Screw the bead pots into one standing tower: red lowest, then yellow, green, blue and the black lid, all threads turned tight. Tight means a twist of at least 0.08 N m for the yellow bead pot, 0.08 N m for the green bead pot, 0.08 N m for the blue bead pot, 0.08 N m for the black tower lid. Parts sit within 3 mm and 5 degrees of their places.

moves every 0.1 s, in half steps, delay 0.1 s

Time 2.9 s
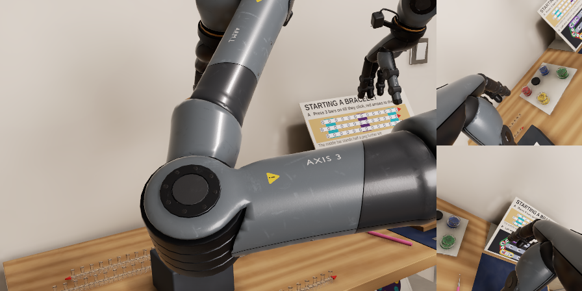C513 R585532493501600500479500598096t517487622i529606624m506607625r482607621e677501455 L502528445500600501520501402096t517513622i529394623m506393625r482393621e493538352

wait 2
Lr501511501
Lr504542495
Lr505563468
Lr504553450
Lr501527455
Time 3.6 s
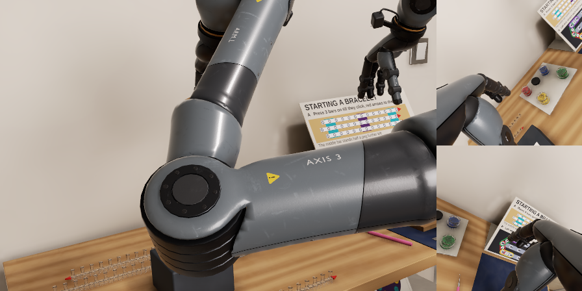C513 R585532493501600500479500598096t517487622i529606624m506607625r482607621e677501455 L502528445500600501521501402096t517513622i529394623m506393625r486434615e493538352

hold
hold
Lr500499495
Rm500498500
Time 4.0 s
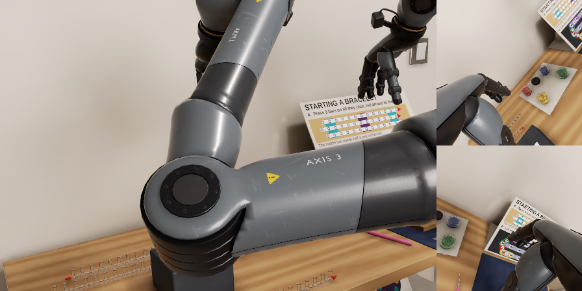C513 R585532493501600500479500598096t517487622i529606624m506607625r482607621e677501455 L502528445500600501520501402096t517513622i529394623m506393625r487461571e493538352

Rm500481499r501490501
Rm500456486r504458495
Ri500499500m500444464r505436468
Rm500456457r504447448
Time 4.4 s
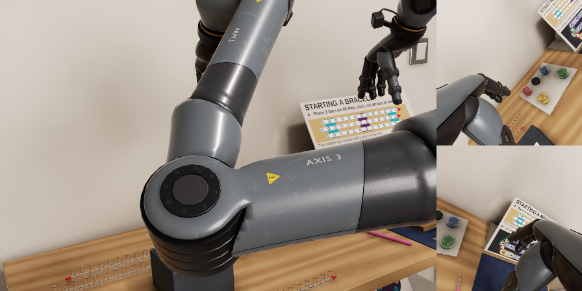C513 R585532493501600500479500598092t517487622i529606624m506587623r483593622e677501455 L502528445500600501520501402096t517513622i529394623m506393625r487460567e493538352

Rm500480467r501474453
hold
Rm500498493r500500492
Ri500499501m500500496r500500497 Lt500499500m500501500
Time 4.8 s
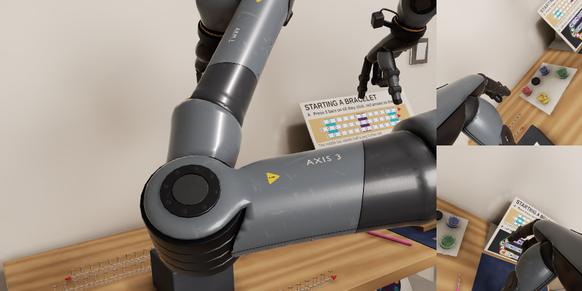C513 R585532493501600500479500598071t517487622i529605624m506544579r487540570e677501455 L502528445500600501520501402096t517513622i529394623m506393625r487460567e493538352

R497508503499500504500t500506502i499490502m500500497 L500506506t500494502i499506501m500506500
R493520508496500510500t500511502 L500518516500502500500t500489502i499511501m500512500
R487542518491500522500t500512502i499488501 L502538534500504500500t500486502i499511501m500512500
R481564528487500533500t500506500i500497499 L503558551500508500500t500496501i500501500m500501500
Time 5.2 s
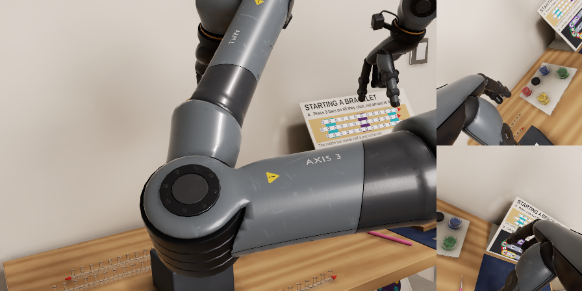C513 R584534493497600499479501598062t517492623i528597625m506544575r487540567e678503456 L502530447500600501520501402092t517508623i528400625m506399625r487460567e493538352

R475584537484500545500t500503499i500497499 L503574566500510500500t500495500i500503500m500502500r500500499
R471596541482498551500t500502500i500498500 L503582575500510500500t500501499m500503500r500500499
R470600543481498555500i500496500 L503586578500510500500t500499499r500501500
R467602543481498555500t500509501i499490501m500500498r500500498 L502588576503512500500t500499499i500503500m500504500r500500501
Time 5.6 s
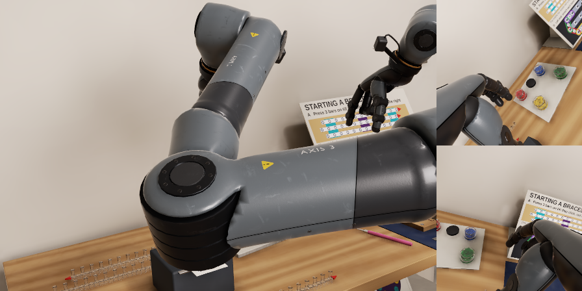C513 R577551500468594487478506597052t517500623i528592625m506544575r487540567e684519458 L503545460500600500514500401078t517500624i528406625m506405625r487460566e492537356

R468600539483496552500t500502500i500499500m500500499r500500499 L503588575503512500500t500496500i500503500r500500501
R470594535486496549500i500502500 L505588576503510500500t500488501i500507501m500506500r500499498
R476574530488498540500m500500501r500500501 L503584575503510500500t500497500i500501500m500502500r500500499
R484552521493500529500 L504578571501510498500t500502500i500498500m500499500r500500501
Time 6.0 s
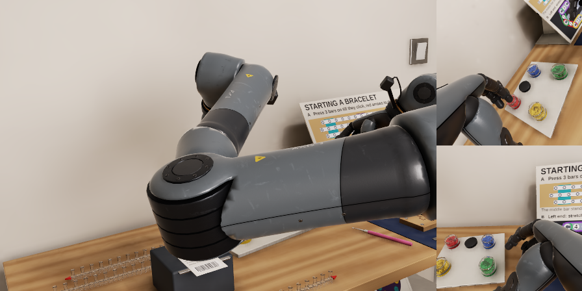C513 R569571507437573474472510596046t517504624i527588625m506544574r487540566e686541455 L503563476500600500506500400070t517496624i527410625m506409625r487460567e493541366

R491528511498500517500i500501500 L505562555500508500500r500500501
R497510503499500507500 L504542535502506501500m500498500
L503522518
L502508507
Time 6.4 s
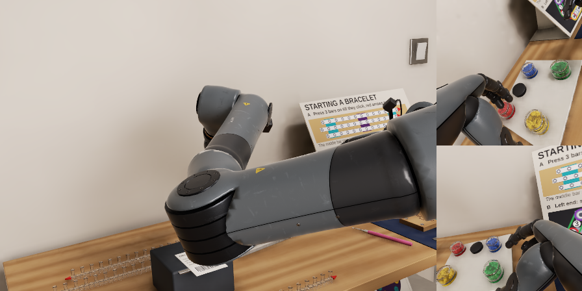C513 R567578511428563471470509595048t517502624i527590625m506544575r487540567e684551453 L503577488500600499499499400073t517498624i528409625m506409625r487460567e496548377

hold
hold
L500502500t500501500m500501500
L502512504t500496500i500504500m500505500
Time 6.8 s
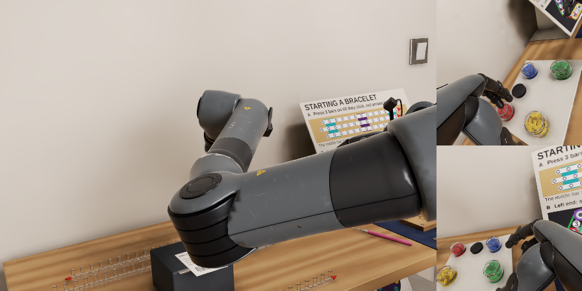C513 R567578510428563471470509595048t517502624i528590625m506544575r487540567e684551453 L503578489500600500499500400073t517498624i528409625m506409625r487460567e497549377

L508526509t500497500
L511548518
L513566522i500499500m500501500
L514574518t500493500i500503500m500504500r500500499
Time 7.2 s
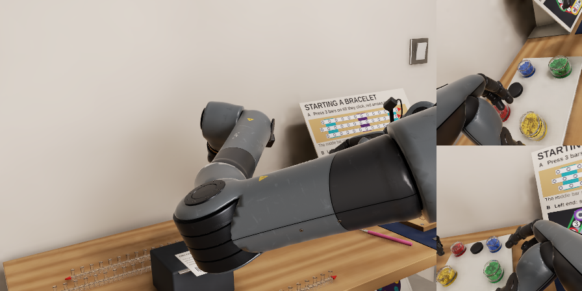C513 R567578510428563471470509595048t517502624i528590625m506544575r487540567e684551453 L505586492500600500499500400066t517495624i527412625m506413625r487460567e498551379

L508572509t500499500i500501500m500501500r500501500
L503560503t500497500m500503500
L502546501t500501500i500501500m500498500r500500501
L500532500
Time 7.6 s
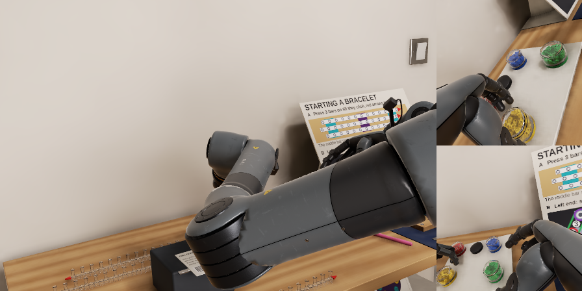C513 R567578510428563471470509595048t517502624i528590625m506544575r487540567e684551453 L506600494500600500499500400061t517492624i527413625m506415625r487460567e501558381

L501520498m500498500
hold
hold
hold
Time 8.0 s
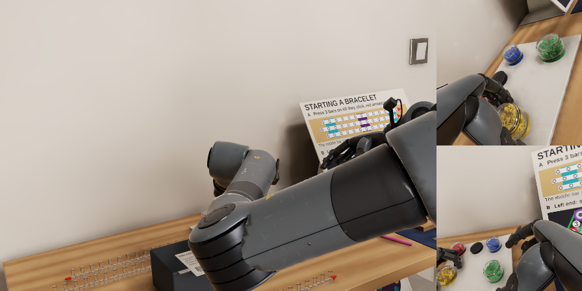C513 R567578510428563471470509595048t517502624i528590625m506544575r487540567e684551453 L506604494500600500499500400062t517492624i527414625m506414625r487460567e502559380

hold
Lt500499500i500502500m500503500
L497500500t500493500i499507500m500508500
Lt500490500i499511500m500512500
Lt500490500i499511500m500512500
Lt500490500i500505500m500505500
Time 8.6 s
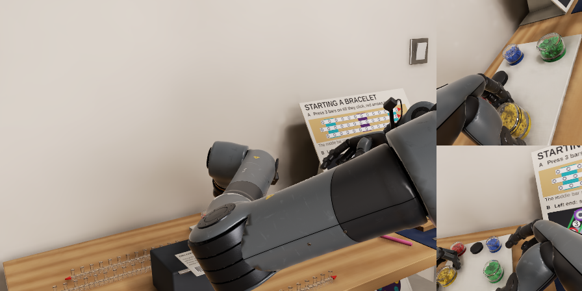C513 R567578510428563471470509595048t517502624i528590625m506544575r487540567e684551453 L506604494500600500499500400051t517487624i527420625m506421625r487460567e502559380

Lt500502500i500501500m500502500
Lt501489498i499507498m500505498r500500498
L500498500500498500500t502476494i499514497m500512496r500500497
L500492500500486500500t503464490i499519496m500516495
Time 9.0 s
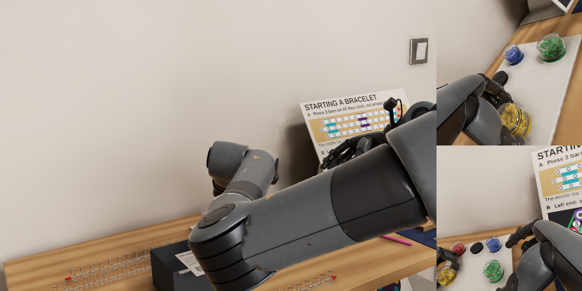C513 R567578510428563471470509595048t517502624i528590625m506544575r487540567e684551453 L506603494500600500499500400045t517486624i526424625m506426625r487460567e502559380

L502484501500470500500t503466490r500500497
L496472505500444500500t504465490i498521496m500517495r500500497
L489464509500422500500i498521495r500500497
R500500500 L480462517499408502500m500517494r500500497
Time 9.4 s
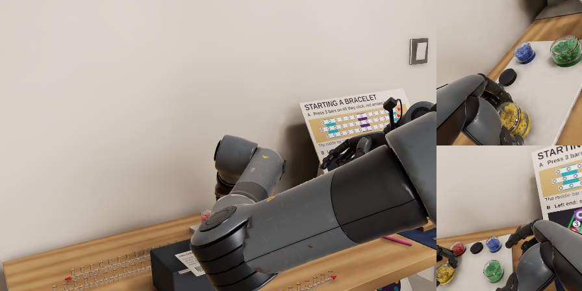C513 R567578510428563471470509595048t517502624i528590625m506544575r487540567e684551453 L506600494500600500522500403041t516483623i526424625m506427624r487460563e503561381

L473464522499400502500t504468491i498521495m500514495r500500497
L468468528500396503500t504471493i498519496m500512496
L466476529499398504500t504473493i499518496m500511496r500499497
L466484529497402503500t503474494i499517496m500510497e560474601
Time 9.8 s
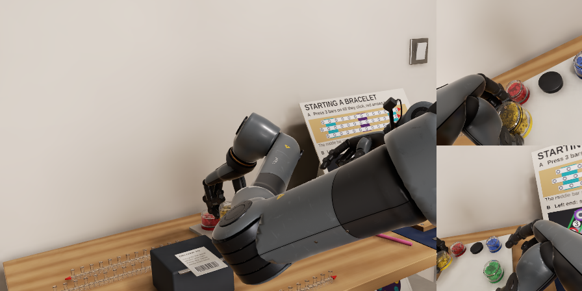C513 R567578510428563471470509595048t517502624i528590625m506544575r487540567e684551453 L500593499501600501581499442040t516483624i526424625m506429624r487460559e510563395

L468494528499410502500t503475495e563462595
L474496520500432503500t503476495i499516497r500499499
L484498512499456502500m500509497
L490498505499478502500r500499499
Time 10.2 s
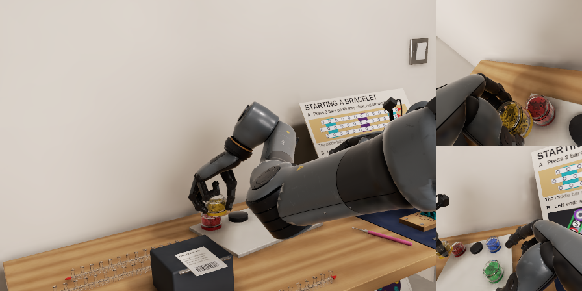C513 R567578511428563471470509595048t517502624i528590625m506544575r487540567e684551453 L493591504501600501600499502041t516484624i526424625m506429624r487458557e523557414

Lt503474494m500510497
Lt503477495i499515497m500509498
Lt502480496i499513497m500507498
Li499514497 B501500500
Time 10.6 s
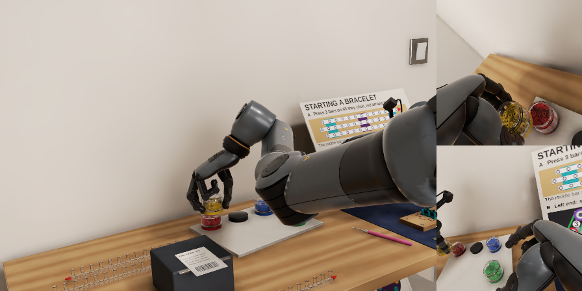C513 R567578510428563471470509595048t517502624i528590625m506544575r487540567e684551453 L492591505500600500599500512041t517483624i526424625m506429624r486458556e526554418

B509500500
Lt503479496m500508498 B521500500
Lt503477495i499515497 B529500501
B527500501
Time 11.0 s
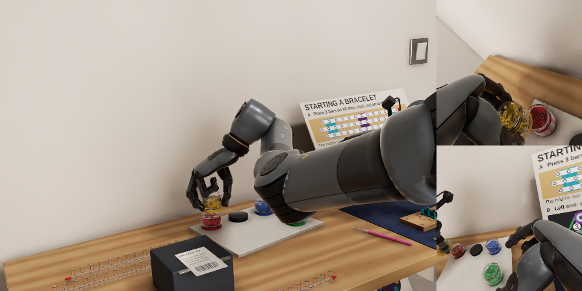C513 R566577513428563472470509595048t517502624i528590625m506544575r487540567e683551457 L491590508500600501599500511041t517484623i526424625m506429624r486458556e525555422

Lm500509497 B515500500
hold
hold
hold
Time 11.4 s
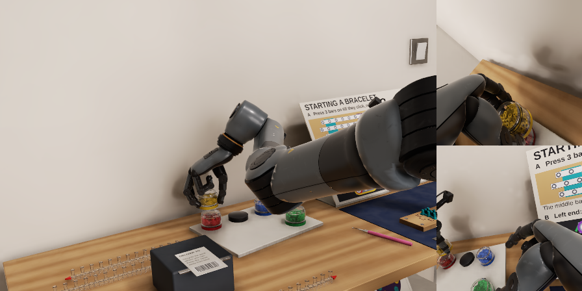C513 R564579524428563470470511595048t517502624i528590625m506544575r487540567e681551464 L489592518500600499599500511041t517484623i526424625m506429624r486458556e523555428

hold
hold
hold
hold
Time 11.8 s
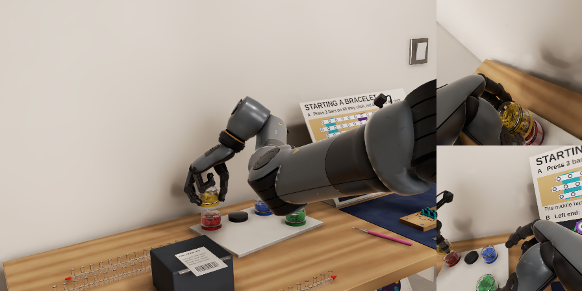C513 R564577520428563471470509595048t517502624i528590625m506544575r487540567e681551464 L489590515500600500599500512041t517484623i526424625m506429624r486458556e523555428

hold
hold
L502498491
L504502490
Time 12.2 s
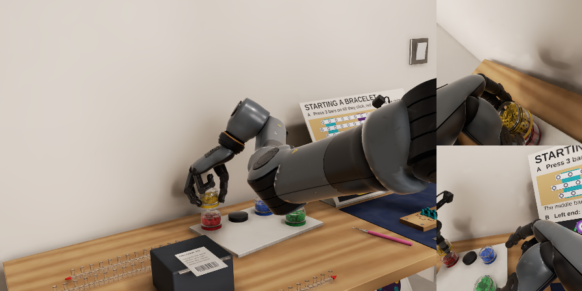C513 R564577521428563471470509595048t517502624i528590625m506544575r487540567e681551464 L489590516500600500599500511041t517484623i526424625m506429624r486458556e523554429

L503502487
L503498484
L502498489
hold
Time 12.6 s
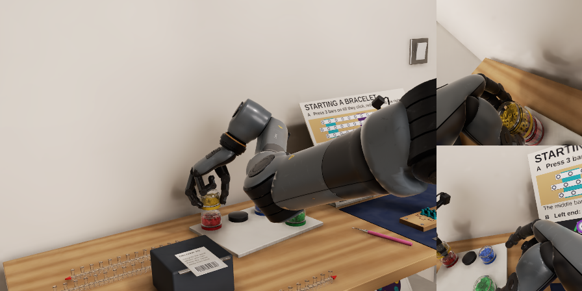C513 R564578521428563471470509595048t517502624i528590625m506544575r487540567e681551464 L490591513500600500599500511041t517484623i526424625m506429624r486458556e521557426

hold
hold
hold
L501502501
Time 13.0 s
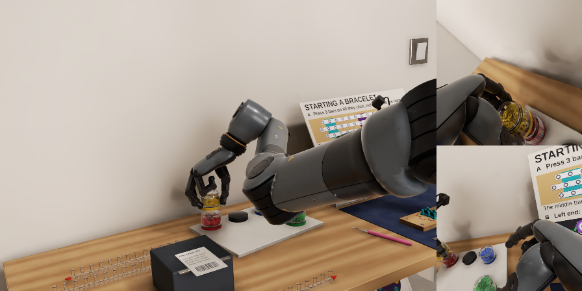C513 R564578521428563471470509595048t517502624i528590625m506544575r487540567e681551464 L490591513500600500599500511041t517484623i526424625m506429624r486458556e521557425

L501506501
L502510504
L500512503
L501512501
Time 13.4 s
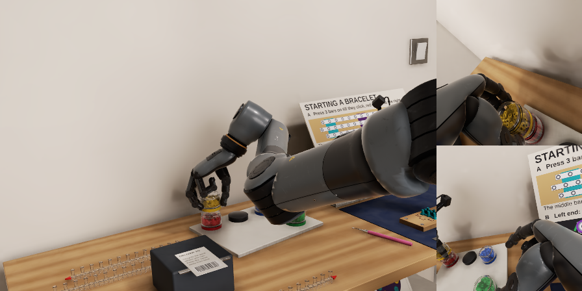C513 R564578521428563471470509595048t517502624i528590625m506544575r487540567e681551464 L490592513500600500599500511041t517484623i526424625m506429624r486458556e522557426

L501514499
L500512500
L500508500
hold
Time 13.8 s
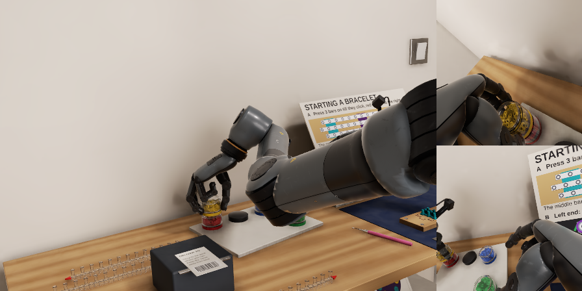C513 R564578521428563471470509595048t517502624i528590625m506544575r487540567e681551464 L490595513500600500599500512041t517484623i526424625m506429624r486458556e522558426

Lt502473494i499517497m500510497
Lt503469492i499518496m500511496
Lt503466491i498520496m500513496
L500504500500504500500
L500506500500522500500
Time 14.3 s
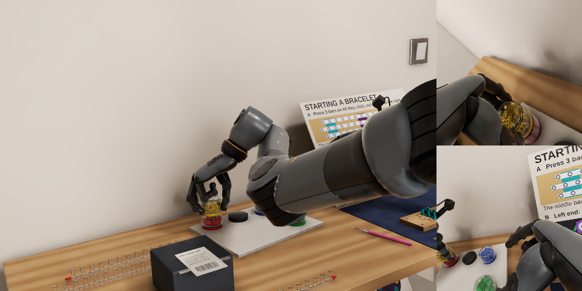C513 R564578521428563471470509595048t517502624i528590625m506544575r487540567e681551464 L491595513500600500599500511040t517484623i526424625m506429624r486458556e523558426

L499506499499546499500t504468491m500512496
L496508499500576497500t504470492i499518495m500511496
L494508500500598497500t504472493i499518496m500511497e433510419
L496508502500606497500t504473494i499517496m500510497e435498419
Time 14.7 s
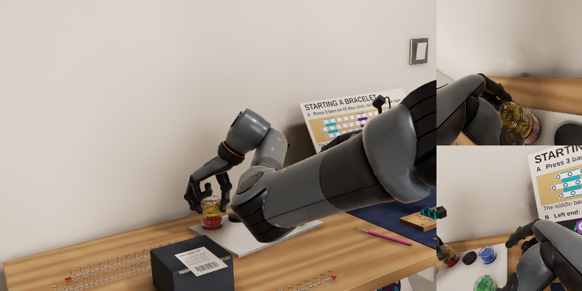C513 R564578521428563471470509595048t517502624i528590625m506544575r487540567e681551464 L490595514500600500595501470040t516483623i526424625m506429624r486458556e516561418

L496508502500608497500t503473494e445488430
L499508501500610497500
L499510501500610497500
L500510503501604499500
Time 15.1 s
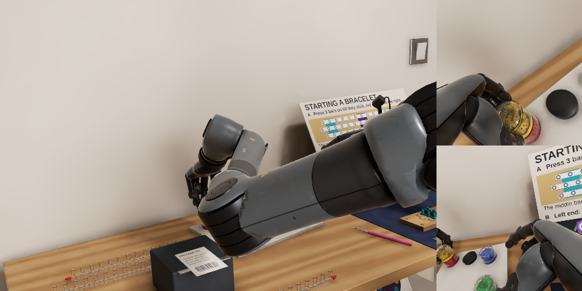C513 R564578521428563471470509595048t517502624i528590625m506544575r487540567e681551464 L489595514500600500544500410040t517483623i526424625m506429624r486458556e504559403

L501508501501598499500e488468508
L501510501499594499500e499464531
L501508501499594499500t503472493
L501508501499588499500
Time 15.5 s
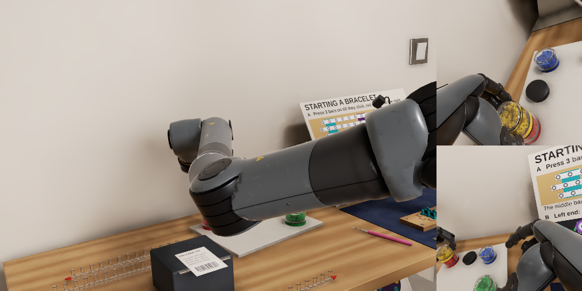C513 R564578521428563471470509595048t517502624i528590625m506544575r487540567e681551464 L489595515499600500474500403040t516483623i526424625m506429624r486458556e501552405

L503508500499574499500
L503506500499550499500
L501506499499524499500
Lt504471493i499518496m500511497
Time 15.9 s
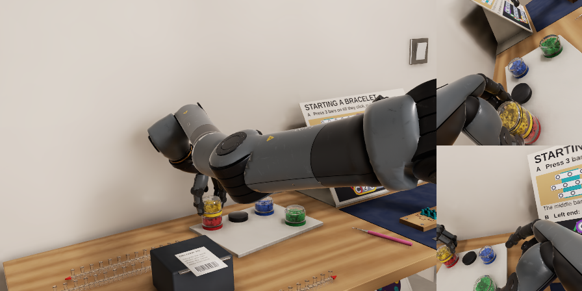C513 R564578521428563471470509595048t517502624i528590625m506544575r487540567e681551464 L490595516500600501434501425040t516483623i526424625m506429624r486458556e508545419

hold
hold
L501498496499486501500
L502490494499468501500
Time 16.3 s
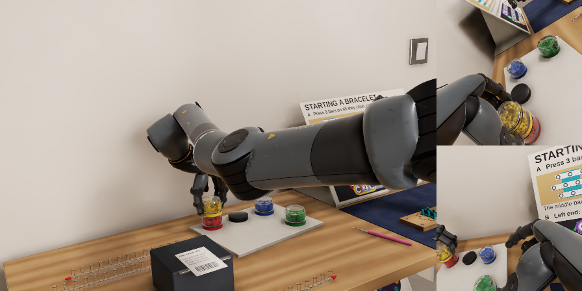C513 R564578521428563471470509595048t517502624i528590625m506544575r487540567e681551464 L490595516500600500434500425040t516483623i526424625m506429624r486458556e509545421

L509484490500448500500
L520480486500434500500
L534484479500424500500e474540424
L547492474500416500500e503572439
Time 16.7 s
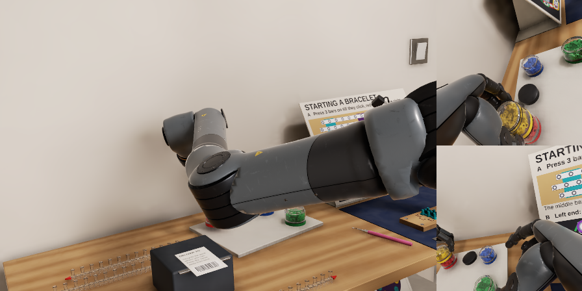C513 R564578521428563471470509595048t517502624i528590625m506544575r487540567e681551464 L492592513499600499470499405040t517483623i526424625m506429624r486458556e501549406

L553496470501408499500t504472494e523582456
L555498465500400500500e527566476
L557500465500396500500
L560500465499394501500
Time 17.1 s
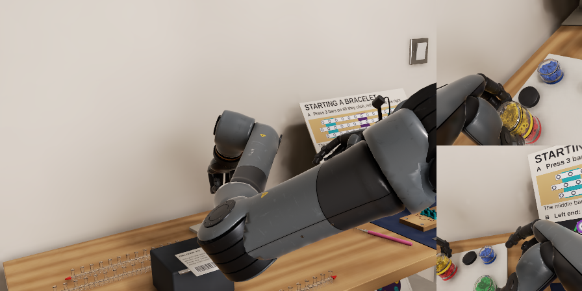C513 R564578521428563471470509595048t517502624i528590625m506544575r487540567e681551464 L504591507500600500538500408040t517484624i526424625m506429624r486458556e504564396

L560500465499394501500e545526545
L559500467499398501500e552520556
L551498470499412501500t503473494i499517497m500509497
L538496481497440500500e537506546
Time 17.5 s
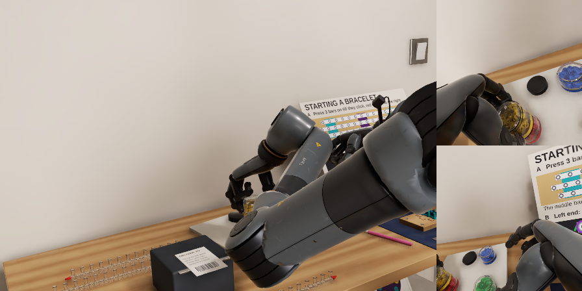C513 R564578521428563471470509595048t517502624i528590625m506544575r487540567e681551464 L516591499500600502591500459040t517484624i526424625m506429624r486458556e513571403

R500500500 L529496491497464500500e467432535
L511502491496478502500e439406521
L494502489494488500500e464444508
L497502495497496497500t503474494e492486503
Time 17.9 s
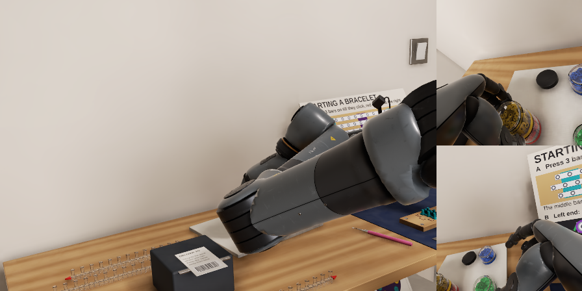C513 R564578521428563471470509595048t517502624i528590625m506544575r487540567e681551464 L521592497499600501599501484041t517484624i526424625m506429624r486458556e510562410

L500498500t503475494i499516496
hold
L500502500t502474494
L500506500t503472493i499517496m500510497
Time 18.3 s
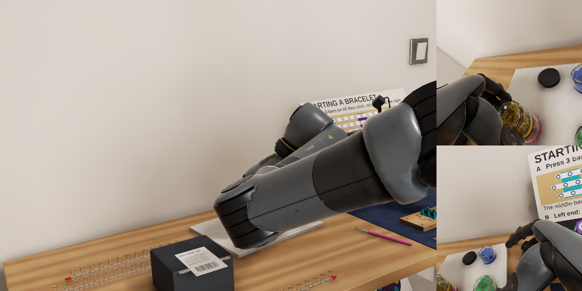C513 R564578521428563471470509595048t517502624i528590625m506544575r487540567e681551464 L521591497500600500599500485041t517484624i526424625m506429624r486458556e509560410

L500512500t503471493
L500516500
L501516499
L501512499
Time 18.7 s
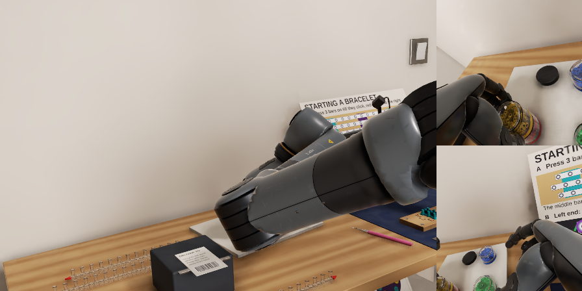C513 R564578521428563471470509595048t517502624i528590625m506544575r487540567e681551464 L520595497500600500599500485040t517484624i526424625m506429624r486458556e510561410

L500506500
hold
hold
L499504499500524500500
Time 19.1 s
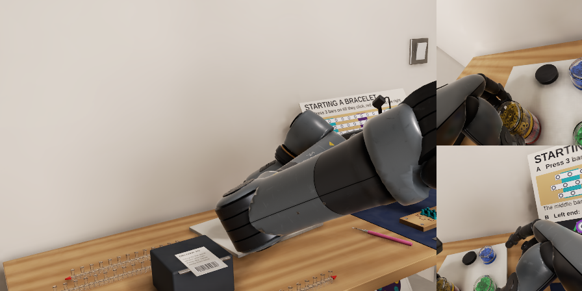C513 R565578521428563471470509595048t517502624i528590625m506544575r487540567e681551464 L521595497500600501599500484040t517484624i526424625m506429624r486458556e510561410

L497506500500550500500
L496506502499576499500e451472444
L496506502499596499500
L496506502499608499500
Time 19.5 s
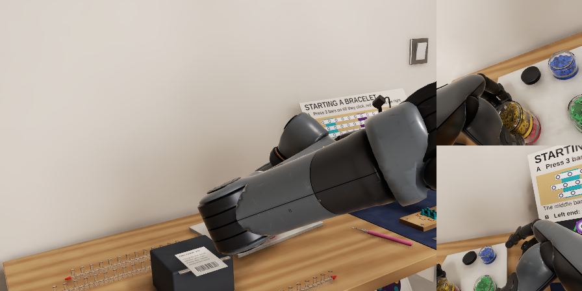C513 R564578521428563471470509595048t517502624i528590625m506544575r487540567e681551464 L520595497500600500584500445040t517484624i526424625m506429624r486458556e504558403

L496506502500610497500e456450429
L499508501500610497500
L499508501501608499500
L501508501501600499500e484448488
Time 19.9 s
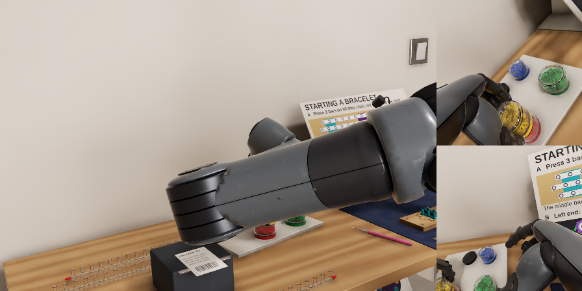C513 R564578521428563471470509595048t517502624i528590625m506544575r487540567e681551464 L520595498499600500518500402040t517483624i526424625m506429624r486458556e494548389

L500508500499592499500e491452508
L500508500499588499500e500476524
L501508499499588499500e509502535
L501506499499590499500
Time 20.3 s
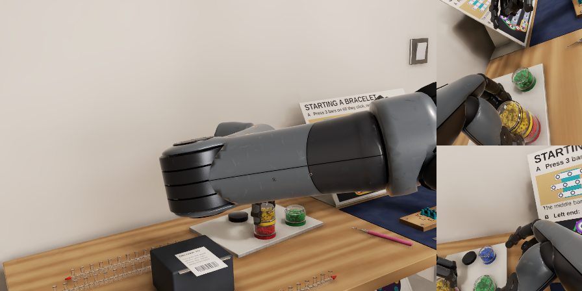C513 R565578521428563471470509595048t517502624i528590625m506544575r487540567e681551464 L520595499499600501452500412040t517483624i526424625m506429624r486458556e492540390

L504506498497598497500
L506506500498606499500
L506506500499610499500
L505506497499610499500e562496605
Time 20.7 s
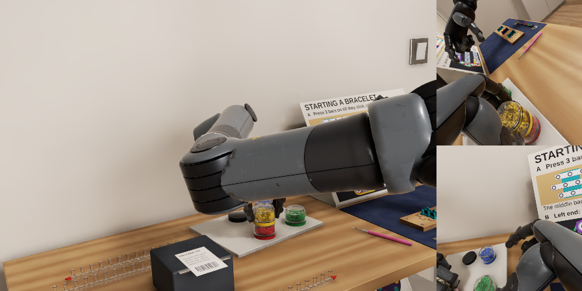C513 R564578521428563471470509595048t517502624i528590625m506544575r487540567e681551464 L521596499500600501406500467040t517483624i526424625m506429624r486458556e498544404

L505506497497610500500
L504504496499606501500
L503504497499588501500
L500504497497564500500
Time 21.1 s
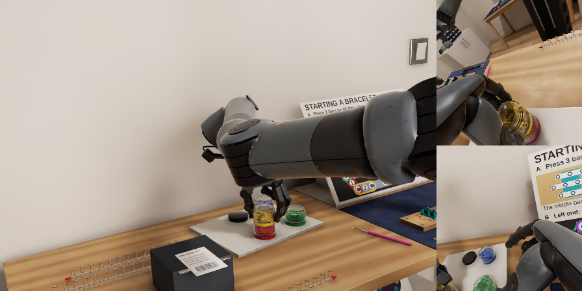C513 R565578521428563471470509595048t517502624i528590625m506544575r487540567e681551464 L522596499500600501410500543040t517483624i526424625m506429624r486458556e512542425

L500504497497534500500
L499504499499512501500
hold
hold
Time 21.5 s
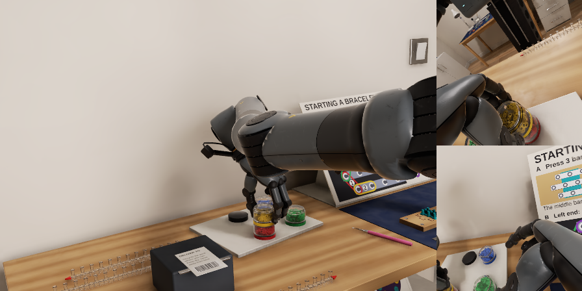C513 R564578521428563471470509595048t517502624i528590625m506544575r487540567e681551464 L522596499500600500421500561040t517483624i526424625m506429624r486458556e520540432

L499502499t502478496i499514498m500508498
L499500499t501492499i500505499m500503499
L499498499t500501500i500499500m500499500
Lt500501500i500499500m500499500
L500496500t500502500i500498500m500498500
L500496500500498500500t500502500i500498500m500498500
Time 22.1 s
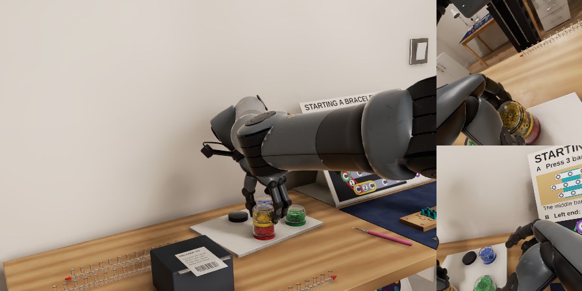C513 R564578521428563471470509595048t517502624i528590625m506544575r487540567e681551464 L522596498500600500421500561044t517485624i526422625m506428624r486458556e519540431

L498498496500478500500t500505500i501494500m500492500r500501502e475498480
L495500493500454500500t500508500i501491500m500488500r500501505
L493502493500426500500t500506500i501494500r500500506
L497500497500402500500t500503500i500498500r500501505
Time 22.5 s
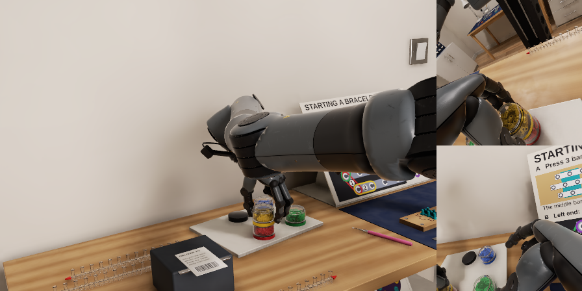C513 R565578522428563471470509595048t517502624i528590625m506544575r487540567e681551464 L522595498499600500412500548055t517490624i527417625m506420625r487458558e515540427

L499500499500392500500r500501505e424506398
L500498500503390500500t500499500r500501504
L501498499503390500500
L501498499501392499500r500500502
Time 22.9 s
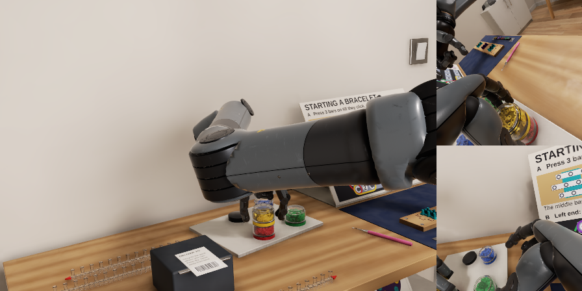C513 R564578521428563471470509595048t517502624i528590625m506544575r487540567e681551464 L521596498499600499403498474062t517493624i527414625m506415624r487459565e500542408

L500500500501400499500
L500502500503410500500
L501500499503416500500
L503500500501414499500
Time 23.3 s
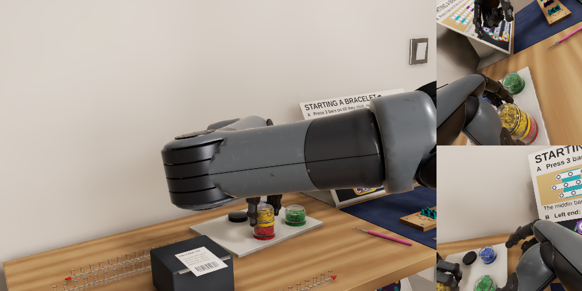C513 R564578521428563471470509595048t517502624i528590625m506544575r487540567e681551464 L520595498499600499447499415061t517492624i527414625m506415624r487459567e493537392

L503500500503412500500
L501500501501406501500
L500500500501396501500
L501498501501390501500
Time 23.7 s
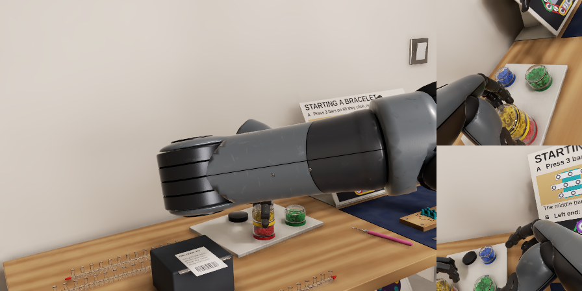C513 R564578521428563471470509595048t517502624i528590625m506544575r487540567e681551464 L521595498500600499509499400061t517492624i527414625m506415624r487459567e492540388

L501500501500390503500
L500500500499392504500
L500498500499394504500
L503498500500412503500
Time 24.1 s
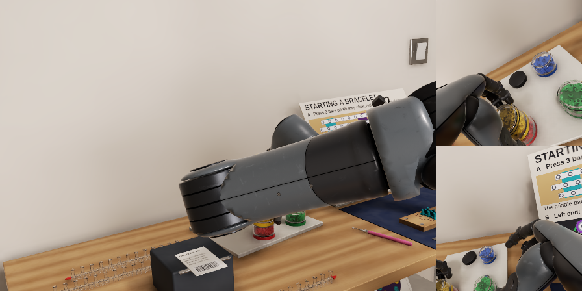C513 R564578521428563471470509595048t517502624i528590625m506544575r487540567e681551464 L521596498501600500579499438061t517492624i527414625m506415624r487459567e499551400

L503498500499434501500
L501498499499464501500
L501498499499488501500
L499500499499498501500
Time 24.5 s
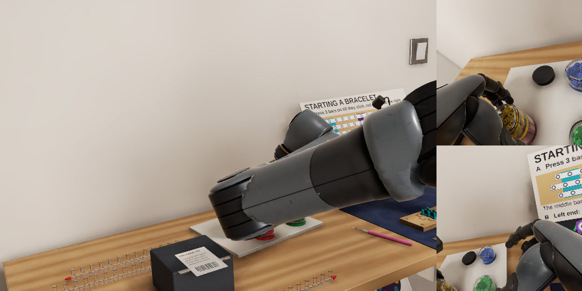C513 R564578521428563471470509595048t517502624i528590625m506544575r487540567e681551464 L521595498501600501599500483061t517492624i527414625m506415624r487459567e508557411

L500500500
Lt500498500i500502500m500502500
L499500499t500493500i499508500m500508500
L496500496t500488500i499512500m500512500
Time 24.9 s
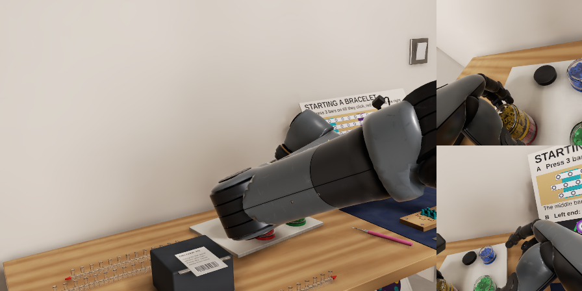C513 R564578521428563471470509595048t517502624i528590625m506544575r487540567e681551464 L521595498500600500599500484061t517492624i527415625m506415624r487459567e508557411

Lt500489500i499512500m500512500
Lt500495500i500505500m500505500
L501504499m500501499
L501506499500502500500t502482497i499508498m500507498r500500498
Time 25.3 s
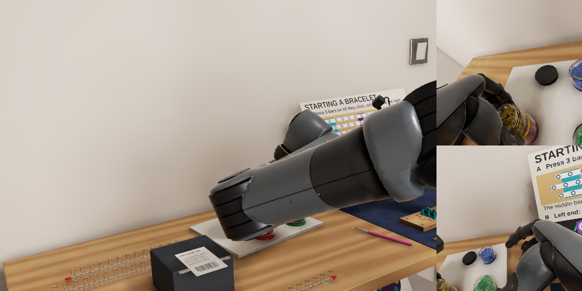C513 R564578521428563471470509595048t517502624i528590625m506544575r487540567e681551464 L520595497500600500599500484045t516485624i526424625m506425625r487459567e508557411

L501508499500520500500t503469493i499515497m500513496r500500497e483490483
L500508500500544500500t503465490i499518496m500516495e470480468
L500508500499572499500t503465489i498520495m500518494r500500497e457472446
L499508501499596499500r500500497e449464428
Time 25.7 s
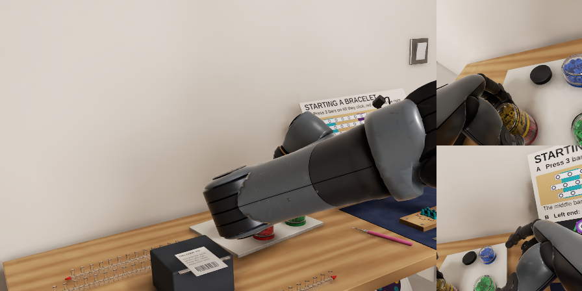C513 R565578521428563471470509595048t517502624i528590625m506544575r487540567e681551464 L520596497500600501595501469042t516483624i526424625m506425624r487459564e504555407

L499508499499608499500e450456421
L499508499500610497500t505465490m500517495r500500497e459452426
L500508500500610497500e469452441
L501508499500608497500e478448459
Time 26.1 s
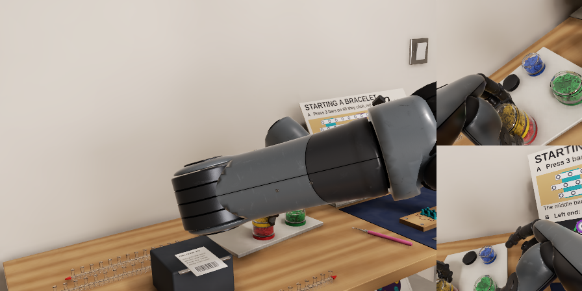C513 R564578521428563471470509595048t517502624i528590625m506544575r487540567e681551464 L520596497500600500548500412042t515483623i526425624m506426624r487459561e495546393

L501508499501598499500i498518496r500499497e486446485
L501508499499586499500e492436503
L499508499499580499500t505466491m500516496e498452517
L499508499499578499500e504482525
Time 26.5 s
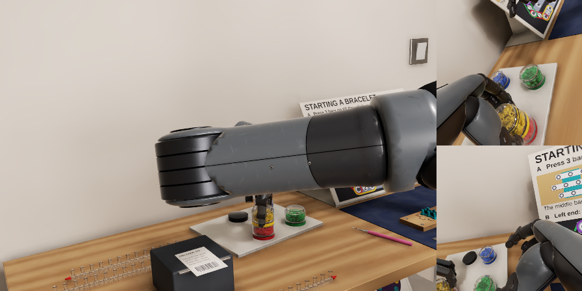C513 R564578521428563471470509595048t517502624i528590625m506544575r487540567e681551464 L521596497499600500478500402042t516483623i526425624m506426624r487459558e491534389

L500508500499580499500t504467491r500499499
L501508499499586499500
L501508499500598497500
L503508500499608499500t504468492i499517497m500515496
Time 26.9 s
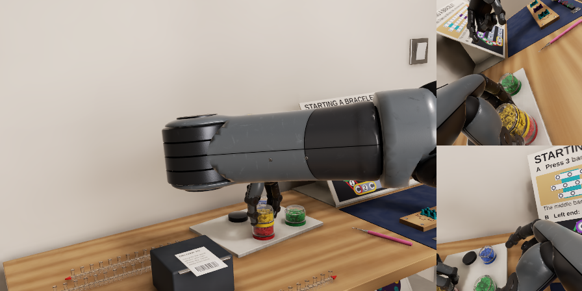C513 R564578521428563471470509595048t517502624i528590625m506544575r487540567e681551464 L520596497499600501427500432042t516483623i526425624m506426624r486458557e493534396

L503506500499610499500
L503506500499610499500
L503506500497610500500t503469492e579500607
L501506499497600500500
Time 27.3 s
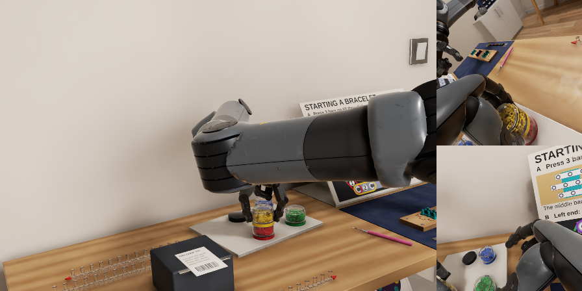C513 R564578521428563471470509595048t517502624i528590625m506544575r487540567e681551464 L521596497500600501400500504042t517484623i526425625m506426624r486457556e504540415

L501506499497580500500
L501506499499554501500t502470493i499516497m500513496
hold
L499506499500508500500t502471493
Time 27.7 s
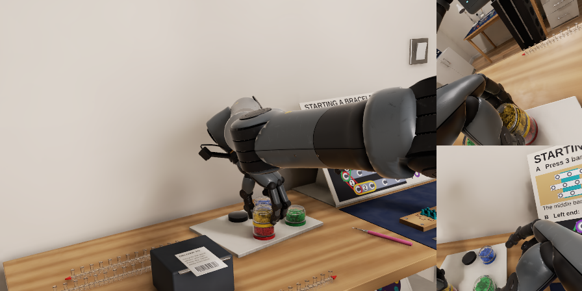C513 R565578521428563471470509595048t517502624i528590625m506544575r487540567e681551464 L521596497500600500419500559042t518484623i526425625m506426624r486457556e517538430

L499506499
hold
Lt502470492
Lt501483497i499509498m500508498
Lt500498500i500501500m500501500
Lt500501500i500499500m500499500
Lt500501500i500498500m500498500
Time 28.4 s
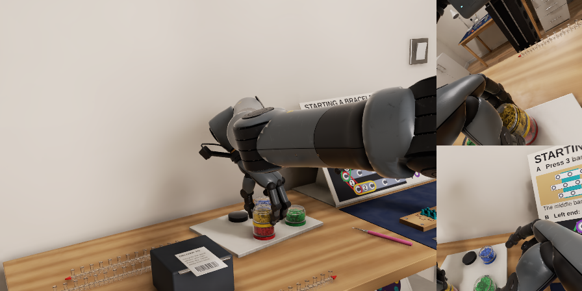C513 R564578521428563471470509595048t517502624i528590625m506544575r487540567e681551464 L521596497500600501421500562044t518485624i526424625m506426624r486457556e517538430

Lt500501500i500498500m500498500
Lt500502500i500498500m500498500
L500496500500494500500t500507500i501493500m500492500r500501503
L500486500500482500500t500511500i501488500m500485500r500501505
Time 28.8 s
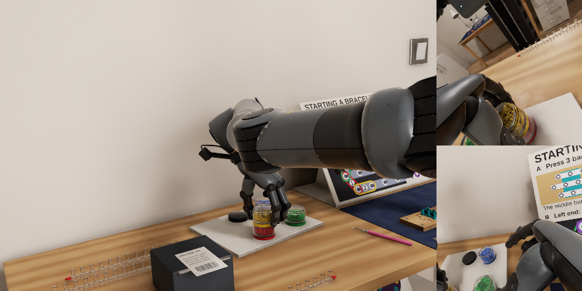C513 R564578521428563471470509595048t517502624i528590625m506544575r487540567e681551464 L521597497500600500421500562049t517487624i526422625m506423625r486457556e517538430

L500474500500464500500t500511500i501488500m500486500r500500506
L504460501500440500500t500506500m500492500r500501506e448486454
L512454508500420500500r500501505e438482440
L522456517500410500500r500501504e444486437
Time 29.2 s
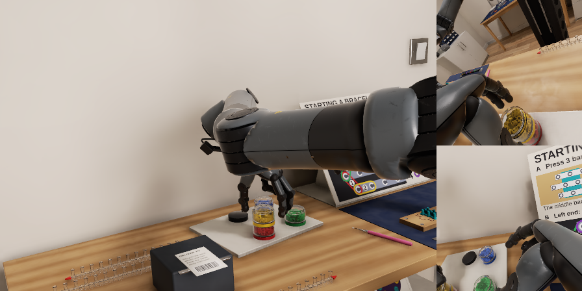C513 R564578521428563471470509595048t517502624i528590625m506544575r487540567e681551464 L521591498499600500405499531073t517498624i528409625m506409625r487459563e511537424

L534464528500404500500e452488439
L546474535501402499500e460484443
L549490538501404499500
L549504538501406499500
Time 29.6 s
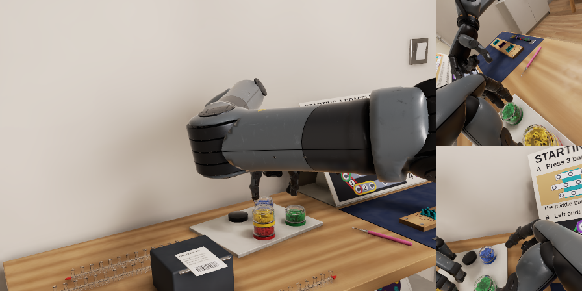C513 R564578521428563471470509595048t517502624i528590625m506544575r487540567e681551464 L529584504499600499408499462073t517498624i528409625m506409625r487459566e500534412

L548516537503408500500
L545524534503412500500
L540522530503424500500
L531516522503446500500
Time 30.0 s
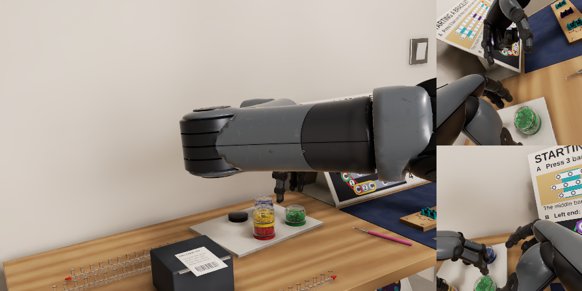C513 R564578521428563471470509595048t517502624i528590625m506544575r487540567e681551464 L538588512500600499451499413073t517498624i528409625m506409625r487459566e498532407

L519510514504468501500
L509504508503486500500
hold
L500500500
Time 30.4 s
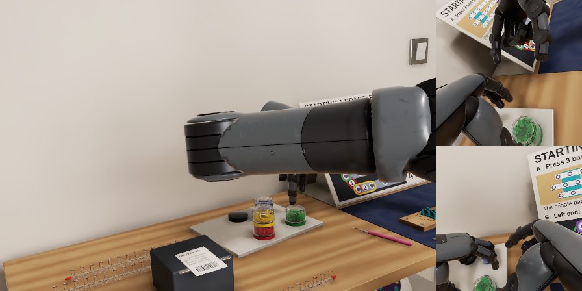C513 R564578521428563471470509595048t517502624i528590625m506544575r487540567e681551464 L542589515500600500470500405073t517498624i528409625m506409625r487459566e499534409

hold
L499504499t500495500i500504500m500504500
L497514497m500505500
L497526497i500504500
L498540496t500495500
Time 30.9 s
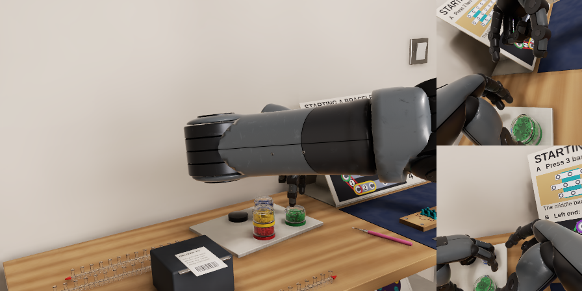C513 R564578521428563471470509595048t517502624i528590625m506544575r487540567e681551464 L542591514500600500470500405066t517494624i527412625m506412625r487459566e499535409

L497548497t499499500
L499544499t500495500i500502500m500503500
L500532500t500501500i500501500m500501500
L500520500
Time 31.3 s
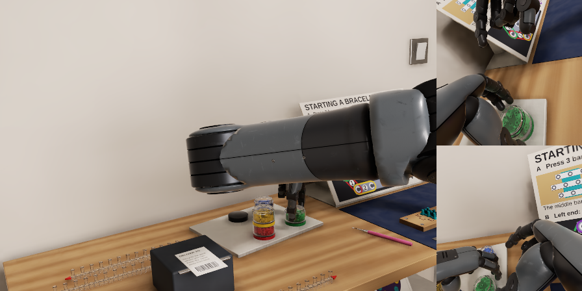C513 R564578521428563471470509595048t517502624i528590625m506544575r487540567e681551464 L541600514500600500470500405060t517491624i527414625m506415625r487459566e499539408

L501512499m500499500
hold
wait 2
Lt500496500i500504500m500505500
Lt500490500i499509500m500510500
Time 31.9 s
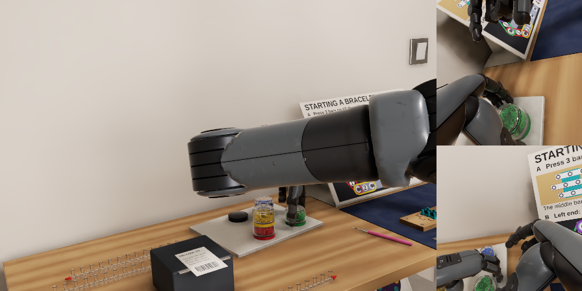C513 R564578521428563471470509595048t517502624i528590625m506544575r487540567e681551464 L541603514500600500470500405062t517492624i527414625m506414625r487459566e500541408

Lt500488500i499511500m500512500
Lt500489500i499512500m500511500
Lt500501500i500501500m500502500
Lt501489498i500505499m500505498r500500499
Lt502474494i499511497m500510496r500500497
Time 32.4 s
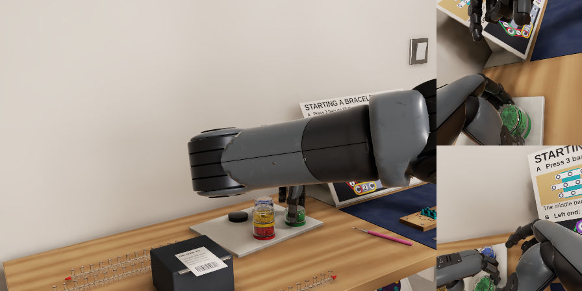C513 R564578521428563471470509595048t517502624i528590625m506544575r487540567e681551464 L541603514500600500470500405045t517485624i526424625m506425625r487459566e500540408

L500498500500498500500t503464489i499517496m500515494
L499488499500488500500t503466490r500500497
L496474496500472500500t503465490i498519496m500518495r500500497
L491454492499448501500
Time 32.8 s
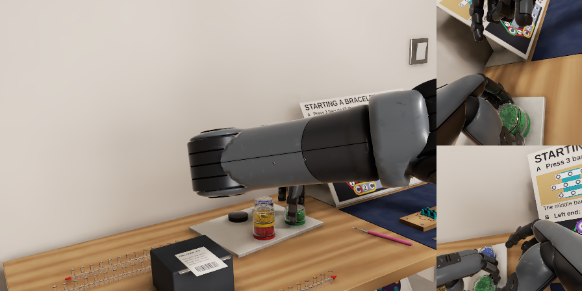C513 R564578521428563471470509595048t517502624i528590625m506544575r487540567e681551464 L541602514500600500473500404042t517482623i526423625m506424624r487459563e500540408

L485438487499428501500r500500497e494484495
L475432480501414501500
L467434474501406501500t504466490r500500497
L457448464499402501500
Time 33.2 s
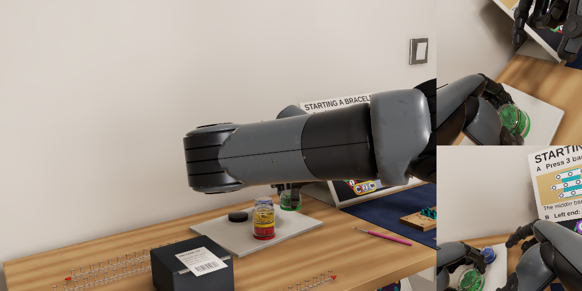C513 R564578521428563471470509595048t517502624i528590625m506544575r487540567e681551464 L538590511500600500522500402042t516482623i526424625m506425625r487459560e498538407

L448466459499404501500
L443484455499408501500t504467491i499518497m500517495r500499498e506500511
L445494454499418501500e505498510
L457498464497438503500
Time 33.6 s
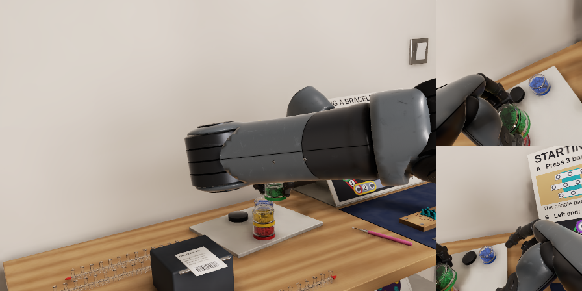C513 R564578521428563471470509595048t517502624i528590625m506544575r487540567e681551464 L527582502501600501580500440042t516483623i526424625m506425625r487459558e499538408

L472500478497460503500t504468491i499517496m500516495r500499499
L488500489497480500500t504469492
Lt504470492i499516496r500499500
L500500497499500501500m500515495
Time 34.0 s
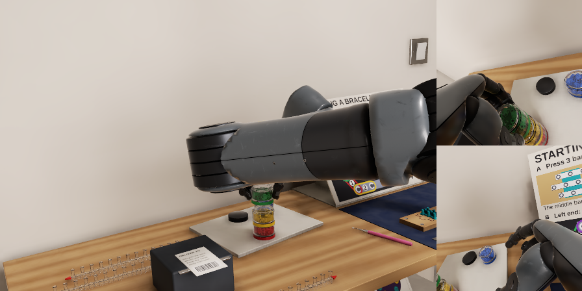C513 R564578521428563471470509595048t517502624i528590625m506544575r487540567e681551464 L521582497500600501595500469042t516483623i526424625m506425625r486458556e500539409

hold
L500500500
Lt503468491i499517497m500516495
L501502501
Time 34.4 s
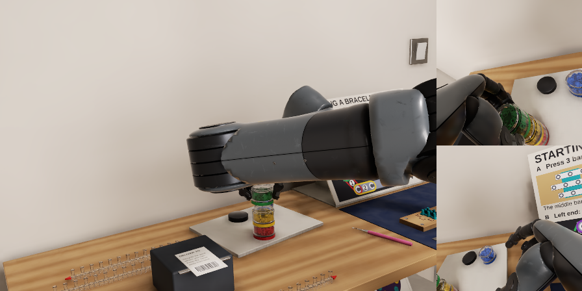C513 R564578521428563471470509595048t517502624i528590625m506544575r487540567e681551464 L521582497500600500595500469042t517483624i526424625m506425625r486457556e500539409

L501506501
L500512500
L500516500
L500516500
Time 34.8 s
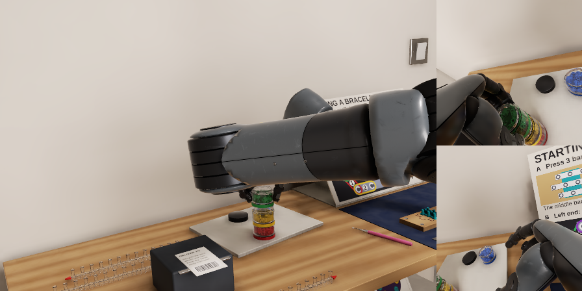C513 R564578521428563471470509595048t517502624i528590625m506544575r487540567e681551464 L521584497500600500595500469042t517483624i526424625m506425625r486457556e500539410

L501514499
L501510499
L501508499t503469491
hold
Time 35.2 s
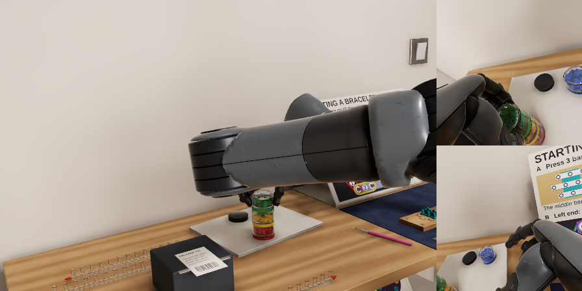C513 R564578521428563471470509595048t517502624i528590625m506544575r487540567e681551464 L521586497499600500595501469042t517483623i526424625m506425625r486457556e500540409

hold
L500508500499520499500
L500506500499542499500
L501508499499566499500
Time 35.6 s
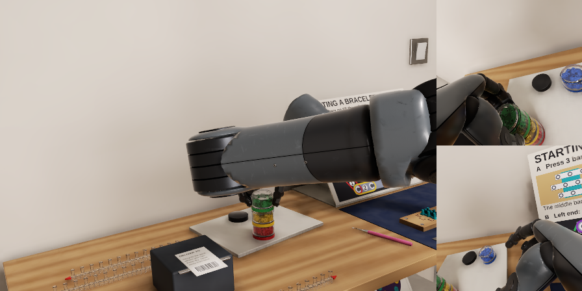C513 R564578521428563471470509595048t517502624i528590625m506544575r487540567e681551464 L521586497500600500592500460042t517483623i526424625m506425625r486457556e499540408

L500508500500588497500e466468433
L501508499500598497500e467456428
L501508499500600497500
L501508499499600499500
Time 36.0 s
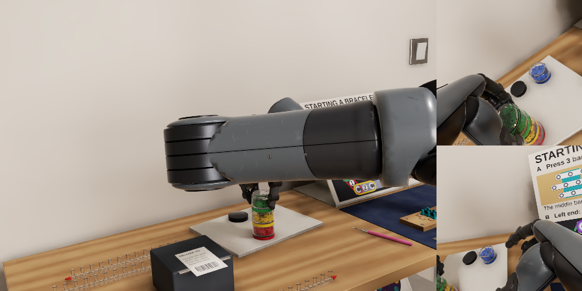C513 R564578521428563471470509595048t517502624i528590625m506544575r487540567e681551464 L521586497500600500550500414042t517483623i526424625m506425625r486457556e493533396

L503508500500600497500
L503508500500592497500e495466485
Re500496500 L501508499500584497500e500472500
L499510499499580499500
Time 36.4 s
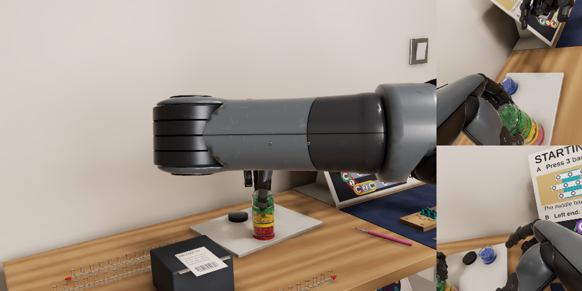C513 R564577521428563471470509595048t517502624i528590625m506544575r487540567e681551464 L521586497499600500483500402042t516483623i526424625m506425624r486457556e491526388

L500510500499580499500
L503508500499582499500
L503508500500588497500
L503508500500596497500
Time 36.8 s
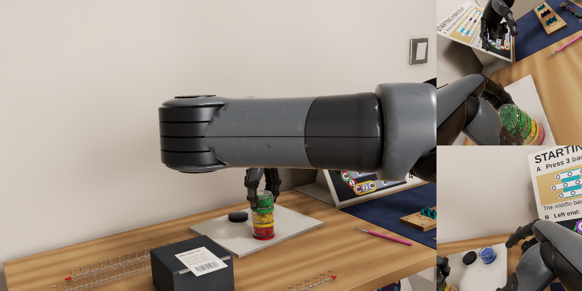C513 R564578521428563471470509595048t517502624i528590625m506544575r487540567e681551464 L520586497499600500430500428042t516483623i526424625m506425624r486457556e492526393

L503508500499600499500
L503506500499602499500t505469492m500515495
L506506500499602499500e557510596
L506506500499596499500
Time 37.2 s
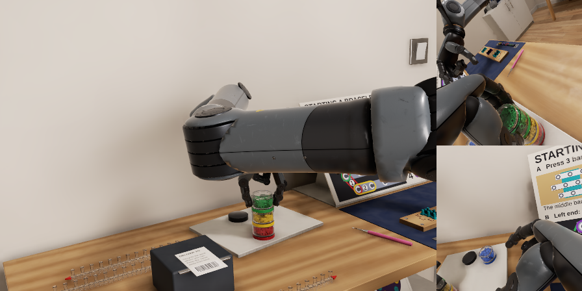C513 R564578521428563471470509595048t517502624i528590625m506544575r487540567e681551464 L520587497500600501400500493042t517483623i526424625m506425624r486457556e499534409

L503506500499578501500
L501506499499556501500
L501506499499530499500
L501506499499510499500
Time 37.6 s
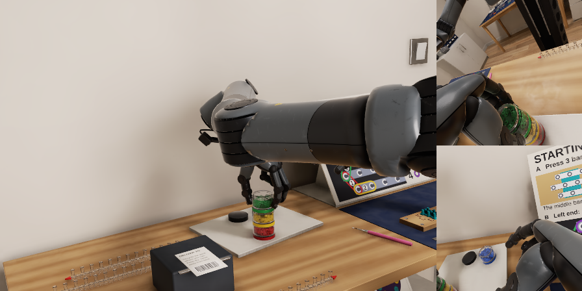C513 R565578521428563471470509595048t517502624i528590625m506544575r487540567e681551464 L521587497500600501410500543042t518483623i526424625m506426624r486457556e510533424

hold
Lt502468492
Lt501476495i499512498m500511497
L501504499t500492499i500504499m500504499
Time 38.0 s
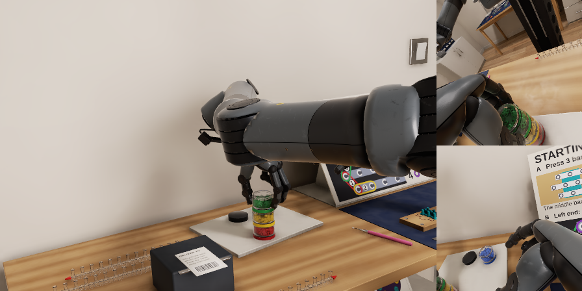C513 R564578521428563471470509595048t517502624i528590625m506544575r487540567e681551464 L521587497500600501410500544042t518483623i526424625m506426624r486457556e511533425

L501502499t501500500i500499500m500499500
L500500500t501501500
L500498500t501501500i500498500m500498500e500492503
Lt500502500i500498500m500498500
L500498500500496500500t500505500i501494500m500494500r500501502
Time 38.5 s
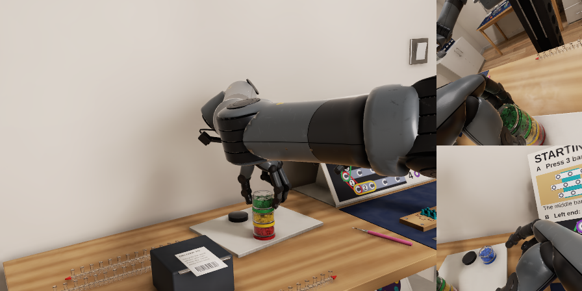C513 R564578521428563471470509595048t517502624i528590625m506544575r487540567e681551464 L521587497500600500410500544047t518486624i526422625m506424624r486457556e511533426

L500498500500478500500t499509500i501491500m500491500r500501505
L500500497500454500500t499506500i501494500r500503506
L500500497500424500500t499503500r500502506
L499500499500402500500t499499500r500501505e436492409
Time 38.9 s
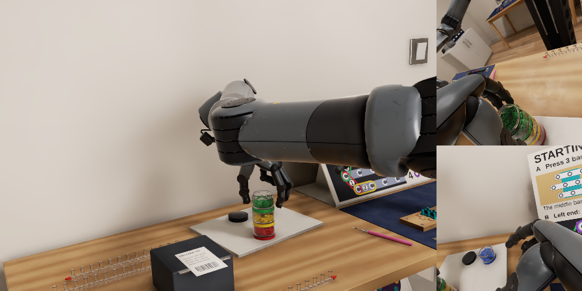C513 R565578521428563471470509595048t517502624i528590625m506544575r487540567e681551464 L521587497500600500404500528062t518493624i527414625m506416624r487459561e507533422

L499498499500392500500r500500504
L500498497503390500500
L501500499503396500500e461458412
L501500499500404500500
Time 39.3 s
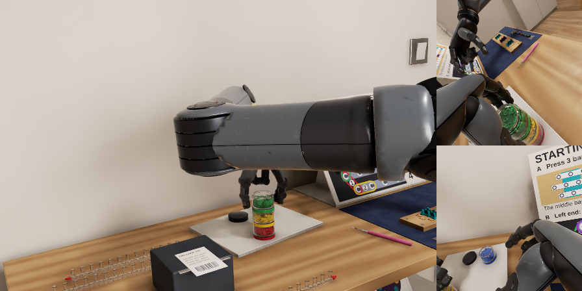C513 R564578521428563471470509595048t517502624i528590625m506544575r487540567e681551464 L520587497499600499411499454062t517492624i527414625m506414624r487460566e495530402

L500500500500410500500
L500500500503416500500
L501500499503420500500
L504498498503420500500e496508483
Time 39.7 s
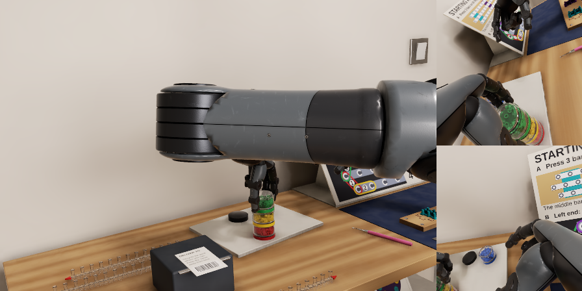C513 R564578521428563471470509595048t517502624i528590625m506544575r487540567e681551464 L520587497500600499460499408061t517492624i527414625m506414624r487460566e491522390

L503498500501416501500
L501500501501412501500
L500500503501402501500
L501500501500394503500
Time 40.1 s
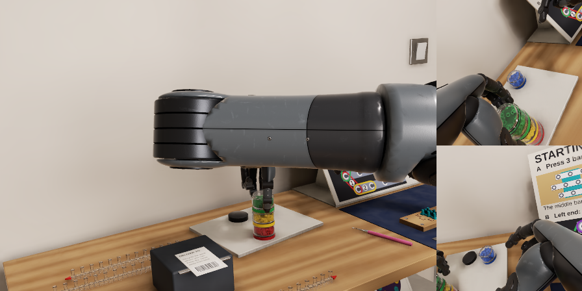C513 R564578521428563471470509595048t517502624i528590625m506544575r487540567e681551464 L521587497501600499521499402061t517492624i527414625m506414624r487460566e491525390

L501498501500390503500
L501498501500396503500
L501498501499418504500
L501498499499444504500e529514552
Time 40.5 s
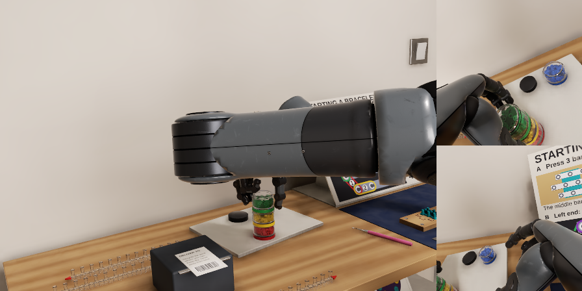C513 R564578521428563471470509595048t517502624i528590625m506544575r487540567e681551464 L521587497501600501584499446061t517492624i527414625m506414624r487460566e496534403

L501500499499470501500
hold
hold
hold
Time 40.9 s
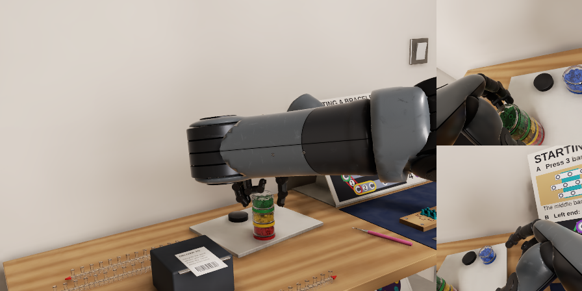C513 R564578521428563471470509595048t517502624i528590625m506544575r487540567e681551464 L521587497500600501595500470061t517492624i527414625m506414624r487460566e500536410

Lt500496500i500504500m500504500
L499498499t500490500i499509500m500509500
Lt500488500i499512500m500512500
L499500499t500489500i499511500m500511500
L500504500t500499500i500500499m500500499
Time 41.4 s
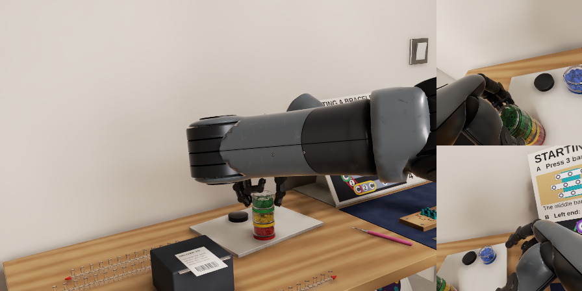C513 R564578521428563471470509595048t517502624i528590625m506544575r487540567e681551464 L521586497500600500595500470047t517485624i526422625m506422625r487460566e499536409

L500506500500504500500t501485498i500505499m500503499r500500498
L501508499500520500500t502472493i499511497m500509496r500500497
L500508500500540500500t503466490i499515497m500513496
L499508499500566500500t503469491i499516497m500514496r500500497
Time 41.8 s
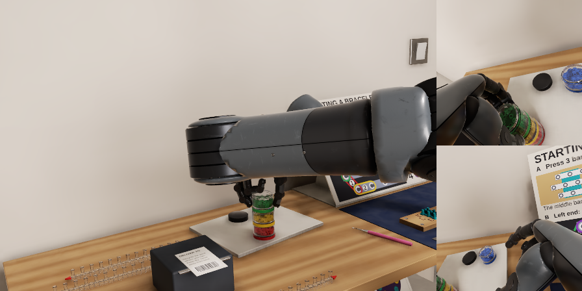C513 R565578521428563471470509595048t517502624i528590625m506544575r487540567e681551464 L521587497500600501593500464043t516483624i526423624m506424624r487460565e499536408

L497508500499586499500t504466490i498520496m500518495r500500497
L497506500499598499500e472462432
L500508500499600499500r500500497
L500508500500600497500
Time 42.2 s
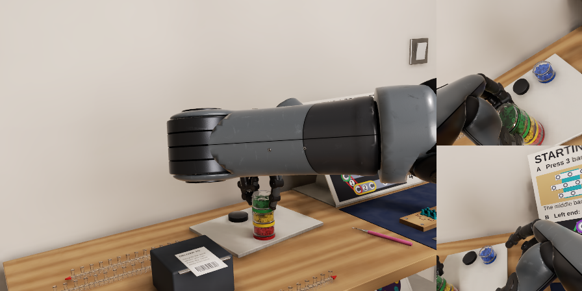C513 R564577521428563471470509595048t517502624i528590625m506544575r487540567e681551464 L521587497500600500558500418041t516482623i526424624m506425624r487460561e493530396

L499508499500598497500
Re501500501 L500508500501590499500t505465489i499518496r500499498e496466483
L500508500501582499500
L499508499499578499500
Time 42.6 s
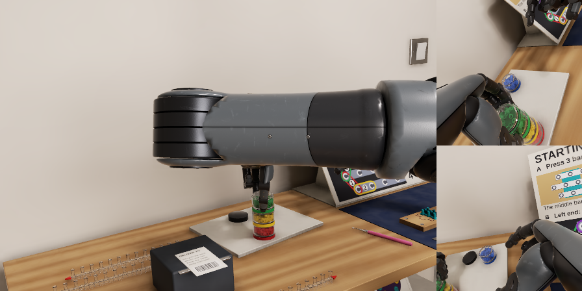C513 R564578521428563471470509595048t517502624i528590625m506544575r487540567e681550464 L521587497499600500491500400041t516482623i526424624m506425624r487460559e491523389

L500508500499578499500r500499499
L500508500499578499500
L501508499499584499500
L503508500499594499500
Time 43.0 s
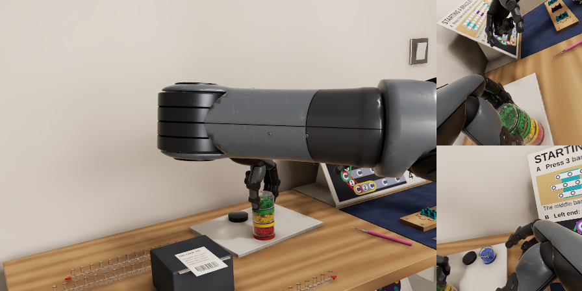C513 R564578521428563471470509595048t517502624i528590625m506544575r487540567e681550464 L521587497499600500438500421041t516482623i526424624m506425624r487458557e492523393

L503506500499600499500m500516496r500499499
L503506500499602499500
L503506500499600499500e554520593
L503506500499598499500e562502592
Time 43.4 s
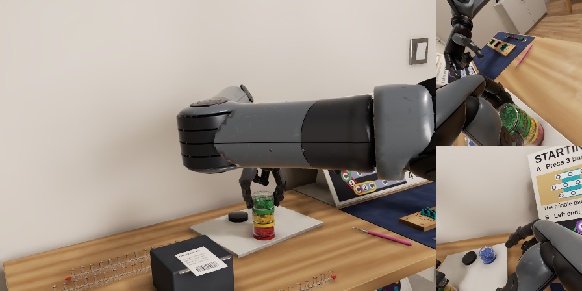C513 R564578521428563471470509595048t517502624i528590625m506544575r487540567e681550464 L521587497500600501402500481041t516482623i526424624m506425624r486457557e498531409

L503506500497582500500t505466490
L503506500499560501500
L503506500500536500500
hold
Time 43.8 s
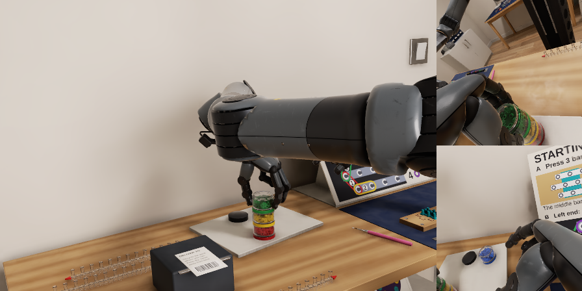C513 R564578521428563471470509595048t517502624i528590625m506544575r487540567e681551464 L521587497500600501408500539041t517482623i526424624m506425624r486457556e509531424

L501506499
hold
Lt504471493i499515498m500513497
L501504499t501488498i499506499m500505499
L501502499t500501500i500499500m500499500
L500500500t500501500
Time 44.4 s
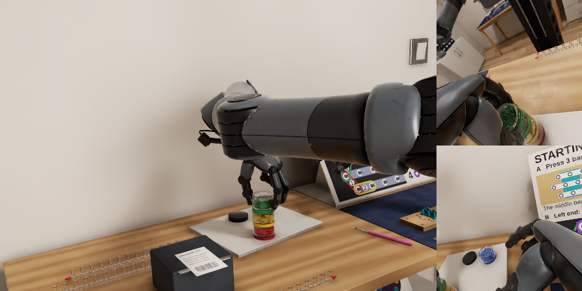C513 R564578521428563471470509595048t517502624i528590625m506544575r487540567e681551464 L521587497500600501410500544042t517483624i526424625m506425624r486457556e511531425

L500498500t500501500i500498500m500498500
Lt500501500i500498500m500498500
Lt500504500i500496500m500496500
L501498499499482501500t500510499i501490500m500490500r500501505
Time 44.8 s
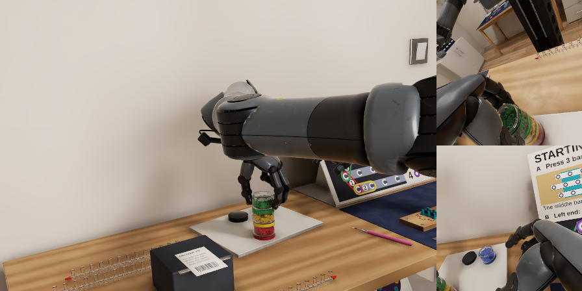C513 R564578521428563471470509595048t517502624i528590625m506544575r487540567e681551464 L521587497500600500410500544047t517486624i526422624m506423624r486457556e511531426

L501498499499458501500t500508500i501493500m500492500r500503506
L499500499500428500500t500504500i500497500m500495500r500502507e448492438
L499500499501404499500r500501505
L497500497501392499500i500501500r500500504
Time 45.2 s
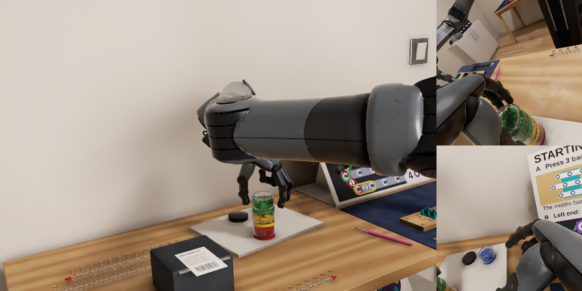C513 R565578522428563471470509595048t517502624i528590625m506544575r487540567e681551464 L521587498499600500401499516063t517494623i527414624m506414624r487460562e505531419

L500498497500390500500t500499500r500500503e447468400
L501500499501396501500
L501500499503406500500
L500502497503412500500
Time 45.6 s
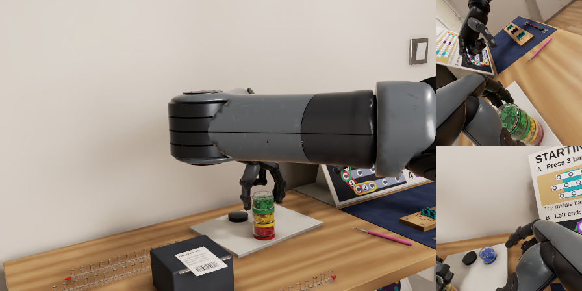C513 R564578521428563471470509595048t517502624i528590625m506544575r487540567e681550464 L520587497499600499419498441062t517493623i527415624m506414624r487460566e494525399

L500500500503418500500
L501500501503422500500
L503500500501422499500
L501500499501420501500
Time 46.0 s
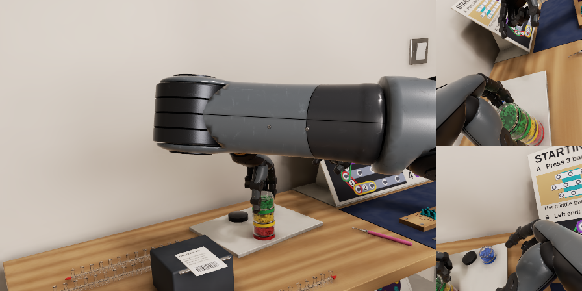C513 R564578521428563471470509595048t517502624i528590625m506544575r487540567e681550464 L520587497500600499469499405062t517493623i527415624m506414624r487460567e491520390

L500498500501416501500
L501500501501406501500
L501500501501396501500
L501500501500392503500e521534570
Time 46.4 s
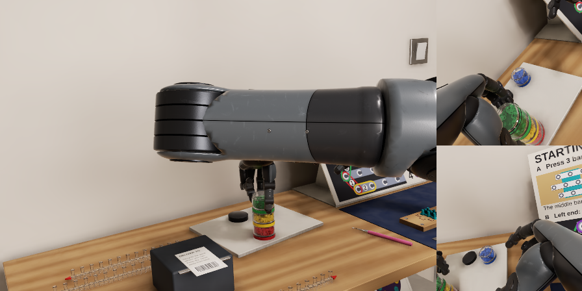C513 R564578521428563471470509595048t517502624i528590625m506544575r487540567e681550464 L521587497501600499531499405062t517493623i527415624m506414624r487460567e492524391

L500500500500392503500
L501498501500408503500
L501498499497430503500
L501498499497460503500
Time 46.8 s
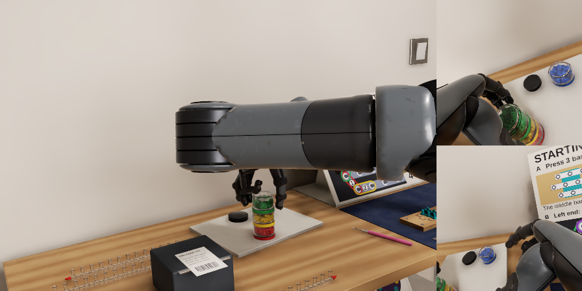C513 R564578521428563471470509595048t517502624i528590625m506544575r487540567e681551464 L521587497501600501588500453062t517493623i527415624m506414624r487460567e497531405

L501500499499486501500
hold
hold
Lt500498500i500502500m500502500
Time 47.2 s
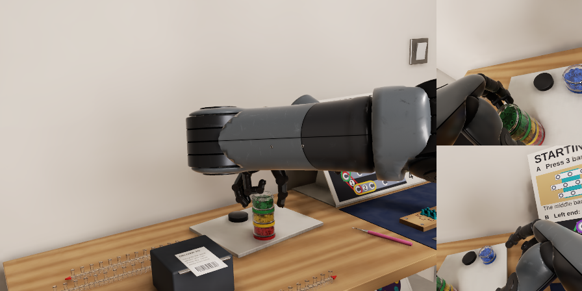C513 R564578521428563471470509595048t517502624i528590625m506544575r487540567e681551464 L521587497500600500595500469062t517493623i527415624m506414624r487460567e499533410

Lt500492500i499508500m500507500
Lt500488500i499512500m500512500
Lt500488500i499512500m500512500
L500502500t500491500i500505500m500505500
L500506500500502500500t500501500i500501500m500499500
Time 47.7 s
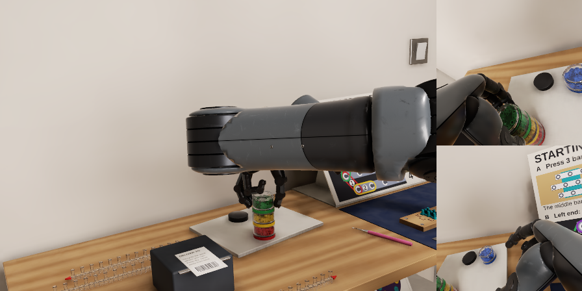C513 R564578521428563471470509595048t517502624i528590625m506544575r487540567e681551464 L521587497500600500595500469045t516485624i526423625m506424625r487460567e499533410

L501506499500518500500t501487498i500506499m500505498r500500499
L501508499499540499500t503474494i499513497m500512496r500500497e484484473
L500506500499566499500t504465490i499518496m500517495e474474451
L500506500500588497500r500500497
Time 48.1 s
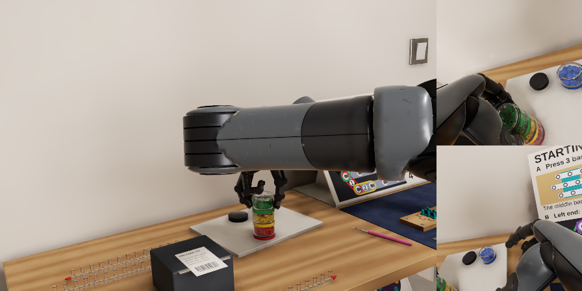C513 R564578521428563471470509595048t517502624i528590625m506544575r487540567e681551464 L521587497500600500590500456043t516483623i526423625m506425624r487460566e497531407

L500506500501598499500t504466490i498520496m500517495r500500497
L501506499501600499500
L501506499499600499500r500500497
L500506500499598499500e494462468
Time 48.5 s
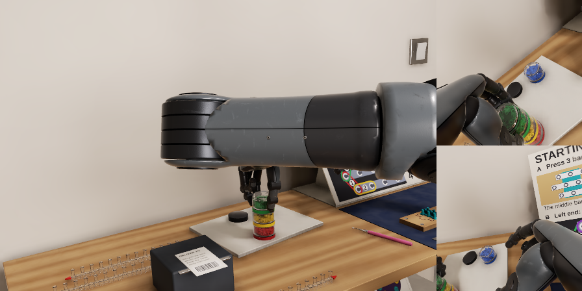C513 R564578521428563471470509595048t517502624i528590625m506544575r487540567e681551464 L521587497500600500542500409042t516482623i526424624m506425624r487460562e492525393

L501506499500590497500r500500497
L501506499500580497500
L499508499499574499500
L500506500499574499500r500499498
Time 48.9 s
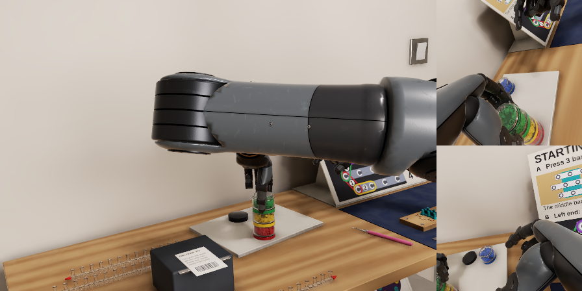C513 R564578521428563471470509595048t517502624i528590625m506544575r487540567e681551464 L521588497499600500477500403042t516482623i526424625m506425624r487459559e491519389

L501506499499574499500e508508534
L501506499499582499500
L503506500499592499500t504467490i498519496r500498499
L503506500499598499500e529536576
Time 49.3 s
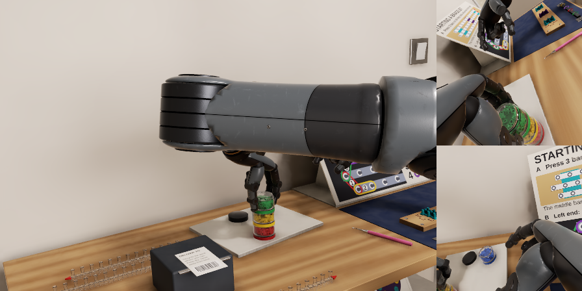C513 R565578521428563471470509595048t517502624i528590625m506544575r487540567e681550464 L521588497499600500429500430042t516483623i526424625m506425624r487459557e493521396

L503506500499600499500
L503504500499600499500
L501504499499600499500
L500504500499586499500e562510581
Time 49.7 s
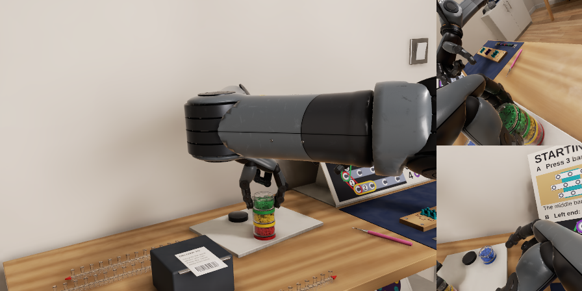C513 R564578521428563471470509595048t517502624i528590625m506544575r487540567e681550464 L521588497500600501400500495042t516483623i526424625m506426624r486457556e501528413

L500504500499566501500
L500504500499540501500
L500504500499518501500
hold
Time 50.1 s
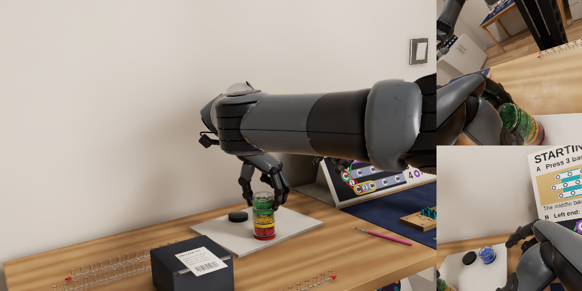C513 R564578521428563471470509595048t517502624i528590625m506544575r487540567e681550464 L521588497500600500409500542042t517483623i526424625m506426624r486457556e510530425

hold
Lt503469492i499518496m500515496
Lt501484498i499509499m500507499
L500504500500500500500t500501500i500500501m500501500
Li500499500m500499500
Lt500501500i500498500m500498500
Lt500501500i500498500m500498500
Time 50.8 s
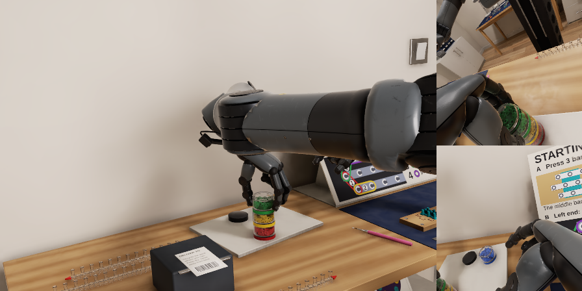C513 R564578521428563471470509595048t517502624i528590625m506544575r487540567e681550464 L521588497500600500410500544045t517485624i526423625m506425624r486457556e511530426

L499500499500498500500t500502500i500497500m500497500
L499486499500484500500t500508500i501492500m500491500r500502504
L500472503500466500500t500512500i501487500m500486500r500501505
L502464515500438500500r500501505
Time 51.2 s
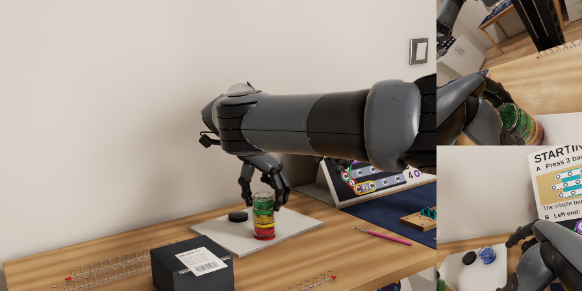C513 R564578521428563471470509595048t517502624i528590625m506544575r487540567e681550464 L521587497500600500408500540052t517488624i527419625m506421624r486457557e510530425

L502468531500414500500i501495500r500501506e462476456
L505486555500400500500r500501505
L508506576501394501500r500501504
L508522587501392501500r500501502
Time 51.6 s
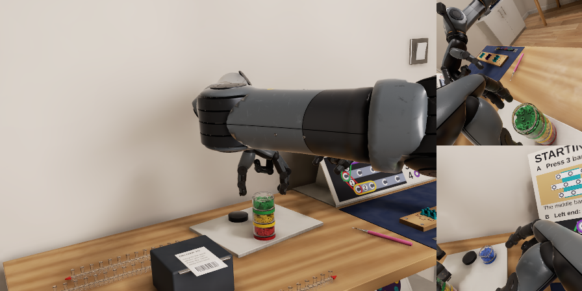C513 R564578521428563471470509595048t517502624i528590625m506544575r487540567e681551464 L521582504499600499401499483073t517498624i528409625m506409624r487459564e503526417

L508528590503394500500e502494504
L508526587503400500500r500500501e509488514
L508522579504408501500e516486522
L508518563504428501500
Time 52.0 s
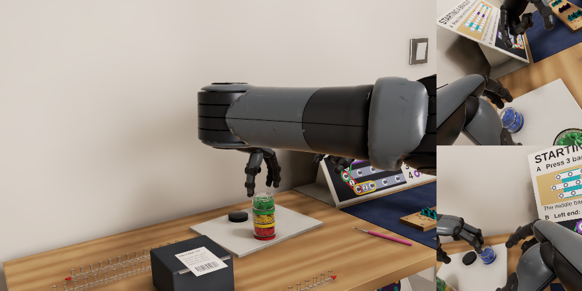C513 R564578521428563471470509595048t517502624i528590625m506544575r487540567e681550464 L523587523500600498442499419073t517498624i528409625m506409624r487460566e504525418

L507512543504450501500
L503506524503472503500
hold
hold
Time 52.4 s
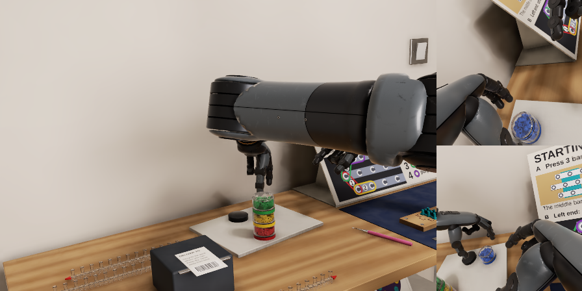C513 R564578521428563471470509595048t517502624i528590625m506544575r487540567e681550464 L524590533501600499478500402073t517498624i528409625m506409624r487460567e507524422

hold
L501516501t500495500i500503500m500505500
L502534504
L500550503t500495500i500503500
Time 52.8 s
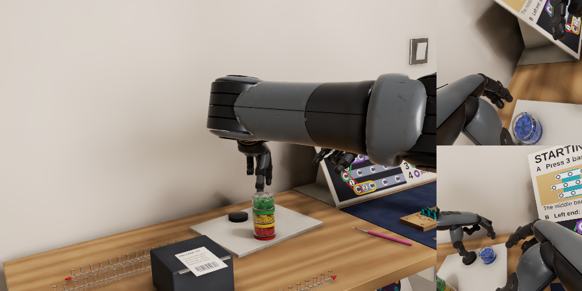C513 R564578521428563471470509595048t517502624i528590625m506544575r487540567e681550464 L524591533500600500479500402072t517498624i528409625m506410624r487460567e507524422

L500556500t500499500i500499500m500501500
L501542501t500494500i500502500m500503500r500500499
L500524500t500499500i500501500m500500501r500501500
L501508499t500497500i500501500m500502500r500501500
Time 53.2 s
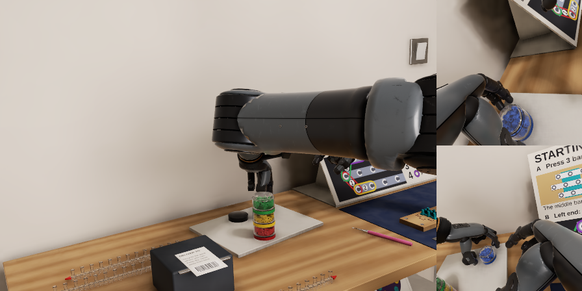C513 R564578521428563471470509595048t517502624i528590625m506544575r487540567e681550464 L524601533500600500478500402064t517493624i527411625m506414624r487460567e509530424

Lt500502500i500501500m500499500r500500501
L500500500
hold
Lt500497500i500501500m500503500
Lt500491500i499506500m500509500
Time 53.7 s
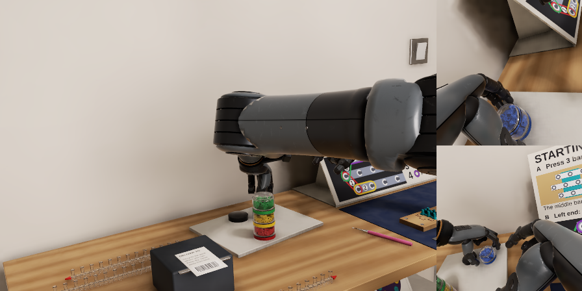C513 R564578521428563471470509595048t517502624i528590625m506544575r487540567e681550464 L524602533500600500478500402062t517492624i527413625m506414625r487460567e509530424

Lt500488500i499510500m500512500
Lt500489500i499511500m500512500
Lt500492500i499511500m500505500
Lt500495499i500501499m500503499r500500499
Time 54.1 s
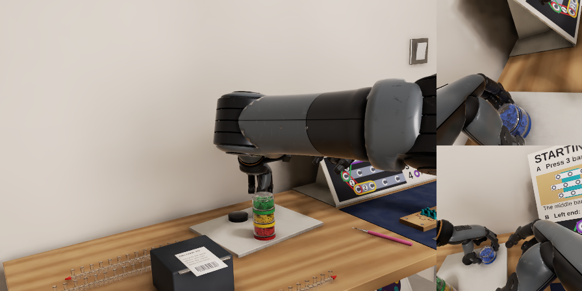C513 R564578521428563471470509595048t517502624i528590625m506544575r487540567e681550464 L524602533500600500478500402045t517484624i526421625m506423625r487460567e509530424

Lt502481496i500506498m500508497r500500497
Lt503468491i499512497m500514495
L500496500500498500500t503466490i499516497m500516494r500500497
L500486497500488500500t503466490i499519497m500520494r500500497e496480496
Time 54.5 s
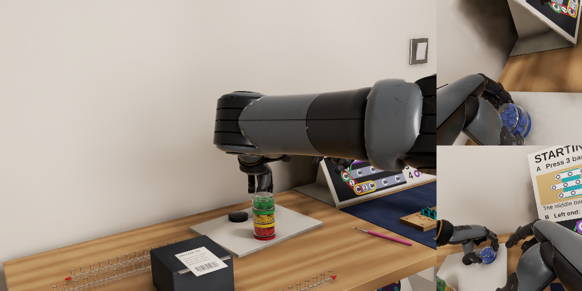C513 R564578521428563471470509595048t517502624i528590625m506544575r487540567e681551464 L524602533500600500478500402043t517482623i526422624m506424625r487460565e509530424

L499472489500474500500r500500497e485472484
L497450476500454500500r500500497e472482468
L498434463500438500500t504465489m500519494r500500497e468486461
L496420451500424500500e471468461
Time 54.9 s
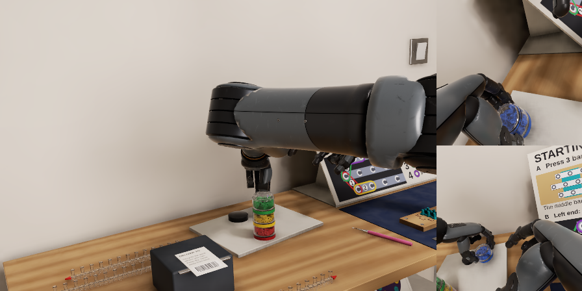C513 R564578521428563471470510595048t517502624i528590625m506544575r487540567e681551464 L524597531500600500498500400042t516482624i526423625m506425625r487460561e506526421

L493414438500414500500t504467490i499517496m500518494r500499497
L493422427499408501500
L495436418499408501500
L493460411499412501500t503468491i499516497m500517495r500499499
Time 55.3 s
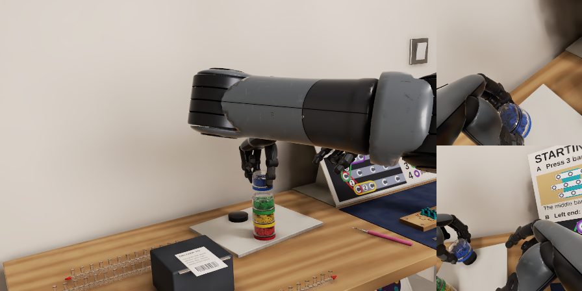C513 R564578521428563471470509595048t517502624i528590625m506544575r487540567e681551464 L523580518500600501556500417042t517482623i526423625m506425625r487459558e501520413

L493480411497420500500e497484492
L494492428497438500500r500499499e498478493
L496498451496460502500t503469491r500499499e501484499
L497500473496478502500
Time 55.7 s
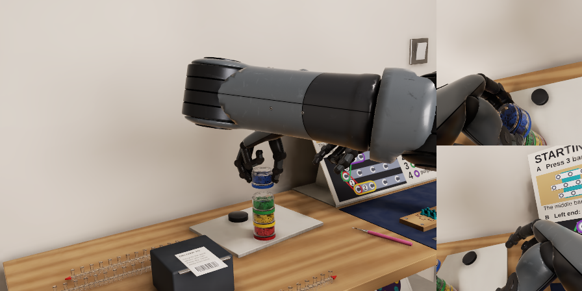C513 R564578521428563471470509595048t517502624i528590625m506544575r487540567e681550464 L521574500500600502592500461042t516482624i526423625m506425625r487458557e499516410

hold
L501500499
hold
hold
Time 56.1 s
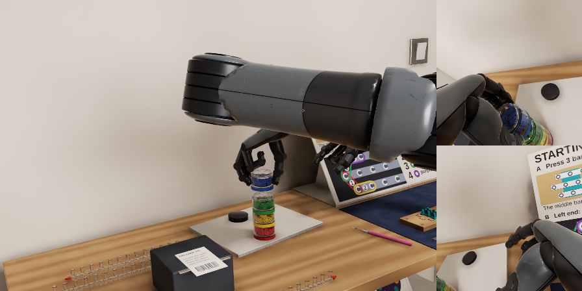C513 R564578521428563471470509595048t517502624i528590625m506544575r487540567e681551464 L521574497500600500595501470042t516482623i526423625m506425625r486457556e500515410

L501502499
L501506499
L503512497
L502514494
L501516496
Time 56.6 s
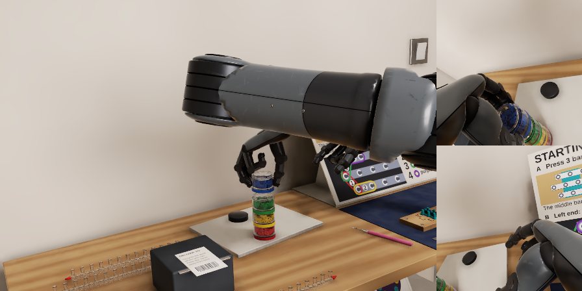C513 R564578521428563471470509595048t517502624i528590625m506544575r487540567e681551464 L521575497500600500595500470042t516482623i526423625m506425625r486457556e500515411

L499514499
L500512500
L500508500
hold
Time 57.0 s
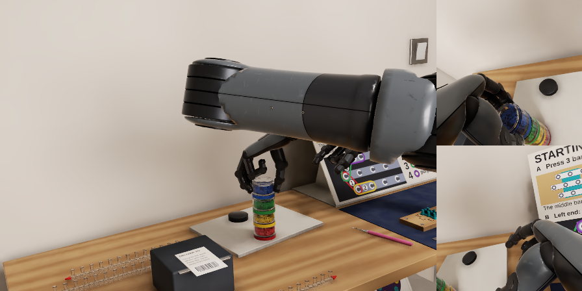C513 R564578521428563471470509595048t517502624i528590625m506544575r487540567e681551464 L521578496500600500595501470042t516482623i526423625m506425625r486457556e500517411

hold
hold
L500506500499520499500
L501508499499542499500
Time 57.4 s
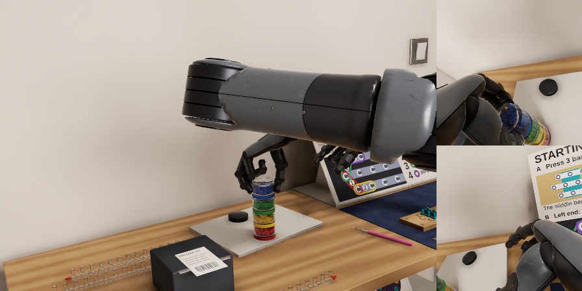C513 R564578521428563471470509595048t517502624i528590625m506544575r487540567e681551464 L521578496500600500595500468042t516482623i526423625m506425625r486457556e500517411

L501508499500566500500
L500510500500588497500e472484430
L500510500500598497500e474480424
L500510497499600499500e482484433
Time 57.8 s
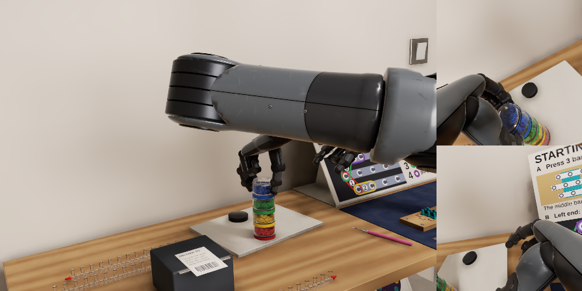C513 R564577521428563471470509595048t517502624i528590625m506544575r487540567e681551464 L521578496500600500565500424042t516482623i526423625m506425625r486457556e495515400

L501510499499598499500e488486447
L501510499500596497500
L501510499500588497500
L500510500500580497500
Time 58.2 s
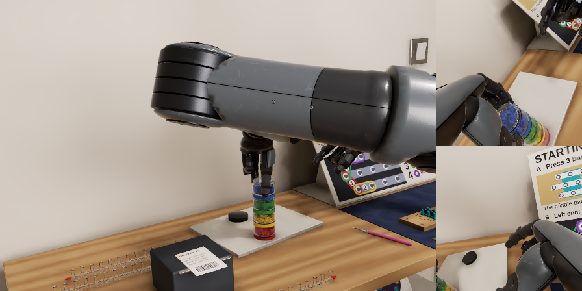C513 R564578521428563471470509595048t517502624i528590625m506544575r487540567e681551464 L521578496499600500500500400042t516482623i526423625m506425625r486457556e492511389

L500510500499576499500
L500510500499574499500t505469491i499515497m500517494
L503510500499574499500
L503510500499580499500e506538545
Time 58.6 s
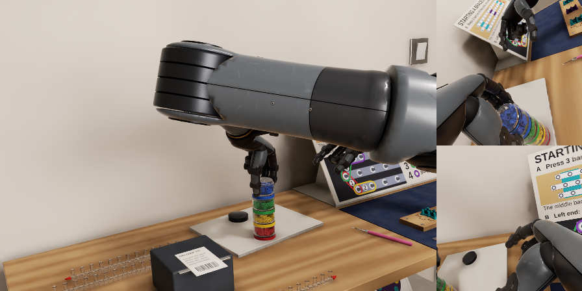C513 R564578521428563471470509595048t517502624i528590625m506544575r487540567e681551464 L521578497499600501448500415042t516482623i526423625m506425625r486457556e493511391

L503508500497590497500e512546562
L503508500497598497500t504466490i499516497m500517494e523542576
L504508501500602497500e535534587
L506508500499602499500
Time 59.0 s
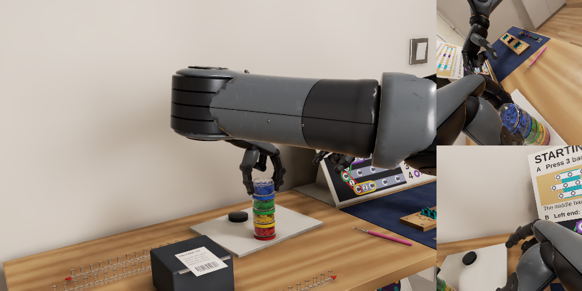C513 R564578521428563471470509595048t517502624i528590625m506544575r487540567e681550464 L521579497499600501406499466042t517482623i526423625m506425624r486457556e496518403

L506508500499600499500
L503508500497588497500e560514583
L503508500497568500500e551502563
L504506498497542500500
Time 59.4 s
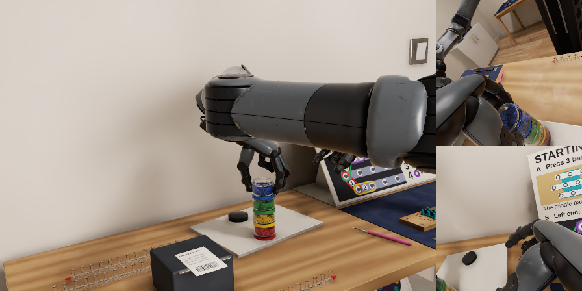C513 R564578521428563471470509595048t517502624i528590625m506544575r487540567e681550464 L521579497500600501405500532042t517482623i526423625m506425624r486457556e506523421

L503506497499518499500
L501508499499506499500
hold
hold
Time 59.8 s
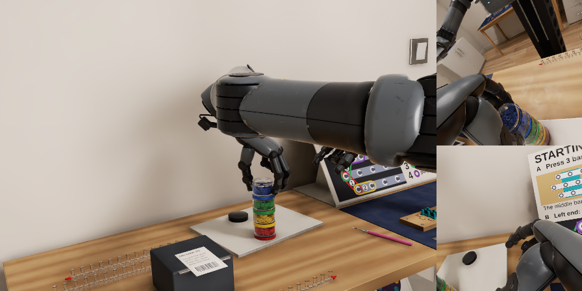C513 R564578521428563471470509595048t517502624i528590625m506544575r487540567e681551464 L521579497500600501410499544042t517482623i526423625m506426624r486457556e510523425

L501504499t501482497i499508499m500509498
Lt500499500i500501500m500501500
L501502499t500501500i500499500m500499500
L501500499t500501500i500498500m500498500
Lt500501500i500498500m500498500
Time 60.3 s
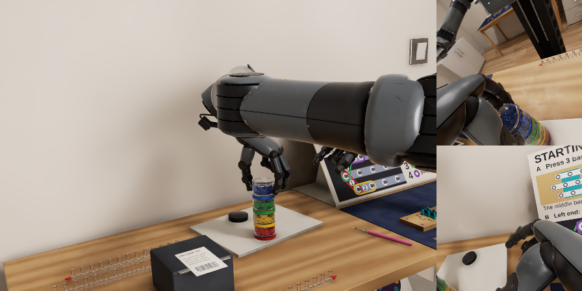C513 R564578521428563471470509595048t517502624i528590625m506544575r487540567e681551464 L521579497500600500410500544046t517485624i526422625m506424625r486457556e510523426

L500500500500496500500t500502500i500497500m500497500
L501498499500478500500t500508500i501492500m500492500r500501504
L500498497500452500500t500509500m500492500r500501505
L498500496500424500500t500506500i500496500r500501505
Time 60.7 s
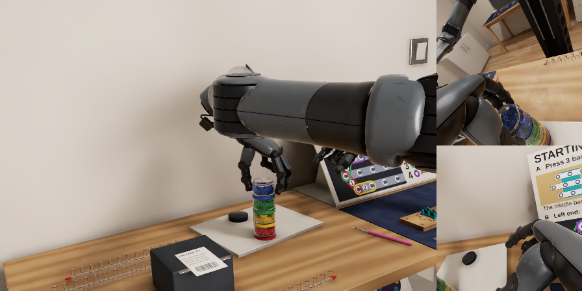C513 R564578522428563471470509595048t517502624i528590625m506544575r487540567e681551464 L522579497500600500406500534056t517489624i527416625m506419625r487458558e509523424

L498500496500402500500t500501500r500501505e440474407
L497498497501392501500r500501505
L500498497503390500500r500501504
L503500497503398500500r500501503
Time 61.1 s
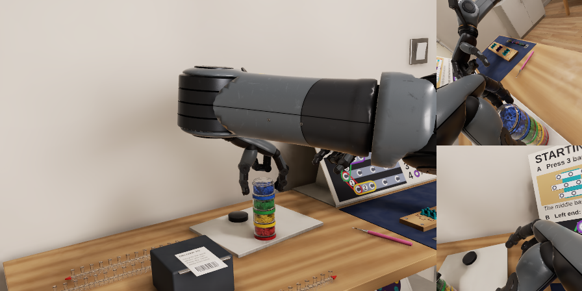C513 R564578521428563471470509595048t517502624i528590625m506544575r487540567e681550464 L521579497499600499407498463062t517493624i527414625m506415625r487459565e498518407

L501500499501408499500e485456436
L500500500501416499500
L500500500501422501500
L503500497501426501500
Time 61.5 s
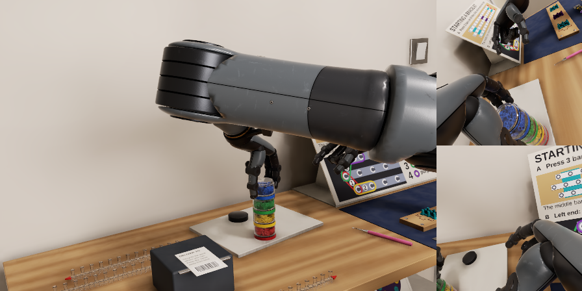C513 R564578521428563471470509595048t517502624i528590625m506544575r487540567e681551464 L521579497500600499451499413062t517492624i527414625m506415625r487460567e493510393

L504498498503426500500
L503500500503424500500e494518489
L501500501501422501500
L501500501501412501500
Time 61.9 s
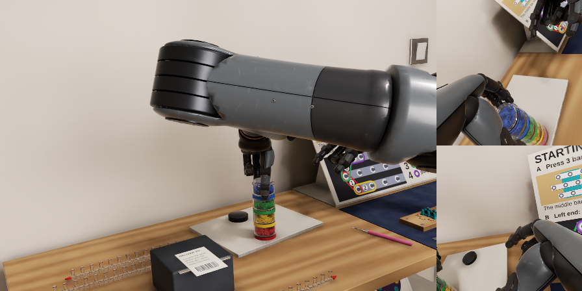C513 R564578521428563471470509595048t517502624i528590625m506544575r487540567e681550464 L522579496501600499504499400062t517492624i527414625m506415625r487460567e492510388

L501500501501400501500
L501498501500392503500
L501498501500390503500
L501498501500404503500e530514577
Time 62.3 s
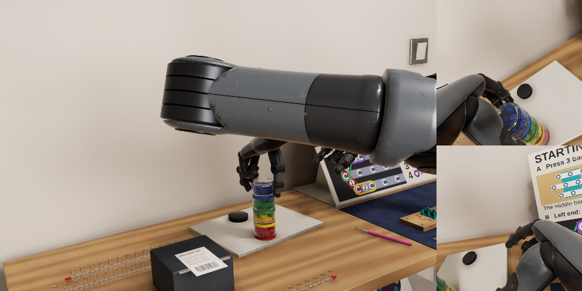C513 R564578521428563471470509595048t517502624i528590625m506544575r487540567e681550464 L522579496501600500571500430062t517492624i527414625m506415625r487460567e494515397

L503500500499426501500
L503498500497456503500e523500544
L501498499497482503500
hold
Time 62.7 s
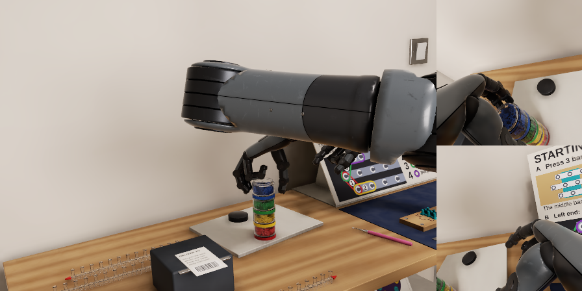C513 R564578522428563471470509595048t517502624i528590625m506544575r487540567e681550464 L522578497500600500595500469062t517492624i527414625m506415625r487460567e499517410

L499502499
Lm500501500
L499500501500500500500t500494500i499506500m500506500
Lt500488500i499512500m500512500
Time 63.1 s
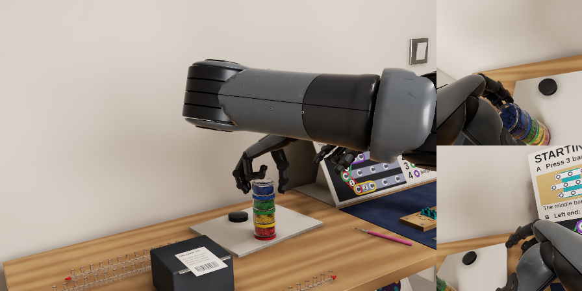C513 R564578521428563471470509595048t517502624i528590625m506544575r487540567e681550464 L522579496500600500595500470061t517492624i527414625m506415625r487460567e500517411

Li499512500m500512500
Lt500489500i499507500m500505500
L500502500t500500499i500501500m500500499
L500506500t501486498i500506499m500506498r500499498
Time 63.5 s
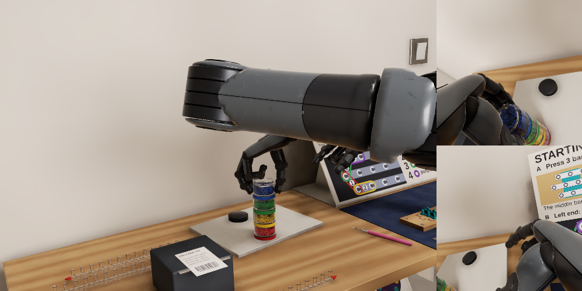C513 R564578521428563471470509595048t517502624i528590625m506544575r487540567e681550464 L521579497500600500595500470044t517484624i526423625m506424625r487460567e500517411

L500508500500512500500t502474494i499514497m500513496r500500497
L500506500500530500500t503466491i499518496m500517495
L499506499499556499500r500500497
L499506499499580499500t504465490i498519496m500518495r500500497e473484436
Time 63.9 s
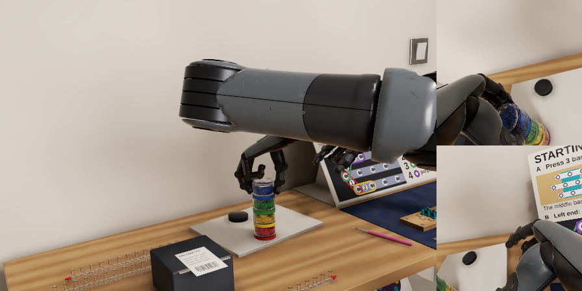C513 R564578521428563471470509595048t517502624i528590625m506544575r487540567e681550464 L521579497499600500590501456042t516483623i526424625m506425624r487460564e498517409

L500508497500596497500r500500497
L501508499500600497500r500500497
L500508497499598499500r500500497
L500508497499596499500
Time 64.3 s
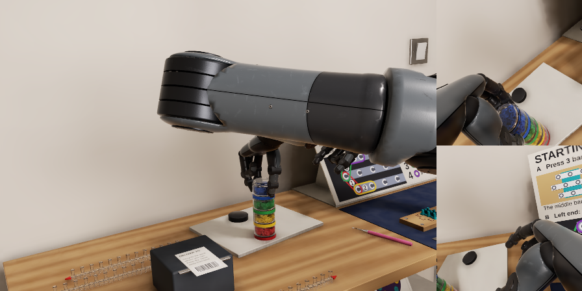C513 R564578521428563471470509595048t517502624i528590625m506544575r487540567e681551464 L521579497500600500541500409041t516483623i526424625m506425624r487460560e493514395

L501508499500592497500t504466490m500517495r500499498e497482473
L499508499500584497500
L497508497499576499500t504467491i499518496r500499498
L499508499499574499500
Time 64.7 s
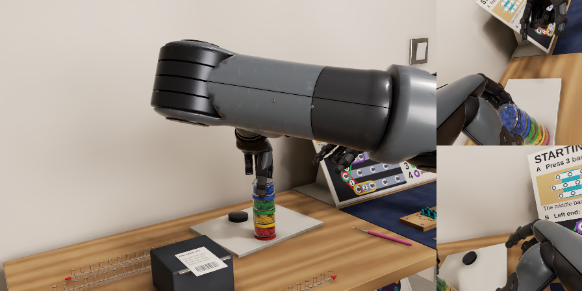C513 R564578521428563471470509595048t517502624i528590625m506544575r487540567e681550464 L521579497499600500477500403041t516483623i526424625m506425624r487459558e492510389

L500508500499574499500
L500508500499576499500t504468491m500516495r500498499e504534535
L500508500499586499500e509544550
L500508500497596497500e521538567
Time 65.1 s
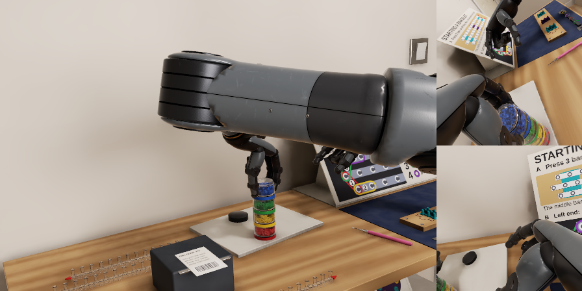C513 R565578521428563471470509595048t517502624i528590625m506544575r487540567e681550464 L521579497499600501429500429042t517483623i526424625m506425624r486458556e493513394

L500508500499600499500
L500506500499600499500
L500506500499600499500
L500506500497596500500e561518591
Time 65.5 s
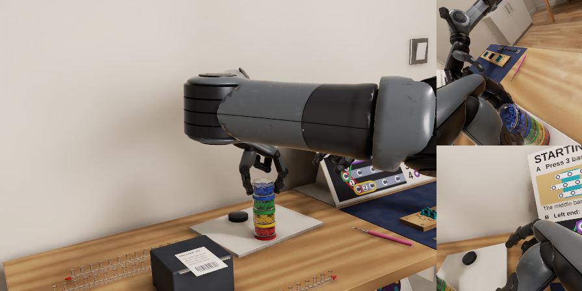C513 R564578521428563471470509595048t517502624i528590625m506544575r487540567e681551464 L521579497500600501400500495042t517483623i526424625m506425624r486457556e499521410

L501506501497576500500
L501506501499552501500e540500549
L500506500500528500500
hold
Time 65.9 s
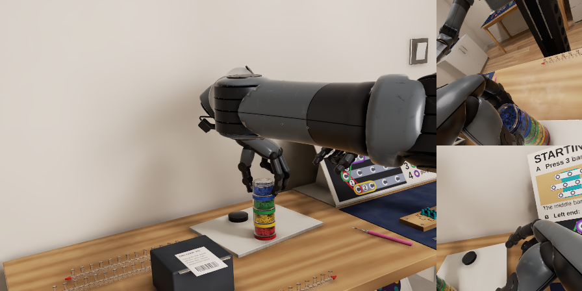C513 R565578521428563471470509595048t517502624i528590625m506544575r487540567e681551464 L521579497500600501410500543042t517483623i526424625m506426624r486457556e509523424

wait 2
L500504500t502477495i499512498m500511497
L500502500t501493499i500504499m500503499
L500500500t500501500i500499500m500499500
L500498500t500501500i500499500m500499500
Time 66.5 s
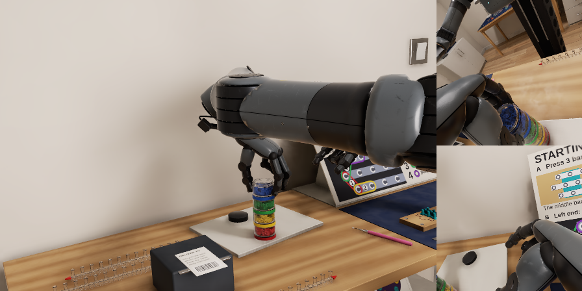C513 R564578521428563471470509595048t517502624i528590625m506544575r487540567e681551464 L521579497500600500410500544043t517484623i526424625m506425624r486457556e510523425

Lt500501500i500498500m500498500
L500498500500496500500t500502500i500498500m500498500
L500498500500478500500t500506500i501494500m500494500r500501502
L501498499500454500500t500509500i501491500m500491500r500501505
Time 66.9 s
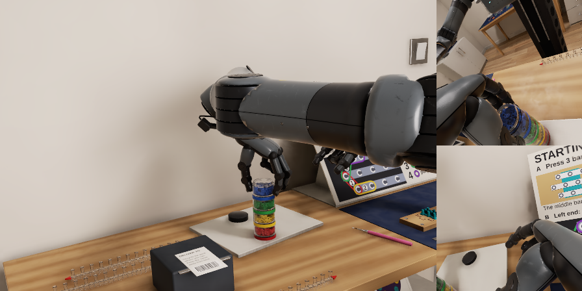C513 R564578521428563471470509595048t517502624i528590625m506544575r487540567e681551464 L521579497500600500409500541048t517486624i526421625m506422624r486457556e510523425

L498500496500424500500t500506500i501493500m500493500r500501506e448482432
L497500497500400500500i500498500r500501505
L498500496500390500500r500501505
L500500497500392500500t500499500i500501500r500501504
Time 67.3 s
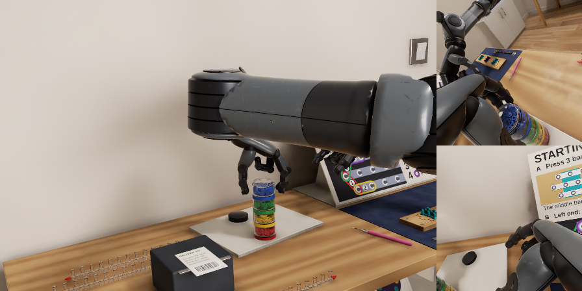C513 R564578521428563471470509595048t517502624i528590625m506544575r487540567e681551464 L521579497499600500402499482062t517493624i527414625m506415624r487458562e500520412

L501500499501400501500r500501504e471462418
L501500499501408501500r500501502e483456434
L501500499503416500500
L501500499503422500500
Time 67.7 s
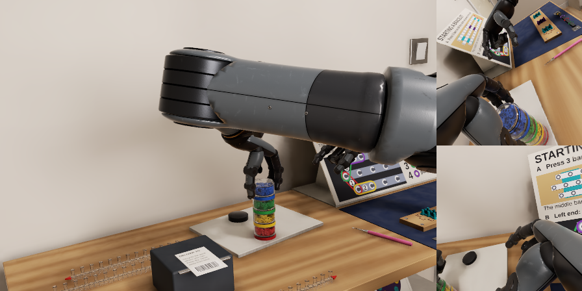C513 R564578521428563471470509595048t517502624i528590625m506544575r487540567e681550464 L521579497499600499438498421061t517492624i527415625m506415624r487460567e494512395

L501500499503426500500
L503498500503426500500
L503500500503424500500
L503500500501422501500e498522506
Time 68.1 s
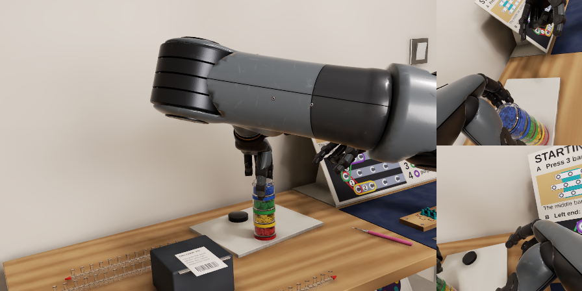C513 R564578521428563471470509595048t517502624i528590625m506544575r487540567e681550464 L521579496500600499490499401061t517492624i527415625m506415624r487460567e493510389

L503500500501412501500
L501500501501400501500
L500498503501392501500
L501500501499390501500e526516582
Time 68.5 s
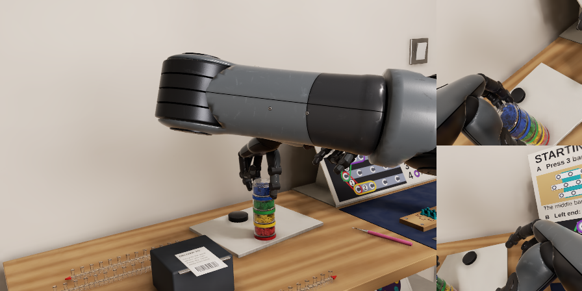C513 R564578521428563471470509595048t517502624i528590625m506544575r487540567e681551464 L521579496501600500555500416061t517492624i527415625m506415624r487460567e493514393

L501498501499404501500
L501498501497426503500
L501500499497454503500e523502544
L501500499499480501500
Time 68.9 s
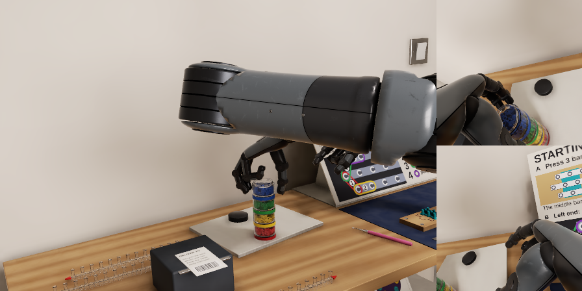C513 R564578521428563471470509595048t517502624i528590625m506544575r487540567e681551464 L521579497500600500594500466061t517492624i527415625m506415624r487460567e498518408

hold
hold
Li500501500
L501500499t500494500i499506500m500506500
Lt500488500i499512500m500512500
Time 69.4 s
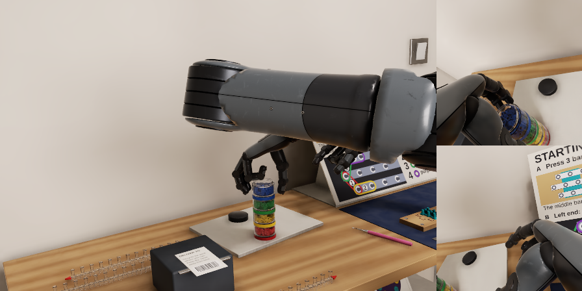C513 R564578521428563471470509595048t517502624i528590625m506544575r487540567e681550464 L521579497500600500595500470061t517492624i527415625m506415624r487460567e500517411

Lt500488500i499512500m500512500
Lt500490500i500505500m500507500
L500504500t500496500m500501500
L500506500500504500500t501482497i499509499m500507498r500500498
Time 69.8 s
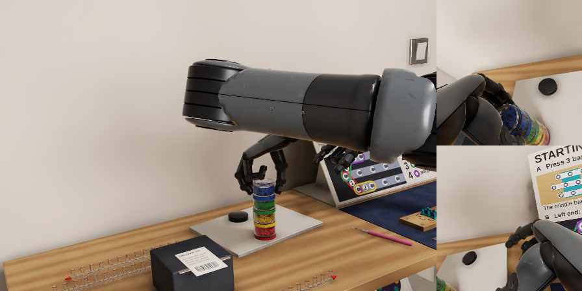C513 R564578521428563471470509595048t517502624i528590625m506544575r487540567e681550464 L522579496500600500595500470045t517484624i526423625m506424625r487460567e500517411

L501508499500520500500t503470492i499516496m500514495r500500497
L500508497500540500500t503466490i499519496m500517495
L499508499499566499500t504466489i498521495m500519494r500500497
L499508499499586499500r500500497e472482430
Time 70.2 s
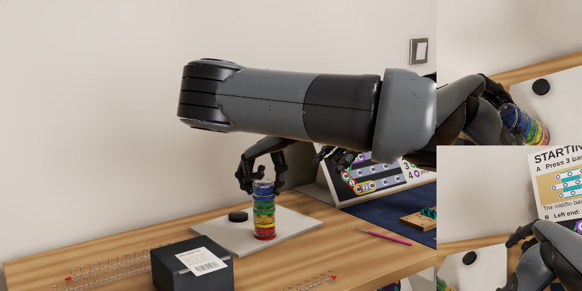C513 R564578521428563471470509595048t517502624i528590625m506544575r487540567e681550464 L522579497500600500587500451042t516482623i526423625m506424624r487460564e498517408

L500508497499598499500e476482428
L500508497499600499500r500500497e480486432
L500508497500598497500e488482444
L500508497500596497500
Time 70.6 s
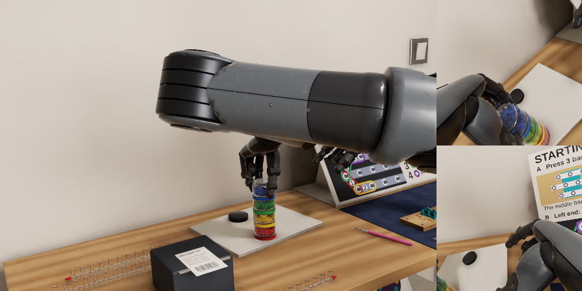C513 R564578521428563471470509595048t517502624i528590625m506544575r487540567e681550464 L521579497499600500534500406042t516482623i526424625m506425624r487460560e493513394

L500508497500588497500t504466490r500499498
L499508499499578499500
L499508499499574499500
L501508499499574499500t504467491i498520496m500517495r500499498
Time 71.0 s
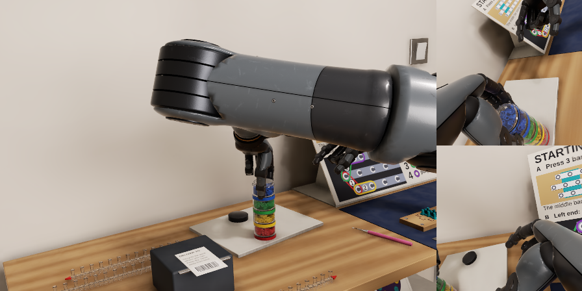C513 R564578521428563471470509595048t517502624i528590625m506544575r487540567e681551464 L521579497499600500472500404042t516482623i526424625m506425624r487459558e492510389

L501508499499574499500e503524532
L501508499499580499500e506536545
L501508499499592499500
L500508500499598499500t504468491i499518496r500499500
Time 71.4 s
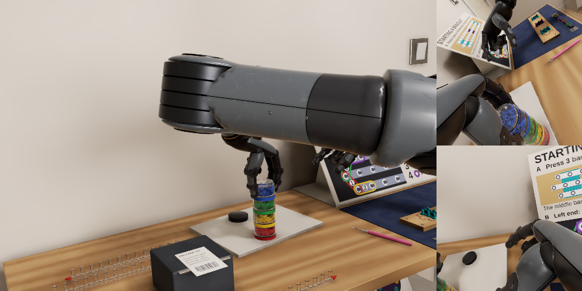C513 R564578521428563471470509595048t517502624i528590625m506544575r487540567e681550464 L521580497499600501425500434042t516483623i526424625m506425624r487458556e493514395

L500508500499600499500
L500508500497600500500e547528592
L501506501497600500500m500516495
L501506501497588500500e559514584
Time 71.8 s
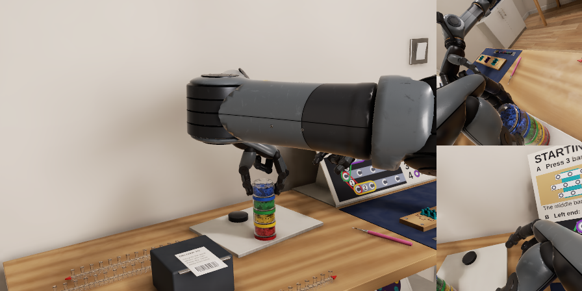C513 R564578521428563471470509595048t517502624i528590625m506544575r487540567e681551464 L521580497500600501400500502042t517483623i526424625m506425624r486457556e500522412

L501506501497568500500
L501506499497544500500
hold
L500506500500506500500
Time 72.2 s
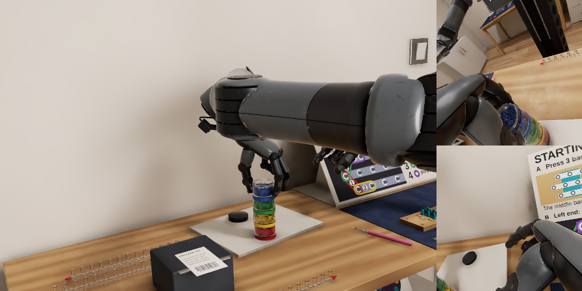C513 R564578521428563471470509595048t517502624i528590625m506544575r487540567e681550464 L522580497500600500410500543042t518483623i526424625m506426624r486457556e510524425

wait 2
Lt501483497i499509499m500508498
Lt501500500i500501500m500501500
Lt500501500i500499500m500499500
Lt500501500i500498500m500498500
Lt500501500i500498500m500498500
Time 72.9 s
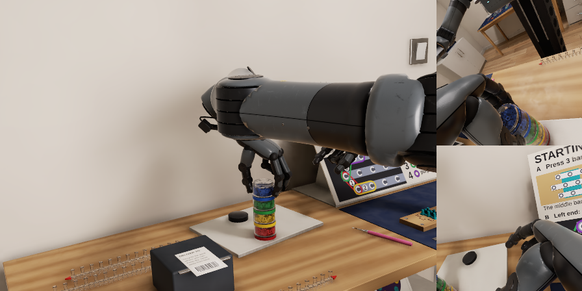C513 R564578521428563471470509595048t517502624i528590625m506544575r487540567e681550464 L522580497500600501410500544045t518485624i526423625m506425624r486457556e510524425

L499502499500498500500t500502500i500497500m500497500
L499492499500486500500t499508500i501492500m500491500r500501504
L500482500500468500500t499512500i501487500m500487500r500501505e479482476
L500470500500442500500t499511500m500488500r500501505
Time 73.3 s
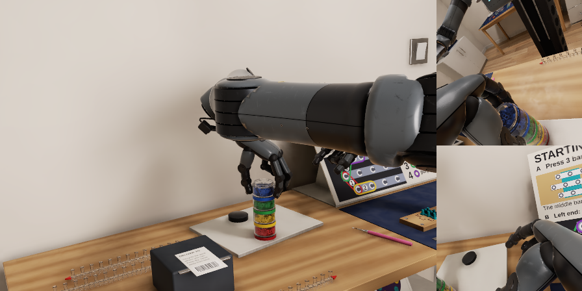C513 R564578521428563471470509595048t517502624i528590625m506544575r487540567e681550464 L521580497500600500408500540052t518488624i527419625m506420624r486457557e509524424

L497462503500420500500i501494500r500501505
L492466512500404500500t500502500i500499500r500501505
L489474522500398500500r500501504e462470429
L482484535500396500500e474468442
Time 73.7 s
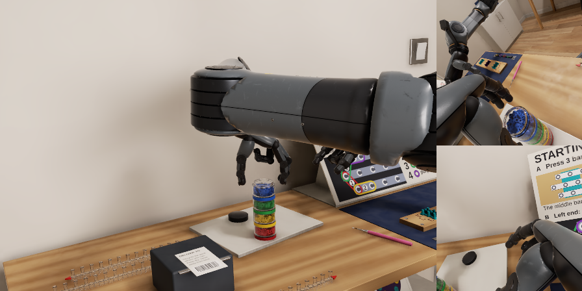C513 R564578521428563471470509595048t517502624i528590625m506544575r487540567e681550464 L521573498499600500401499486073t517498624i528408625m506409624r487459564e500518412

L477494544501396501500e483470453
L477500544503402500500r500500501e488478465
L480504541503408500500e494480479
L481512537501410501500e499482492
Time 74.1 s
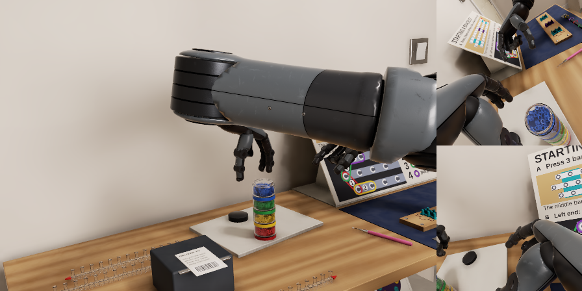C513 R564578521428563471470509595048t517502624i528590625m506544575r487540567e681550464 L516572507500600499437499422073t517498624i528409625m506408624r487459566e496512402

L484518534503414503500e503488500
L486524531503416503500e505500512
L489530528503416503500e506522524
L489534528503414503500e509538535
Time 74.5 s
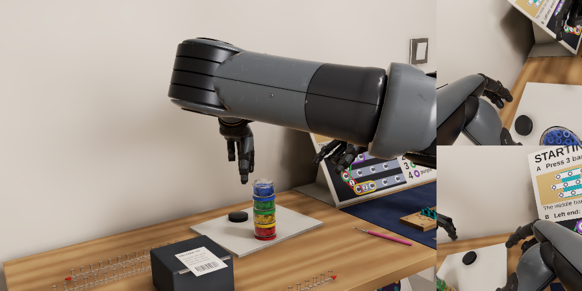C513 R564578521428563471470509595048t517502624i528590625m506544575r487540567e681551464 L512575514500600499497499400073t517498624i528409625m506408624r487459567e497510402

L486538531501406501500e522536554
L485538532501400501500e537530573
L485538532502400504500
L486536531502406504500
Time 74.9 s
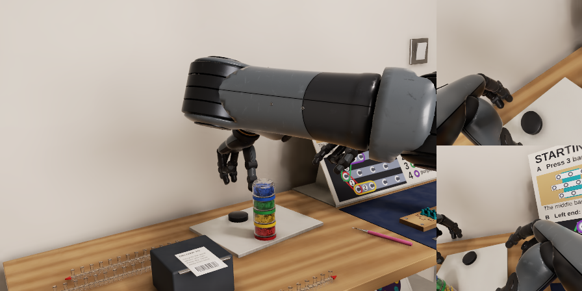C513 R564578521428563471470509595048t517502624i528590625m506544575r487540567e681550464 L509583520502600499561498421073t517498624i528409625m506408624r487459567e501517413

L490530523500426503500
L494520513500450503500
L498508506500474503500
L499502501500490503500
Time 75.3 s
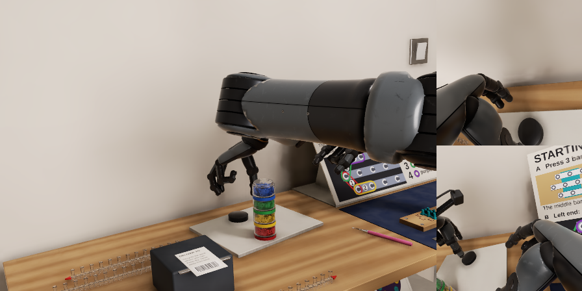C513 R564578522428563471470509595048t517502624i528590625m506544575r487540567e681550464 L507589525501600500593499464073t517498624i528409625m506408624r487459567e512524427

hold
hold
L503512500t500498500m500502500
L504526498t500495500i500504500m500505500
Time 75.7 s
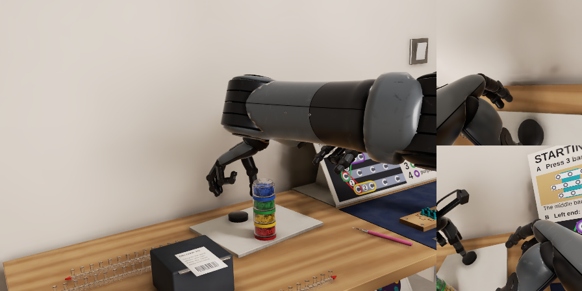C513 R564578521428563471470509595048t517502624i528590625m506544575r487540567e681550464 L506590525500600500595500469073t517498624i528409625m506408624r487459567e513525428

L504544498
L504554498i500504500e509518508
L503554497t500497500i500501500
L503542500t500491500i500503500m500505500r500500498
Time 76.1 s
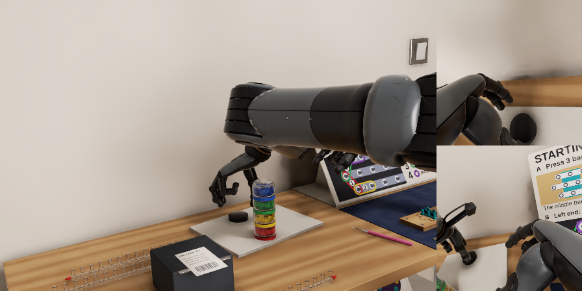C513 R564578521428563471470509595048t517502624i528590625m506544575r487540567e681550464 L507598525500600500595500469064t517494624i527412625m506413624r487459567e514528429

L501528499t500498500i500501500m500501500r500501500
L500514497t500502500
L500506500m500498500r500500501
hold
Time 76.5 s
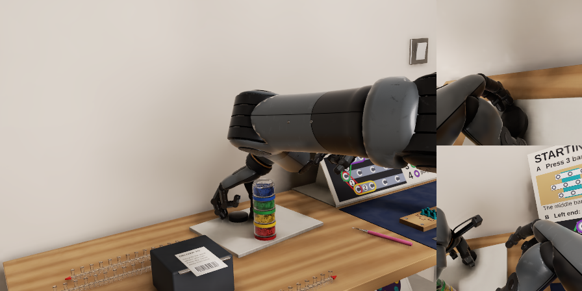C513 R564578521428563471470509595048t517502624i528590625m506544575r487540567e681550464 L507605525500600500595500469058t517489624i527414625m506415624r487460566e515531430

Lt500504500
Lt500505500
Lt500499500i500502500m500503500
L504502498t500492500i499508500m500508500
L504500498t500489500i499511500m500512500
Lt500489500i499511500m500512500
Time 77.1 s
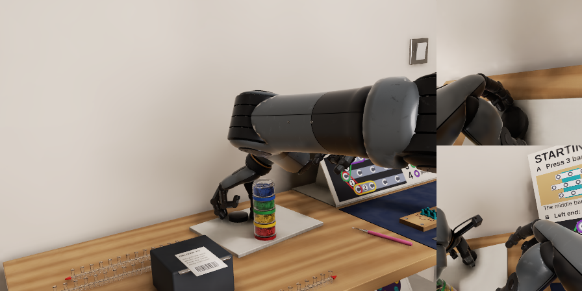C513 R564578521428563471470509595048t517502624i528590625m506544575r487540567e681550464 L508605525500600500595500469057t517489624i527415625m506417624r487460567e515531430

Lt500491500m500505500
Lt500496499i500503499m500502499
Lt501482496i499509498m500508497r500500498
Lt503469492i499515497m500514495r500500497
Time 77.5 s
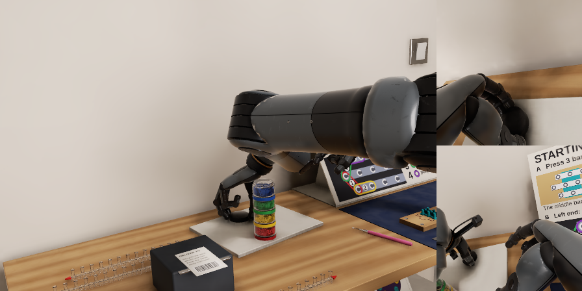C513 R564578521428563471470509595048t517502624i528590625m506544575r487540567e681550464 L508604525500600500595500469045t517485624i526423625m506424625r487460567e515531430

R499500499 L500498497t503465490i499517497m500516495
R491504495 L500484497t504465490i499519496m500518495r500500497
R484510488 L502464494r500500497
R470520479 L507434483500498500500
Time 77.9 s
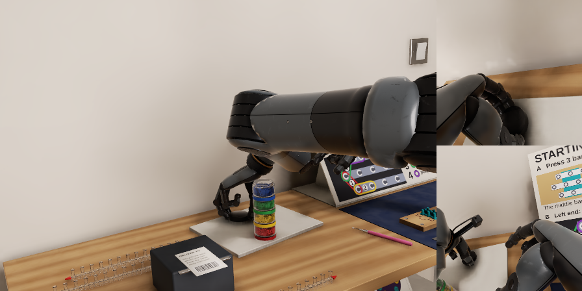C513 R564578521428563471470509595048t517502624i528590625m506544575r487540567e681550464 L508604524500600500595500469042t516482623i526423625m506424624r487460564e515531429

R458528469e487504499 L512408471r500500497e472448475
R448534462e469514499 L519390463500498500500e471440469
R442536460 L520386456499496499500e472440465
R442538460 L525394450m500517495r500499497
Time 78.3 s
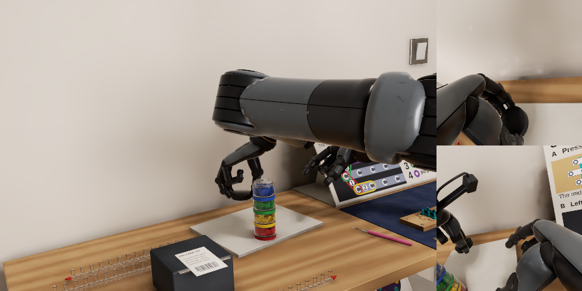C513 R555584515428563471470509595048t517502624i528590625m506544575r487540567e676552464 L511586519499600501595501470042t516483623i526424625m506425624r487460560e509521424

R444538461 L529412443
R447536464 L534448431497498500500
R453532466 L536482425497496500500
R466524475 L532502437t504466490i499518496r500499499
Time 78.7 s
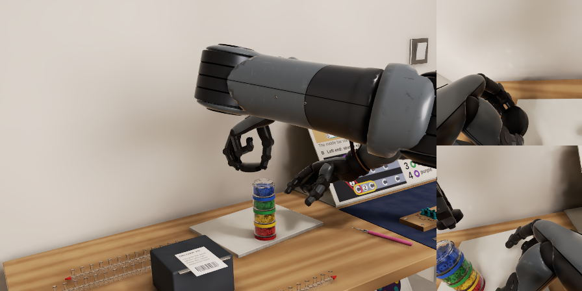C513 R543592506428563471470509595048t517502624i528590625m506544575r487540567e667555463 L517568507500600501596501472042t516483623i526424625m506425624r487459557e503512416

R479514484 L523508456
R490506494 L511508478
L504504493
hold
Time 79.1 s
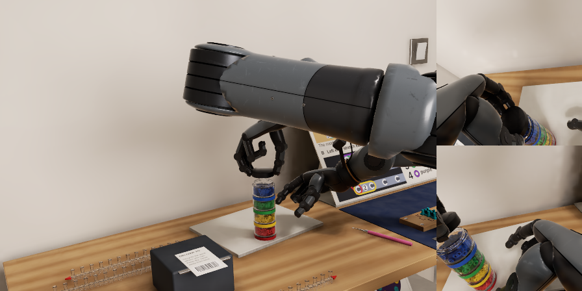C513 R538595502428563471470509595048t517502624i528590625m506544575r487540567e663556463 L522568497500600500596501473042t516483623i526424625m506425624r486458556e500511411

hold
R493504496t500501500i500498500 L500502500
R485510492t500504500i500496500 L500506500
R475518486 L500512500
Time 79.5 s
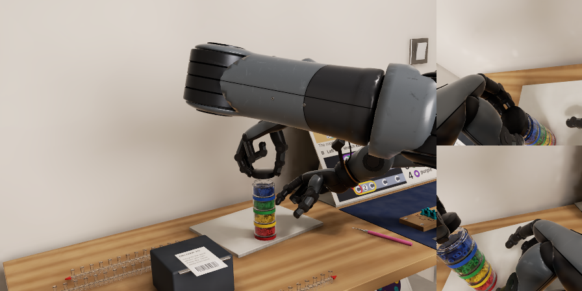C513 R537596502428563471470509595047t517503624i527589625m506544575r487540567e662556463 L522569497500600500596500473042t516483623i526424625m506425624r486458556e500512411

R466524481i500497500 L500514500
R462526480t500503500i500496500m500500499r500500499 L501514499
R463524481t500500499i500499500m500499500r500501500 L501514499e500498500
R469520486t500503500i500496500m500500499 L500510500
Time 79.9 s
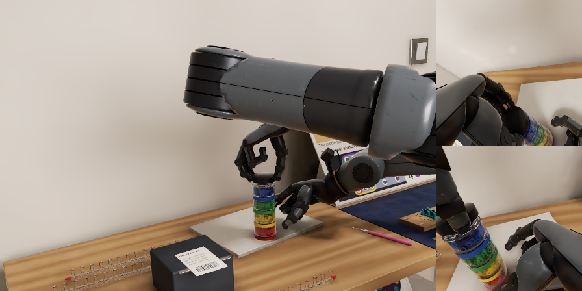C513 R529601498428563471470509595041t517507624i527585625m506544575r487540566e656557461 L522572497500600500596500473042t516483623i526424625m506425624r486458556e500513411

R475516489t499500500i500501500m500500501r500500501 L500506500
R483510493
R488506495t500499500
R493504499
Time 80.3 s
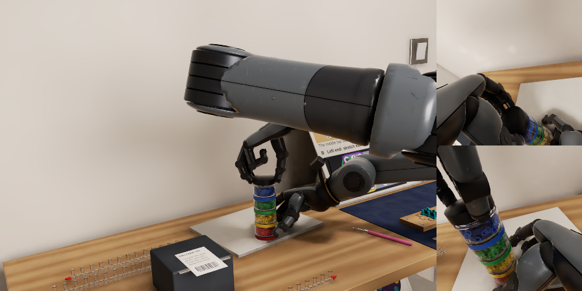C513 R525604496428563471470509595040t516507624i527585625m506544575r487540567e650558459 L522573497500600500596500473042t516483623i526424625m506425624r486458556e501512411

Ri500501500
hold
hold
Rt500505500i500495500 L500504500500518500500
Rt500510500i499489500 L500504500500542500500
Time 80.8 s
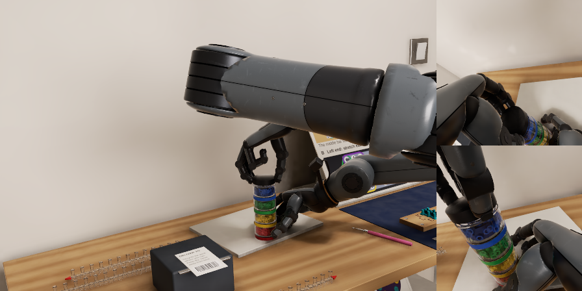C513 R524604496428563471470509595041t517507624i527586625m506544575r487540567e649558458 L522573497500600500596500473042t516483623i526424625m506425624r486458556e501512411

R500500500t500511500i499489500 L499506499499568499500
Rt500509500i499489500 L499506499500590497500
Rt500507500i500501500 L500506500500600497500e474486424
Rt500499500i499495499m500500499r500500499 L500506500501602499500
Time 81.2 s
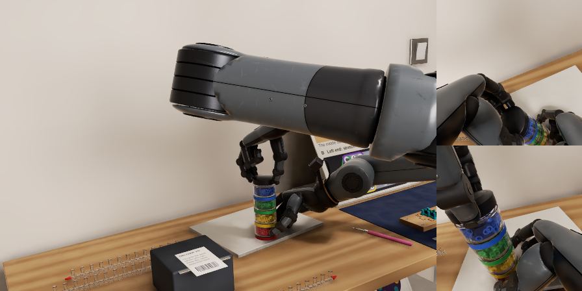C513 R524604496428563471470509595029t517516624i526579626m506544575r487540567e649558458 L522573497500600500574500432042t516483623i526424625m506425624r486458556e496511401

Rt501506499i499488498m500500497r500500497 L500506500501600499500
Rt501512498i498480496 L501506499499598499500
Rt501514498i498480496m500500497r500500497 L500506500499590499500
Rt502517497i498478495m500500497r500500497 L500506500500580497500
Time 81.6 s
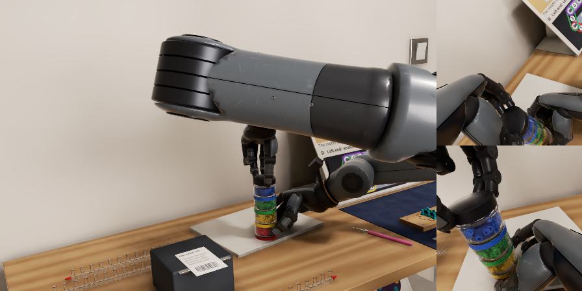C513 R524604496428563471470509595027t517517624i526578625m506544573r487540565e649558458 L522573497499600499509500400042t516483623i526424625m506425624r486458556e493509389

Rm500500497r500500497 L499506499500576497500
Rm500500497r500500497 L497506500499576499500t505467491i499517497
Rm500500497r500500497 L500506500499578499500
L501506501499586499500
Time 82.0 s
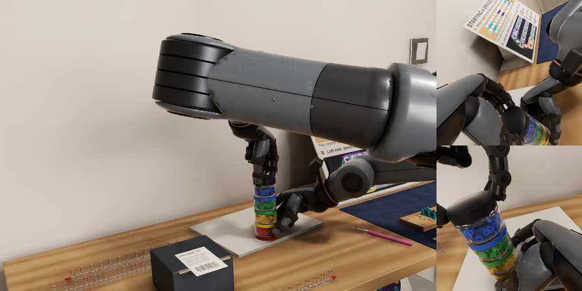C513 R524604496428563471470509595027t516517623i526577625m506544570r487540561e649558458 L522573497499600500453500412042t517483624i526424625m506425624r486458556e493509390

Rm500500497r500501497 L501506501500594497500
L500506500500600497500
Rm500500497r500501498 L501504499499602499500
L501504501499602499500
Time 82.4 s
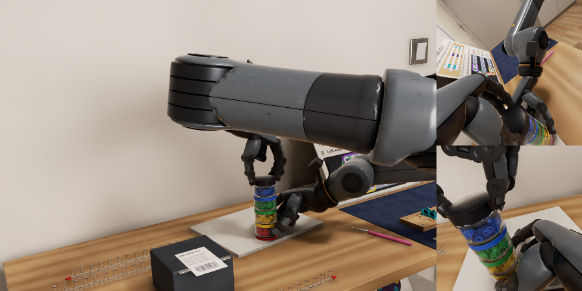C513 R524604496428563471470509595027t516517623i526577625m506544566r487541558e649558458 L522573497500600501408500460042t518483624i526424625m506426624r486458556e496515403

Rm500501498r500501499 L501506501499602499500t502468491m500515495e560520595
L500504500499588501500
L500504500499568501500
L500504500499542501500t501468491
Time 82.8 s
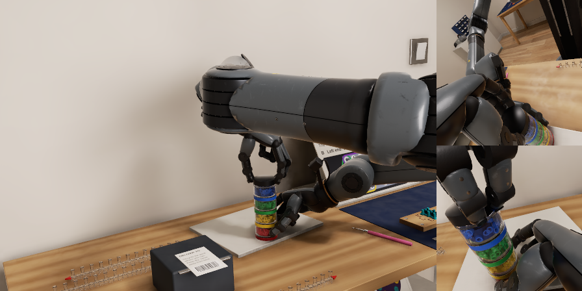C513 R524604496428563471470509595027t516517623i526576625m506545564r487542557e649558459 L522573497500600501405500530042t518483624i526424625m506425624r486458556e506520421

hold
hold
hold
Lt503469492i499516497
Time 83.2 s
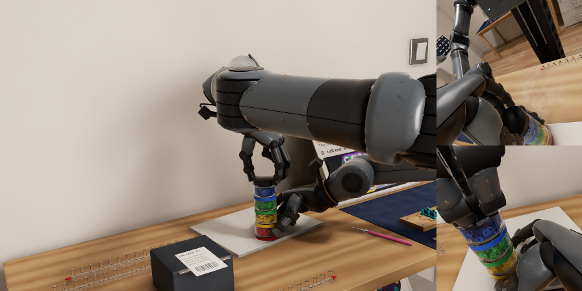C513 R524604496428563471470509595027t516517623i526576625m506545564r486542557e649558459 L522573497500600500412500547042t517483623i526424625m506425624r486458556e510521425

Lt501485498i499508499m500508498
Lt500501500i500500501m500501500
Li500499500m500499500
L499502501t500501500i500498500m500498500
Lt500501500m500498500
L500500500500498500500t500503500i500497500m500497500
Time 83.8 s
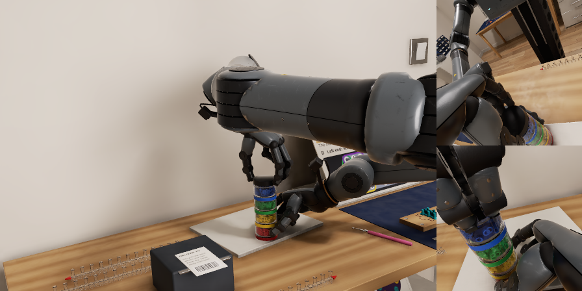C513 R524604496428563471470509595027t516517623i526576625m506545564r486542557e649558459 L522573497500600500412500547047t517485624i526421625m506422625r486458556e510521425

L500500500500482500500t500508500i501491500m500491500r500501504e488494487
L500500500500460500500i501490500r500501505
L499500499500432500500t500505500i500495500m500495500r500500506
L500500497500410500500i500501500r500501506e444480421
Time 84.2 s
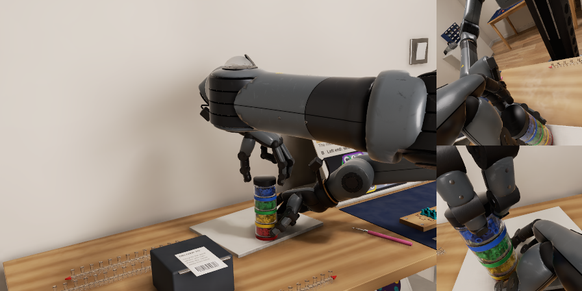C513 R524604496428563471470509595028t516516623i526576625m506545564r486542557e649557458 L522573497499600500404499527062t517492624i527412625m506414625r487459560e508520422

L500498497501402499500r500501505
L500498497501400499500
L501498499501398501500
Rt503519497i498481496 L501500499501400501500r500500501e477460421
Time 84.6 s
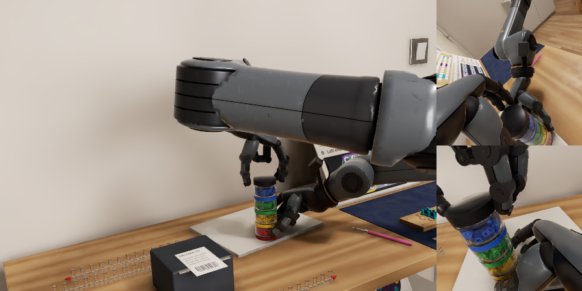C513 R524604496428563471470509595028t516516623i526576625m506545564r486542557e649558459 L522573497499600499410499456062t517493624i527414625m506414625r487460566e497515405

L501500499503408500500
L499500499503416500500
L500500500503422500500
L503498500503422500500
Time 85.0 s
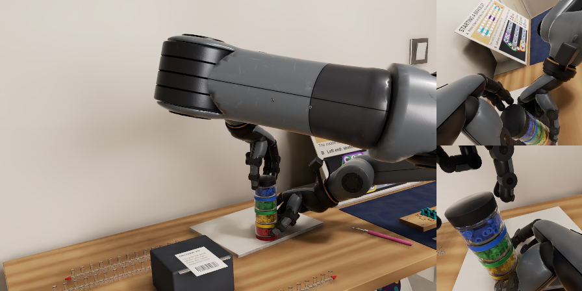C513 R524604496428563471470509595028t516516624i526576625m506545564r486542557e649558459 L521573497499600499456499410062t517493624i527414625m506414625r487460567e493509391

L503498500503422500500
L503498500501416501500
L500500500501410501500
L501500501501404501500
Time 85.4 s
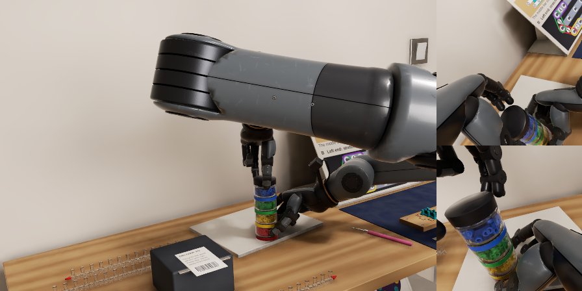C513 R524604496428563471470509595028t516516624i526576625m506545564r486542557e649558459 L522573496500600500516499401062t517493624i527414625m506414625r487460567e493509388

L501500501500400503500e515506561
L501498501500398503500
L501498501500400503500
L501500499499416501500
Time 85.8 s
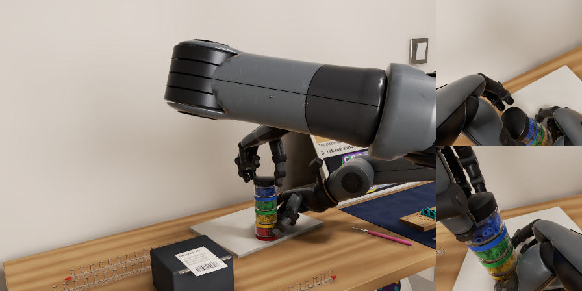C513 R524604496428563471470509595028t516516624i526576625m506545564r486542557e649558459 L522573497501600501578500438062t517493624i527414625m506414625r487460567e495510400

L501498499499438501500
L500498500499464501500e518496531
L500498500499486501500
hold
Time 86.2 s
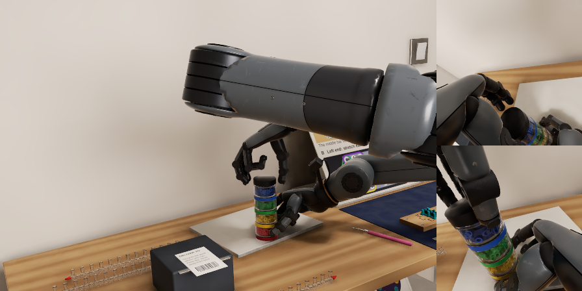C513 R524604496428563471470509595028t516516624i526576625m506545564r486542557e649558458 L522573497500600501596500473062t517493624i527414625m506414625r487460567e500512411

hold
L503500500t500499500i500499500m500501500
L504500498t500493500i500505500m500507500
Lt500488500i499510500m500512500
L501500499t500488500m500512500
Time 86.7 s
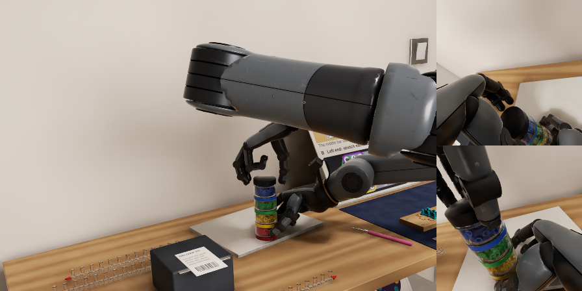C513 R524604496428563471470509595028t516516624i526576625m506545564r486542557e649558458 L522573496500600500596500473060t517491624i527415625m506416625r487460567e501512411

Lt500490500i499511500m500505500
L500502500500502500500t500501500i500502500m500501500
L500504500500520500500t501488498i499507498m500507498r500500499
L500504500500542500500t502475494i499513497m500513496r500500497
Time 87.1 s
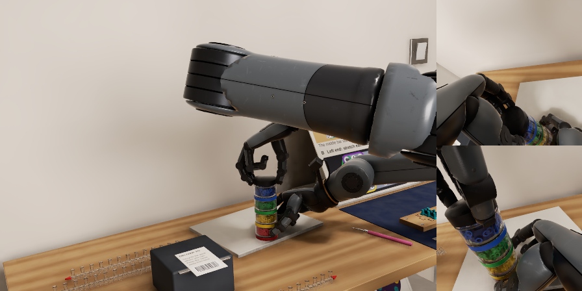C513 R524604496428563471470509595028t516516624i526576625m506545564r486542557e649558458 L522573496500600500596500472045t516485624i526423626m506424625r487460567e501512411

L501504499499568499500t504464490i499517496m500517494
L500502500499588499500r500500497
L500502500501598499500t504465490i498520496m500518495r500500497
L501502499501600499500
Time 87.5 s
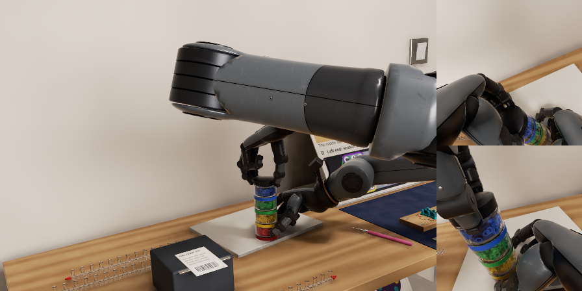C513 R524604496428563471470509595028t517516624i526576625m506545564r487542557e649558458 L522574496500600499573500432041t516482623i526424625m506425624r487460564e496511401

L501502499500600497500r500500497e488484441
L500502500500596497500t503468491i499517496m500516495r500500497
L500502500500588497500t503472493i499515497m500514496
L500502500500580497500r500499497
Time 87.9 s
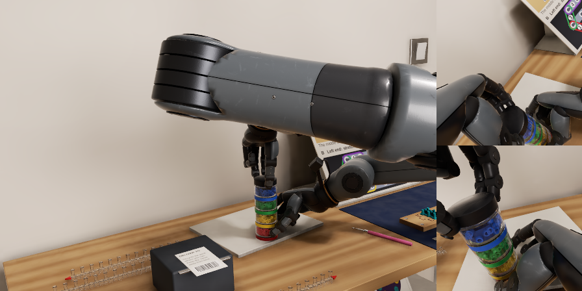C513 R524604496428563471470509595028t516516624i526576625m506545564r486542557e649558459 L523574496499600500509500400041t516483624i526425625m506426624r487459560e493509389

L497502500499576499500
L499502501500576500500
L501502501499578499500r500499499
L503502500499584499500
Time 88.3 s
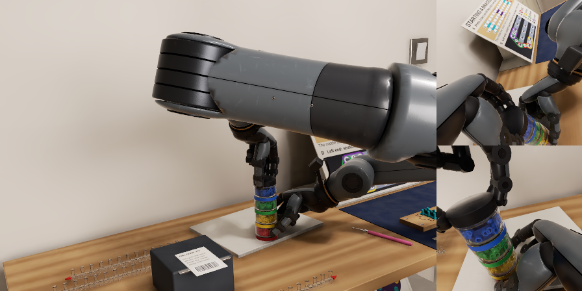C513 R524604496428563471470509595028t516516624i526576625m506545564r486542557e649558459 L522574496500600500453500412041t516483624i526425625m506426624r487459557e493508390

L503502500499594499500
L501502501499600499500
L501502501499602499500
L501500501500602500500
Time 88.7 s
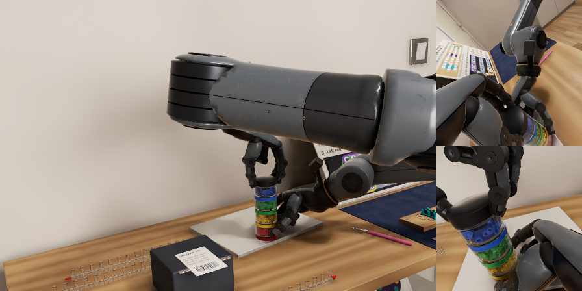C513 R524604496428563471470509595028t516516624i526576625m506545564r486542557e649558459 L522574496500600501408500460041t516483624i526425625m506426624r486458557e496515403

L501500501499602501500e558522591
L500500500499588501500
L500500500499566501500e548500558
L501500499497540503500
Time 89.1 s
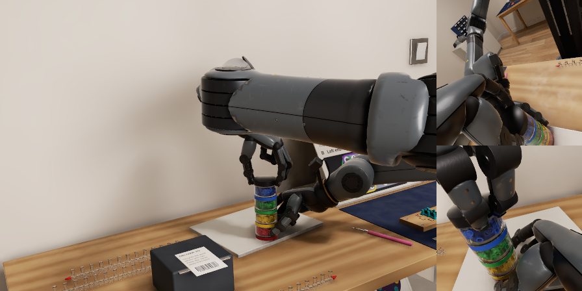C513 R524604496428563471470509595028t517516624i526576625m506545564r486542557e649558459 L523574497501600501405500531041t517483624i526425625m506426625r486458557e506520421

L501500499497516503500
Lt502476495i499513498m500512497r500499500
Lt502479496i499511498m500511497
Lt502481496i499510498m500509497
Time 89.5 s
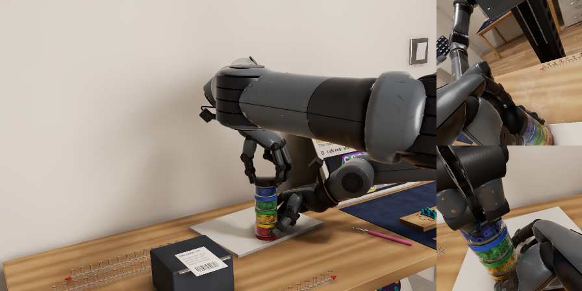C513 R524604496428563471470509595028t516516624i526576625m506545564r487542557e649558459 L523574497500600500412500547042t516483624i526425625m506426625r486457557e510520425

L500500500t501491499i500505499m500505499
L499498501t500499500i500501500m500501500r500501500
Lt500501500i500499500m500499500
L500496500t500501500i500498500m500498500
Lt500501500i500498500m500498500
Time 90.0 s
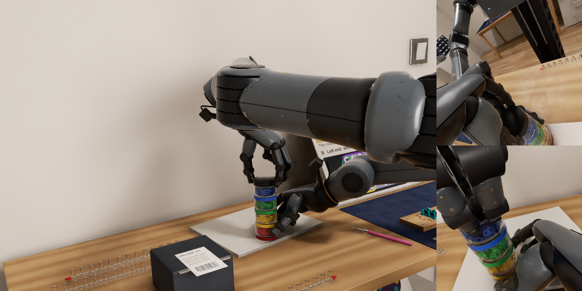C513 R524604496428563471470509595028t517516624i526576625m506545564r486542557e649558459 L522574497500600500412500547046t517486624i526423625m506424625r486458557e510520425

Lt500502500i500497500m500497500
L500498500500488500500t500507500i501492500m500492500r500501504
L500500500500470500500t500507500i501492500m500491500r500501505
L499500499500444500500t500505500i501495500r500501505
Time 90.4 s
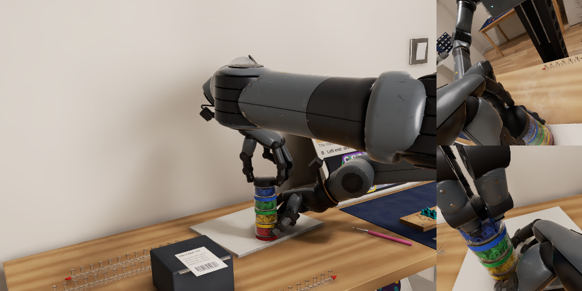C513 R524604496428563471470509595028t517516624i526576625m506545564r486542557e649558459 L523574497500600500409500541055t517490624i527418625m506419625r487458558e510520425

L500500497500418500500t500501500r500501506
L498500496500404500500r500501505e444476413
L500500497500400500500
L501500499503398500500r500500502
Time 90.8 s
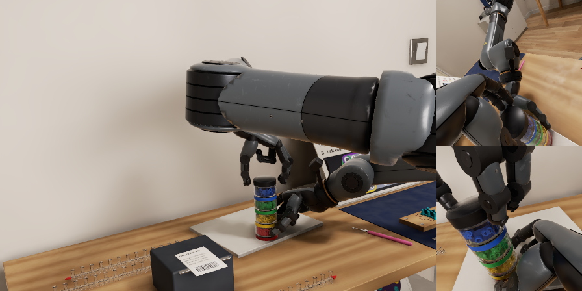C513 R524604496428563471470509595028t516516624i526576625m506545564r486542557e649558459 L522574496499600499402499481062t517493624i527414625m506414625r487460565e500517411

L500502500503398500500
L499500499501404499500e483464429
L500500497500414500500
L501500499501420501500
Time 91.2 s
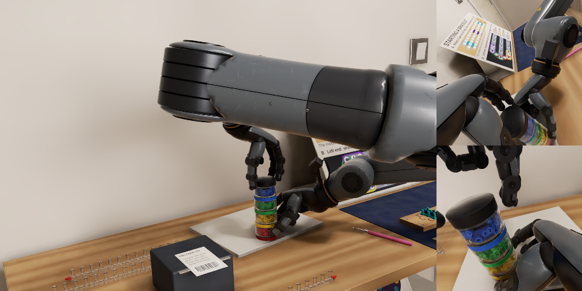C513 R524604496428563471470509595028t516516624i526576625m506545564r486542557e649558458 L522574496500600499439499421062t517492624i527414625m506414625r487460567e494510394

L503500500501424501500
L503498500503426500500
L501500501503422500500
L500500500501414501500
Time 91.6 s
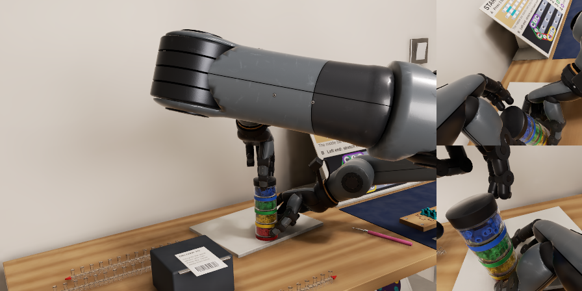C513 R524604496428563471470509595028t516516624i526576625m506545564r486542557e649558458 L522574496500600499491499400062t517492624i527414625m506414625r487460567e493508388

L500500500501406501500
L500500500501400501500e512506550
L501500501500400503500
L501498501500400503500
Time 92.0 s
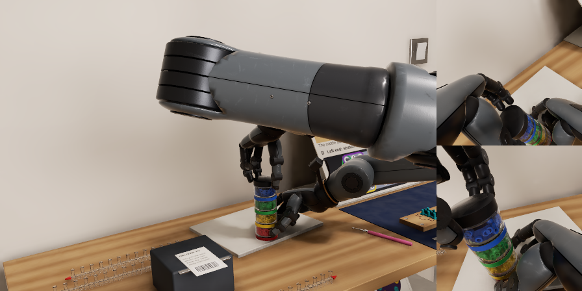C513 R524604496428563471470509595028t516516624i526576625m506545564r487542557e649558458 L522574496501600500558500418062t517492624i527414625m506414625r487460567e494509394

L500500500499406501500
L500500500497426503500e529504563
L501500499497450503500
L501500499499474501500
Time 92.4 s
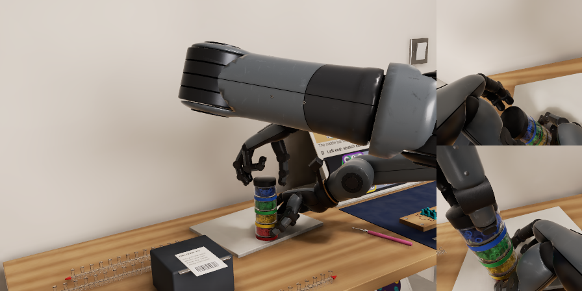C513 R524604496428563471470509595028t516516624i526576625m506545564r486542557e649558459 L522574496500600501594500466062t517492624i527414625m506414625r487460567e499511408

hold
hold
Lm500501500
L501500499t500494500i499506500m500507500
Lt500489500i499511500m500512500
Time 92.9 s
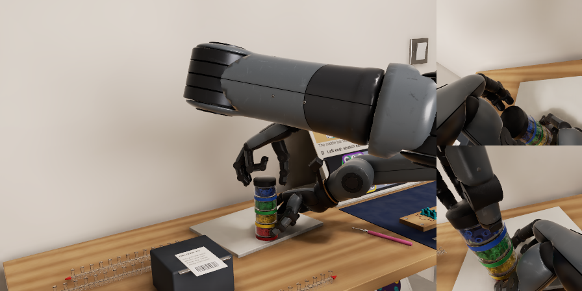C513 R524604496428563471470509595028t516516624i526576625m506545564r486542557e649558459 L522574496500600500596500473062t517492624i527414625m506414625r487460567e501512411

Lt500489500i499511500m500512500
Lt500490500m500506500
L500502500500504500500t501497499i500503499m500503499
L500504500500522500500t501483497i499509498m500509497r500500498
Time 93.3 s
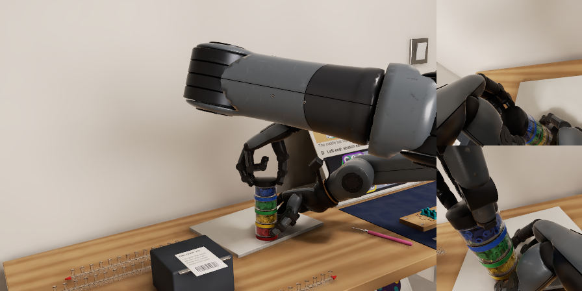C513 R524604496428563471470509595028t516516624i526576625m506545564r486542557e649558459 L522574496500600500596500473045t516485624i526423625m506424625r487460567e501512411

L500504500500544500500t503470492i499516496m500515494r500500497
L500502500499572499500t503465490i499517496m500516494
L500502500500596497500t503465490i498519496m500518495r500500497
L501502499501606499500r500500497e472486417
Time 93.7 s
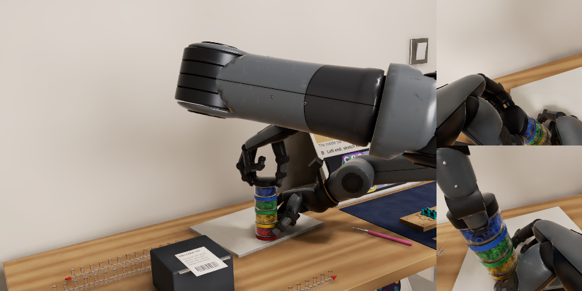C513 R524604496428563471470509595028t517516624i526576625m506545564r486542557e649558459 L522574496500600500583500444042t517483623i526424624m506426624r487460564e497511404

L501502499501606499500
L503502500500598497500r500500497
L500502500500592497500
L500502500500586497500t505467491m500517495r500500497
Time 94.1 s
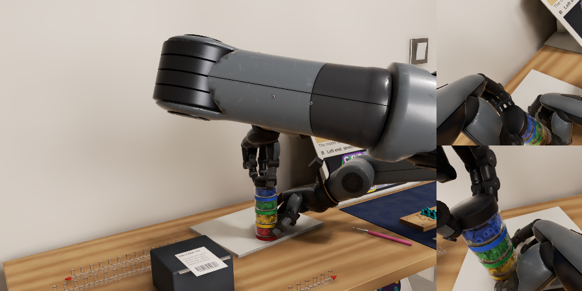C513 R524604496428563471470509595028t516516624i526576625m506545564r486542557e649558459 L523574496499600500521500402041t516483623i526425624m506426624r487460561e493509390

L500502500499580499500t505468491i499517497m500516495r500499497
L500502500499576499500t505469492
L500502500499576499500
Rt504519497 L501502501499578499500t504470492r500499499e504526538
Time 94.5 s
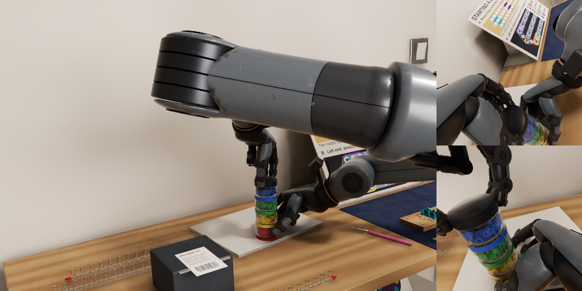C513 R524604496428563471470509595028t516516624i526576625m506545564r486542557e649558459 L522574496499600500462500408042t516483624i526424625m506426624r487459557e493508389

L501502501499582499500t503470492m500515495r500498499
L503502500499588499500
L503502500499588499500
L501502501499580499500
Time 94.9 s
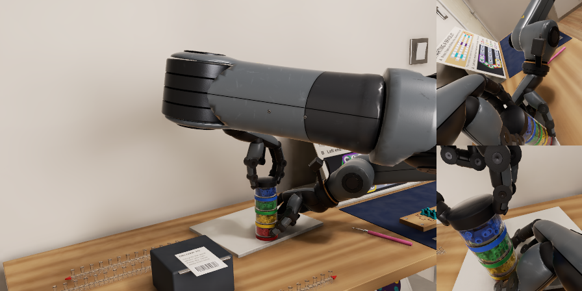C513 R524604496428563471470509595028t517516624i526576625m506545564r486542557e649558459 L522574496500600500416500446042t517483624i526425625m506426624r486457556e495514399

L500502500500570500500
L500500500500566500500
L500500500500564500500t502471493i499516497m500514496
L501500501499564501500
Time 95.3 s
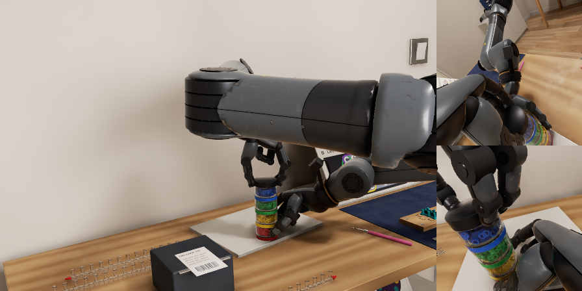C513 R524604496428563472471509595028t517515624i526575625m506545564r486542557e649558459 L523575496501600500400501498042t517483624i526425625m506426624r486457556e500520412

L501500501500562503500e542500556
L501500501500550503500
L500500500499536501500t501472493i499515497m500513496
hold
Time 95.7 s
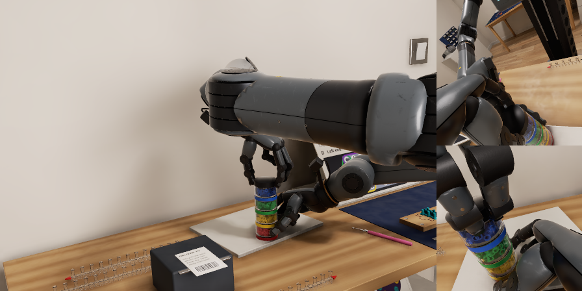C513 R524604496427563472471509595028t518515624i526575625m506545564r486542557e649558459 L523575497501600500408500539042t518483624i526424625m506426624r486457556e508521423

hold
L499500499501502501500t499470492i499516496m500513496
hold
hold
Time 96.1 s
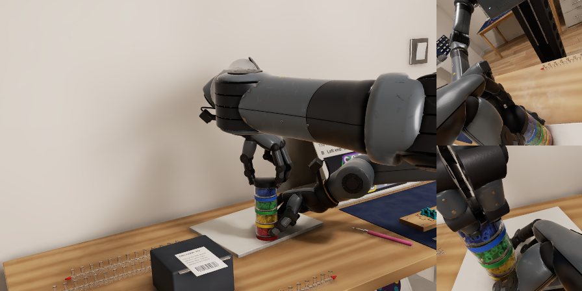C513 R524605496427563472471509595028t518515624i526575625m506545564r486542557e649558459 L523575497500600500411500546042t519483624i526424625m506427624r486457556e510522425

Rt501514498i499488498 L500498500t499478495i499512498m500510497
Rt500504500i500496500 Lt500494499i500504500m500503499
Rt500499500i500501500 Lt500501500i500499500m500499500
Rt500499500i500501500 L501496499t500501500i500499500m500499500
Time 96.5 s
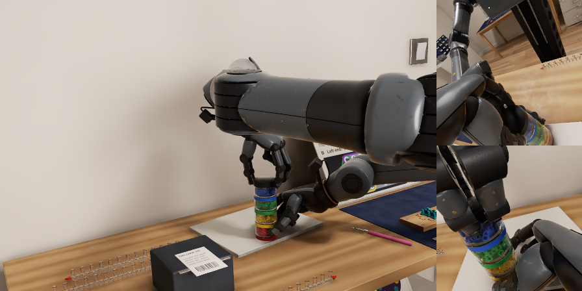C513 R524604496427563472471509595030t518514624i526575625m506545564r487542557e649558459 L523575497500600500411500546043t519484624i526424625m506426624r486457556e510522425

Rt500498500i500502500 Lt500501500i500498500m500498500
R506498500t500498500i500502500 L500496500t500501500i500498500m500498500
R509496502t500495500i501507500m500499502r500499502 L500488500t499505500i501494500m500493500r500501502
R514492505t499491500i501511500m500499506r500499505 L500478500t498510500i501489500m500488500r500502506
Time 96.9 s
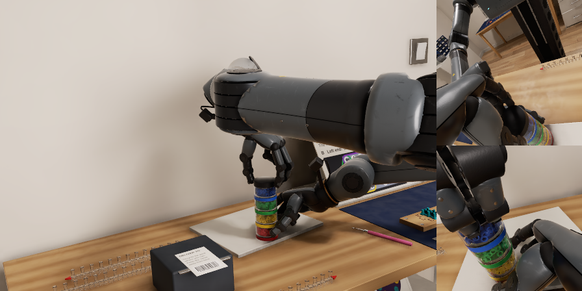C513 R524604496428563471470509595033t518511624i526578625m506545564r487542557e649558459 L523574496500600500412500547048t519487624i526421625m506423625r486457556e510521425

R526484510t499487499i501515500m500500506r500499505 L500460500t498513500i501485500m500484500r500503506
R538478515t499488499i501513500m500500506r500499506 L500446500t499513500i501486500m500485500r500502507
R551470518m500500506r500499505 L500438500i501492500r500501505e504470504
R558464522t500497500r500499504 L501440499r500500504e504470504
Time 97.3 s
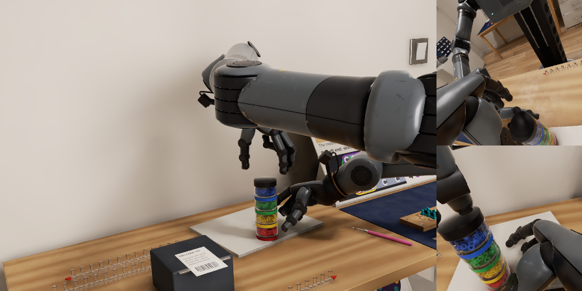C513 R531601499428563471470509595054t517499623i528594625m506544571r487541563e655557461 L522565497500600501412500547079t517501624i528405625m506406625r487460564e510519425

R564460524e563494510 L503454500t500501500
R564460524r500500501 L500472500
R552470519m500500501 L500488500
R533480514
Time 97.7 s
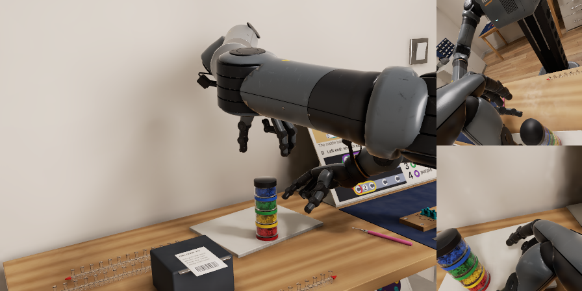C513 R544592504427563472471509595056t517497624i528596625m506544574r487540566e668555463 L523556497500600501412500547083t517503624i528403625m506403625r487460566e511514425

R516492506
hold
hold
hold
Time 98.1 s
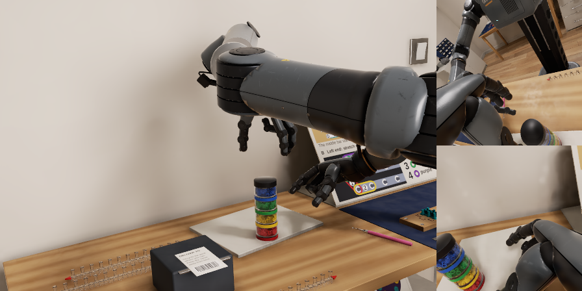C513 R547591505428563471470509595056t517497624i528596625m506544575r487540566e672554464 L523556496500600500412500547083t517503624i528403625m506403625r487460566e511514425

hold
L500498500
hold
hold
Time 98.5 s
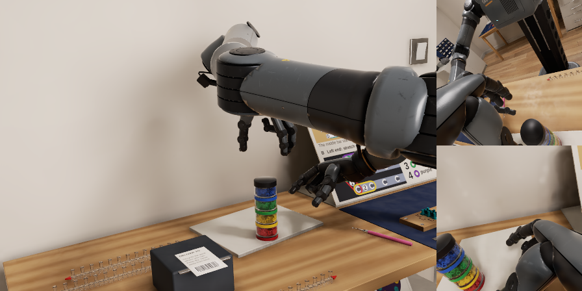C513 R547591505428563471470509595056t517497624i528596625m506544575r487540566e672554464 L523556497500600500412500547083t517503624i528403625m506403625r487460566e511514425

hold
hold
hold
hold
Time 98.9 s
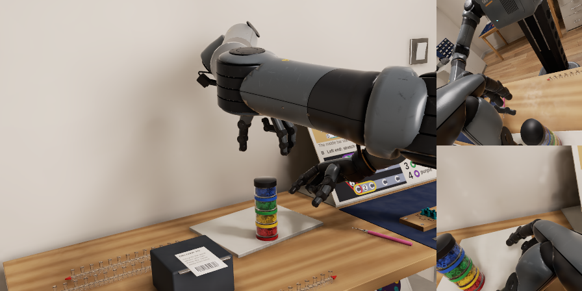C513 R547591505428563471470509595056t517497624i528596625m506544575r487540566e672554464 L523556497500600500412500547083t517503624i528403625m506403625r487460566e511514425

done
